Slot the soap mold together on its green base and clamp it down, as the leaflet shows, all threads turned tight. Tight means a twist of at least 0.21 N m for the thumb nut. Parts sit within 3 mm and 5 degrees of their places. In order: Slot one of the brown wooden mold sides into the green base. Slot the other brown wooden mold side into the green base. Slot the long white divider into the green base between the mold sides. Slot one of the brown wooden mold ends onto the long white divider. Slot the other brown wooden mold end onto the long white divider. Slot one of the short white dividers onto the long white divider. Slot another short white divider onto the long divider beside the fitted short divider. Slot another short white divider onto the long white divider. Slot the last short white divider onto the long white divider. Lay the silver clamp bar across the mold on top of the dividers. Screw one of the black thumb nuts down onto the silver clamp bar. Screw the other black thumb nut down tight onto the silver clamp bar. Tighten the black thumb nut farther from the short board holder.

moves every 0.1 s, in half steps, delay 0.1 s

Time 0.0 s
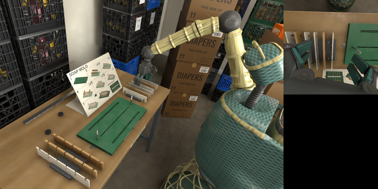C535 R530674526500600500433500425112e627547504

hold
B501500504
B503500514
B505500528
R497502497 B507500541
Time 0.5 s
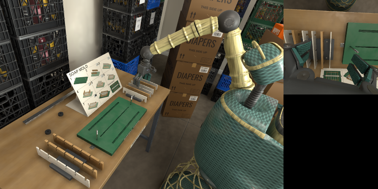C535 R523674520500600500438500422112e622547503

B509500552
R497500497 B511501562
B512501569
R499500497 B513501573
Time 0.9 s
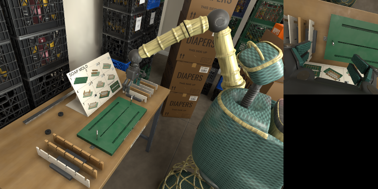C535 R504674497500600500451500413112e603547496

B514501574
B513501572
B512501569
B511501562
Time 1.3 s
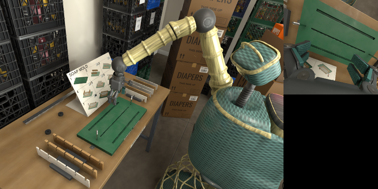C535 R486674464501600500472500404112e583547484

B510501553
B508500541
R501498503 B505500529
B503500515
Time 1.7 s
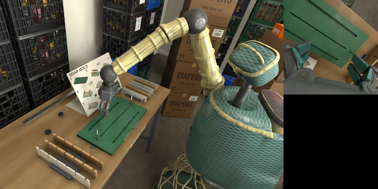C535 R478674442501600500484501401112e572547475

R503498505
hold
hold
hold
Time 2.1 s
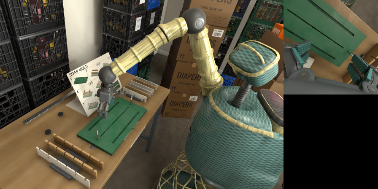C535 R478674442500600500485500401112e571547475

R501500498500500500460
R497500497500500500460
R493500489500502500460
R485500470500506500460
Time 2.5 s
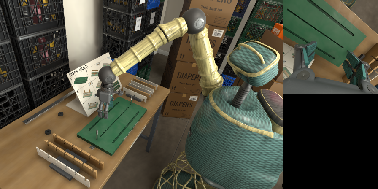C535 R478674441500600500484500401069e571547475

R477500450500508500460
R464498431500510500500
R456498418500514500500
R452500410500516500500e466534438
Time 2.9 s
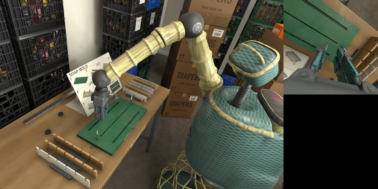C535 R469673425501600500475501403030e566552463

R453502408499516502500e458540461
R452500410499514502500e451544482
R451500412499514502500e448548485
R452500410499516502500e444554490
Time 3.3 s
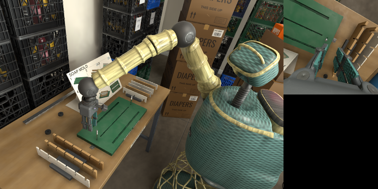C535 R460673408500600501466501406030e555561457

R457502414497516501500e445556494
R464502431497512501500e458548488
R472506451499508502500e466540489
R485520470e470534501
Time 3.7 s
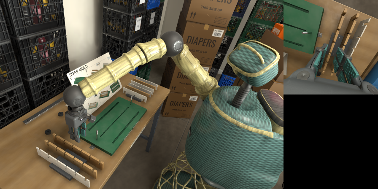C535 R452674392500600500457500410030e546572454

R494538487500502500500e477526505
R497548497
R500548500
R502536501e487514506
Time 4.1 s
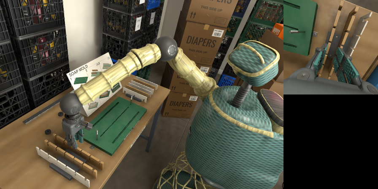C535 R451684390500600501456501410030e541578454

R500520500e489510513
hold
hold
hold
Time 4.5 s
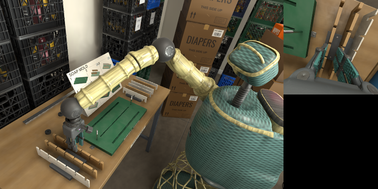C535 R451686390500600500456500410030e540579455

hold
R499514508
R500528513498502499500
R499536515
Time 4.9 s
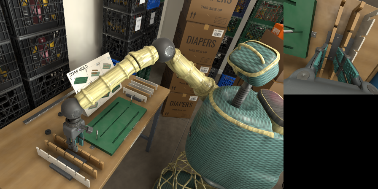C535 R451689391500600500456500410030e539580456

R498536512
R500538506
R500540500
R500540500
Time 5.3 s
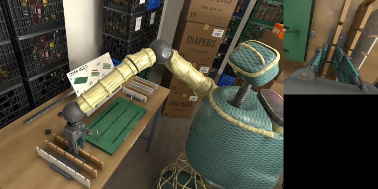C535 R451697393500600500455500411030e537583456

R500534500
R500518500
hold
hold
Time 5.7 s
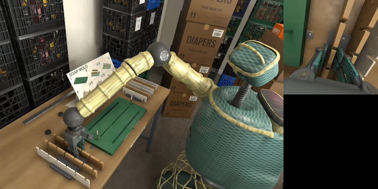C535 R451702393500600500455500411030e535585455

R502500501499500502470
hold
hold
hold
hold
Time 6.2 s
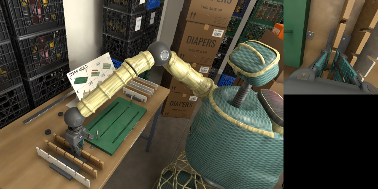C535 R451702393500600499455499411010e536585455

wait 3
R501498498
hold
hold
R500498500
hold
R500496500e498502506
R500486500e500498506
R500472500e506490506
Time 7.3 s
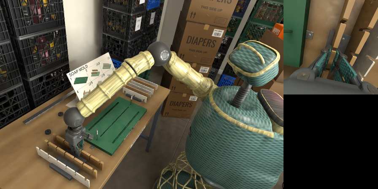C535 R451702393500600499455499411010e536584456

R503446505500494500500e514476515
R506424515500484500500e518466527
R509410530500474500500e523458546
R515412545501468498500
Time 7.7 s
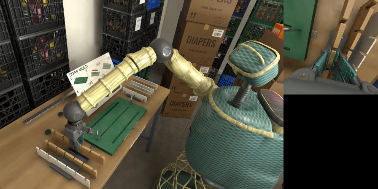C535 R451689395499600500463499407010e540577462

R518418559501464498500
R520428566501462498500
R521454568501462498500
R521480570500462500500e514482578
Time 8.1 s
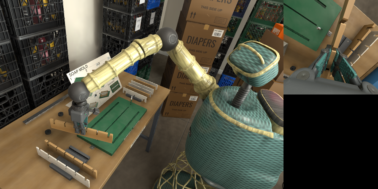C535 R456672410500600500493500400010e546569477

R521496570500464500500e509490579
R521498570501464498500
R521498568501462498500
R520500568500462500500
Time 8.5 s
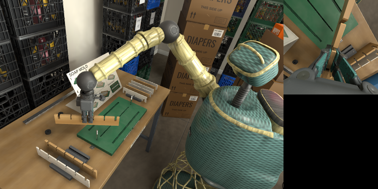C535 R460671423500600499518499402010e548567494

R519500570500464500500
R521498568501464498500e515504575
R521498568501462498500e514508577
R521500568500464500500e518508573
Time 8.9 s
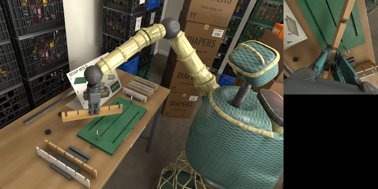C535 R464671438501600499545499411010e552567510

R521498570500464500500e520508572
R521498570500462500500e521510570
R521498568501462498500e521512570
R520500568503464499500e523516569
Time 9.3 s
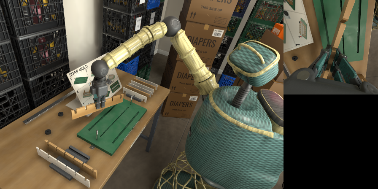C535 R468671454501600499568499427010e556570526

R519500563500464500500e523516563
R517502556500464500500e521516558
R512510540500470500500e511518544
R507528523500476500500
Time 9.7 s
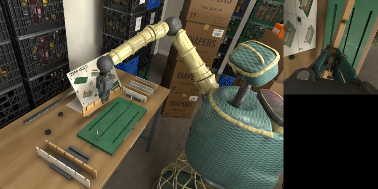C535 R472672467501600499585499448010e561573539

R503554509500486500500
R501572504
R500576500e473528499
R501570498e473528499
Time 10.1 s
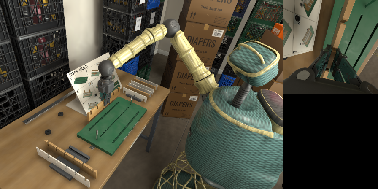C535 R473684469501600499590499455010e556579540

R500550500500500500500
R502526501
R503508499
R501500498
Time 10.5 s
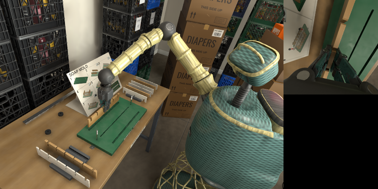C535 R473694469501600499590499455010e554581540

hold
hold
hold
R503504497505500497500
R505510497509500497500
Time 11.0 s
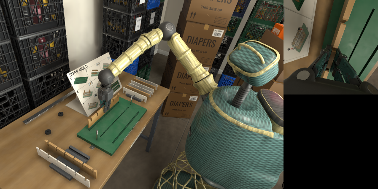C535 R473694469501600500590499455010e553581539

R503512497
R501510498503500499500
R500510500
R501510498
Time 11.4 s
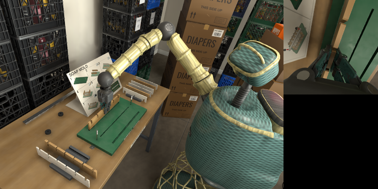C535 R474697469503600504590499456010e551581536

R497508495
R496508492
R498508493497500501500
R499508496495500503500
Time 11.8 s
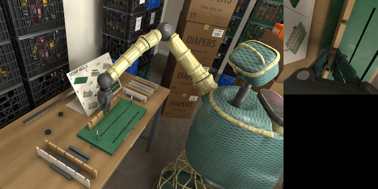C535 R473698468503600504590499455010e551582535

R500508500495500503500
R500512500495500503500
R502514501
R501516503
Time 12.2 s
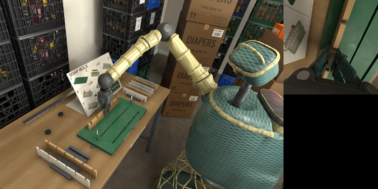C535 R473700468501600500590499455010e551583538

R501512503500500500500
R500506500
hold
hold
R500506500500500500520
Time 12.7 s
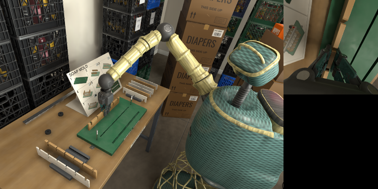C535 R473701468501600500590499455010e551583538

hold
hold
hold
R501492498e503502505
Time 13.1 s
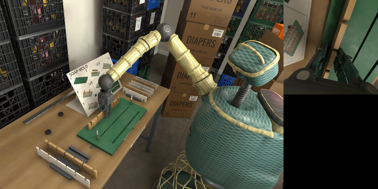C535 R473702468501600500589499455030e551583538

R501480498e506498506
R500460500e515486505
R500434500e524474504
R499430491500504500500e520474496
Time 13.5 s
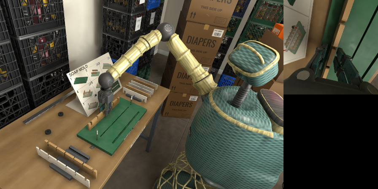C535 R473693468501600500590499455030e554581539

R495446477500510500500e508478482
R485472455501522498500e489482458
R476490433501534498500e473484434
R472498413500544500500e465484415
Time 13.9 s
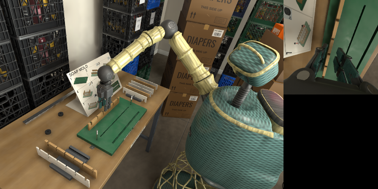C535 R471685462501600500583499445030e552576531

R469500403502550501500e465486404
R468498401502554501500e465490396
R467500398499554502500e470494395
R467500398499552502500e474496396
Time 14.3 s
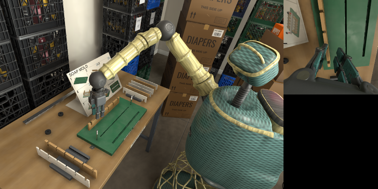C535 R464685441502600500557499418030e545574508

R467500398499552502500e474500394
R467500398499552502500e478504396
R468500399499552502500e482510397
R468500399499552502500
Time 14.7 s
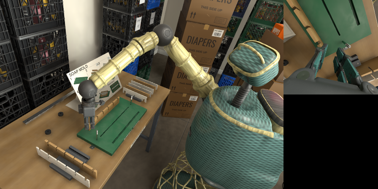C535 R457685419501600500521500402030e540575485

R466500400499554502500
R467500398497554501500
R468500401497552501500e488532403
R472500413499546502500e491532415
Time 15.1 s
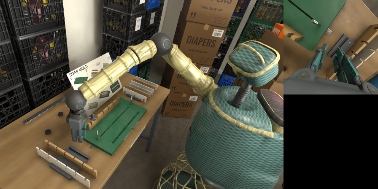C535 R450686397501600499481500402030e537581462

R476500427499538502500e489534431
R484502448499526502500e487530464
R490506473499514502500e486524491
R497510491500506500500e489516503
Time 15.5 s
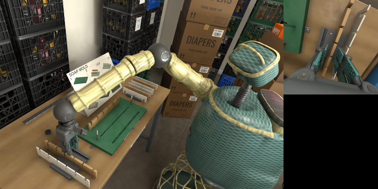C535 R445686382500600500457500410030e535588453

R501512498
R500510500
R500506500
hold
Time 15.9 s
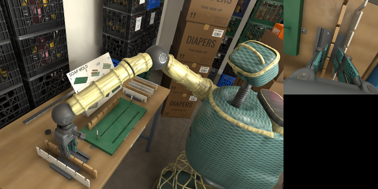C535 R445688382500600500455500411030e534589453

R500500500
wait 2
R499518502
R499534502
R497546501
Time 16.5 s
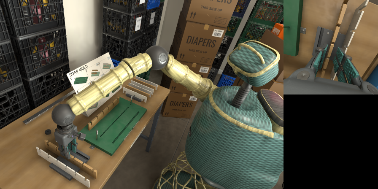C535 R445691382500600500455500410030e533591452

R497544501
R502542501e485524508
R503538499e479528518
R500522500e486520516
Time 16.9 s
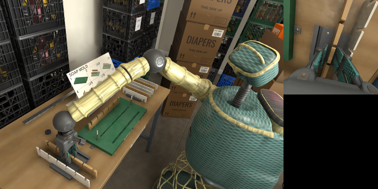C535 R445700382500600500455500410030e529596454

Re496506507
hold
R501498498502500501470
R500502500
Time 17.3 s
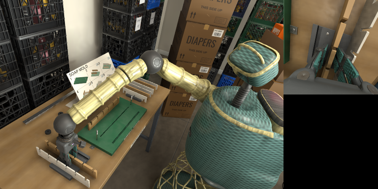C535 R445702382500600500455500410025e529597454

hold
hold
hold
hold
R500486500
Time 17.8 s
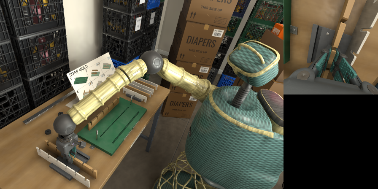C535 R445702382500600501455501410010e529597454

R502470501
R506444506500494500500
R513424513500484500500e518460529
R525412527500474500500e522446547
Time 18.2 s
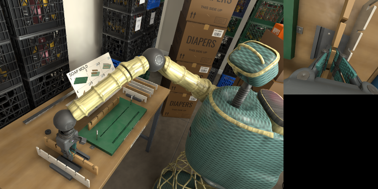C535 R447689384499600500463500407010e532591457

R539414541500468500500e530438563
R551420551500464500500
R557432557501464498500
R560458560501464498500
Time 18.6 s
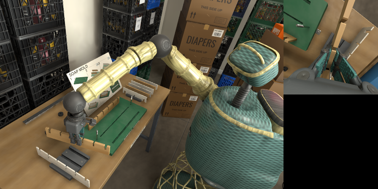C535 R456675393499600500485500401010e539577472

R561482563501462498500
R561496563501462498500e523474584
R561498563501462496500
R561500565501462496500
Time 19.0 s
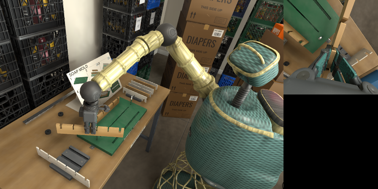C535 R469673407499600500513500401010e545569489

R561500563501462498500
R564500561501462498500e528488581
R561500563501464498500e527494583
R559500564501464498500e530496582
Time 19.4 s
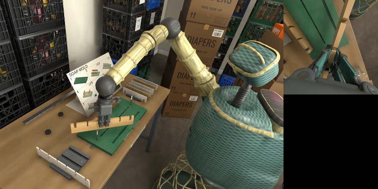C535 R482673421499600500541500409010e552566507

R559500562501462498500e531496578
R562500561503462499500e533500578
R562500561503462499500
R561500563501462498500
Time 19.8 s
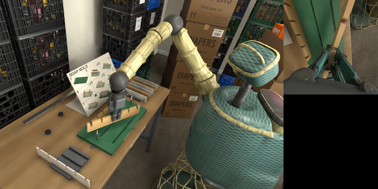C535 R495673434499600501565501424010e559566524

R559498562501464498500
R557500557501464498500e536514575
R551502551501464498500e530518569
R536514537501468498500e516520552
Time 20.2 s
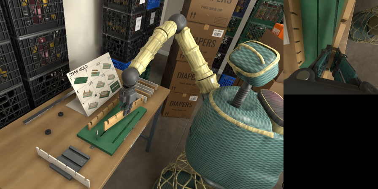C535 R508673446500600500583500445010e567568540

R524528523500474500500e501520530
R511552510503486499500e484522509
R501570503e470522494
R500578500500500500500e466524489
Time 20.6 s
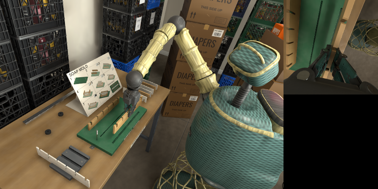C535 R511683450500600501590500456010e565573543

R500572500e470522490
R500550500
R500526500
R501508498
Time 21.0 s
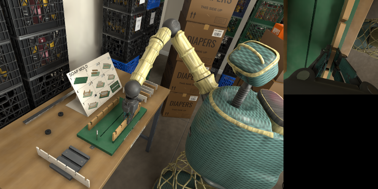C535 R511695450500600501589500455010e560577542

hold
hold
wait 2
R501500498503498499500
R501504498505498497500
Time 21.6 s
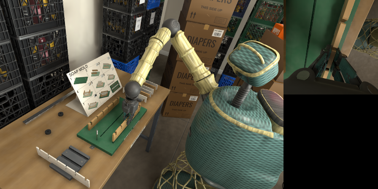C535 R511695450500600501590500455010e559576541

R501508498505500497500
R501510498
R500512500
R500512500
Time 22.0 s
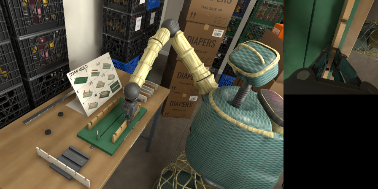C535 R511697450501600503590500456010e558577539

R499508496
R496506492
R498506493
R499506496496500501500
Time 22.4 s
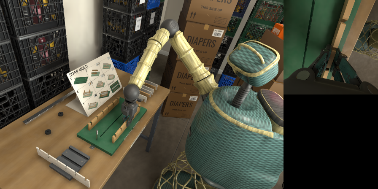C535 R510699449501600504590500456010e556577537

R501508498495500503500
R500510500495500503500
R501512498495498503500
R500512500e496512511
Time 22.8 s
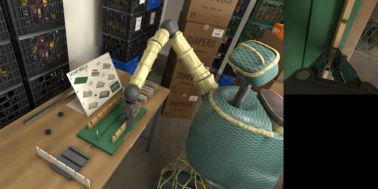C535 R511701449500600500590500456010e557578540

R500510500
hold
hold
R500510500500500500520
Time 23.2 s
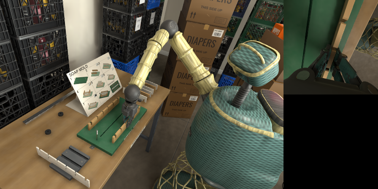C535 R511701449499600500590501456010e557579540

hold
hold
hold
R501490498
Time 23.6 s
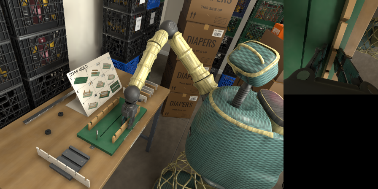C535 R511702449499600500590500456030e556579540

R500480500
R500458500
R501432498e529480514
R494416492500504500500e530476510
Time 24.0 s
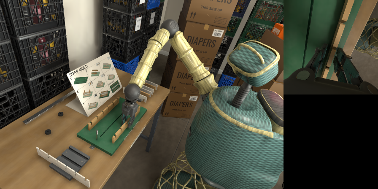C535 R511695449499600500590501456030e560576542

R483416482501510498500e522472492
R468434464501520498500e501474465
R450464441500532500500e477478437
R437486428500540500500e461484415
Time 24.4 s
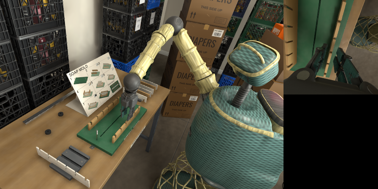C535 R504679442500600500582500443030e561570535

R429498422500544500500e456490405
R427500421500546500500e455496403
R425500420499546502500e457500401
R426502418499546502500e460504400
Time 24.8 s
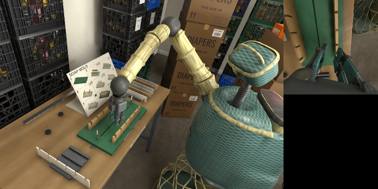C535 R490678427500600500562500421030e551569514

R426502418499548502500e462508401
R425500420499548502500
R427500421499546502500
R426502418499546502500
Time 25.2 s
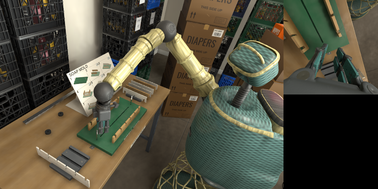C535 R474679410500600500531500405030e543572492

R424502418499548502500e469532403
R425502420499548502500e470538408
R427502421497546501500e473542404
R426500418499546502500e476548401
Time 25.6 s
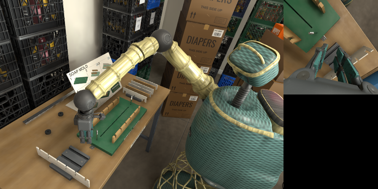C535 R458679392501600500496500400030e537580470

R427502421499546502500e476558401
R432502427499544504500e480560409
R443502439499536504500
R460508457499526502500
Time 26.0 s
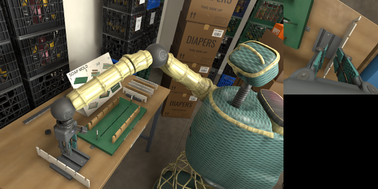C535 R444679376500600500464500407030e532593450

R476522477499514502500e486536472
R488534492499506502500e482532503
R496542501e481528513
R499538502e486520510
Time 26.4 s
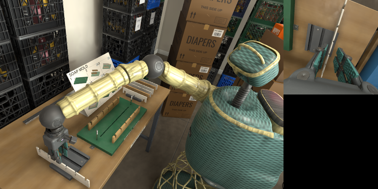C535 R439684371500600499455500411030e528601448

R500524500
R500510500
hold
R500502500
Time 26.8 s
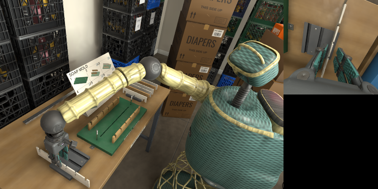C535 R439689371500600499455499410030e528602448

hold
hold
hold
R500516500502500501500
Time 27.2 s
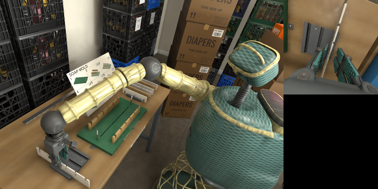C535 R439689371500600499455499410030e528602448

R500534500
R501546498503500499500
R500546500
R500542500
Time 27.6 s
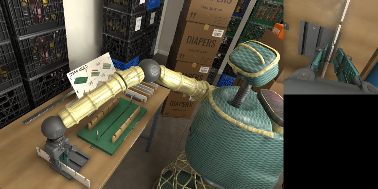C535 R439698371500600501455501411030e526606447

R502536501
R502522501
R500508500
hold
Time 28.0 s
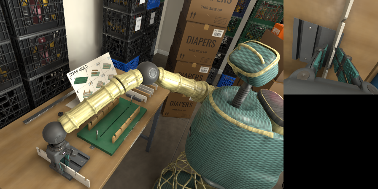C535 R439703371500600501455501411030e525608446

R500498500500500500470
hold
hold
hold
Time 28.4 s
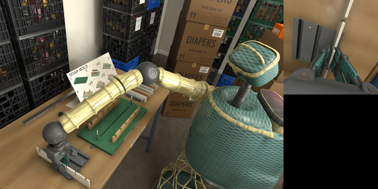C535 R439703371500600501455501411004e525608446

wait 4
R502488501
R502470501e503488509
R504444506500494500500
R511424516500484500500
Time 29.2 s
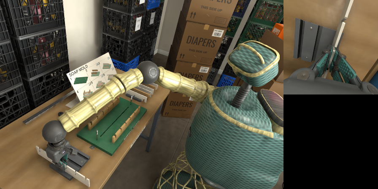C535 R439698371500600501456501410005e526605448

R522414535500474500500
R531412553500468500500e521430568
R537420565501466498500e523432584
R544432572501464498500
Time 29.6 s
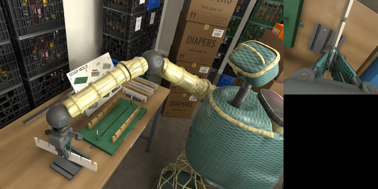C535 R444680380499600501475500403005e531590461

R547458575501464498500
R549482580501462498500
R548496584501462498500e520470597
R549500582501462498500e518478599
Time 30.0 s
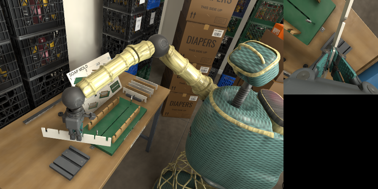C535 R454673396498600501503501400005e537579481

R549500582501462498500e521482596
R551500582501462498500e523484594
R549500580501464498500e526490593
R549500582501462498500
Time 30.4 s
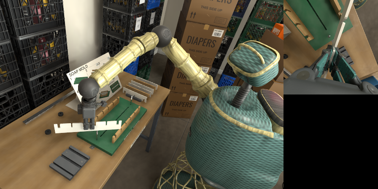C535 R465673414499600500531501405005e542576502

R549500582501462498500
R549500582501462498500e531498590
R549502580501462498500e531506590
R549502582501462498500e535508590
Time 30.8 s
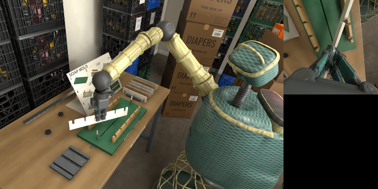C535 R475673431499600500556501417005e549575522

R549500580501464498500e538510589
R549498580501462498500e540512587
R546500577501462498500e540514581
R541502566501464498500e537518572
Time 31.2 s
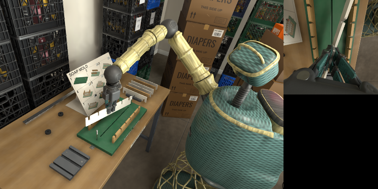C535 R486673449499600499578500437005e558577541

R528514547503468499500e523520552
R520528530503474499500e508522534
R508552513501486498500e490524516
R501570504500496500500e480526504
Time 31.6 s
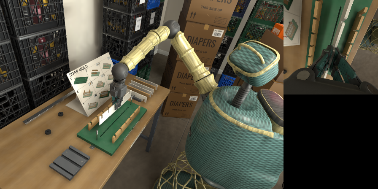C535 R492677458500600500589500455005e561582549

R500578500e473528497
R500572500e476526496
R500550500
R500528500
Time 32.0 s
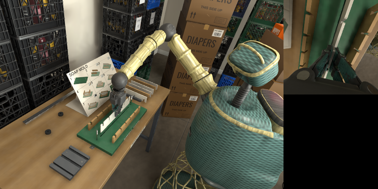C535 R492693458500600500590500456005e556588549

R503510499
hold
hold
hold
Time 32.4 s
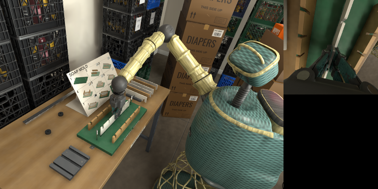C535 R492695458500600500590500456005e555588548

hold
R499502502503498497500
R499504502506498496500
R498508499505500497500
R498510499
R500510500503500499500
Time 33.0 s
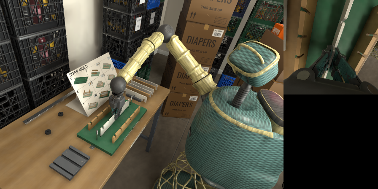C535 R492697459502600503590500456005e553588546

R501510498
R499508496500500500500
R498506493
R497504495497500501500
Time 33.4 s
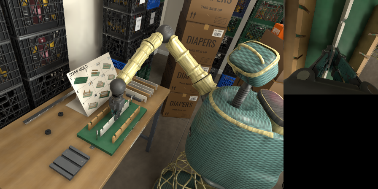C535 R492699458502600504590500456005e552588545

R499506497
R499508497495500503500
R499512497495500503500
R499514497
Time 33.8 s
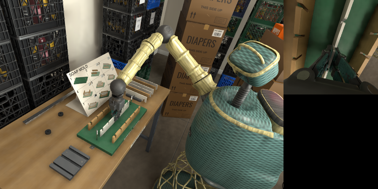C535 R492700458501600501590500456005e553589547

R499514497497498501500e496512507
R499510497e496510507
Re497508503
hold
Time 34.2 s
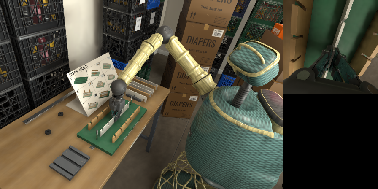C535 R492701458500600500590500456005e553590548

R500508500
R500510500500500500524
hold
hold
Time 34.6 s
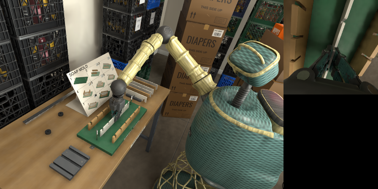C535 R492702458500600500590500456013e552591547

hold
R501494498
R501486498
R500474500
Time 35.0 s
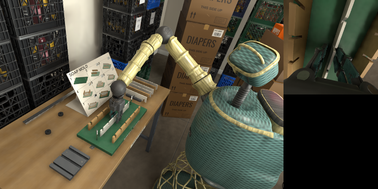C535 R492702458500600500590500456030e553590548

R500448500
R501426503e528476511
R507420511500506500500e536474518
R513428525500514500500e543472523
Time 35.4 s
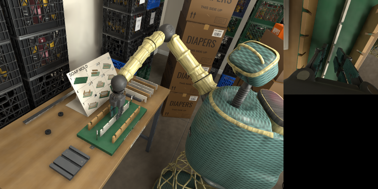C535 R492690459500600500589500455030e559585550

R523452546500528500500e552476534
R533478566500540500500e560484547
R542496582501548498500e568490554
R545500591501552498500e577492560
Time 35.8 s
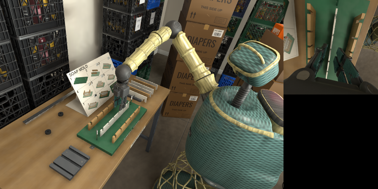C535 R497681470500600500577500436030e572581559

R547500594500554500500e582496559
R547498592500554500500e584498558
R547500592501554498500e583502555
R545500593501554498500e583508553
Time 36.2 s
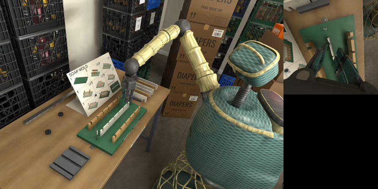C535 R508681491500600499545499411030e590581573

R545500593503554499500e587512550
R547500592503554499500e587516548
R547498592503554499500e588522546
R545500593503552499500e589526544
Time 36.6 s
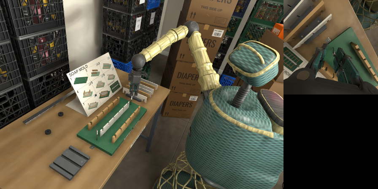C535 R518681511500600499506499400030e610586584

R545500593501552498500e589532542
R543500586501550498500e583538541
R535502571503542499500e568554542
R526506555503532499500e549568542
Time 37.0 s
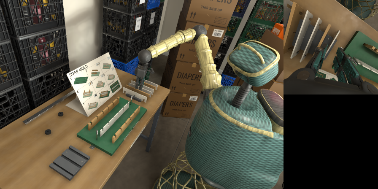C535 R527681530500600499469499405030e628596594

R516516535503520499500e524566535
R507528517503510499500e504556527
R501538504e493536515
R500540500e492518506
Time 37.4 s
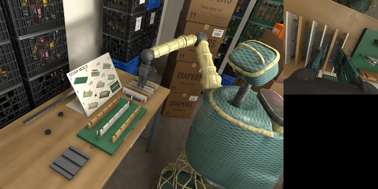C535 R530687537500600500456500410030e631608600

R501526498e493506502
R501514498
hold
hold
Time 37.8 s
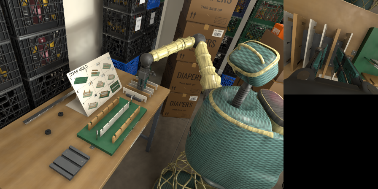C535 R530691536500600500456500410030e630609600

hold
R501512496500502500500
R503526492
R503534492502502501500
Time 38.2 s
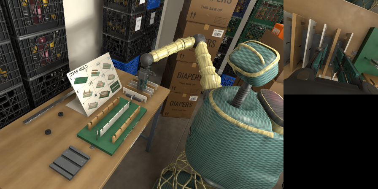C535 R531693536500600500456500410030e629609600

R502534494
R501532496
R501528498e492512504
R500516500
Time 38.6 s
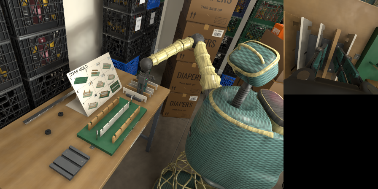C535 R531700535500600501455501411030e626610600

R500504500
hold
R501498498500500500470
hold
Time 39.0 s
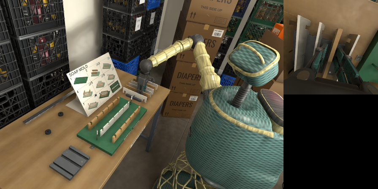C535 R531701535500600501455500411030e626610601

hold
hold
hold
hold
hold
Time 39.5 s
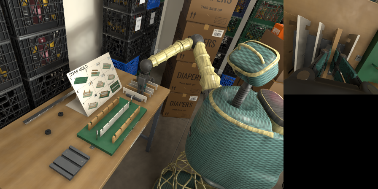C535 R531702535500600500455500411010e626610601

hold
R501488498
R499474497
R497448491
R494426481e504470489
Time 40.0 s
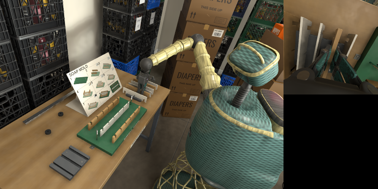C535 R531696535500600500455500411010e627608600

R489418463e488454479
R483420444e471438467
R477428429e457428458
R474436420e450430454
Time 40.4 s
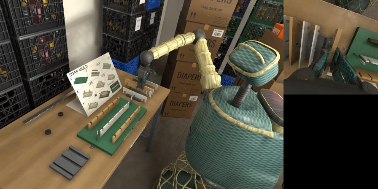C535 R527679524500600501455501411010e622596593

R470454412e439434448
R468474407e432440444
R467490404e427446442
R468498405e425454439
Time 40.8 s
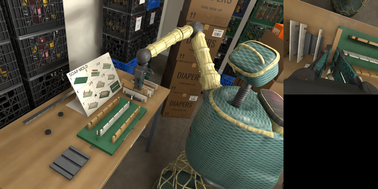C535 R521672504500600501455501411010e607581580

R472500413498498499500e432462444
R475500424e442472451
R482502446497500501500
R489508469
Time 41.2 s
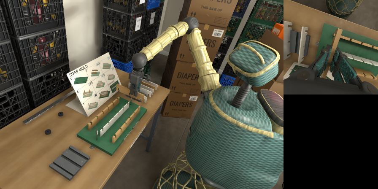C535 R515672488501600501456501410010e594574569

R496518488
R499530497
R500538500
R500538500e484514503
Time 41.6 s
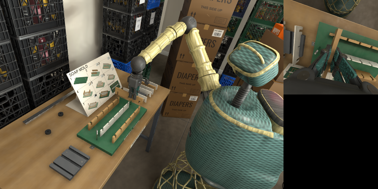C535 R515679486500600500456500410010e591575568

R500528500
R500514500
hold
R501500498
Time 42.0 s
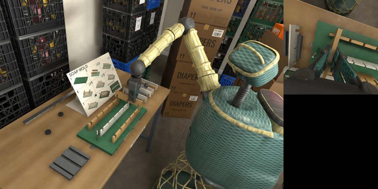C535 R515682486500600500456500410010e589577568

hold
hold
hold
R500510500
R499520502
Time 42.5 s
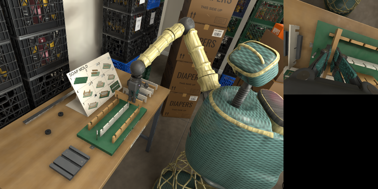C535 R515683486500600500456500410010e589577568

R499526502
R499528502
R500526500e487510502
R500526500e487512502
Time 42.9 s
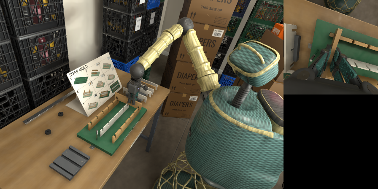C535 R515689487501600500456500410010e587578568

R500520500e492506499
Re496502499
R499502497501500503500
hold
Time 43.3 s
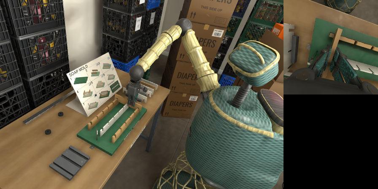C535 R515691487501600500456500410010e585579568

hold
R500502500
R500506500
hold
R498506499
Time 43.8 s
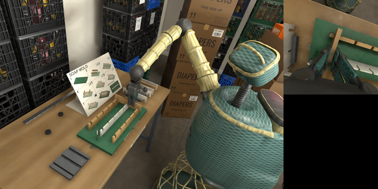C535 R515691487501600500456500410010e585579568

R497506497
R499504496
R501504496
R503504499
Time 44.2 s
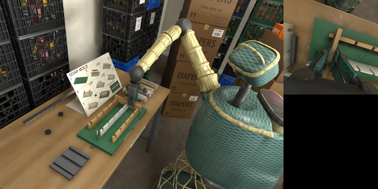C535 R515692487499600501456500410010e585579567

R502504501
R499504502
R499506502
R497506501
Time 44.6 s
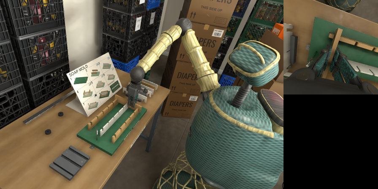C535 R515692487499600501456500410010e585579567

R498506499
hold
hold
hold
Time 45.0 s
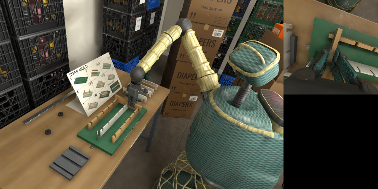C535 R515693487499600501456500410010e585578567

R499502502499498497500
R501500503499496497500
R499500502499500497500
R497500501499506497500
R496502499
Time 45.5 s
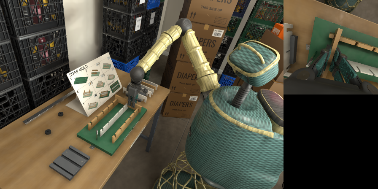C535 R515692487499600500455500411010e585579567

R497502497
R499502497500498500500e495508503
R501502498500494500500
R503502499
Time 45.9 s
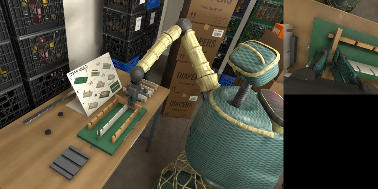C535 R515693487499600501456500410010e585579568

R504502499499500497500
hold
hold
R500502500
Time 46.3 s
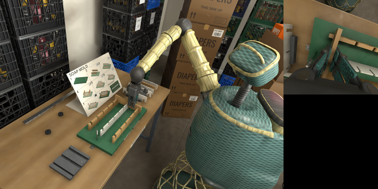C535 R515693487499600501456500410010e585579568

R498502499
R498504499
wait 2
R501502503499496497500
R501500504
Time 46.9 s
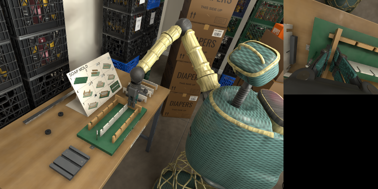C535 R515693487499600501456500410010e585579568

R499500504499502497500
R495500503499506497500
R494502498501508498500
R495502496
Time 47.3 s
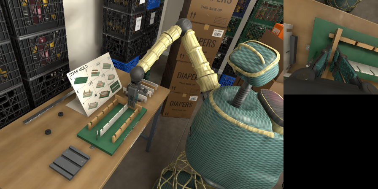C535 R515692487500600500455500411010e585579567

R499502497500498500500
R501502498498492499500
R504502499498494499500
R505502497500500500500
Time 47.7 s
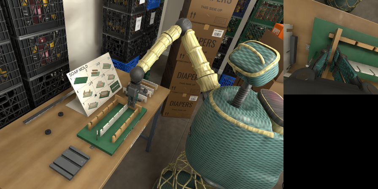C535 R515693487499600500456500410010e585579567

hold
R503500499499500497500
R500500500e497510508
R497502501e496510505
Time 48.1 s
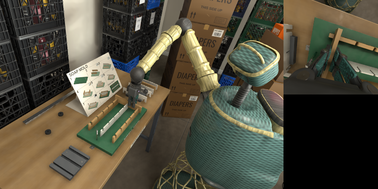C535 R515693486499600500456500410010e585579568

Re497506503
hold
R498502499
hold
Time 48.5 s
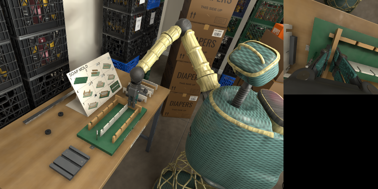C535 R515693487499600500456500410010e585579568

hold
R500512500
R500524500
R500528500
R500526500
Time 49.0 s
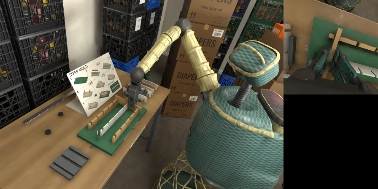C535 R515696487500600500456500410010e583580567

R500518500
hold
hold
R501508498502500501520
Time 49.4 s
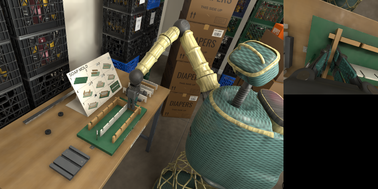C535 R515698487501600500456500410010e582581567

hold
hold
R500500500
hold
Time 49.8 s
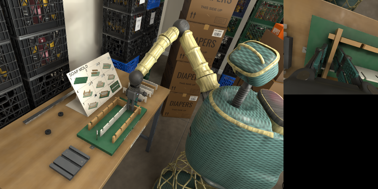C535 R515699487501600500456501410030e581581567

hold
R500492500e504504506
R500480500
R500458500
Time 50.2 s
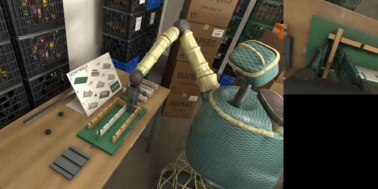C535 R515698487500600500456500410030e583581568

R501432498e534482507
R504426506
R509440522
R519464544
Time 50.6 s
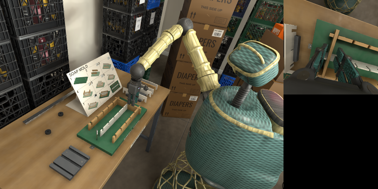C535 R516684488500600500456500410030e591577570

R528484568500500500500e566526554
R535496585e576542568
R539502597e587550569
R538502599e590552564
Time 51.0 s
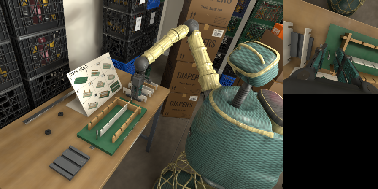C535 R522681504500600500456500410030e608585583

R539500597e591560562
R540498600e592568558
R540500600503502499500e592576554
R540502600e589584549
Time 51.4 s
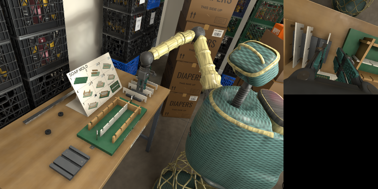C535 R530681526499600499456499410030e629601597

R538500601e584596545
R538500595e577606541
R535500585
R531500578e552614526
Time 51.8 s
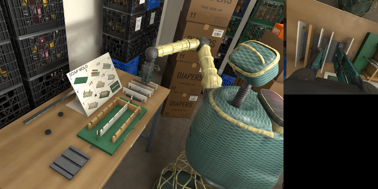C535 R539681547499600499455499411030e646624606

R525500570e537630523
R523504563e527622515
R518516546e516588508
R509526522
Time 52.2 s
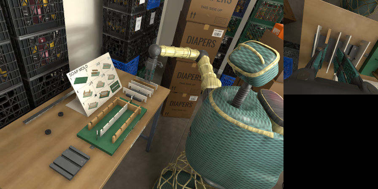C535 R544682561499600499455499411030e653650609

R502536507
R498540499
R499532496
R501518498
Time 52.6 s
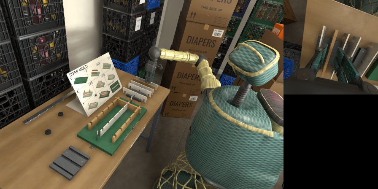C535 R545690563500600501455501411030e654655609

R502508501
hold
hold
hold
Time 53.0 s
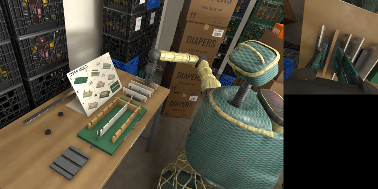C535 R545692564500600501455501411030e654656609

hold
R501518498
R499536497
R499544497
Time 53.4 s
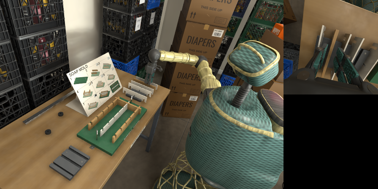C535 R545695563500600501455501411030e654657609

R500536500
R500522500
R501508498
hold
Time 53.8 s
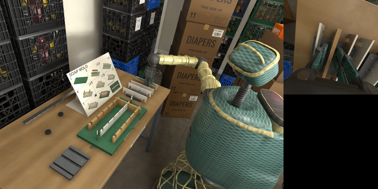C535 R545701563500600501455501411030e655659609

R501498498500500500470
hold
hold
hold
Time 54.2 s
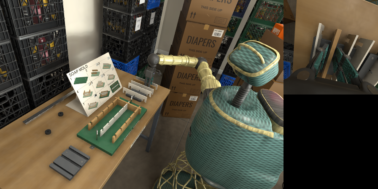C535 R545701563500600501455501411009e655659609

hold
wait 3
R499486497
R499470497
R497444491
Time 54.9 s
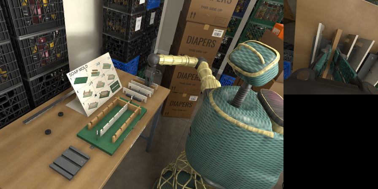C535 R545699563500600501455501411009e654658609

R492422478
R483412456e464424501
R473416436e448414497
R463418416e431394492
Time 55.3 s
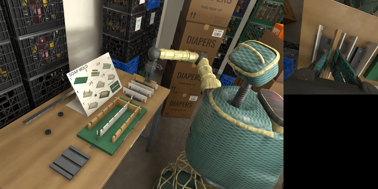C535 R542683557500600501455501411009e648644609

R456422403e423378483
R458454399
R458480398497500501500
R456494399
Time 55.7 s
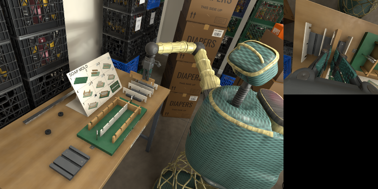C535 R533671535501600501455501411009e631619604

R456500405
R458502406
R458498404
R459498402
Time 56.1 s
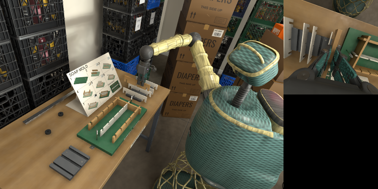C535 R524672514501600501455501411009e613600594

R456500403
R455500403e415448440
R455498401e415458438
R457500401e417462434
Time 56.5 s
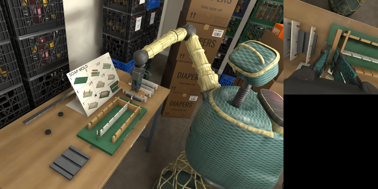C535 R515672496500600500455501410009e594588580

R457500401497500501500e420464429
R455500401e423468428
R455498403e426474425
R455498403e429476423
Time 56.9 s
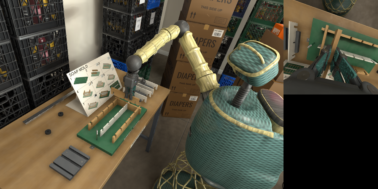C535 R506672474501600500456500410009e576581563

R455500403e430482420
R455500403e434486419
R455500403e437490418
R455498403e439492416
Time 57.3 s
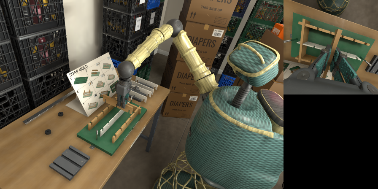C535 R497672453501600500456500410009e561578545

R455498403e444496416
R457498408e449500420
R460498417e457502427
R470500437497500503500
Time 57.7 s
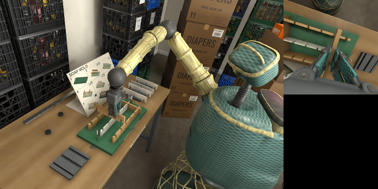C535 R487672430501600499456500410009e549578527

R480502460
R489512482499500502500
R493526496
R496536501e485516499
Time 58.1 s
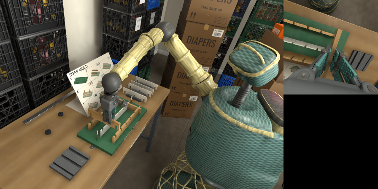C535 R484674424500600499456499410009e546579521

R499540502e485518501
R501532503
R500518500
R501506498
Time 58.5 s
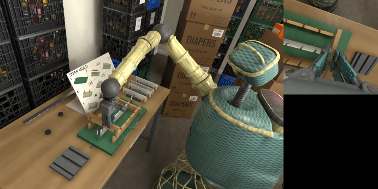C535 R484681424500600498456498410009e544581521

hold
hold
hold
hold
R500508500
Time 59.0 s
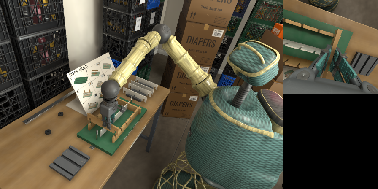C535 R484682424500600498456499410009e544581521

R500518500
R500524500
R500526500501500503500
R500524500e492512499
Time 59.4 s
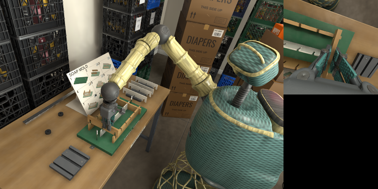C535 R484687424499600499456498410009e542582520

R500524500e491514501
R499522502
R499518502
R499512502
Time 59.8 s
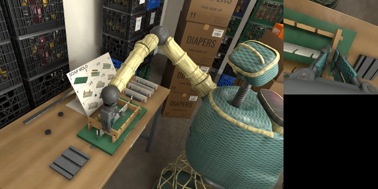C535 R484690424499600498456498410009e541585520

R497510501
R498508499
R499506497
R501504498
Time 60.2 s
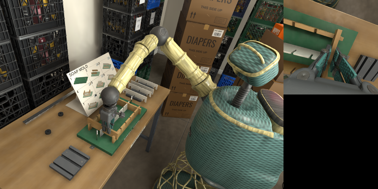C535 R484691424499600499456498410009e541585519

R503504499
R502504501
R501504503
R499506502
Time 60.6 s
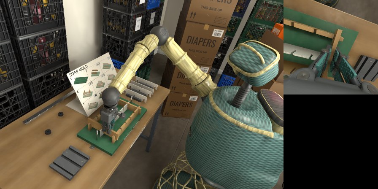C535 R484692424498600499456498410009e541584519

hold
R497508501
hold
hold
R499504502
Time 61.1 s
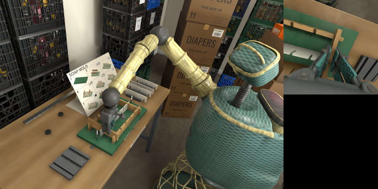C535 R484692424498600499456498410009e541584519

hold
R499502502499498497500
R501500503
R499500502499500497500
R497500501499504497500
R496502499
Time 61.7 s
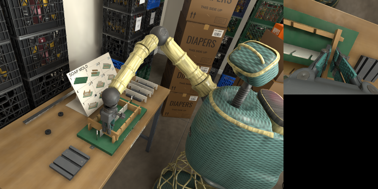C535 R484692424498600499456498410009e541585519

R497502497
R499502497500498500500
R501502498498494499500
R503502499498496499500
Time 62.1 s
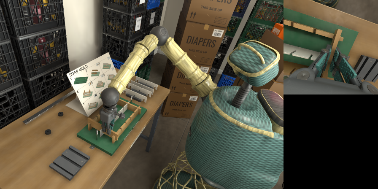C535 R484692424499600499455499410009e541584519

R503502499498500499500
R503502497
R503502499
R500502500
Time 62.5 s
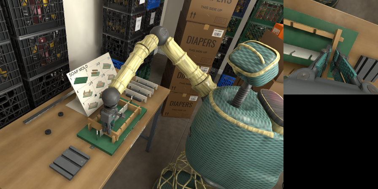C535 R484692424498600499456498410009e541584519

Re494510504
R497502501501500498500
R498502499
hold
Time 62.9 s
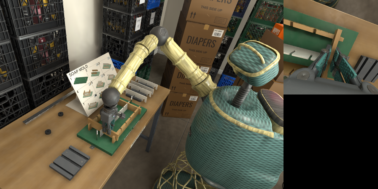C535 R484692424498600499456498410009e540585519

R500502500
hold
hold
R500512500
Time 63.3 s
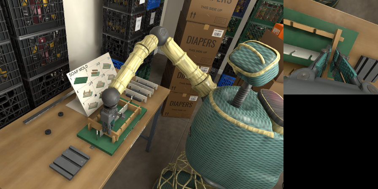C535 R484693424498600499456498410009e540585519

R500522500
R500528500
R498528499e489518503
R500518500
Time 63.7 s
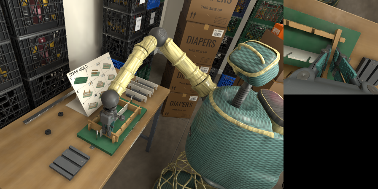C535 R484697424500600498456498410010e539587519

hold
hold
R500508500502500501520
hold
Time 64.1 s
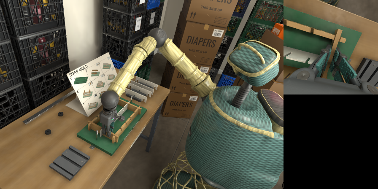C535 R484697424500600499456499410011e538588519

hold
R501500498499500502500
R501492498
R500480500
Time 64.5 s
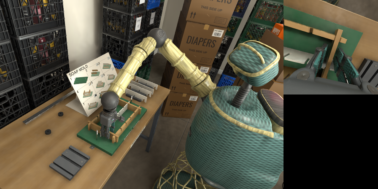C535 R484698424499600499456498410030e538587519

R503458505
R506432513e527474520
R513426530e536472537
R523440552e543476554
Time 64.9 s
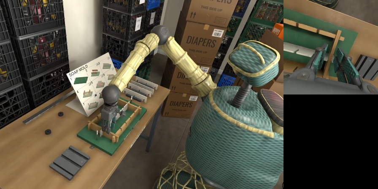C535 R486684429499600499456498410030e544582523

R530462573e549482569
R536484588e552492578
R540496596e554498584
R542500596e557504582
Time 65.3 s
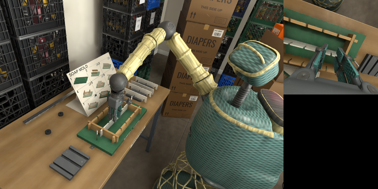C535 R493681445499600498456498410030e555580540

R541500598e561506582
R542500596503500499500e562510580
R541500598e566512579
R541500598e569516578
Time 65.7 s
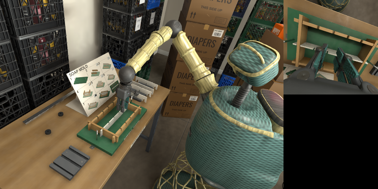C535 R502681466499600499456498410030e570582558

R539500597e571520577
R541500598e576524574
R541500598e580530571
R540500596e580534569
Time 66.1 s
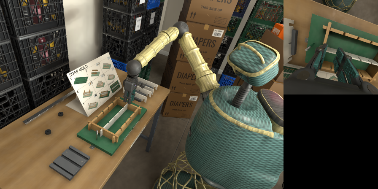C535 R511681488499600499456498410030e587587575

R540500596e582538565
R541500598e584546564
R541500598e587550561
R540500596503502499500e585552554
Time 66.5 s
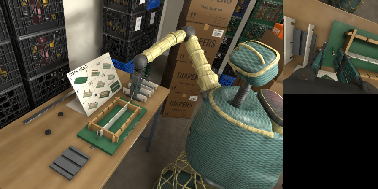C535 R520681509499600499456498410030e606597590

R535500585e575552546
R527500570
R520510549
R510522527
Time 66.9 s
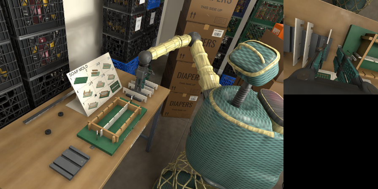C535 R526682524499600499455499411030e620608599

R503532511
R499540502
R500536500
R501522498
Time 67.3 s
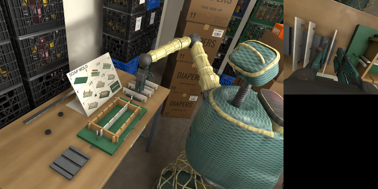C535 R526689526499600500455499411030e620610599

R501510498
hold
hold
hold
R498512499501500498500e493508502
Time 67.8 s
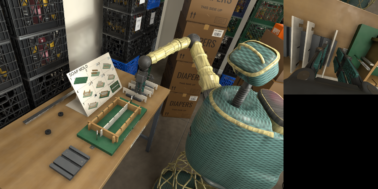C535 R527691526499600500455500411030e619610599

R498526499
R497534501
R498534499
R501532498
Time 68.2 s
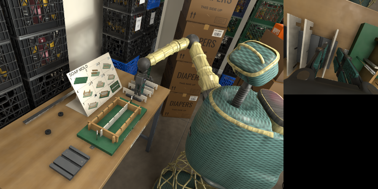C535 R526696526500600500455500411030e617612600

R501528498
R500516500
hold
hold
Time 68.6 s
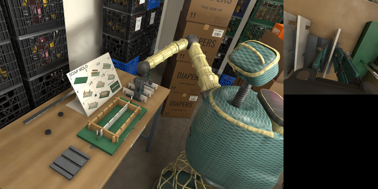C535 R526701526500600500455500411030e616613600

R501500498500498500470
hold
hold
hold
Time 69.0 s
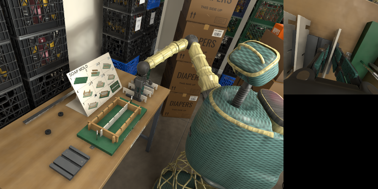C535 R526701526500600500456500410004e616613600

hold
hold
R500498500
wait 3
R501488498
R499472496
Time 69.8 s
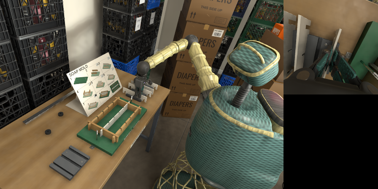C535 R526700526500600500456500410004e616613600

R497446491e504484495
R494424479e499472489
R488416460e483452475
R480418441e465440465
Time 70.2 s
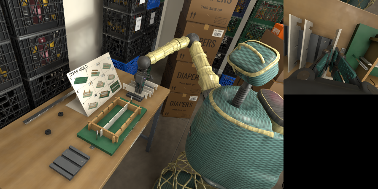C535 R525686521500600500456500410004e616606597

R474426426e451434456
R471436416e445434450
R469458410e436438445
R467478403e429446442
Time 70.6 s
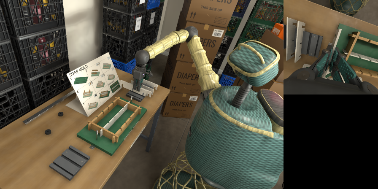C535 R519673504500600501456501410004e603592586

R466492400497500501500e424454439
R465498402e426462437
R469500410e432468439
R472502419497500501500e441474444
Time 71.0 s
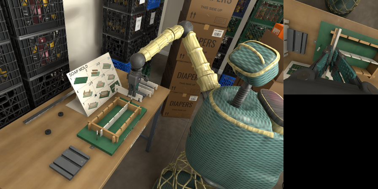C535 R511672481500600500456500410004e587582572

R480502441e458484461
R489506465
R494516485
R497528497
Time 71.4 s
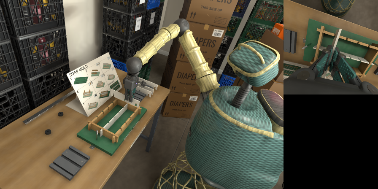C535 R509673474500600499456499410004e580580565

R500538500
R502540501e486516504
R500528500
R498516499
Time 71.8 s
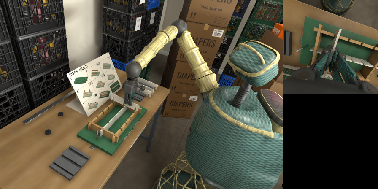C535 R508681474500600499456499410004e577582565

R501506498
hold
hold
hold
hold
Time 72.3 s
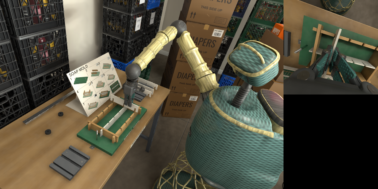C535 R509682474500600499456499410004e577583565

R500508500
R501518498499500502500
R501524498
R500526500
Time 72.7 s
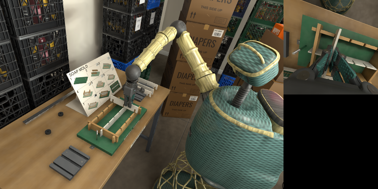C535 R508685474499600499456498410004e576583565

R502526501
R500526500e491514503
R500522500
R501518503
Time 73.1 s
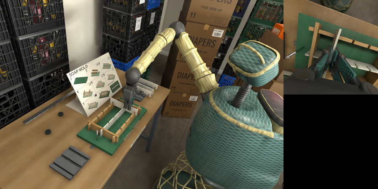C535 R509690474499600498456498410004e574586565

R500510500
R498506499
R498504499
R499504497
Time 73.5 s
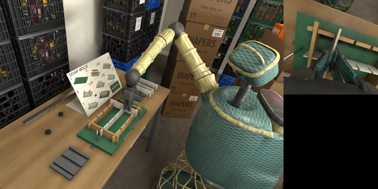C535 R508692474499600499456498410004e573586565

R501504496
R503506499
R502506501
R501504503
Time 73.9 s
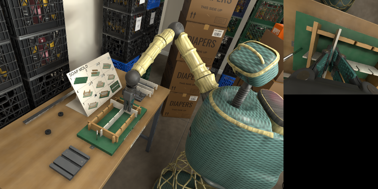C535 R509693474499600499456498410004e573586564

R499504502
R500504500500500500500
hold
hold
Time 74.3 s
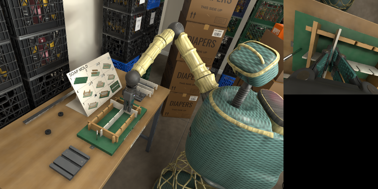C535 R509693474499600498456498410004e573586565

R500500500
hold
R500502500
R500510500
R500520500
R500526500
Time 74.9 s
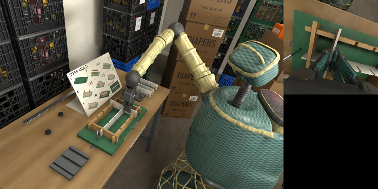C535 R509695474498600498456498410004e572586564

R500526500e487512502
R500518500
hold
hold
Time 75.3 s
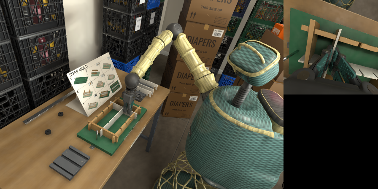C535 R509698474499600498456498410004e570588565

R500510500500500500524
hold
hold
R500498500
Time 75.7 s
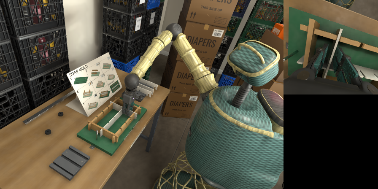C535 R508699474499600498456498410030e570588565

R503494499
R500486500
R499474502
R504446508e528484510
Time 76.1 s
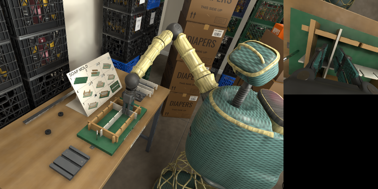C535 R509696474499600498456498410030e572587565

R509426518e544482519
R516430539e560490535
R525448563e570504549
R532472582503500499500e576520561
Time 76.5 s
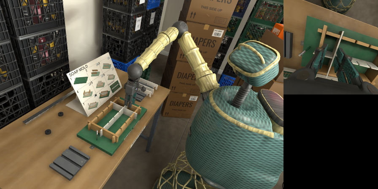C535 R513681485499600498455498410030e584585573

R537492592e580532565
R537502597e583540566
R537500599e586546565
R540500600e587552561
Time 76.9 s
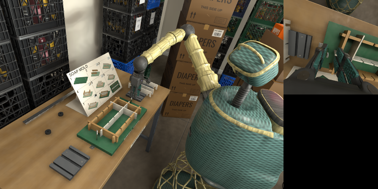C535 R520681503499600498455498410030e603594587

R540502600503500499500e587558556
R538502599e588566553
R537502597503500497500e583570547
R538502595
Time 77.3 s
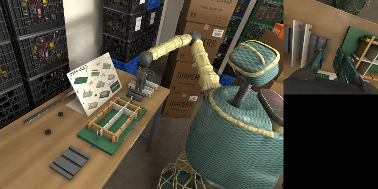C535 R528681525499600499455499410030e622608599

R536502594
R530502580
R523504563
R513516536
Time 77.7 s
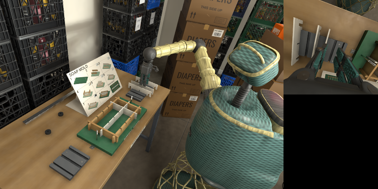C535 R535681542500600499455499410030e637624606

R505528516
R501538504
R500540500
R501530498
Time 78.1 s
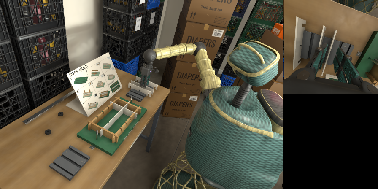C535 R535689545500600500455500410030e638627607

R501516498
R501506498e499508502
Re499508502
hold
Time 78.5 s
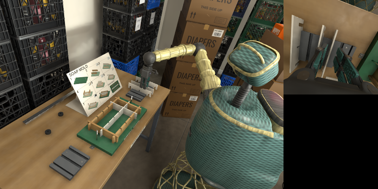C535 R536691544500600500455500411030e638629607

hold
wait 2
R500512500502500501500
R500524500
R501530498
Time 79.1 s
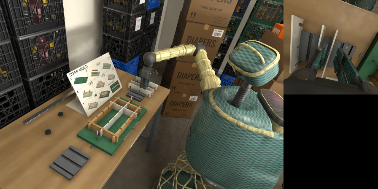C535 R536693545500600501455501411030e638629607

R501532498
R501530498
R500526500
R500514500
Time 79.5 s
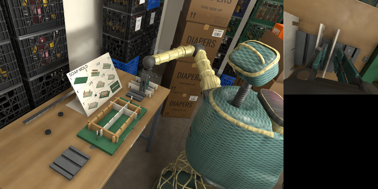C535 R536700544500600501455501411030e637630607

hold
R501500498
R501500498500502500470
hold
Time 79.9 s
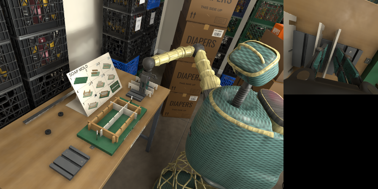C535 R536701545500600501455501411027e637630607

hold
hold
hold
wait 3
R500486500
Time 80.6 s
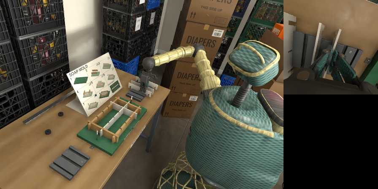C535 R536701545500600501455501411004e637630607

R499470497
R497446491
R492426478e488464492
R484416459e472442484
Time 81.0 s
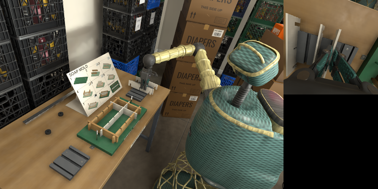C535 R535690543500600501455500411004e637626606

R477420442
R472424427
R468436418
R465458410e430420458
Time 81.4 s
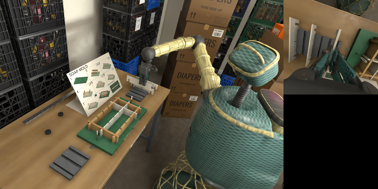C535 R529674528500600501455501411004e625607599

R462478405
R461492403497498501500
R459498402e419442446
R460500400e417452445
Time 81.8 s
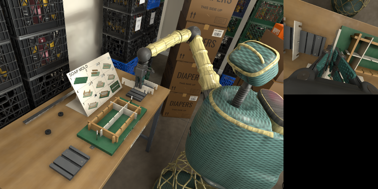C535 R521671507500600501456501410004e607591587

R460502400e417456440
R461502403e420458435
R461500403497500501500e424462432
R459500402e424466430
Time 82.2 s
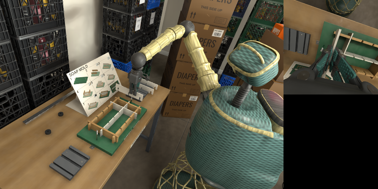C535 R512671486500600501456501410004e589581572

R461500403e426472431
R463500410e434478434
R468500420497500503500e446484442
R475502441e461492458
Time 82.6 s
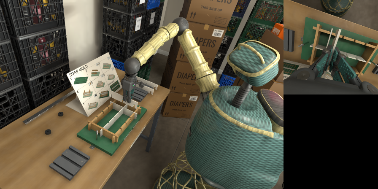C535 R504672465499600500456500410004e575576557

R484506465e475498473
R492516487e485504489
R497528497e486508497
R500538500e485512499
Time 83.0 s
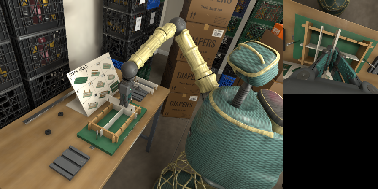C535 R502676462499600499456499410004e570576553

R500540500e485514499
R500528500
R500514500
R500506500
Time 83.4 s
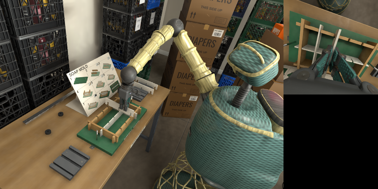C535 R502681462499600499456499410004e568578553

hold
hold
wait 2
R503508499501500498500
R503518497
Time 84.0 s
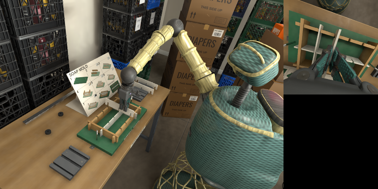C535 R502682462499600499456499410004e567578553

R501524498
R500526500
R502526501e488510498
R501524498e488512498
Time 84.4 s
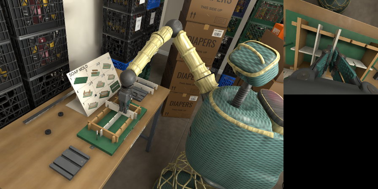C535 R503687462499600499456499410004e565580552

R502522501e490510499
R502518501501500498500e492508499
R500510500
R498508499
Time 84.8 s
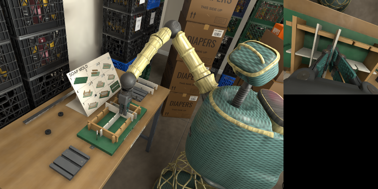C535 R503691461500600499456499410004e564581552

hold
R501504498
R503504497
R503506499
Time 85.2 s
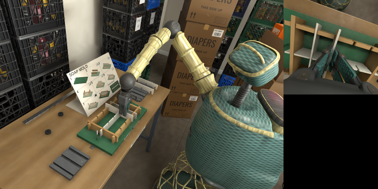C535 R503691461500600500455500410004e563581552

R502508501
hold
R502510501
hold
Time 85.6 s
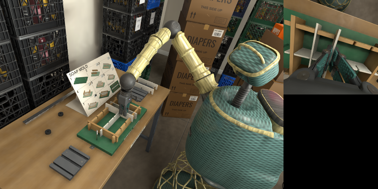C535 R503692461500600499455499410004e563581552

R503510499
R503510499
hold
hold
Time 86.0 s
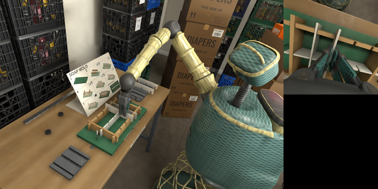C535 R502693462500600500455499411004e563582552

R503512499
R503522499
R503528499e485514499
R502526501e487514500
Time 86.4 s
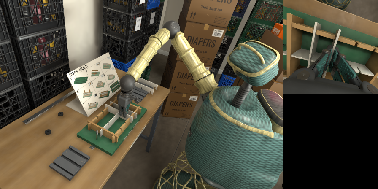C535 R503695461500600500456500410004e561583551

R502516501e494508500
Re496506499
hold
hold
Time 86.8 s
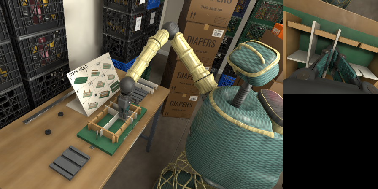C535 R503697461500600500455499411004e561583551

R503508499500500500524
hold
R500506500
hold
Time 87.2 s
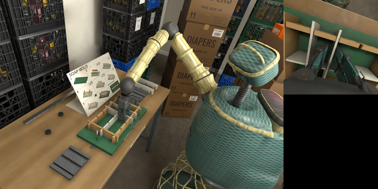C535 R503699461500600500455499411030e561584551

R500492500
R500480500
R501458503e518488508
R504432512e534482518
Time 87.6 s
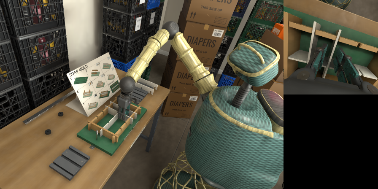C535 R503694462500600499455499410030e563582552

R513426532e551480532
R524438554e562490548
R532462574e570504563
R536484588e573516571
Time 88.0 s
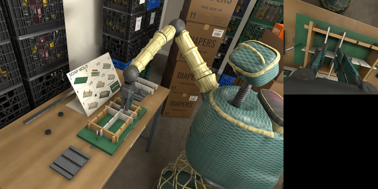C535 R507681473499600499455499411030e576580562

R540498596e576526574
R541500598503500499500e581532573
R541502598e582536572
R541500598e585540568
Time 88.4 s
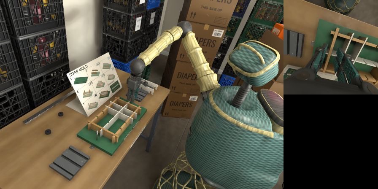C535 R516681494499600500455499410030e594587579

R541500598e588544565
R543502599e589552561
R540502600e590560560
R538500599e589566555
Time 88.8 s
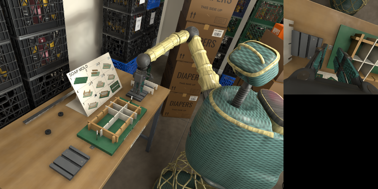C535 R525681515499600500455499411030e614599593

R539500597e589572549
R542500596e587580544
R542502596e584586539
R539502597e581596535
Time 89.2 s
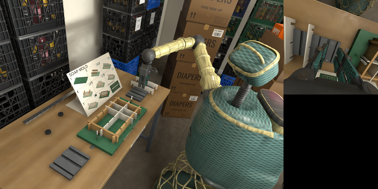C535 R533681536499600499455499411030e634617604

R536502588e566604529
R528502573e546596520
R519508551e527582513
R510520527e513548506
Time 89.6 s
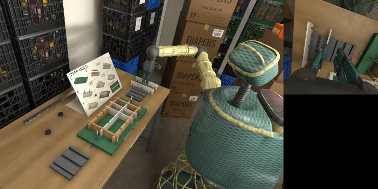C535 R540681552499600500455499411030e645638609

R505534510e506524502
R501540503e502514501
R500536500e500510500
R500522500e500504500
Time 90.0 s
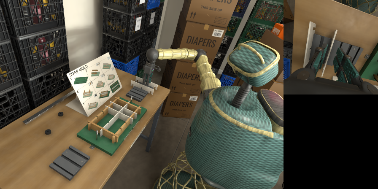C535 R540690554500600500455500411030e647642609

R501510498e500504500
Re498502499
hold
hold
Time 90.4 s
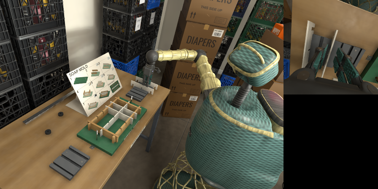C535 R540691554500600501455501411030e647643609

R500500500
hold
hold
R501512498
R500524500
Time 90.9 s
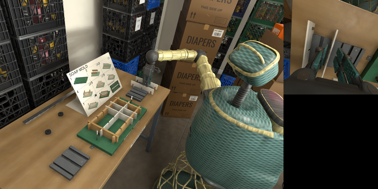C535 R540692554500600501455500411030e647643609

R500532500501500498500
R501534498
R499532497
R501526498
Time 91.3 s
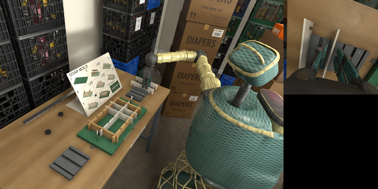C535 R540698554501600501455501411030e646644609

R501514498
hold
hold
R500500500500500500470
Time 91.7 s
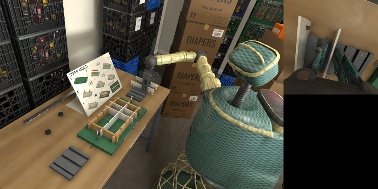C535 R540701554501600501455501411030e646645609

R500500500
hold
hold
hold
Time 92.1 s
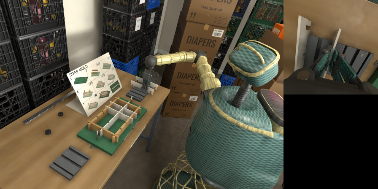C535 R540701554501600501455501411004e647645609

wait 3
R501486498
R499470497
R497446491
R492424478
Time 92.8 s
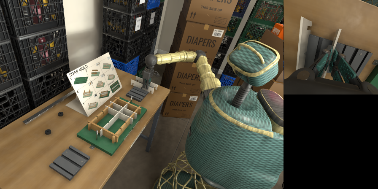C535 R540695553501600501455501411004e646643609

R484416459
R475416441e450414485
R470426427e439408480
R467436417e437406475
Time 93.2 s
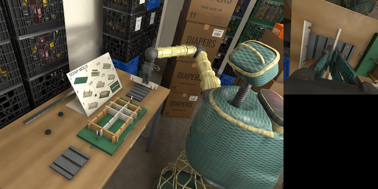C535 R536679544501600501455501411004e636625606

R463460410e429408468
R460480404e422414461
R457494401e418420456
R457500401e417430453
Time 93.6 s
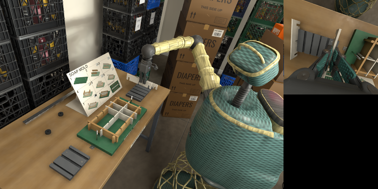C535 R527672522501600501455502411004e619606597

R460500400e416434449
R459500402e415442446
R459500402e416450442
R457502401e415454438
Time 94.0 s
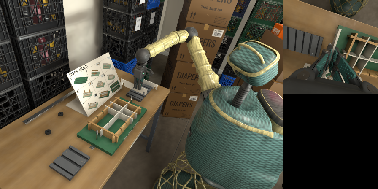C535 R519672503501600501455502411004e600592585

R459502402e417458432
R459500402e422464432
R459500402e422468430
R457500401e422472425
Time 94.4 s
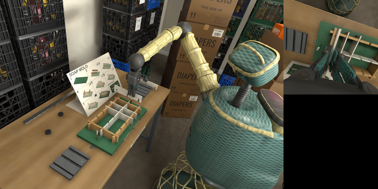C535 R509672479501600501455502411004e582583569

R457500401e427476423
R459500402e431482422
R461500409e437488428
R464500418e446492435
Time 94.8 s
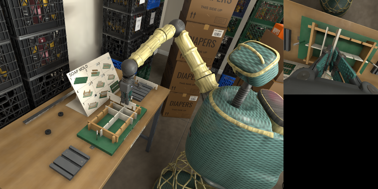C535 R500672458501600501455502411004e566579552

R473502442e463494454
R482504465e476498471
R493516483e485504487
R497528495e489510496
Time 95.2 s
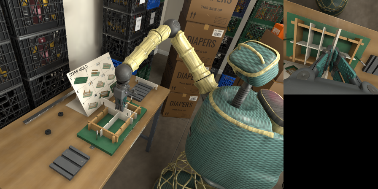C535 R496672450501600501455501411004e560578544

R498538499e487514500
R500538500e487514500
R500530500
R500518500
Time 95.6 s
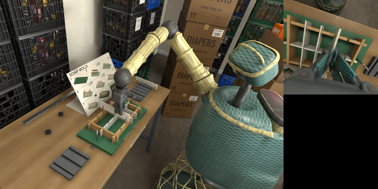C535 R496680449501600500455501410004e557581544

hold
hold
hold
hold
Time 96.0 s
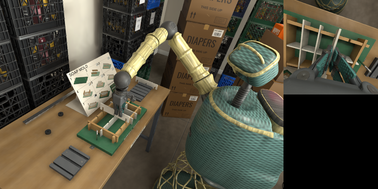C535 R496682449501600500455501411004e557581544

hold
R500508500499500502500
R500518500
R501524498
R501524498
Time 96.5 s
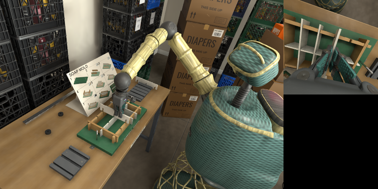C535 R496685449500600500455500411004e556582543

R500524500e489512501
R500524500e489514503
R502522501
R501518503
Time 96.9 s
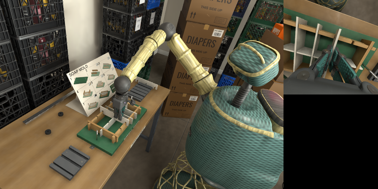C535 R496690449500600500456500410004e554584543

R499510502
R498506499
hold
R501504496
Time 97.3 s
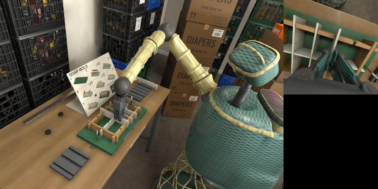C535 R496692449500600500455500410004e554584543

hold
R504504499
R502504501
R501504503
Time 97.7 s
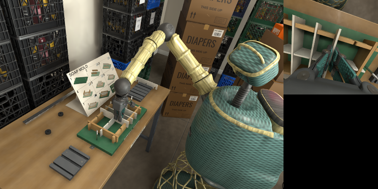C535 R496692449499600500456500410004e554584543

R500504500
R500504500
R500504500
hold
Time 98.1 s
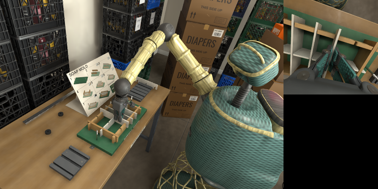C535 R496693449499600500456500410004e553584543

hold
hold
R501510498
R501522498
R500526500e489516501
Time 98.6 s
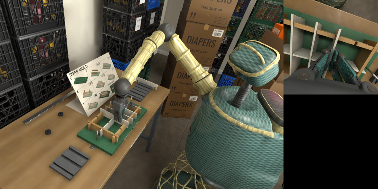C535 R496694449499600500455500410004e553585542

R500524500e488518504
R502516501
R502508501
hold
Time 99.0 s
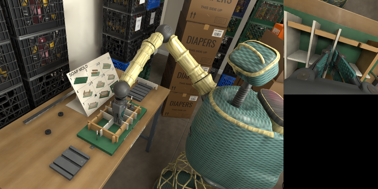C535 R496697449500600500455500411004e551587543

hold
R500508500502500501524
hold
hold
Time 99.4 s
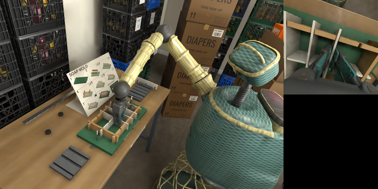C535 R496699449500600500455500411029e551587542

hold
R502492501
R500480500
R503458503
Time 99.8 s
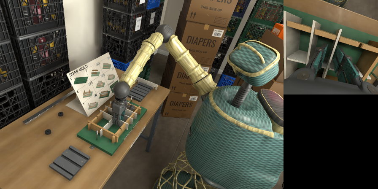C535 R496696449500600500455500411030e552586542

R507434511e534478520
R514426528e547480537
R522438554e558486555
R532462574e564494568
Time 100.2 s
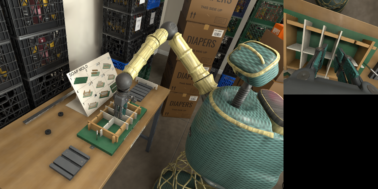C535 R499683456500600500455500411030e561582550

R538484587e568506575
R542496594e571516578
R544500597e575522580
R543500599e578524577
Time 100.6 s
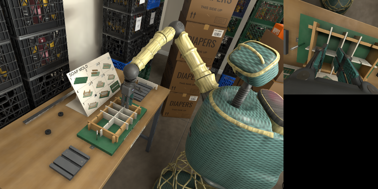C535 R508680476499600500455500411030e577585567

R543502599e580530575
R542500596e583534572
R542500596e585540568
R544500597e588544563
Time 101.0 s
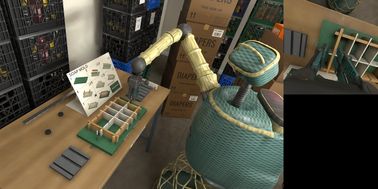C535 R518680500500600500455500411030e596593584

R543500599e591550562
R542500596e588558557
R541502598e590564553
R543502599e592570548
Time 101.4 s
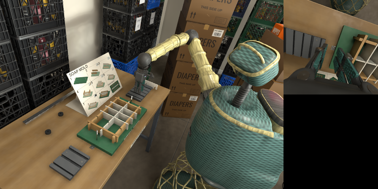C535 R526681518500600500455500411030e616606597

R544500597e589576542
R542500596e587582537
R541500598e584590532
R543500599e578600526
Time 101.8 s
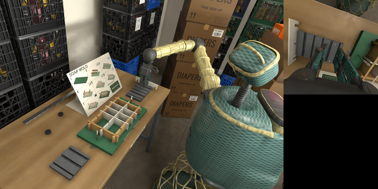C535 R536681540500600500455500411030e636624606

R543500599e571608520
R542500596e563616515
R540500596e556612508
R538502589
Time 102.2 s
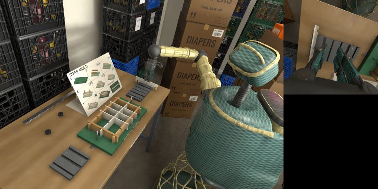C535 R545681561500600500455499411030e652650609

R531502571
R521508549
R512520527503500497500
R504532512e509508499
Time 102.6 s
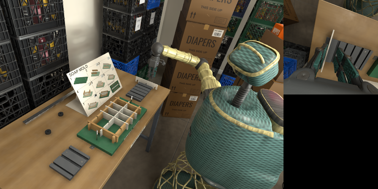C535 R550683572500600500455500411030e658662609

R501540503
R500536500
R498522499
R499510497
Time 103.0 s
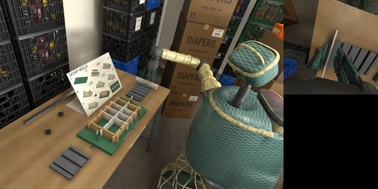C535 R550691573501600501455501411030e660663608

hold
hold
hold
R500512500
R500524500
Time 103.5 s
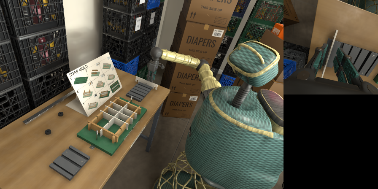C535 R550691573501600501455501411030e660664608

R501532498
R501532498
R501530498
R500526500
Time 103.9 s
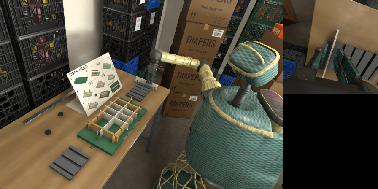C535 R550698573501600501455501411030e661666608

R500516500
hold
hold
R501498498499500502470
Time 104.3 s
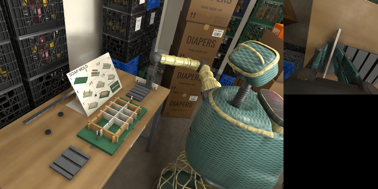C535 R550701573501600501455501411030e662667608

hold
hold
hold
hold
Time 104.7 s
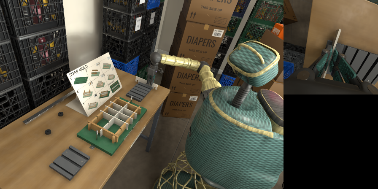C535 R550701573500600501455500411004e662667608

hold
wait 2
R501486498
R499470497
R497446491
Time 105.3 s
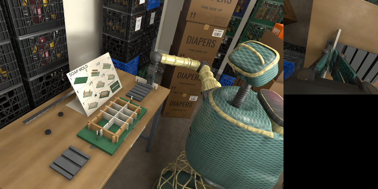C535 R550697573500600500455500411004e662666608

R492424478
R482414458
R473416441
R468426426
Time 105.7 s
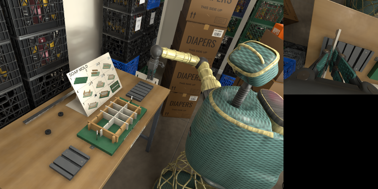C535 R546681565500600501455501411004e654654609

R466436419
R462456411
R458480406
R457494401
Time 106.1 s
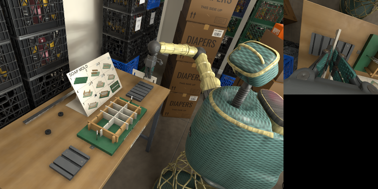C535 R537672544500600501455501411004e639632608

R457498401
R457500401
R457500401
R457500401
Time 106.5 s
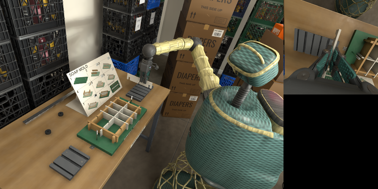C535 R529671525500600501455501411004e622613601

R457500401
R457500401e411440451
R457500401e412450449
R456502403e413452444
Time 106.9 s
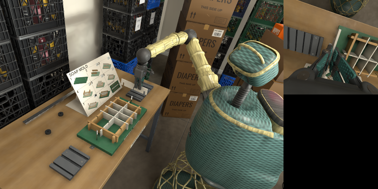C535 R519671501500600501455501411004e602598589

R456500403e415454438
R457500401e417460434
R455500401e420464431
R455502403e420470429
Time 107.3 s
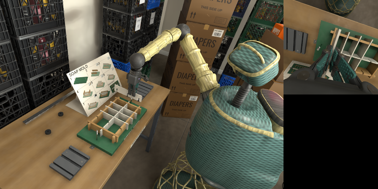C535 R510671483500600501455501411004e583589574

R455500403e425474428
R457500401e427478427
R457500401e431480422
R456500403e434484421
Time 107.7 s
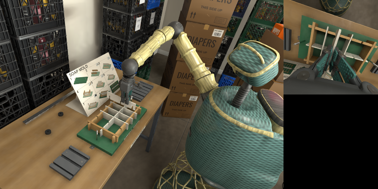C535 R500672459500600501455501411004e567583557

R456500403e437490422
R458500410497500503500e444492427
R461500420e453496434
R473500442e466500451
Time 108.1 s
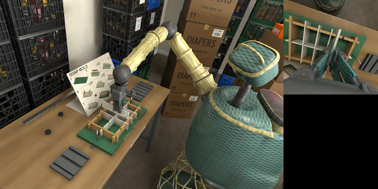C535 R492671440500600500455500411004e555581540

R483504463e477502467
R491516482e486506485
R497528495e489510496
R499538502e487514500
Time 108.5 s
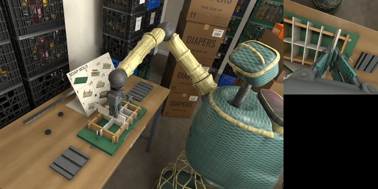C535 R490675437499600500455499411004e551582536

R499538502e488514498
R500530500e491512497
R501516498e494506498
Re498502499
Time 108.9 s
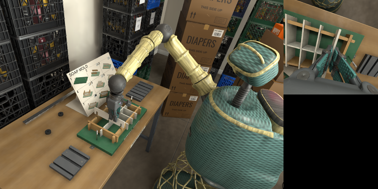C535 R490681437499600499455499411004e549585535

R500500500
hold
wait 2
R500508500502500501500
R500518500
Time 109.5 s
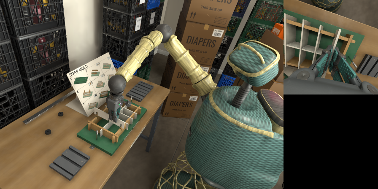C535 R490683437499600500455500411004e548585535

R501526498
R500528500501500498500e488514498
R500526500e487516500
R500524500500500500500e492512499
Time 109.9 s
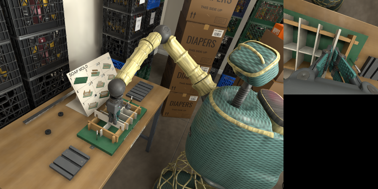C535 R490687437500600500455500411004e546587535

R502522501
R501518503
R499512502
R498506499
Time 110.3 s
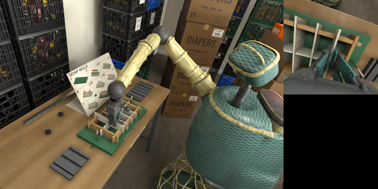C535 R490691437499600500455500411004e545588534

R499504497
R501504498
R503504499
hold
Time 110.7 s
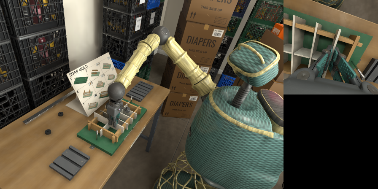C535 R490692437499600501455500411004e545588534

R501504503
hold
R499504502
R500506500
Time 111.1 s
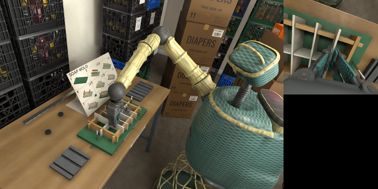C535 R490692437499600500456500410004e545588534

hold
hold
hold
R500512500
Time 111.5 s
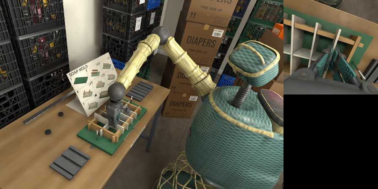C535 R490693437499600500456500410004e545588534

R500524500e489514501
R500528500e487518500
R500526500
R500518500
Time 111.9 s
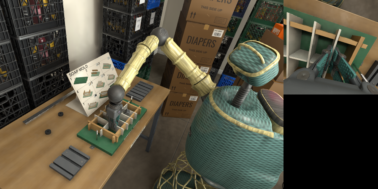C535 R490697437500600500455500411004e543591534

hold
hold
R500510500500500500524
hold
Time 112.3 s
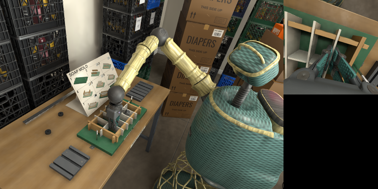C535 R490697437499600500455500411005e543591534

hold
R501500498
hold
hold
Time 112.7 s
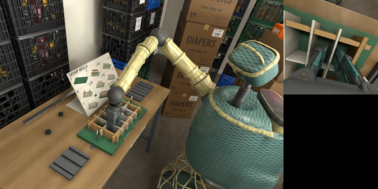C535 R490698437499600500455500410030e543591533

R500486500
R500462500
R500436500e519478506
R501418498e525474508
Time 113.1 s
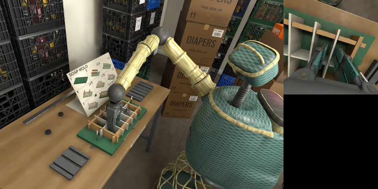C535 R490688437499600500455500410030e545588534

R500420500e525472506
R501434498e520476503
R501458498e512484502
R500482500
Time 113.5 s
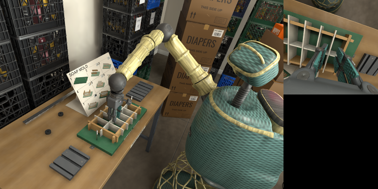C535 R490676437499600500455500411030e550583535

hold
R500502500
hold
hold
hold
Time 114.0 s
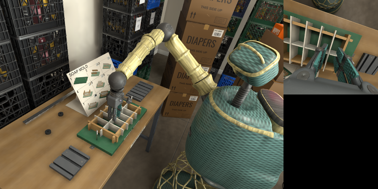C535 R490676437500600500455500411030e550583535

R501502498
hold
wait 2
R500498500
R500492500e500494500
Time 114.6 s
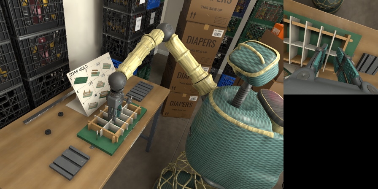C535 R490676437500600500455500411030e550583535

R500482500e498484499
R500474500e498474499
R500468500e498468499
R500460500e501460498
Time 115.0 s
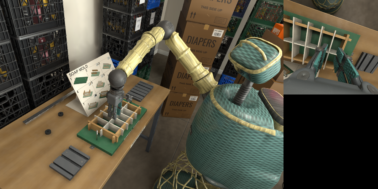C535 R490670437500600500455500411030e550578535

R501452498e503456499
R501448498e503454499
R500452500e501454498
R500454500e500456500
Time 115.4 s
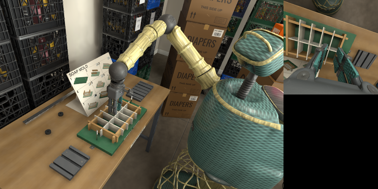C535 R490660437499600500455500411030e550568535

R500458500e500458500
R500458500e501458498
R501460498e498460499
R501458498e498460499
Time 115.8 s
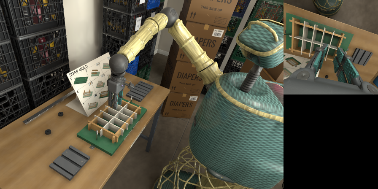C535 R490650437500600500455500411030e550559535

R500456500e500456500
R500456500e501456498
R500458500e500458500
R500460500e498460499
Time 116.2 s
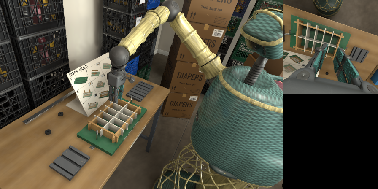C535 R490642437499600500455500411030e551549535

R501458498e500458500
R501458498e500458500
R501458498e500458500
R500460500e500460500
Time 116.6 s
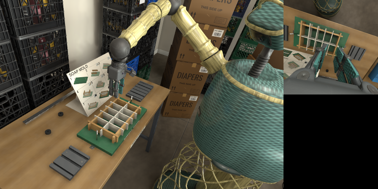C535 R490633437499600500455500411030e550540535

R500460500e500460500
R500458500e500458500
R500456500e500458500
R501458498e500458500
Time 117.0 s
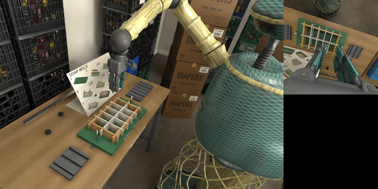C535 R490623437499600500455500411030e551531535

R501458498e500458500
R500460500e500458500
R500460500e500458500
R500458500e500458500
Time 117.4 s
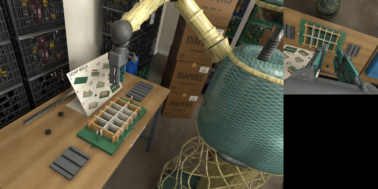C535 R490614437500600500455500411030e550522535

R501458498e500458500
R501460498e498460499
R503468499e496464501
R500474500e496468501
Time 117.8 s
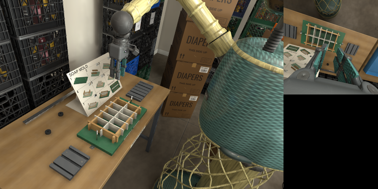C535 R490606437500600500455500411030e550513535

R500484500e498480499
hold
hold
R500496500
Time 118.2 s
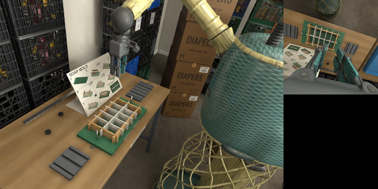C535 R490605437500600500455500411030e550511535

hold
hold
hold
B501500505
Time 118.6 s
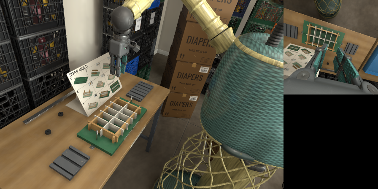C535 R490604437499600500455500411030e550511535

B501500516
B502500529
R498500493 B503500541
B504500551
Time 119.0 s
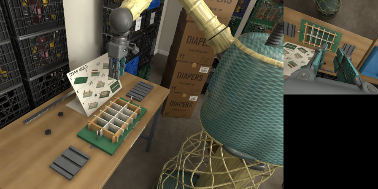C535 R489604424499600500463500407030e540511527

B505500560
R501500498 B505500568
B506500574
R501500496 B506500575
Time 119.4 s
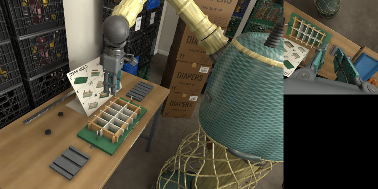C535 R489605392500600500481500402030e520511503

B506500577
B506500576
B506500571
B505500565
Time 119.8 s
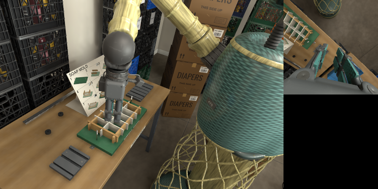C535 R497605357500600500504500400030e502511472

B505500558
B504500548
B503500537
R501498504 B502500524
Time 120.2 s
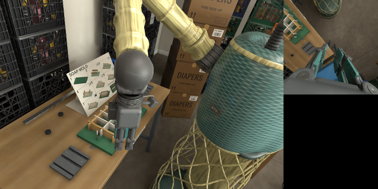C535 R507605334500600500519500402030e495511449

B501500511
R498498506
hold
R500500500
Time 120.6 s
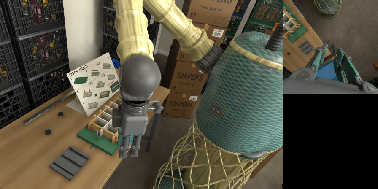C535 R509604333500600500521500402030e494511447

hold
hold
hold
hold
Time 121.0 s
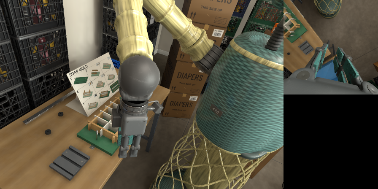C535 R508604333500600500521500402030e494511447

Re519474494
Re543444485
Re558432479
Re563432477
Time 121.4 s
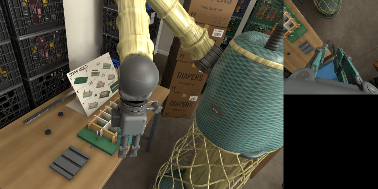C535 R508605333500600500521500402030e502501444

Re564436473
Re566438472
Re568444468
Re568448466
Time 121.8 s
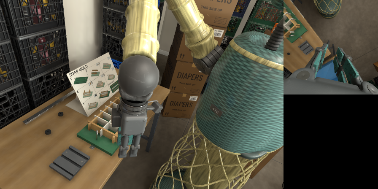C535 R508605333500600500521500402030e516488438

Re569452464
Re570456462
Re570460462
Re570466460
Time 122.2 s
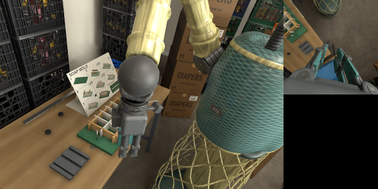C535 R508605333500600500521500402030e531479430

Re568470460
Re568474460
Re569478458
Re567482457
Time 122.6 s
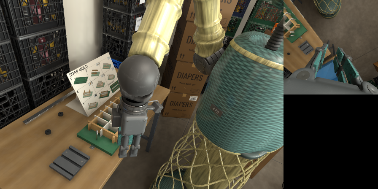C535 R509605333500600500521500402030e545473421

Re549488468
R501498498
R498500499
hold
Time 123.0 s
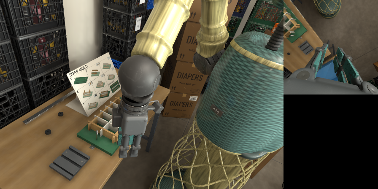C535 R508604333500600500521500402030e551472417

hold
R502498501500500500524
R499498504
R491500509500498500500
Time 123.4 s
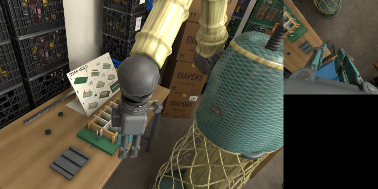C535 R508604333500600500521500402053e551472418

R472502527500494500500
R456500544500492500500
R442500561500490500500
R430500571500486500500
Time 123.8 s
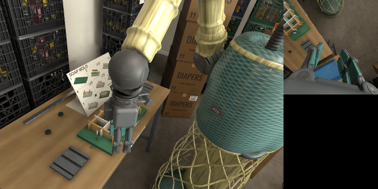C535 R500604341500600500526500404054e546472425

R424500576500484500500
R424500576499486502500e454508567
R424500576501486503500e456510568
R424498576502486501500
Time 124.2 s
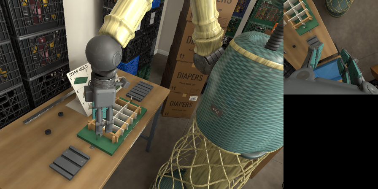C535 R483605358500600499537500407054e535474439

R424498576502486501500
R424498576502484501500
R424500576502484501500
R424500576499486502500e463522566
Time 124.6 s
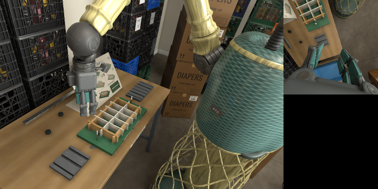C535 R464604377500600500549500413054e527477453

R424500576499486502500e463524566
R423500578502486501500e466526563
R425502574502484501500
R425506574502484501500
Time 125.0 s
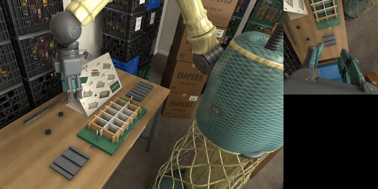C535 R449605391500600500557500418054e519484468

R426522570501486503500
R430542570499488502500e459544541
R434560566500488500500e454550537
R435568563502488501500e452552530
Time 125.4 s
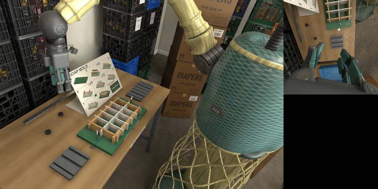C535 R434613407500600500565500424054e510493477

R438570559501488503500
R440568558501488503500
R442568559499488502500
R440568560499488502500
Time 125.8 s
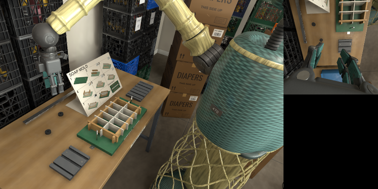C535 R420628420500600500572500431054e500505483

R438570559502488501500e460564525
R438570559502488501500
R439568557499488502500
R438568559499488502500
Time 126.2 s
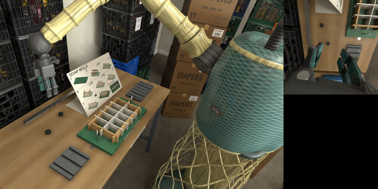C535 R406644433500600500578500438054e491519488

R440568560501488503500
R440568560501488503500
R439568557499488502500
R438568559499488502500e470582515
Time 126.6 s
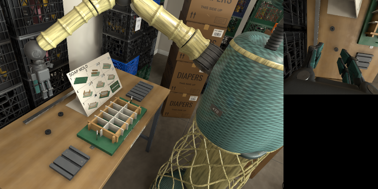C535 R393659447500600500584500445054e484535491

R438570559499488502500
R440570558499488502500
R447574550501490503500
R454580542501492503500
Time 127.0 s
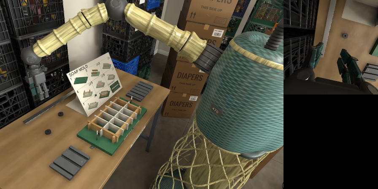C535 R380675460500600500588500453054e478554491

R469582523499494502500
R484582509
R496580501
R499572496
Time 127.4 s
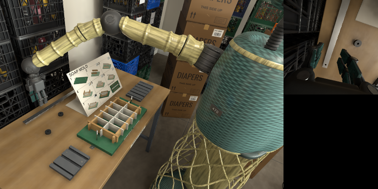C535 R376693464501600500589500455054e474570487

R502552494
R501528496501500503500e498522499
R503508497
hold
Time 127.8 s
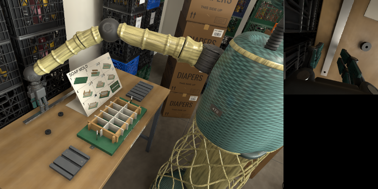C535 R376701464500600501589501455054e474576486

hold
R501498498
hold
hold
hold
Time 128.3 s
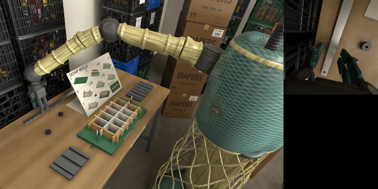C535 R376701464499600501589501455054e474575486

hold
R501496498
R501496498
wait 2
R505514497
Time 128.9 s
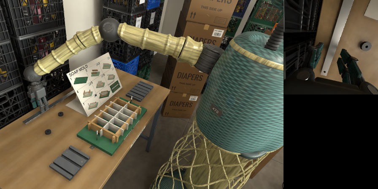C535 R376701464499600501589501455054e474575486

R506532496
R506538496
R503532497
R501516498
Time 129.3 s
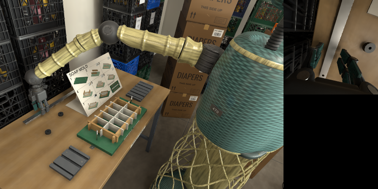C535 R376707463500600501589501455054e473580484

hold
hold
R503498499500502500460
R502498501500502500460
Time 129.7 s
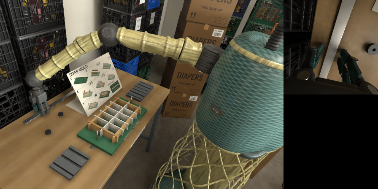C535 R376708463499600501589501455054e473581484

R500498500500500500460
R501498498500500500460
R503500499500500500490
R501498498500500500490
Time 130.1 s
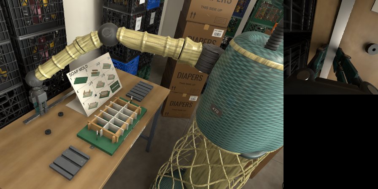C535 R376708463500600501589501454026e473581484

R501498498500500500490
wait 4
R503486499
R503470499
R502442501
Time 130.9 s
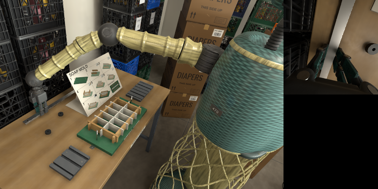C535 R376706463499600500589501454026e473578485

R502418501
R502404501
R504404499
R503408499
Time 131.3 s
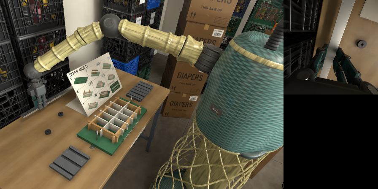C535 R376691463499600500589501454026e475565489

R503410499e513448517
R502408501
R502408501
R503408499
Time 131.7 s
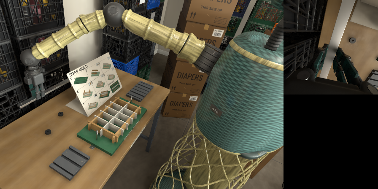C535 R376672463499600500589501454026e479553493

R503408499
R503408499
R509410499e518456515
R525410494
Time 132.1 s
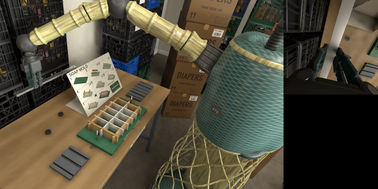C535 R377653463499600500589501454026e483543496

R544410489
R567420482
R587434479
R599460474
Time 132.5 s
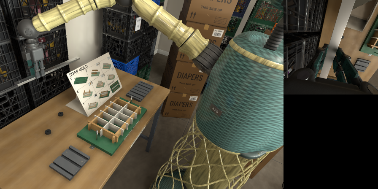C535 R387636461498600500589501454026e492527504

R606482474e547448537
R608496473
R608500475
R608498473
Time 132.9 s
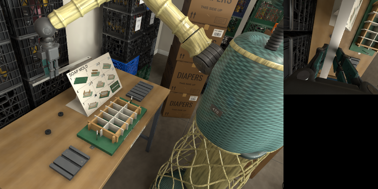C535 R409633456498600500589501454026e503516512

R611496472e539458517
R609496471503498499500
R608498473
R608500475501498496500
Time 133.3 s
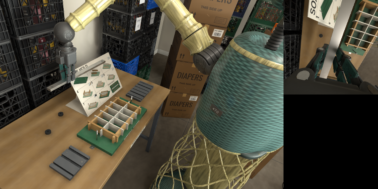C535 R432632450498600500589502455026e512506515

R608500473e532464498
R606510472e526468492
R606524474e517472480
R599544474e503478467
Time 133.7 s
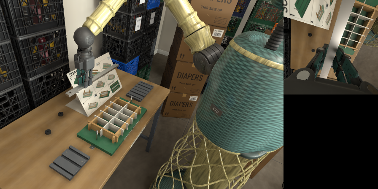C535 R458635444498600499589501455026e518499514

R590558475e490484454
R583570479e477490442
R576574481e468496430
R562578485e459504421
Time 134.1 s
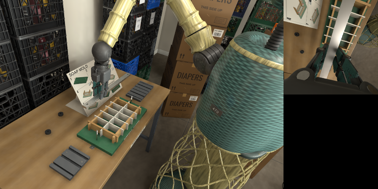C535 R474648440499600499589501455026e514496503

R544580489e452516416
R521582494504498499500e447528419
R507582498
R500578500503500499500
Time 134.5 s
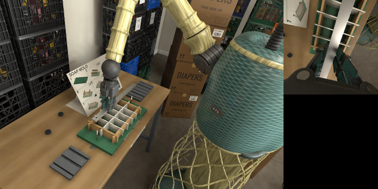C535 R482669438499600500590501456026e503501485

R500570500
R503548499e468530445
R503524499e484516472
R502506501
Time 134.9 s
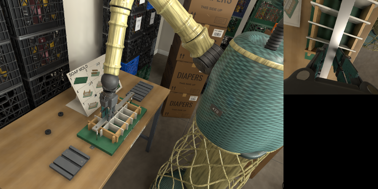C535 R482680438499600499590501456026e496507473

hold
R502496501503500499500
hold
R501498498503500499500
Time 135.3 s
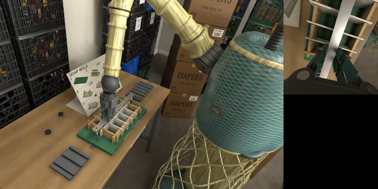C535 R482680438499600500590501456026e496508473

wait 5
R502498501
hold
hold
hold
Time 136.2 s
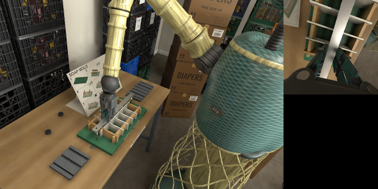C535 R482681438499600500590501456026e496508473

R503504503503500497500
R507510504
R505512504
R502508501
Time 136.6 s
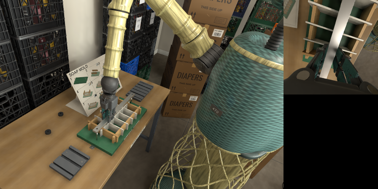C535 R482683439500600500590500456026e495509472

R504504501
R505502504
R503502503
R501502498
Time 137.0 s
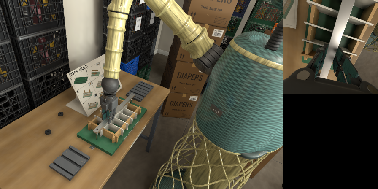C535 R483684439500600500590500456026e494510470

R499502497
hold
hold
hold
R503508499
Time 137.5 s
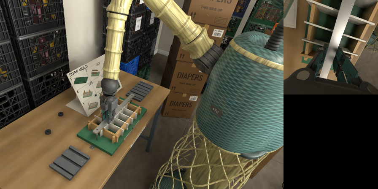C535 R482684439500600500590500456026e494511470

R503518499
R500522500e487516468
R502520501e489516471
R503516499e491514476
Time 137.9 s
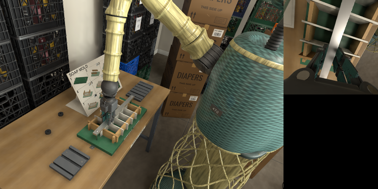C535 R482689439501600500590500456026e491513463

R503512499e494512481
Re496506492
Re497506497
Re499504497
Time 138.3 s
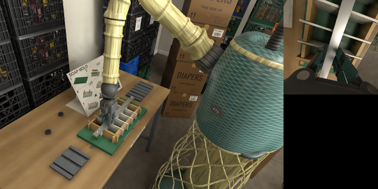C535 R482690439500600501590500456026e491514461

Re499506497
Re497506501
Re496506499
Re497506497
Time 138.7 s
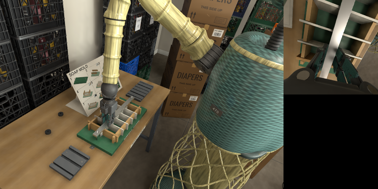C535 R482690439500600501590500456026e491514461

R502508501500500500518e497506497
Re496506499
hold
hold
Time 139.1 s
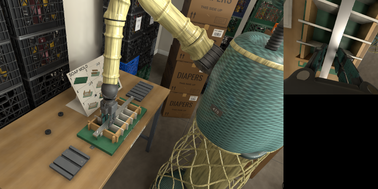C535 R482691439500600501590500456044e491515461

R501498498
R501490498
R498476499500502500514
R489454503500508500500
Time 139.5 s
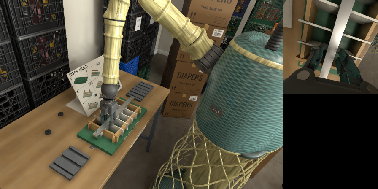C535 R482690439501600501590500456044e492513464

R478442508500518500500
R453456514500536500500
R427478516500552500500e505512573
R404492516500566500500e494526557
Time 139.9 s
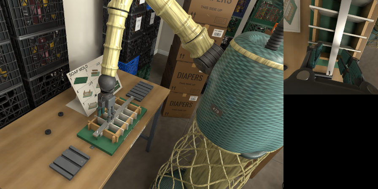C535 R475680441500600501579500439058e495511482

R393498517500574500500e489530534
R391500516500578500500e484530516
R394498515500578500500e482528503
R391498516501578503500e481528494
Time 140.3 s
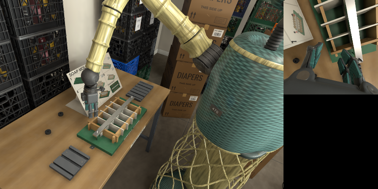C535 R452679445502600501534500406058e492518487

R392498519501576503500
R394500526501576503500
R394498532501576503500
R401500538501576503500
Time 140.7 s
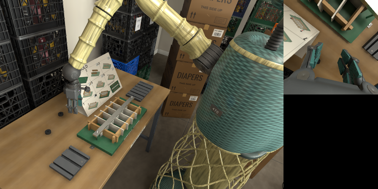C535 R428679450502600501477501403058e488524484

R406500542501574503500e480534489
R420502545501564503500
R437512542499554502500
R463536530499534502500
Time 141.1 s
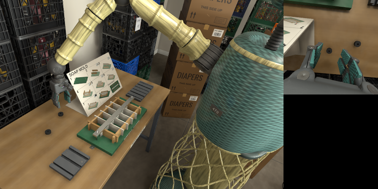C535 R409680459502600501431502427058e484532483

R483560513501516503500
R495574503501506503500
R498574499
R502552501e486540497
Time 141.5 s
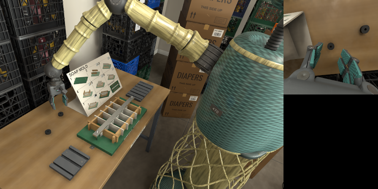C535 R405695462501600501423501437058e479544480

R502528501e493522502
R503510499e497508501
R503500497e499502502
hold
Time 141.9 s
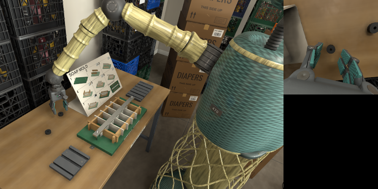C535 R405699462501600501423501436058e478547480

hold
hold
R503512499
R503526499
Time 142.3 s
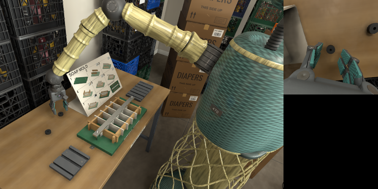C535 R405699462500600501423501436058e477547480

R503532499
R501530498
R501526498
R503522499
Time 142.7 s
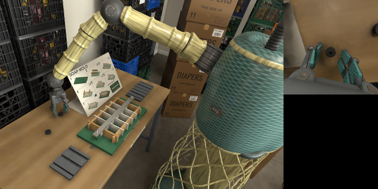C535 R405706462501600501423501436058e476553479

R503512499
hold
hold
R501498498500500500460
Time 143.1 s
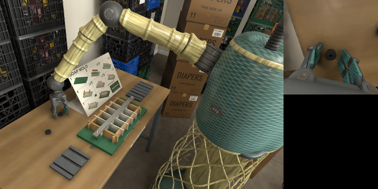C535 R406709462501600501423501436058e475554478

R501498498500500500460
R501498498500500500460
R502498501500500500460
hold
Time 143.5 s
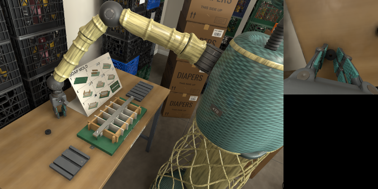C535 R405709462501600501423501436029e475554478

hold
R501498498
hold
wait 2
R500486500
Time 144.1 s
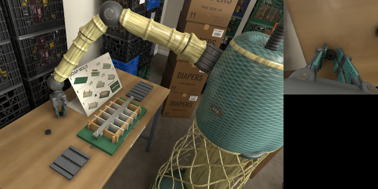C535 R405709462501600501423501436029e475554478

R503470499500498500500
R511444493500492500500
R522422486502484501500e521432511
R538412475502476501500e528418510
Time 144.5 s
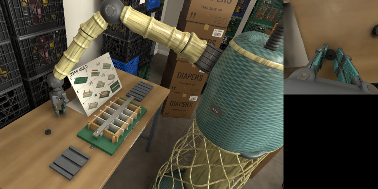C535 R407698461500600501427500432029e478544480

R554414463501470498500
R566422455501466498500
R574432449501466498500
R580452444501466498500
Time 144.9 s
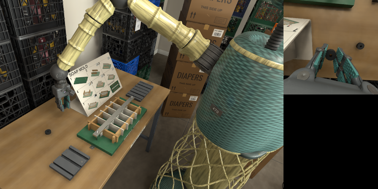C535 R421682452500600501445500416029e486526479

R585472440501464498500e525450477
R588490439501462498500e518462472
R588498439501462498500e514468465
R588500439501462498500e513472460
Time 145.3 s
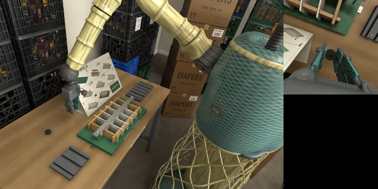C535 R439678439500600501470501405029e490516472

R590500437501462498500e513474454
R590498437500462500500e515474450
R589498437498462499500e514476446
R582500443499462497500e514480446
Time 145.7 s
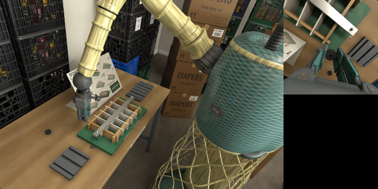C535 R458678426500600501499501400029e494510460

R574500449501462498500e513484449
R555500461501468498500
R535500476499476497500
R516504489498486499500
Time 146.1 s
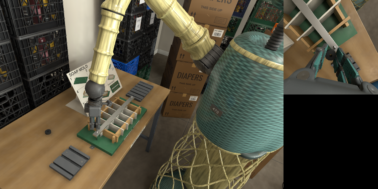C535 R470678417500600501521501402029e496508452

R505510497500494500500
R501512498500498500500
R501510498
R500508500
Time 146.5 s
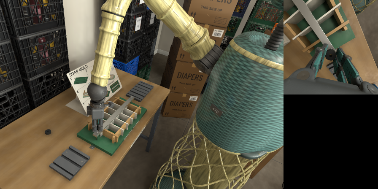C535 R471680416500600501526501403029e495509450

hold
hold
hold
R503500499
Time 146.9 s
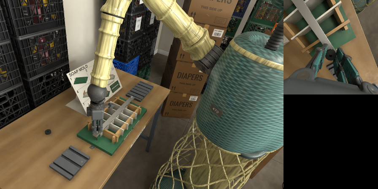C535 R471681417500600501526501403029e495509450

hold
hold
hold
R500506500
R500510500
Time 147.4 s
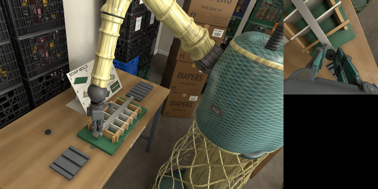C535 R471681417500600501526501403029e495510449

R498512499
R498510499
R500508500
R502506501
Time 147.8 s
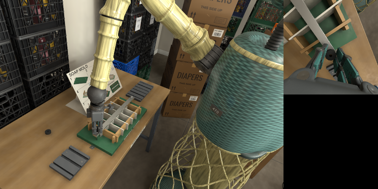C535 R471684417500600501526501403029e493512448

R502504501
hold
R500500500
hold
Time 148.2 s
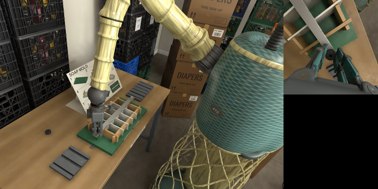C535 R471685417500600501526501403029e493512447

R501500498498494499500
R501500498498460499500
R500500500500424500500
R500500500500406500500e484518566
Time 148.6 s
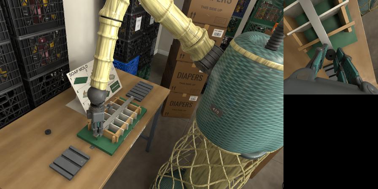C535 R471685417501600500552500415029e492513453

R502500501500402500500
R502498501500402500500
R501498498500404500500e487528571
R501500498500404500500
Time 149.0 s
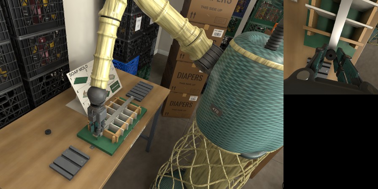C535 R471685417500600501596500472029e488519468

R500500500498404499500
R500500500498404499500
R503500499500404500500e492526548
R503498499500404500500
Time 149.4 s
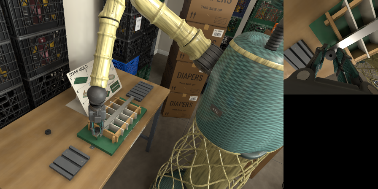C535 R471685417500600500590499543029e487525479

R503498499500402500500
R503500499498402499500e495522534
R503500499500402500500
R502500501500404500500e496522530
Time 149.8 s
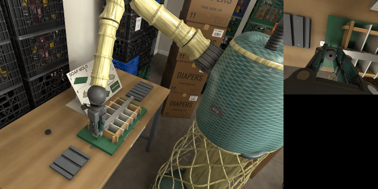C535 R471685417500600500538500592028e486529486

R503500499500410500500
R502504501498444499500
R503508499500480500500
R503512499
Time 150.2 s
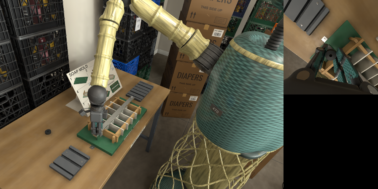C535 R471686417500600500496500600029e485532489

R503512499501508498500
R503506499501544498500e498504493
R502504501500584500500
R503504499500604500500e501488477
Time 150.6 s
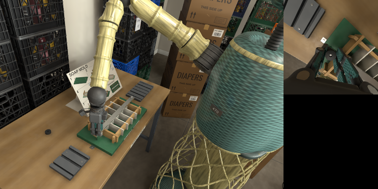C535 R471686417500600500526500596029e485531486

R503504499501608498500
R503504499500606500500e500484468
R503504499500606500500
R503504499500608500500
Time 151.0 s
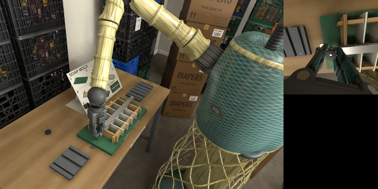C535 R471686417500600500591500541029e485527480

R503504499500608500500e505480453
R503504499500610500500
R503504499500612500500
R503504499501612498500e509474435
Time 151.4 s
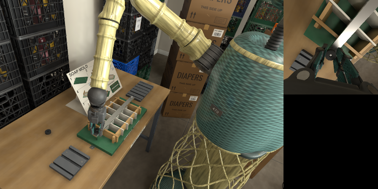C535 R471687417500600500596500472029e487521469

R501504498501612498500e511478436
R501504498500614500500e514476427
R501504498500614500500
R501504498500612500500
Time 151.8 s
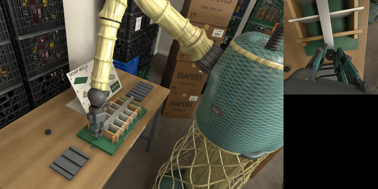C535 R471687417500600500545500411028e490516454

R500504500500612500500
R500502500500612500500
R500502500500612500500e511494449
R500502500500612500500
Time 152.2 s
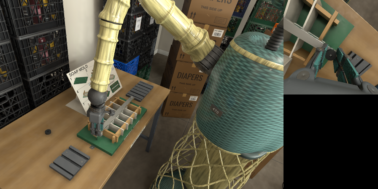C535 R471687417500600500465500406028e494513441

R500502500500612500500
R500502500500614500500
R500502500500614500500
R500502500500614500500
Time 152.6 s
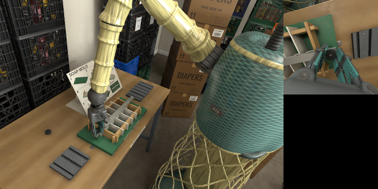C535 R471687417500600500407501462029e497512431

R500502500500612500513
R500502500500582500500
R497500501500538500500
R498500499499510502500
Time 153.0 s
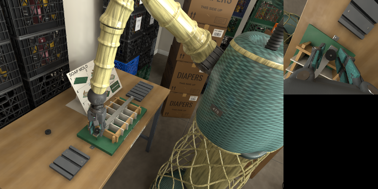C535 R471687417501600500402501520042e498512426

R500500500
R503500499500472500500
R501498498500426500500e492500529
R500498500500398500500
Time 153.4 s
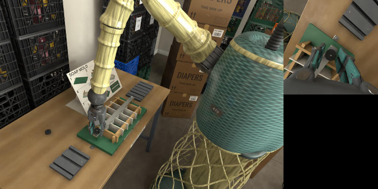C535 R471687416500600500400500494042e497512428

R499500502500390500500
R500500500500390500500
R501500498500392500500e485504544
R502498501500390500500
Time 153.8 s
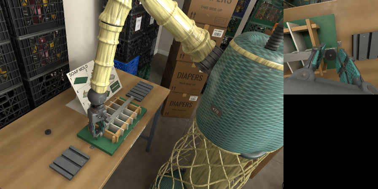C535 R471687417500600500437500422042e495512437

R500500500500390500500
R500500500500390500500e484510556
R500500500500390500500
R502500501500390500500e482518572
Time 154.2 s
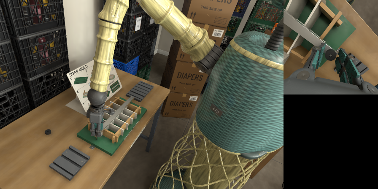C535 R471687417500600500515500401042e491514448

R503500499500390500500
R500500500500390500500e482526578
R500500500500390500500
R502500501500390500500e486532573
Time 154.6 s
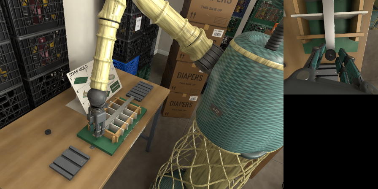C535 R471687417500600500583500445042e488520465

R503500499500390500500
R501500498500390500500e490530560
R501500498500394500500
R500500500500394500500e493526546
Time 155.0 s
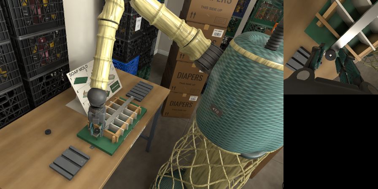C535 R471687417500600501597500522042e486526477

R501498498498394499500
R502500501498396499500
R502500501500394500500e497520528
R503500499500394500500
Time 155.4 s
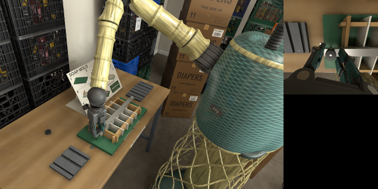C535 R471687417500600500552499585042e485531485

R501500498500396500500e498518525
R500500500500396500500
R501498498500396500500e499516523
R501498498500398500500
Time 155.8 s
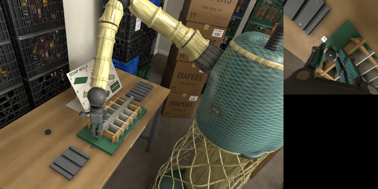C535 R471687417500600501477500597042e484534490

R502500501500400500500
R500500500498402499500e499512515
R501500498498434499500
R502500501500474500500
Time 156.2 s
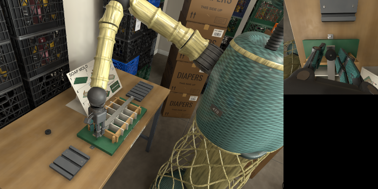C535 R471687417501600500422500563042e484536493

hold
hold
R501498498500500500460
R501498498500500500460
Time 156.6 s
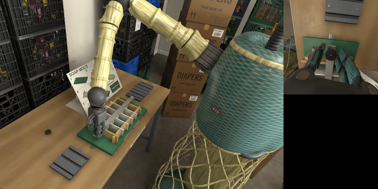C535 R471687417500600500420500560038e484536492

R500500500500502500460
R500500500500502500470
R503500499500502500500
R503500499500534500500e500502500
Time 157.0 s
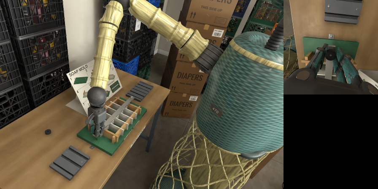C535 R471687417500600500421500561027e484536492

R503500499500576500500
R503500499500600500500e500492487
R503500499500604500500
R503500499500604500500e501486484
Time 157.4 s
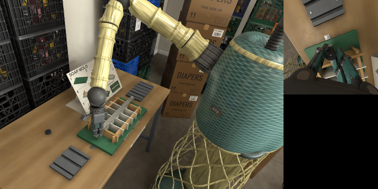C535 R471687417500600500475500597027e484534490

R503500499500604500500
R503500499500604500500e501488484
R503500499502604501500
R502500501500604500500e503484473
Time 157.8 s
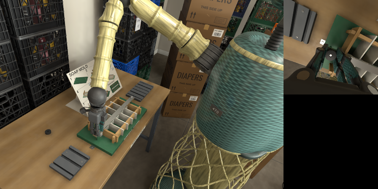C535 R471687417500600500550500587027e485531486

R502500501500604500500
R502500501503604499500e503482467
R502500501501604498500
R502500501500604500500e504478461
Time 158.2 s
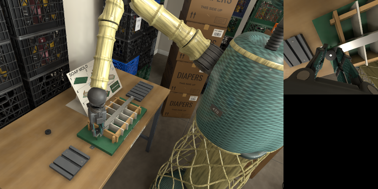C535 R471687417500600500596500526027e485527479

R502500501503604499500
R502500501503604499500e506478451
R502500501500606500500
R502500501500604500500
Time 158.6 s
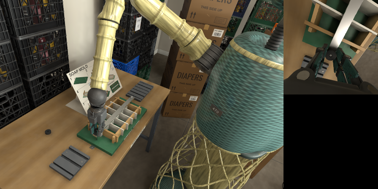C535 R471687417500600500587500450027e487521468

R502500501501604498500e513476437
R502500501501604498500e512480439
R502500501501602498500
R502500501501604498500e514484439
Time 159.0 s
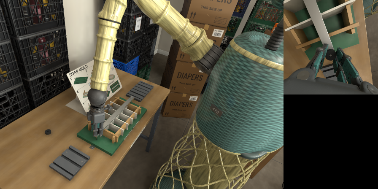C535 R471687417500600500527500404027e490516452

R502500501501604498500
R502500501501604498500
R502500501500604500500e512492451
R500500500500604500500
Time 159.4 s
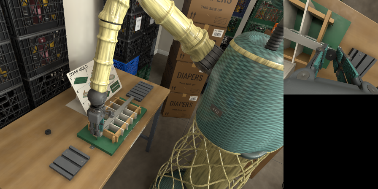C535 R471687417500600500451500413027e494513440

R500500500500604500500
R500500500500602500500
R501500498500600500515
R500500500500568500500
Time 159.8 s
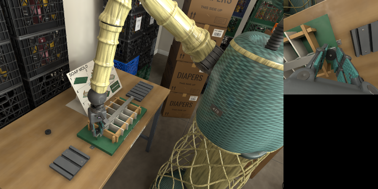C535 R471687417500600500404500471027e496512432

R500500500500528500500
hold
R501500498500496500500
R501498498500464500500
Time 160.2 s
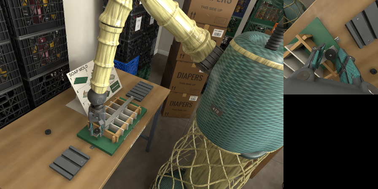C535 R471687417500600500402500483042e496512431

R503498499500422500500e492502529
R502500501500400500500
R499500502500394500500
R500500500500396500500e486506548
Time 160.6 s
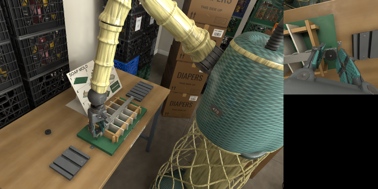C535 R471687417500600500434500425042e494513437

R501500498500398500500
R502500501500396500500
R501498498500396500500e483514562
R500500500500396500500
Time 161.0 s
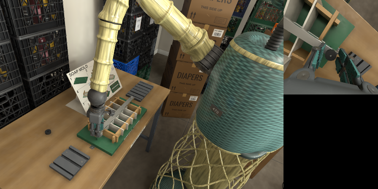C535 R471687417500600500506500400042e491515449

R500500500500396500500
R502500501500396500500e483526577
R503500499500396500500
R502500501500396500500
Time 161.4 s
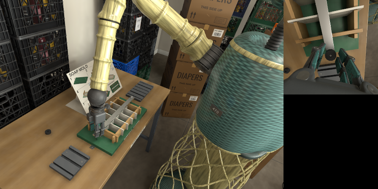C535 R471687417500600500575500434042e487520465

R500500500500396500500e489530564
R501500498500396500500
R500500500500396500500
R501498498500396500500e493526546
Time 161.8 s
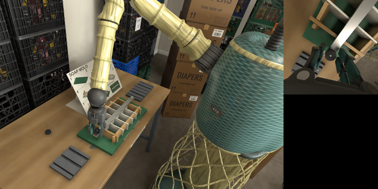C535 R471687417500600501599500516042e486526476

R503498499500396500500
R502500501500396500500
R503500499498396499500e497520533
R501500498500396500500
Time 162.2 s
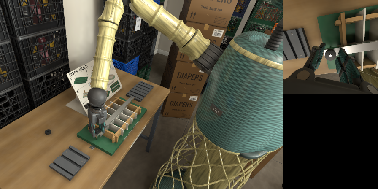C535 R471687417500600500567500574042e485531484

R500500500500394500500e497520527
R500500500500396500500
R502500501500400500500e499518523
R501498498500430500500
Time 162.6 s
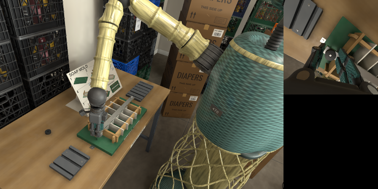C535 R471687417500600500495500600042e484534489

R501500498500472500500
R501500498
hold
R502498501500502500460
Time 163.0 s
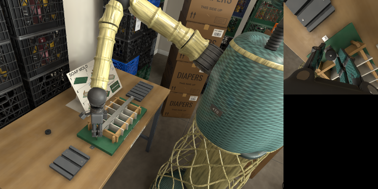C535 R471687417500600500482500598042e484535490

R502498501500500500460
R500500500500500500464
R501500498
R501500498500504500500
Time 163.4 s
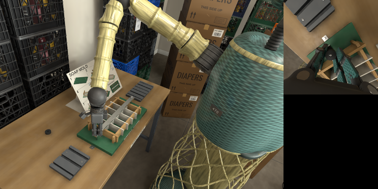C535 R471687417500600500483500599028e484535490

R501500498500536500500
R501500498500576500500e499492489
R501500498500598500500
R500500500500604500500e502486482
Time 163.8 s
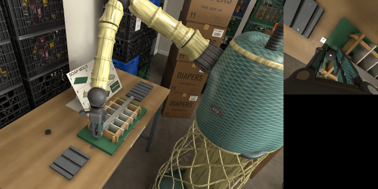C535 R471687417500600500529500596028e484533488

R500500500500606500500
R500500500500604500500e503482478
R500500500500604500500
R500500500500604500500e504482470
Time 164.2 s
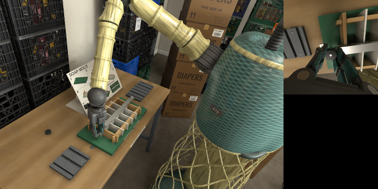C535 R471687416500600500588500547028e485529482

R500500500502604501500
R500500500502604501500e504478461
R502500501500606500500
R502500501500604500500
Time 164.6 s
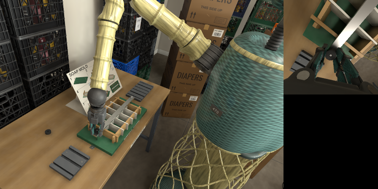C535 R471687416500600500595500470028e486524474

R501500503503604499500e510472440
R502500501503604499500e510474440
R502500501502606501500
R502500501500604500500e515476431
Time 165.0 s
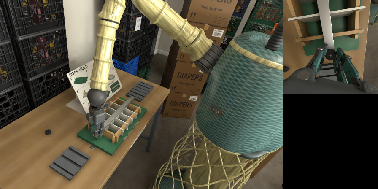C535 R471687416500600500538500408028e489518459

R502500501501606498500
R502500501501606498500
R502500501501604498500
R502500501502604501500
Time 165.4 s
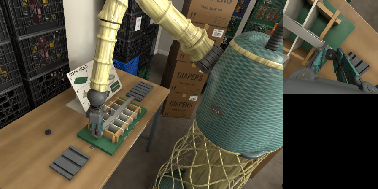C535 R471688417501600500470500404028e492514446

R502500501502604501500e515492448
R503500499500604500500
R503500499500604500500
R503500499500602500514
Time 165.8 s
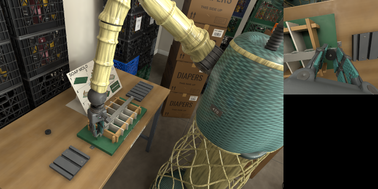C535 R471688417500600500411500454028e495513435

R501498498500568500500
hold
R500500500500504500500
R502500501500496500500
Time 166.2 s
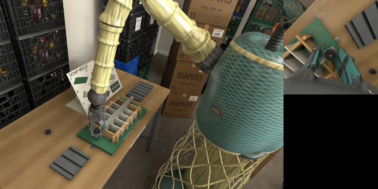C535 R471687417500600500401500483042e496512432

R500500500500464500500
R501500498500422500500
R502500501500400500500e487504540
R501500503500396500500
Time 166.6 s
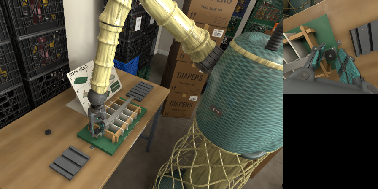C535 R471688417500600500427500432042e494513437

R500500500500396500500
R501500498500398500500e484510554
R501498498500396500500
R500498500500396500500e483516568
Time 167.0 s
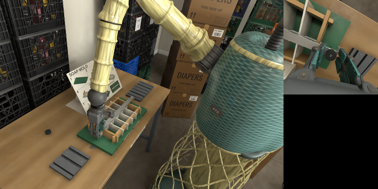C535 R471687417501600500497500400042e491515448

R500500500500398500500e484518573
R502500501500396500500
R502500501500396500500e484528573
R501500498500396500500
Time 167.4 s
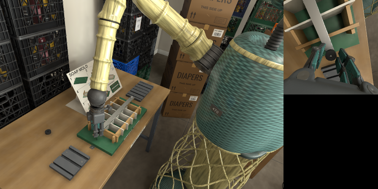C535 R471687417501600500561500420042e488520464

R501500498500396500500e487530565
R502500501500398500500
R502500501500396500500e493526552
R501500498500396500500
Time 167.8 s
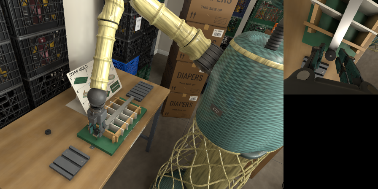C535 R471688417500600500599500486042e485526476

R501500498500396500500e495524540
R501500498500396500500
R502500501498396499500e497520533
R502500501498396499500e497520533
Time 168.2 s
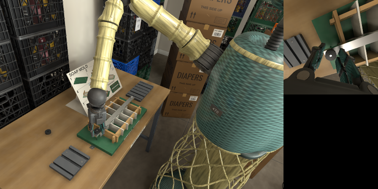C535 R471688417501600500574499568042e485531484

R502498501500396500500e497520528
R501498498500394500500
R501500498500394500500e498516518
R501500498500398500500
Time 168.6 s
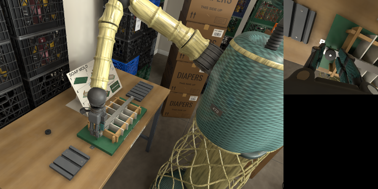C535 R471688417501600500513500599042e484534489

R502500501500432500500
R500500500500472500500
hold
R501498498
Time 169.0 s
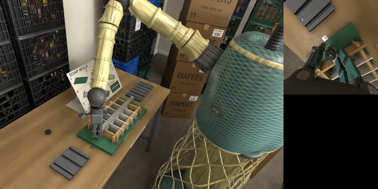C535 R471688417500600501482499598042e484535490

hold
hold
R502500501500500500460
R500500500500500500460
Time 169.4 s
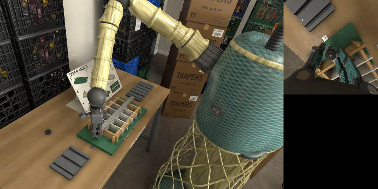C535 R471688417501600501483499598039e484535490

R501500498500500500461
hold
R500500500500516500500e501502504
R500500500500556500500
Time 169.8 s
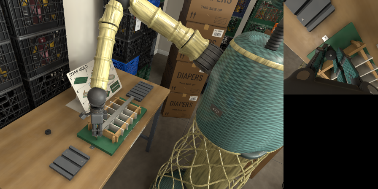C535 R471688417501600500492500600028e484535490

R500500500500590500500e500490487
R500500500500604500500e501488485
R500500500500606500500e502486482
R500500500500604500500e503484478
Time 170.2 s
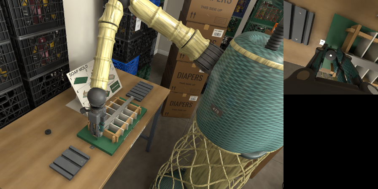C535 R471688417501600500556500583028e484532486

R500500500502604501500e502484475
R500500500502606501500
R500500500502604501500e503478465
R501500503502604501500
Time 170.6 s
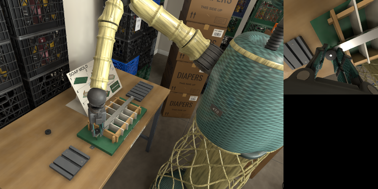C535 R471688416501600500598500519028e485529481

R501500503502604501500e505476460
R501500503502606501500
R502500501502604501500e508474450
R502500501502606501500
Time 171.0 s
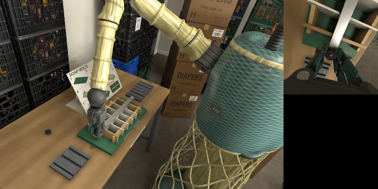C535 R471688416500600500577500436028e486523472

R502500501503604499500
R502500501501604498500
R504500501500604500500e515474429
R504498501502604501500
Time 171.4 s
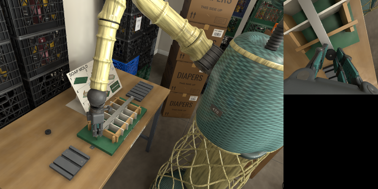C535 R471688417500600500519500402028e489518457

R502498501501604498500
R503498499501606498500
R503498499502606501500e515488437
R503498499502606501500
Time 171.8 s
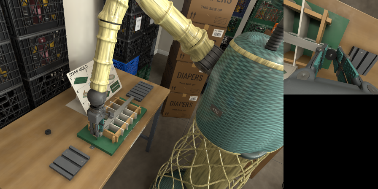C535 R471688417500600500444500417028e492514444

R503498499500604500500
R503498499500604500500
R501498498500588500514
R501498498500548500500
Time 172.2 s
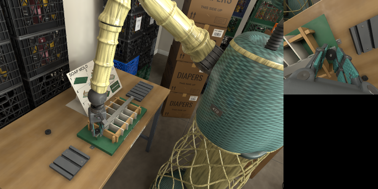C535 R471688417500600500403500477033e495513434

hold
hold
R500500500501482498500
R503500499501444498500
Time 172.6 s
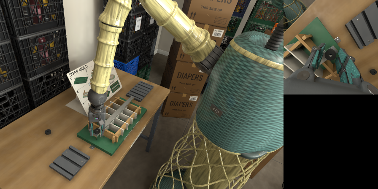C535 R471688417501600500402501478042e495513434

R502500501500410500500e490504535
R500500500500396500500
R500500500500394500500e485508550
R500500500500396500500
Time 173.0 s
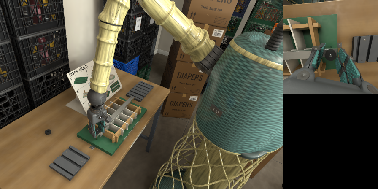C535 R471688417501600501442501419042e493514442

R503500499500398500500e483512562
R502500501500396500500
R500498500500396500500
R500500500500396500500e483524575
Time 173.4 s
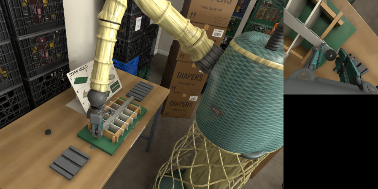C535 R471688417500600501516500401042e489517456

R501500498500396500500
R502500501498396499500
R502500501498396499500e489530566
R503500499500398500500
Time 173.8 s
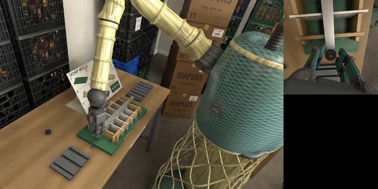C535 R471688417501600500586500450042e486523471

R501500498500396500500e492526548
R501498498500396500500e494524549
R500498500500396500500
R500500500500396500500e495522534
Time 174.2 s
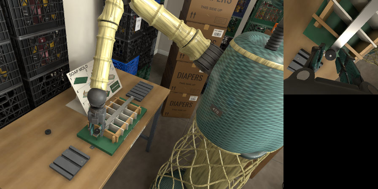C535 R471688417501600500599499515042e485528481

R501500498500394500500
R502500501500396500500e497520528
R503500499498396499500
R502500501498396499500e498518525
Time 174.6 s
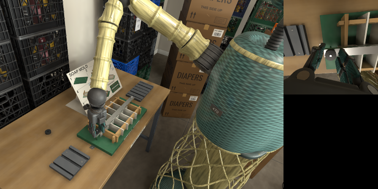C535 R471688417501600500559499581042e484533487

R501498498500396500500
R501500498500396500500e499514516
R501500498500412500500
R500500500500452500500
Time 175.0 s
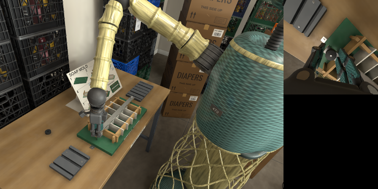C535 R471688417501600501489499599042e484536490

hold
hold
hold
R502498501500500500460
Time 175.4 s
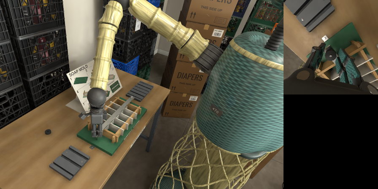C535 R471688417501600501483500599042e484536490

R502498501500500500460
R501500498500500500462
R500500500
R500500500500516500500e499502502
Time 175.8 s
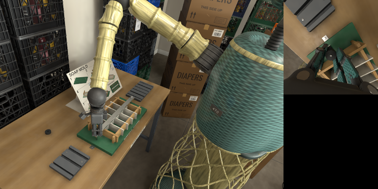C535 R471688417501600500483500598028e484536490

R500500500500556500500
R500500500500590500500e502490488
R500500500500604500500e503490486
R502500501500606500500e501488484
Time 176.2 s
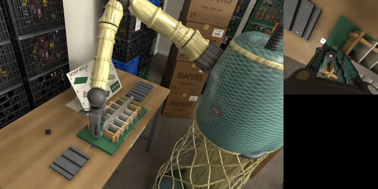C535 R471688416501600500539500592028e484534488

R502500501502604501500e501486479
R502500501502606501500
R502500501502606501500e503482472
R502500501502604501500
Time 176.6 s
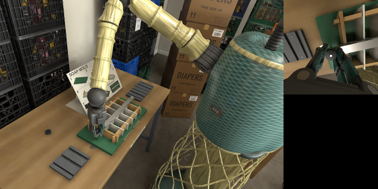C535 R471688416500600500596500528028e485530484

R502500501500604500500e503480465
R502500501500606500500e504478463
R502500501502606501500
R502500501503604499500e506478451
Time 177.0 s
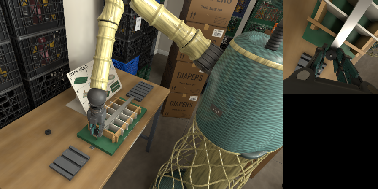C535 R471688417500600500592500461028e486525475

R502500501501604498500e508476452
R504500501500604500500e510474444
R504500501502606501500
R503500499501606498500e512474432
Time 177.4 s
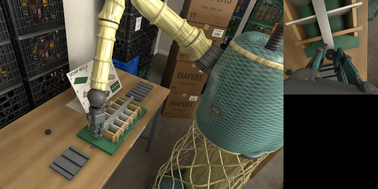C535 R471688417500600500528500404028e488520463

R503500499501606498500e515478431
R503500499500604500500e515480431
R503500499502604501500
R503500499500606500500
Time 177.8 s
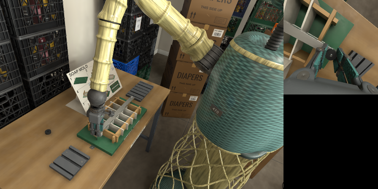C535 R471688417500600500462500408028e491515448

R503500499500606500500e516490444
R503500499500604500500
R501500498500604500500
R501500498500588500500
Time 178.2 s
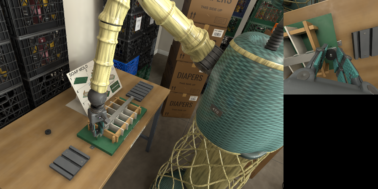C535 R471688417500600500405500470028e494513437

R501500498500548500500
hold
hold
R501500498500500500518
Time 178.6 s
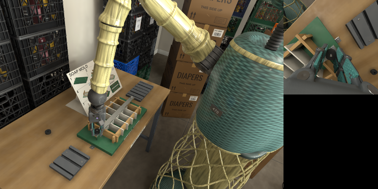C535 R471688417500600500401500483028e495513434

hold
R501500498
hold
R500498500
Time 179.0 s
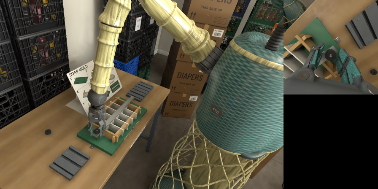C535 R471688417500600500401500483046e495513434

R500480500
R501456498e518464527
R503444499e523456533
R504446501e525458527
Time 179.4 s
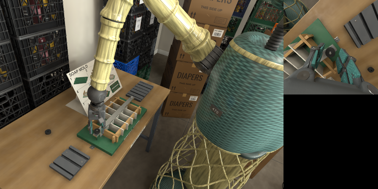C535 R471680417500600500401500483046e498507438

R502466501e518474516
Re506490508
hold
R498500499
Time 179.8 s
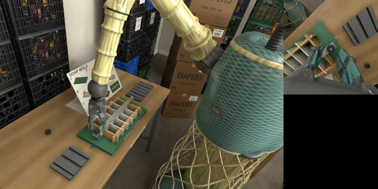C535 R471676417500600500401500483046e501503440

hold
hold
B500500498
B500500488
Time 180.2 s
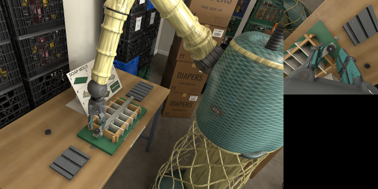C535 R471676417500600500401500483046e501503441

B500500472
R503500505 B500500456
R502498507 B500500444
B500500436
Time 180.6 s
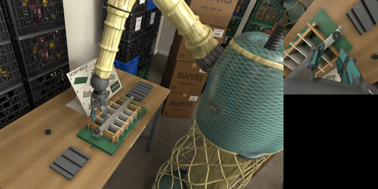C535 R472676438500600500400500495046e504503458

B500500431
R502500501 B500500432
B500500436
B500500444
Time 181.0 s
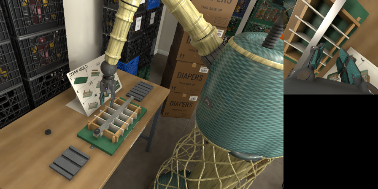C535 R479676472500600500401500515046e514503485

B500500456
R499498496 B500500473
R498498493 B500500488
R496500492
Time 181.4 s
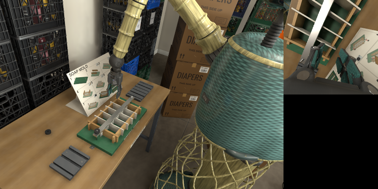C535 R484676487500600500403500524046e521503497

hold
R501500498
hold
hold
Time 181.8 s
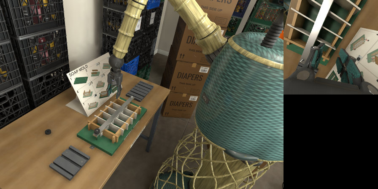C535 R484676486500600500403500524046e520503496

hold
R498500493500488500512
R496500488500472500500
R489500471500444500500
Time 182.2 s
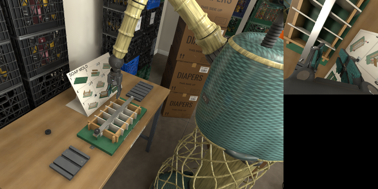C535 R483676484500600500400500509058e520504496

R481500449500418500500
R472500432500406500500e488518511
R461498420500402500500e484528518
R451498418500400500500e479536525
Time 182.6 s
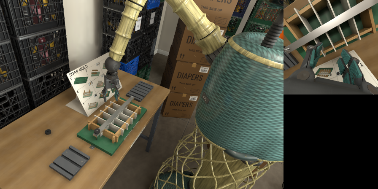C535 R476676469500600500419501442058e518508498

R446500421500400500500e475546530
R441500425500400500500e472556535
R435500430500400500500e470562534
R429500434500400500500e469568530
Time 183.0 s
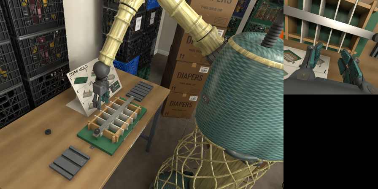C535 R465676455501600501472501404058e512519505

R427500440498402499500e469570523
R424500445498402499500e468574519
R422500451497404501500e470570509
R422502455499406502500e472568501
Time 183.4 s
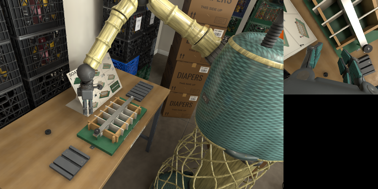C535 R446676442501600501551501414058e505535508

R419500458499406502500e472570495
R418500462500406500500e474568489
R419500465498408499500e474566483
R420500467498410499500e477560475
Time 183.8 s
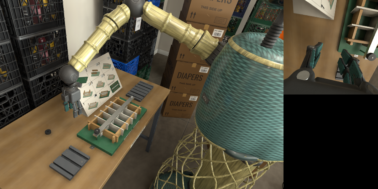C535 R430676435501600501591499459058e499550506

R422500470499410502500e480564478
R423500472499412502500e479572476
R424502475499416502500e481566468
R426504475499416502500e481560456
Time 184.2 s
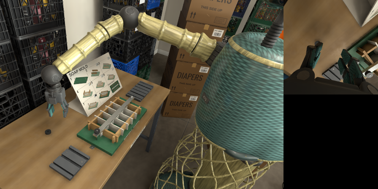C535 R413676429501600501597499523058e494565500

R436514478500414500500e486556453
R446528480500414500500e488562454
R463550485499434502500
R480572491499458502500
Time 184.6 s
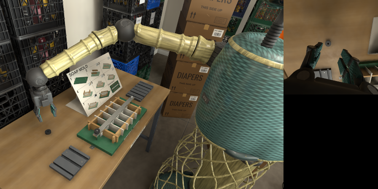C535 R401682426502600501568498573058e491578490

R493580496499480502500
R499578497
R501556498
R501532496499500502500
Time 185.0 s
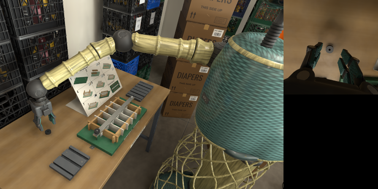C535 R400698426501600501562498579058e491589485

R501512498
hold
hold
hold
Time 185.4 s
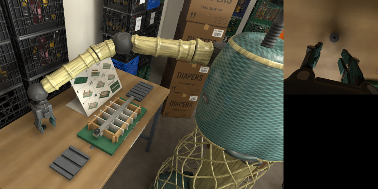C535 R400699425501600501561499579058e491589485

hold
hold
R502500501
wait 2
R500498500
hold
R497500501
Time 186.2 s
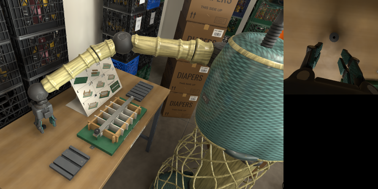C535 R400699426501600501561499579058e491589485

R494500504
R486500510e502514501
R470500520
R463502528
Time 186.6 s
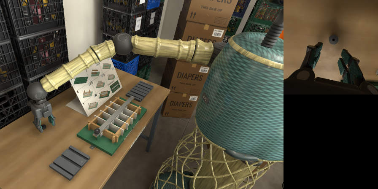C535 R396699429501600501561499579058e491592484

R465502524
R475502517
R489498507
R497498501
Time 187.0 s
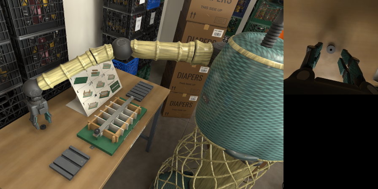C535 R391700432501600501561499579058e491596481

R500500500
hold
hold
hold
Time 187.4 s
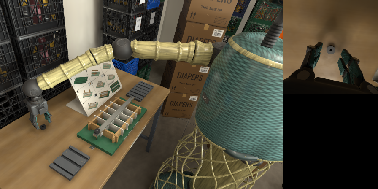C535 R391700432501600501561499579058e491596481

R500512500
R500524500
R500532500
R500528500
R500526500
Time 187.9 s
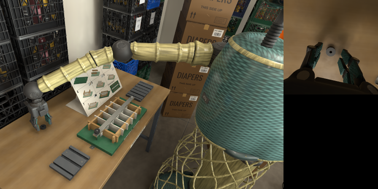C535 R391705432501600501561499579058e491600478

R501522498
R501514498
hold
hold
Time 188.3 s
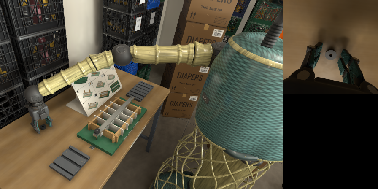C535 R391709432501600501561499579058e492603477

R502498501500500500460
R501498498500500500460
R501500498500500500460
R500500500500500500460
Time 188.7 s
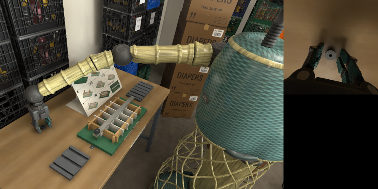C535 R391709432501600501561499579029e491603477

hold
hold
R501500498
hold
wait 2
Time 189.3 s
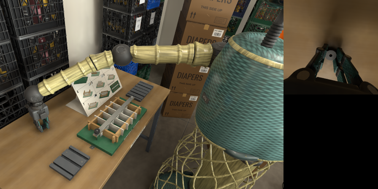C535 R391709432501600501561499579027e492603477

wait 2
R500488500
R502472501
R509444503500498500500e496456539
R521426505500494500500
R540414511500490500500
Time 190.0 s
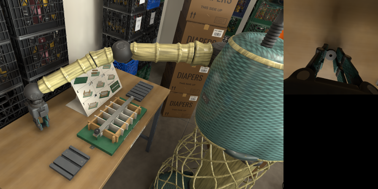C535 R393701432500600501561499580027e491593484

R563416515501484498500
R577422515499482497500e514414591
R584430513499480497500e521422587
R592446516499478497500e525430582
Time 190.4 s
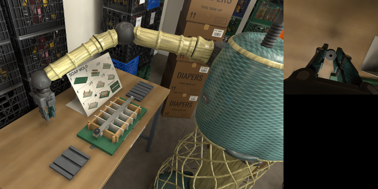C535 R406684435500600501551500586027e494574504

R599462518501476496500e527446577
R602482522501474496500e530460575
R604494524501474498500e530470573
R604500529499474497500
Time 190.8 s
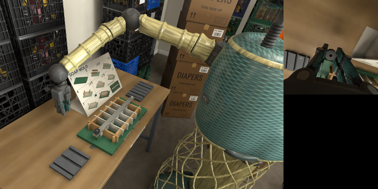C535 R427677439499600501534499594027e500563520

R606502531499474496500
R602500534501474496500e533480564
R601502538501474498500e537486567
R599500544501474498500e540486568
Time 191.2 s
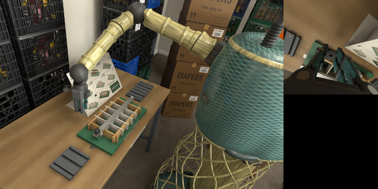C535 R451677447500600501513499599027e508558535

R598500548501474498500e543488567
R594502553501474498500e547490568
R592502554501474498500e549496569
R590500560501474498500e554498571
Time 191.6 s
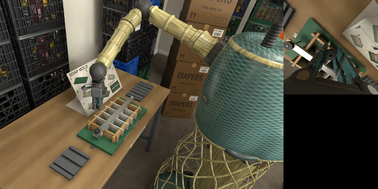C535 R469677457500600501496499600027e518556550

R588500563501474498500e560500573
R585502568501474496500e564506574
R582502572501474496500e571508577
R575500573501474498500e576510574
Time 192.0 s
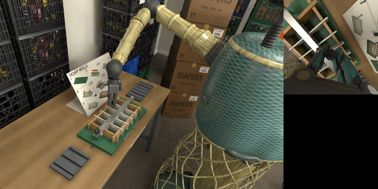C535 R488677471500600501477499597027e532557566

R573500577501474498500e586516577
R571500578501474498500e594520578
R568502582501474498500e606530580
R558500578500476500500
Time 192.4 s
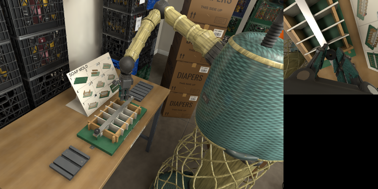C535 R503677488501600500458500591027e554562584

R548500571501480498500
R533502551503486499500
R521502532503490499500
R509504516
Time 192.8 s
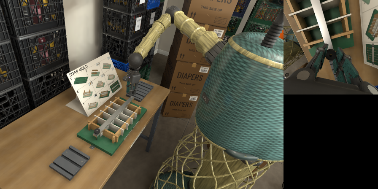C535 R512677501500600500447500585027e570568593

R503508505
R500512500
R500512500
R500508500
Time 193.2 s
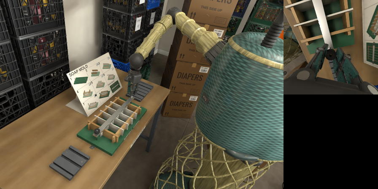C535 R513679503501600501446500584027e570569593

R501504498
hold
hold
hold
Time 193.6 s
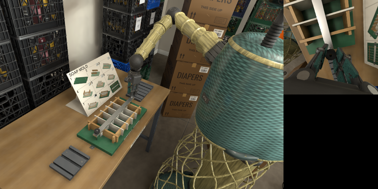C535 R513680502501600501446500584027e570569593

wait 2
R501506496499500502500
R504512495
R504514495499498502500
R503512497
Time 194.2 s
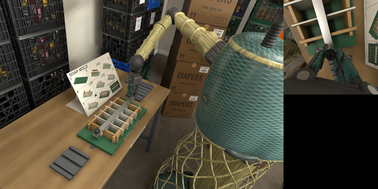C535 R514682502500600500445500584027e569569593

R501510498
R501508498
hold
hold
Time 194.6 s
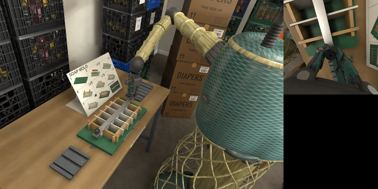C535 R514684502500600500445500584027e568569593

hold
R501504498
R500510500
R500512500
R501510498500508500500e496508499
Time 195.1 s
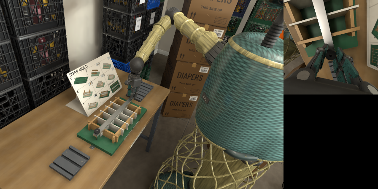C535 R514686502500600500445500584027e567569592

R500506500500544500500e500512500
R500504500500584500500
R500504500500602500500e505514504
R500504500500606500500
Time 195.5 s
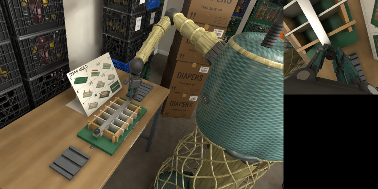C535 R514686502500600500483500599027e568571593

R502504501500606500500
R500504500500606500500e505514504
R500504500500606500500
R500504500499606502500
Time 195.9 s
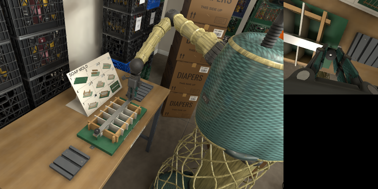C535 R514686502500600500558500582027e569574593

R500504500500608500500
R500504500500606500500e508512507
R500504500499606502500
R502504501499606502500
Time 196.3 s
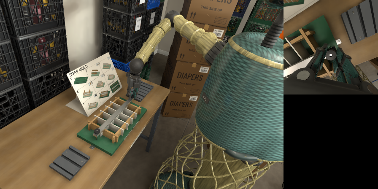C535 R514686502500600500599500516027e570576594

R500504500500606500500
R500502500500606500500e507514504
R500502500499608502500
R502502501499606502500
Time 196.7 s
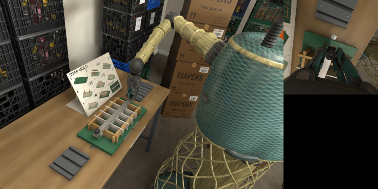C535 R514686502500600500575500434027e571578594

R502502501500608500500
R500502500500606500500
R500502500500606500500
R500502500500608500500e505508504
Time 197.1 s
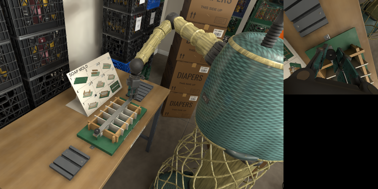C535 R514686502500600500506500400027e571578594

R502502501500606500500
R502502501500606500500
R502502501500606500500
R500502500500606500500e505510504
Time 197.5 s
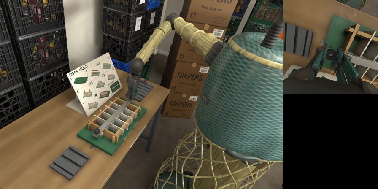C535 R514686502500600500442500419027e571579595

R500502500500608500500
R502502501499608502500
R502502501500606500500
R502502501500598500515
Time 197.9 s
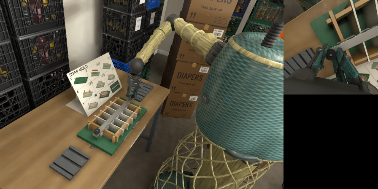C535 R514686502500600500401500485027e572581595

R500502500499562502500
R500502500500524500500
R501498498500504500500
R501498498500492500500
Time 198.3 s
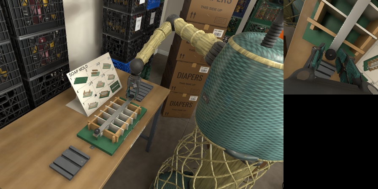C535 R514687502500600500403500523042e572581595

R501498498500456500500e502504501
R501500498500418500500
R503500499500400500500
R501500498502398501500
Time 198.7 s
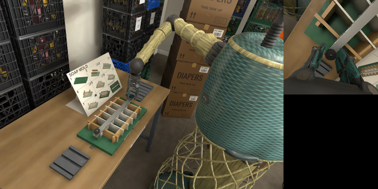C535 R514687502500600500402500482042e572581595

R499498497502398501500
R501498498500396500500e500498500
R500498500500396500500
R500500500500398500500
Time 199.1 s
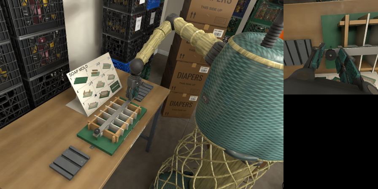C535 R514686502500600500442500418042e572579595

R500500500500396500500
R501500498500396500500e500498500
R501500498502396501500
R501498498502398501500
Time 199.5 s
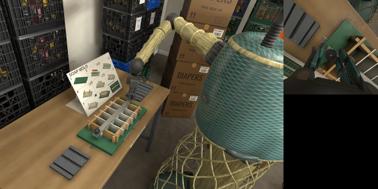C535 R514687502500600500516500401042e571578595

R500498500500398500500e500494500
R500500500500396500500
R501500498500396500500
R501498498502398501500e496494499
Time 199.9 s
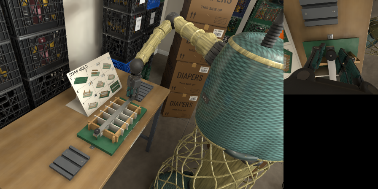C535 R514687502499600500580500441042e570576594

R501498498502398501500
R501500498500396500500
R501500498500396500500e498494499
R500500500502398501500
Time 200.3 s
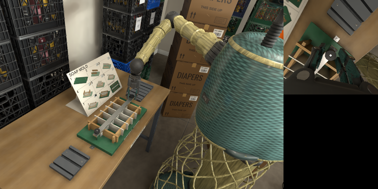C535 R514687502499600500599501513042e570575594

R500498500502396501500
R501498498500396500500e497494497
R501500498501398498500
R500500500500398500500
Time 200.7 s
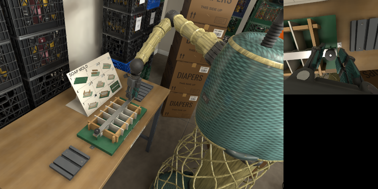C535 R514687502500600500562500579042e568573593

R500498500500396500500e500494500
R501498498500396500500
R501500498502398501500
R501500498502398501500e493492496
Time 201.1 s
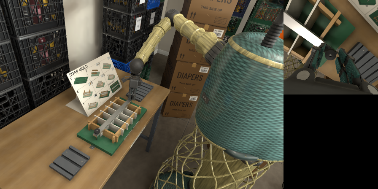C535 R514687502500600500489500599042e567571592

R501498498500398500500
R500498500500424500500
R500498500500464500500
hold
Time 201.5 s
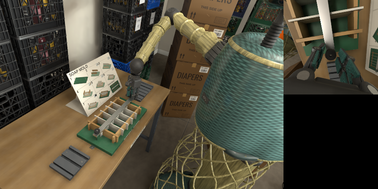C535 R514687502499600500433499574042e567570592

hold
R500500500500500500460
R500500500500500500460
R501500498500500500460
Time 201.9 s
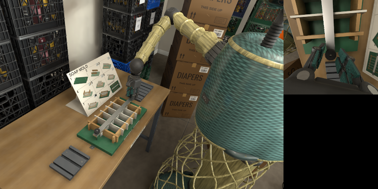C535 R514687502500600500432500573027e567570592

hold
R501500498500510500500
R501500498500548500500
R500500500500586500500e507514504
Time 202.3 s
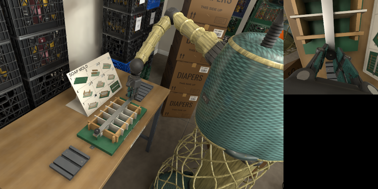C535 R514687502500600500437500578027e567570592

R500500500500600500500
R500500500500602500500
R500500500500604500500e507514504
R498500499500604500500
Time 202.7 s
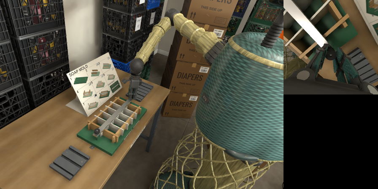C535 R514687502500600500506500600027e568573593

R500500500500604500500
R500500500500602500500
R500500500500602500500e507512504
R499500502500604500500
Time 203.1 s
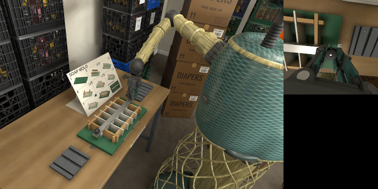C535 R514687501500600500574500567027e569574593

R499500502500602500500
R499500502500604500500
R499500502500604500500e509514505
R499500502500604500500
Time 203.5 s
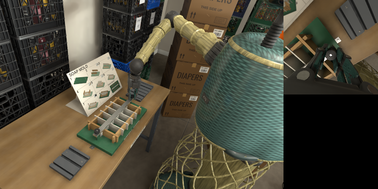C535 R514687501500600500599500486027e570576594

R501500503500602500500
R502500501500604500500
R502500501500602500500
R502500501500604500500e504510501
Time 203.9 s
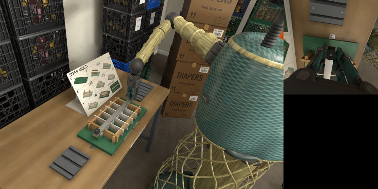C535 R513687501499600500569500427027e570577594

R502500501500604500500
R502500501500602500500
R502500501500602500500
R502500501500604500500e504512501
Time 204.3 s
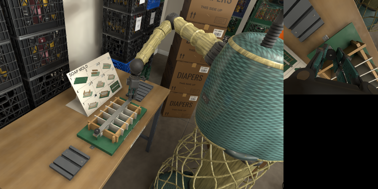C535 R513687502499600500489500401027e571578595

R502500501498604499500
R502500501498602499500
R503500499500602500500
R503500499500604500500
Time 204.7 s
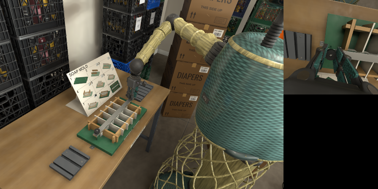C535 R513687502499600501430500429027e571580595

R503500499498604499500
R503500499498604499500e506510502
R503500499500602500515
R503500499500572500500
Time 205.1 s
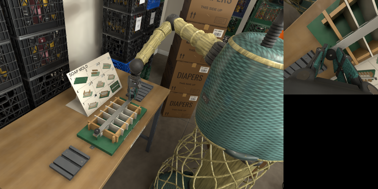C535 R514687502500600501400500499027e572581595

hold
R501498498499506502500
R499498497500500500500
R498500499500468500500
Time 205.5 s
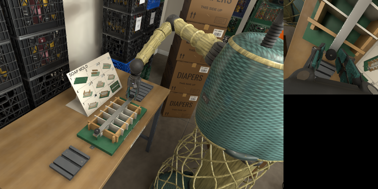C535 R514687502499600500402499522042e572581595

R500500500500426500500
R503500499500404500500e502502501
R501498498500398500500
R500498500500398500500
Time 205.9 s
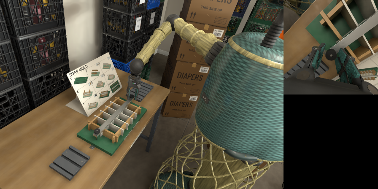C535 R514687502500600500409500459042e572581595

R499500497500396500500
R499500497500396500500
R501498498502396501500
R500498500502396501500e498498499
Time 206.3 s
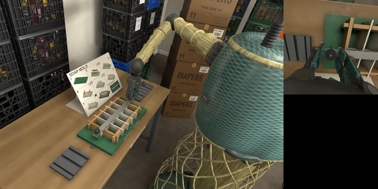C535 R514687502500600500454500411042e571579595

R503500499500398500500
R503500499500398500500
R500498500500396500500
R498498499502396501500e498498499
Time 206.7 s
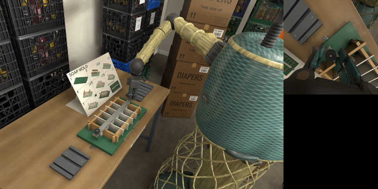C535 R514687502499600500530500405042e571578595

R501500498502398501500
R503500499500398500500
R500498500500398500500
R501498498502396501500
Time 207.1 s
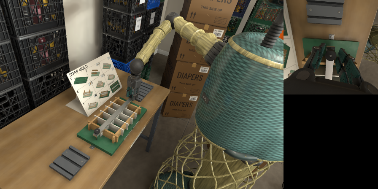C535 R514687502499600500588500452042e571577594

R501500498502396501500e493494496
R501500498500396500500
R500498500500396500500
R500498500502398501500e495496496
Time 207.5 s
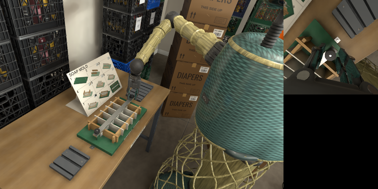C535 R514687502499600500593501537042e569575594

R501500498502396501500
R501500498500396500500
R501498498500396500500e495490496
R501500498501398498500
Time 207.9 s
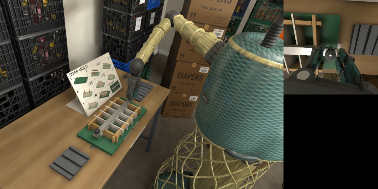C535 R514687502499600500549500587042e569573593

R500500500500398500500e494494494
R498498499500396500500
R501498498502396501500e496492499
R501498498502398501500
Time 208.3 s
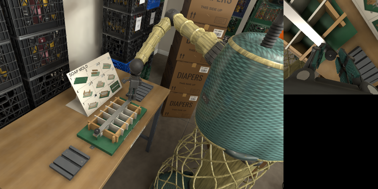C535 R514687502500600500474500597042e567571592

R501500498500414500500
R500498500500452500500
hold
hold
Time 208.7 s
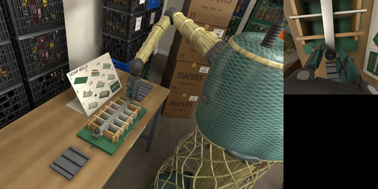C535 R514687502500600500431499572042e567569592

R501500498
hold
hold
R501500498
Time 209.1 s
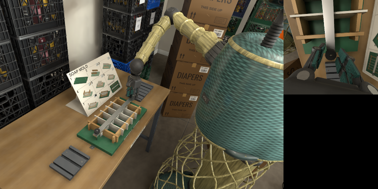C535 R514687502499600500431499573042e566569592

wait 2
R501500498500500500460
R501500498500500500460
R501498498500500500460
hold
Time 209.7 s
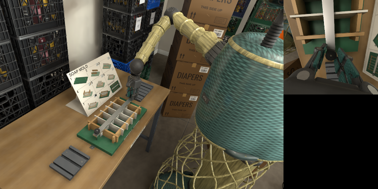C535 R514687502499600500431499573027e566569592

R501498498500502500500
R501498498500534500500e502508501
R501498498500576500500
R501498498500598500500e505512504
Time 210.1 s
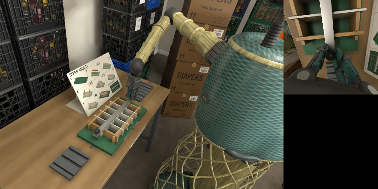C535 R514687502500600500446499584027e567570592

R501498498500602500500
R501498498498602499500
R501498498500604500500e507516504
R501498498499604502500
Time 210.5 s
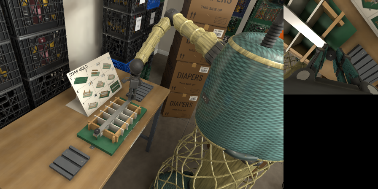C535 R514687502500600501519499598027e567573593

R501498498497602501500
R501498498498602499500
R501498498499604502500e509512505
R501498498499604502500
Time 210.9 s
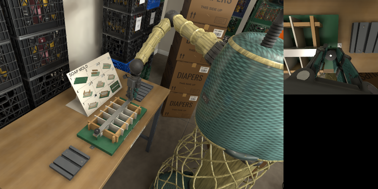C535 R514687501500600501582500558026e568575593

R501498498497604501500
R501498498499602502500
R501498498499602502500e509510505
R501498498499602502500
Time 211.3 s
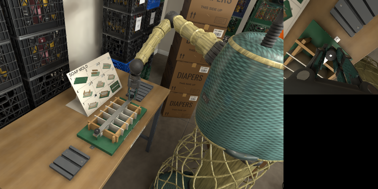C535 R514687501500600500597500475026e569576594

R501498498499604502500
R503498499499604502500e508512503
R503498499499602502500
R503498499500602500500
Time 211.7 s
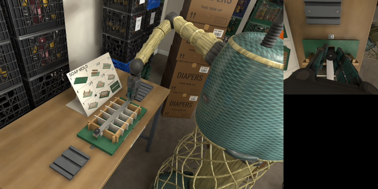C535 R514687501500600500559500419026e570578594

R503498499500602500500
R501498498500604500500e504512501
R503498499500602500500
R503498499500602500500
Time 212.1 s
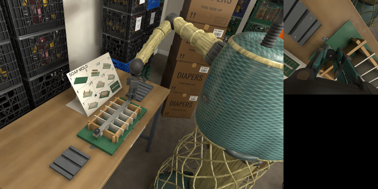C535 R513687502500600500477500403026e571580595

R503498499500604500500
R503498499500604500500
R503498499500604500500
R501498498500604500500e505508504
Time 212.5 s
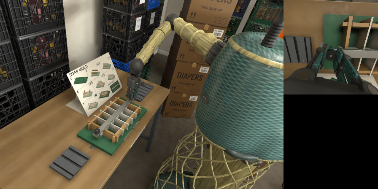C535 R513687502500600501421500438026e571580595

R501498498499604502500
R501498498499604502500
R501498498499582502515
R501498498499542502500
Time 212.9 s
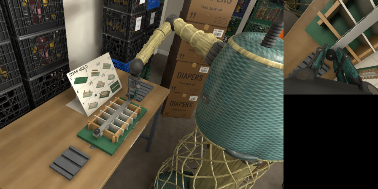C535 R514687502500600501400500509026e572581595

hold
R501500498
R501500498500480500500
R501500498500440500500
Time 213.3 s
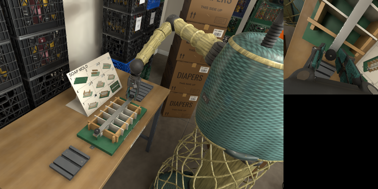C535 R514687501499600500401499515042e572581595

R501498498500408500500e500498500
R501500498500398500500
R500500500500396500500
R500498500502398501500e498496499
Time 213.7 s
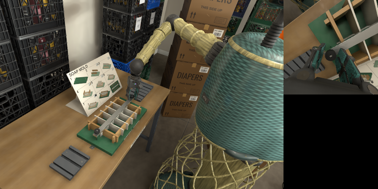C535 R514687501500600500411500454042e571580595

R501498498502398501500
R501500498500396500500
R500500500500398500500e500496500
R500498500502398501500
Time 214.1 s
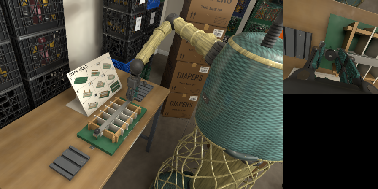C535 R514687501499600500469500405042e571579595

R503498499502398501500
R501500498500396500500e498494499
R501500498501396498500
R500500500502398501500e498498499
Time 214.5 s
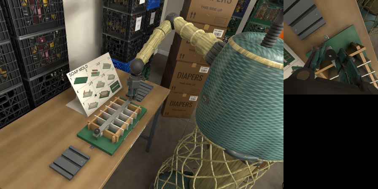C535 R514687501500600500544500410042e570578594

R498498499502398501500
R501498498500396500500
R501498498500396500500
R501500498500398500500e498494499
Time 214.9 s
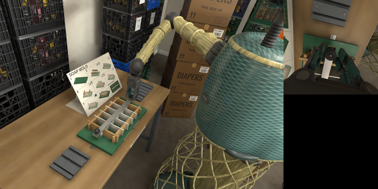C535 R514687502500600500597500476042e570576594

R501500498500398500500
R503500499502396501500
R500498500502396501500e498494499
R500498500500398500500
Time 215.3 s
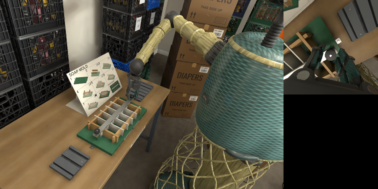C535 R514687501499600500591501542042e569575593

R503500499500398500500
R501500498500396500500e493490496
R499498497502396501500
R500498500502398501500e495492496
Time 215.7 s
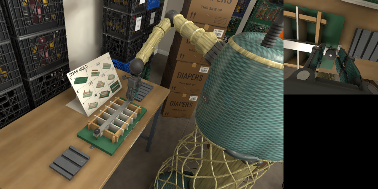C535 R514687501500600500535500593042e568573593

R501498498500396500500
R501500498500396500500e495490496
R500500500500398500500
R500500500500406500500e497492497
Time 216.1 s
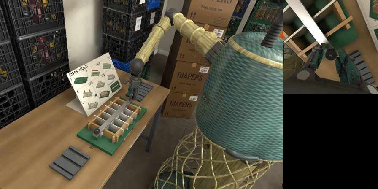C535 R514687501499600500460500592042e567570592

R501498498502440501500
R501498498502478501500
hold
R500500500
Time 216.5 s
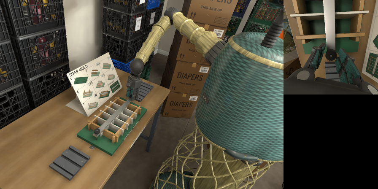C535 R514687501499600500430499571042e566569592

hold
hold
R501500498500500500460
R501500498500500500460
R501498498500500500460
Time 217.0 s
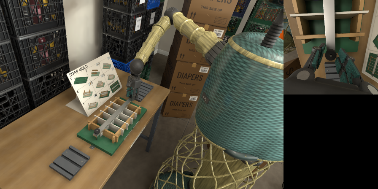C535 R514687501499600500430499571030e566569592

R501498498500500500470
hold
hold
R501498498500522500500
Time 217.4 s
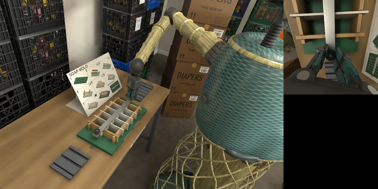C535 R514687502499600500430499571026e566569592

R501498498500564500500e505510504
R501498498498594499500
R501498498498602499500
R501498498498602499500e509516505
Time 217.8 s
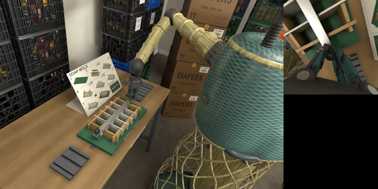C535 R514687502499600501492499600026e566571592

R501498498498602499500
R501498498498604499500
R501498498498604499500e509512505
R501498498497604501500
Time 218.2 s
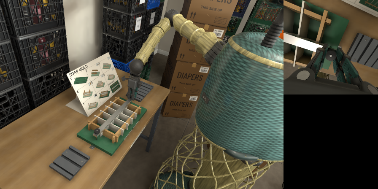C535 R514687502500600501557499582026e568574593

R501498498497602501500
R501498498497602501500
R501498498499604502500e509512505
R501498498499604502500
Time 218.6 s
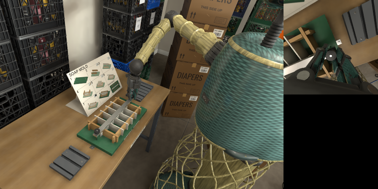C535 R514688502500600501599500510026e568575593

R501498498499602502500
R501498498499604502500e511514506
R501498498499604502500
R501498498499604502500
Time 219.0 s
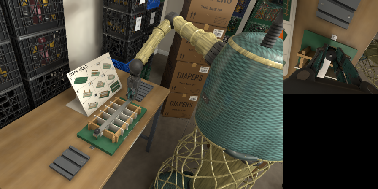C535 R514688502500600500584500446026e570578594

R501498498499604502500
R501498498499602502500
R501498498499604502500e509508505
R501498498500604500500
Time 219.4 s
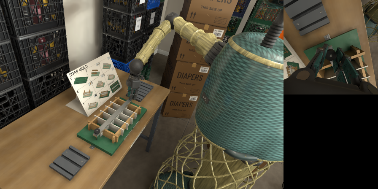C535 R514688502500600500522500402026e570578594

R501498498500604500500
R501498498500602500500e504508501
R501498498500604500500
R501498498500604500500
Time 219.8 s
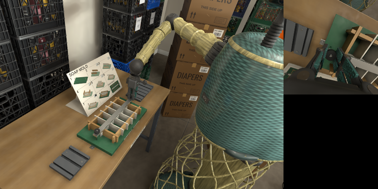C535 R514688502500600500439500421026e571580595

R501498498500602500500
R501498498500602500500e507512504
R501498498500604500500
R501498498500604500500
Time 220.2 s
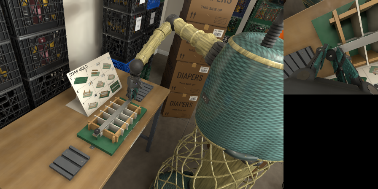C535 R514688502500600500403500477026e572581595

R501498498500592500516
R501498498500558500500
hold
hold
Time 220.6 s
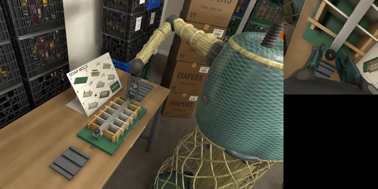C535 R514687501500600500402500520042e572582595

R501500498500490500500
R501500498500452500500
R501500498500416500500
R500498500500400500500e502502501
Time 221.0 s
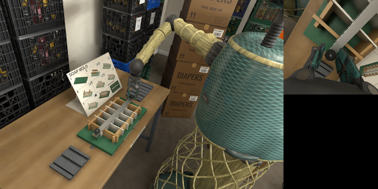C535 R514688501500600500401500488042e571581595

R500500500500396500500
R503500499500396500500
R501498498502398501500
R501498498502398501500
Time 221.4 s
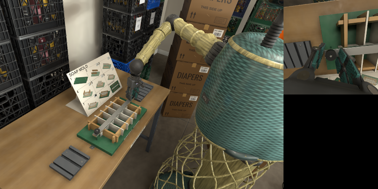C535 R514688502500600500438500422042e571580595

R501500498500396500500
R500500500500396500500e500498500
R500500500500396500500
R500500500500396500500
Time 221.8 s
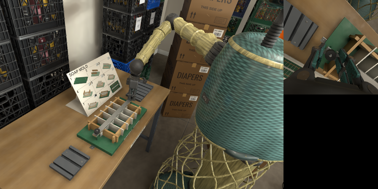C535 R514688502500600500511500401042e571579594

R501498498500398500500
R501498498502398501500e498498499
R501498498502398501500
R501500498500396500500
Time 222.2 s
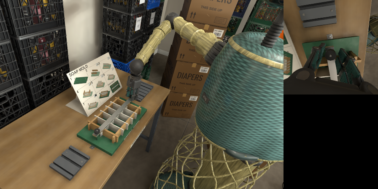C535 R514688501500600500577501436042e570578594

R500500500500396500500
R500498500500398500500
R501498498500396500500e497498497
R501500498502396501500
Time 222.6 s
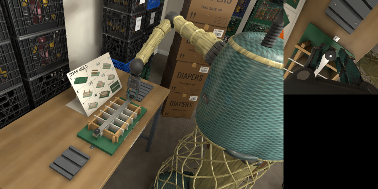C535 R514687501500600500600500508042e569576594

R501500498502396501500
R501498498500396500500
R500498500500398500500e499496497
R502500501500398500500
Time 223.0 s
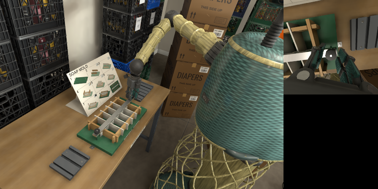C535 R514688502500600500558500582042e568574593

R501500498500396500500
R499498497500396500500e493488496
R501498498502398501500
R500498500502398501500e495492496
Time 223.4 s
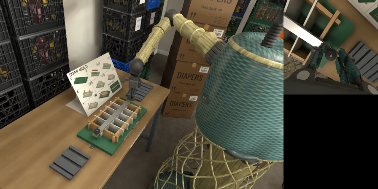C535 R514687501499600500484500599042e567572592

R500500500500396500500
R501500498500398500500
R501498498500428500500e495490496
R501498498500468500500
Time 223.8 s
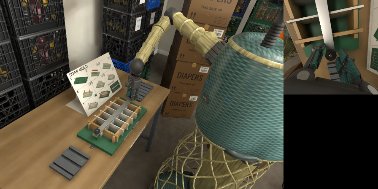C535 R514687501499600500432500573042e566569592

hold
hold
R500500500502500501460
R500500500502500501460
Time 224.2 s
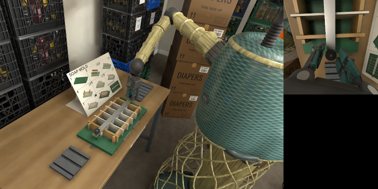C535 R514688502499600500429499571038e566569592

R501500498500502500462
hold
hold
R501500498501530498500
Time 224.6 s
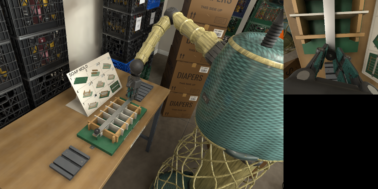C535 R514688502499600500430499571026e566569592

R501500498500574500500e505512504
R501500498498598499500
R501500498498604499500e507514504
R501500498498604499500
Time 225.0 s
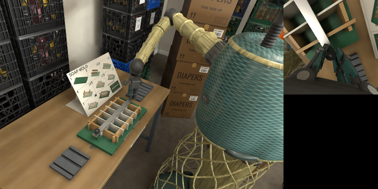C535 R514688502500600501487499599026e566571592

R501500498498606499500e512516508
R501500498497606501500
R501500498497606501500
R501500498497604501500e508512503
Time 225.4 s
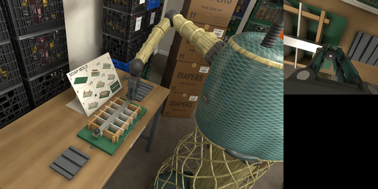C535 R514688502500600501561500579026e567573593

R501500498499606502500
R501500498499606502500
R501500498499604502500e509514505
R501500498499604502500
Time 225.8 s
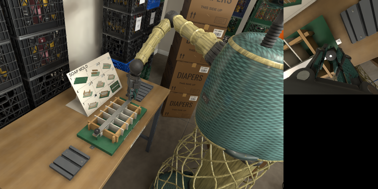C535 R514688502500600500599500513026e569576593

R501500498499606502500
R501500498499606502500
R501500498500606500500e507512504
R501500498499604502500
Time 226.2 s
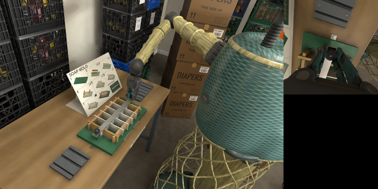C535 R514688502500600500579500439026e570577594

R501500498499606502500
R501500498500604500500
R501500498500606500500
R501500498500604500500e505510504
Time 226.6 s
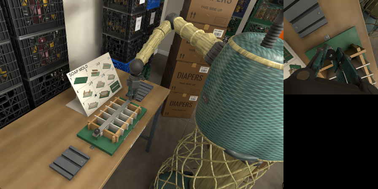C535 R514688502500600500504500400026e570578594

R501500498500576500500
R501500498500534500500
hold
hold
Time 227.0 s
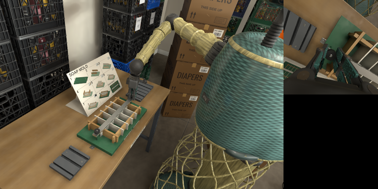C535 R514688502500600500480500402026e571580595

R501500498500502500522
hold
hold
hold
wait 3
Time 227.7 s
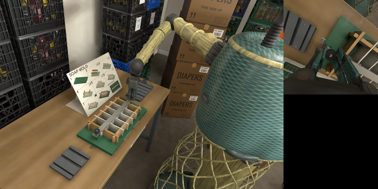C535 R514688501500600500480500402049e571580595

hold
R501496498
R501490498
R499478496500498500500
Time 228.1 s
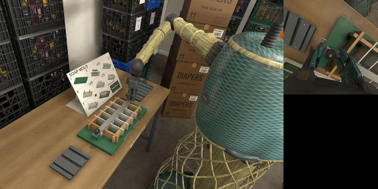C535 R514686501500600500480500402049e571579595

R495462490500494500500
R489454475500488500500
R478466453500476500500
R466482432500466500500
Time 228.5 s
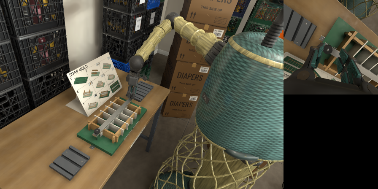C535 R511679496500600500490500401048e567576593

R457492414502458501500e391470440
R454498404502454501500
R454500404500452500500
R452498404498450499500
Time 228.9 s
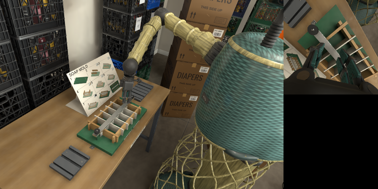C535 R501678477500600501523501403048e542569577

R455498403500450500500e404484415
R455500403500452500500e412490416
R454500404500452500500e421490415
R452498404497452501500e429492415
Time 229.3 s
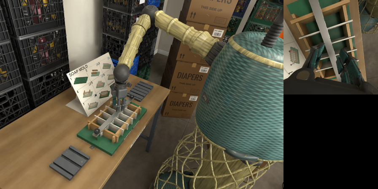C535 R490678453500600501561501421048e522566558

R452498404497452501500e434494413
R454500404499452502500e439496412
R454500404500452500500e443502407
R454498404500452500500e448504409
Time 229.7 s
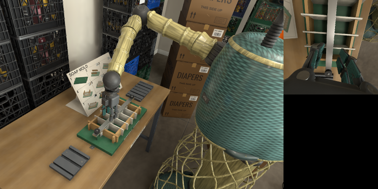C535 R481678435500600501583500444048e508565538

R456500411499454502500e458504418
R462504424499460502500e465508427
R474516445499472502500e475514447
R484526465497484501500e484524467
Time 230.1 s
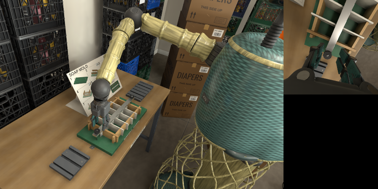C535 R473680418500600501595501470048e500567521

R492538485498492499500
R496536499
R501526503
R500512500
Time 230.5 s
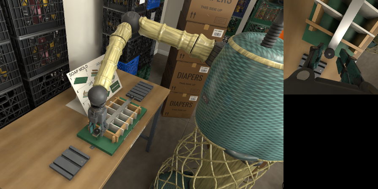C535 R472687416500600500597500474049e499571518

R501504498
hold
hold
hold
hold
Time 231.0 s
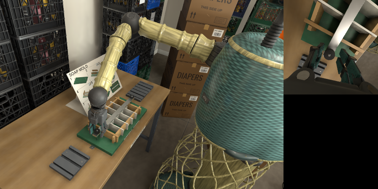C535 R472688416500600500596500474049e498572518

hold
R499498502
hold
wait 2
R501500498500500500460
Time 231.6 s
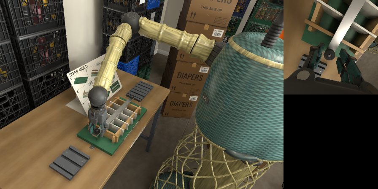C535 R472687417500600500596500474048e499571519

R501500498500500500460
R502500501500500500460
R504500499500500500468
hold
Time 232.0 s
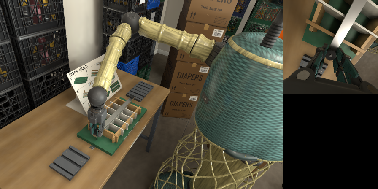C535 R471687417500600500596500473027e499571519

hold
R507500498500512500500
R507500498500550500500e500502500
R507500498500586500500e501508504
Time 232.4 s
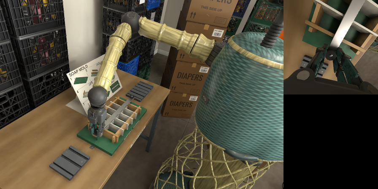C535 R471688417499600500591501459027e499571518

R507500498500600500500
R507500498500602500500e499502497
R507500498498606499500e502506507
R506500500498608499500
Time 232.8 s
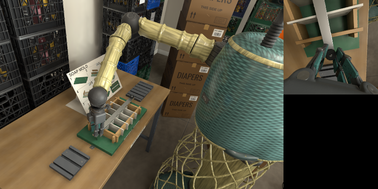C535 R471688417499600500532501405027e499572519

R508500501498608499500e500504500
R509500499499606497500e501508504
R507500498499576497500e501508504
R507500498501536498500
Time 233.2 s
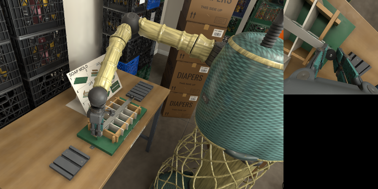C535 R471688417499600500478500402027e499572519

hold
hold
R508500501501510498533
hold
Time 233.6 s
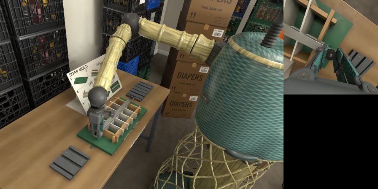C535 R471688417499600500476500403028e499573519

hold
hold
hold
R498500499
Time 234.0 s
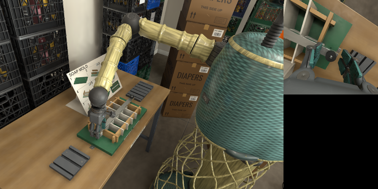C535 R472688417500600500472500404060e499573519

R500490500
R501470498
R503450499
R508436503e512466521
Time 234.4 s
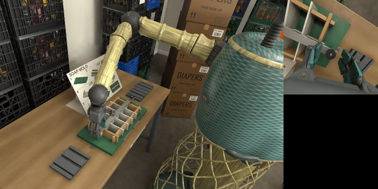C535 R472680417500600500472500404060e499569520

R515428505e514464522
R527418509500500500500e520454530
R536412512e523448531
R539412515e527450534
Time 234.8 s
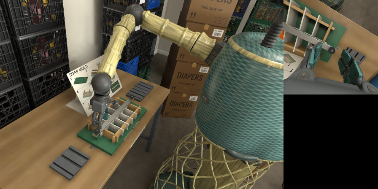C535 R477665419499600500472500404060e504559526

R538420513e524456529
R528436510e520466523
R519458506e513478513
hold
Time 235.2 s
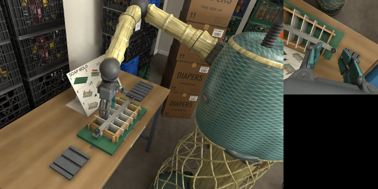C535 R483651421499600500472500404060e508552531

R502496501
hold
hold
hold
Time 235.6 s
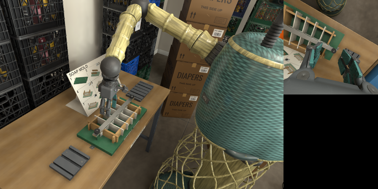C535 R484650421500600500472500404060e508551532

hold
hold
hold
hold
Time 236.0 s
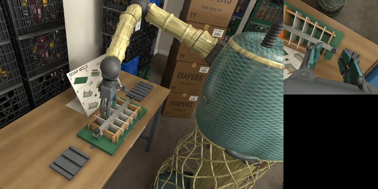C535 R484650421500600500472500404060e508551532

hold
hold
hold
hold
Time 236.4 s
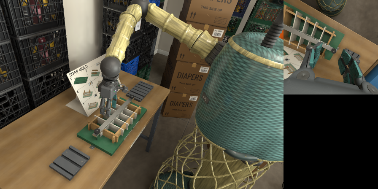C535 R484650421500600500472500404060e508551532

done
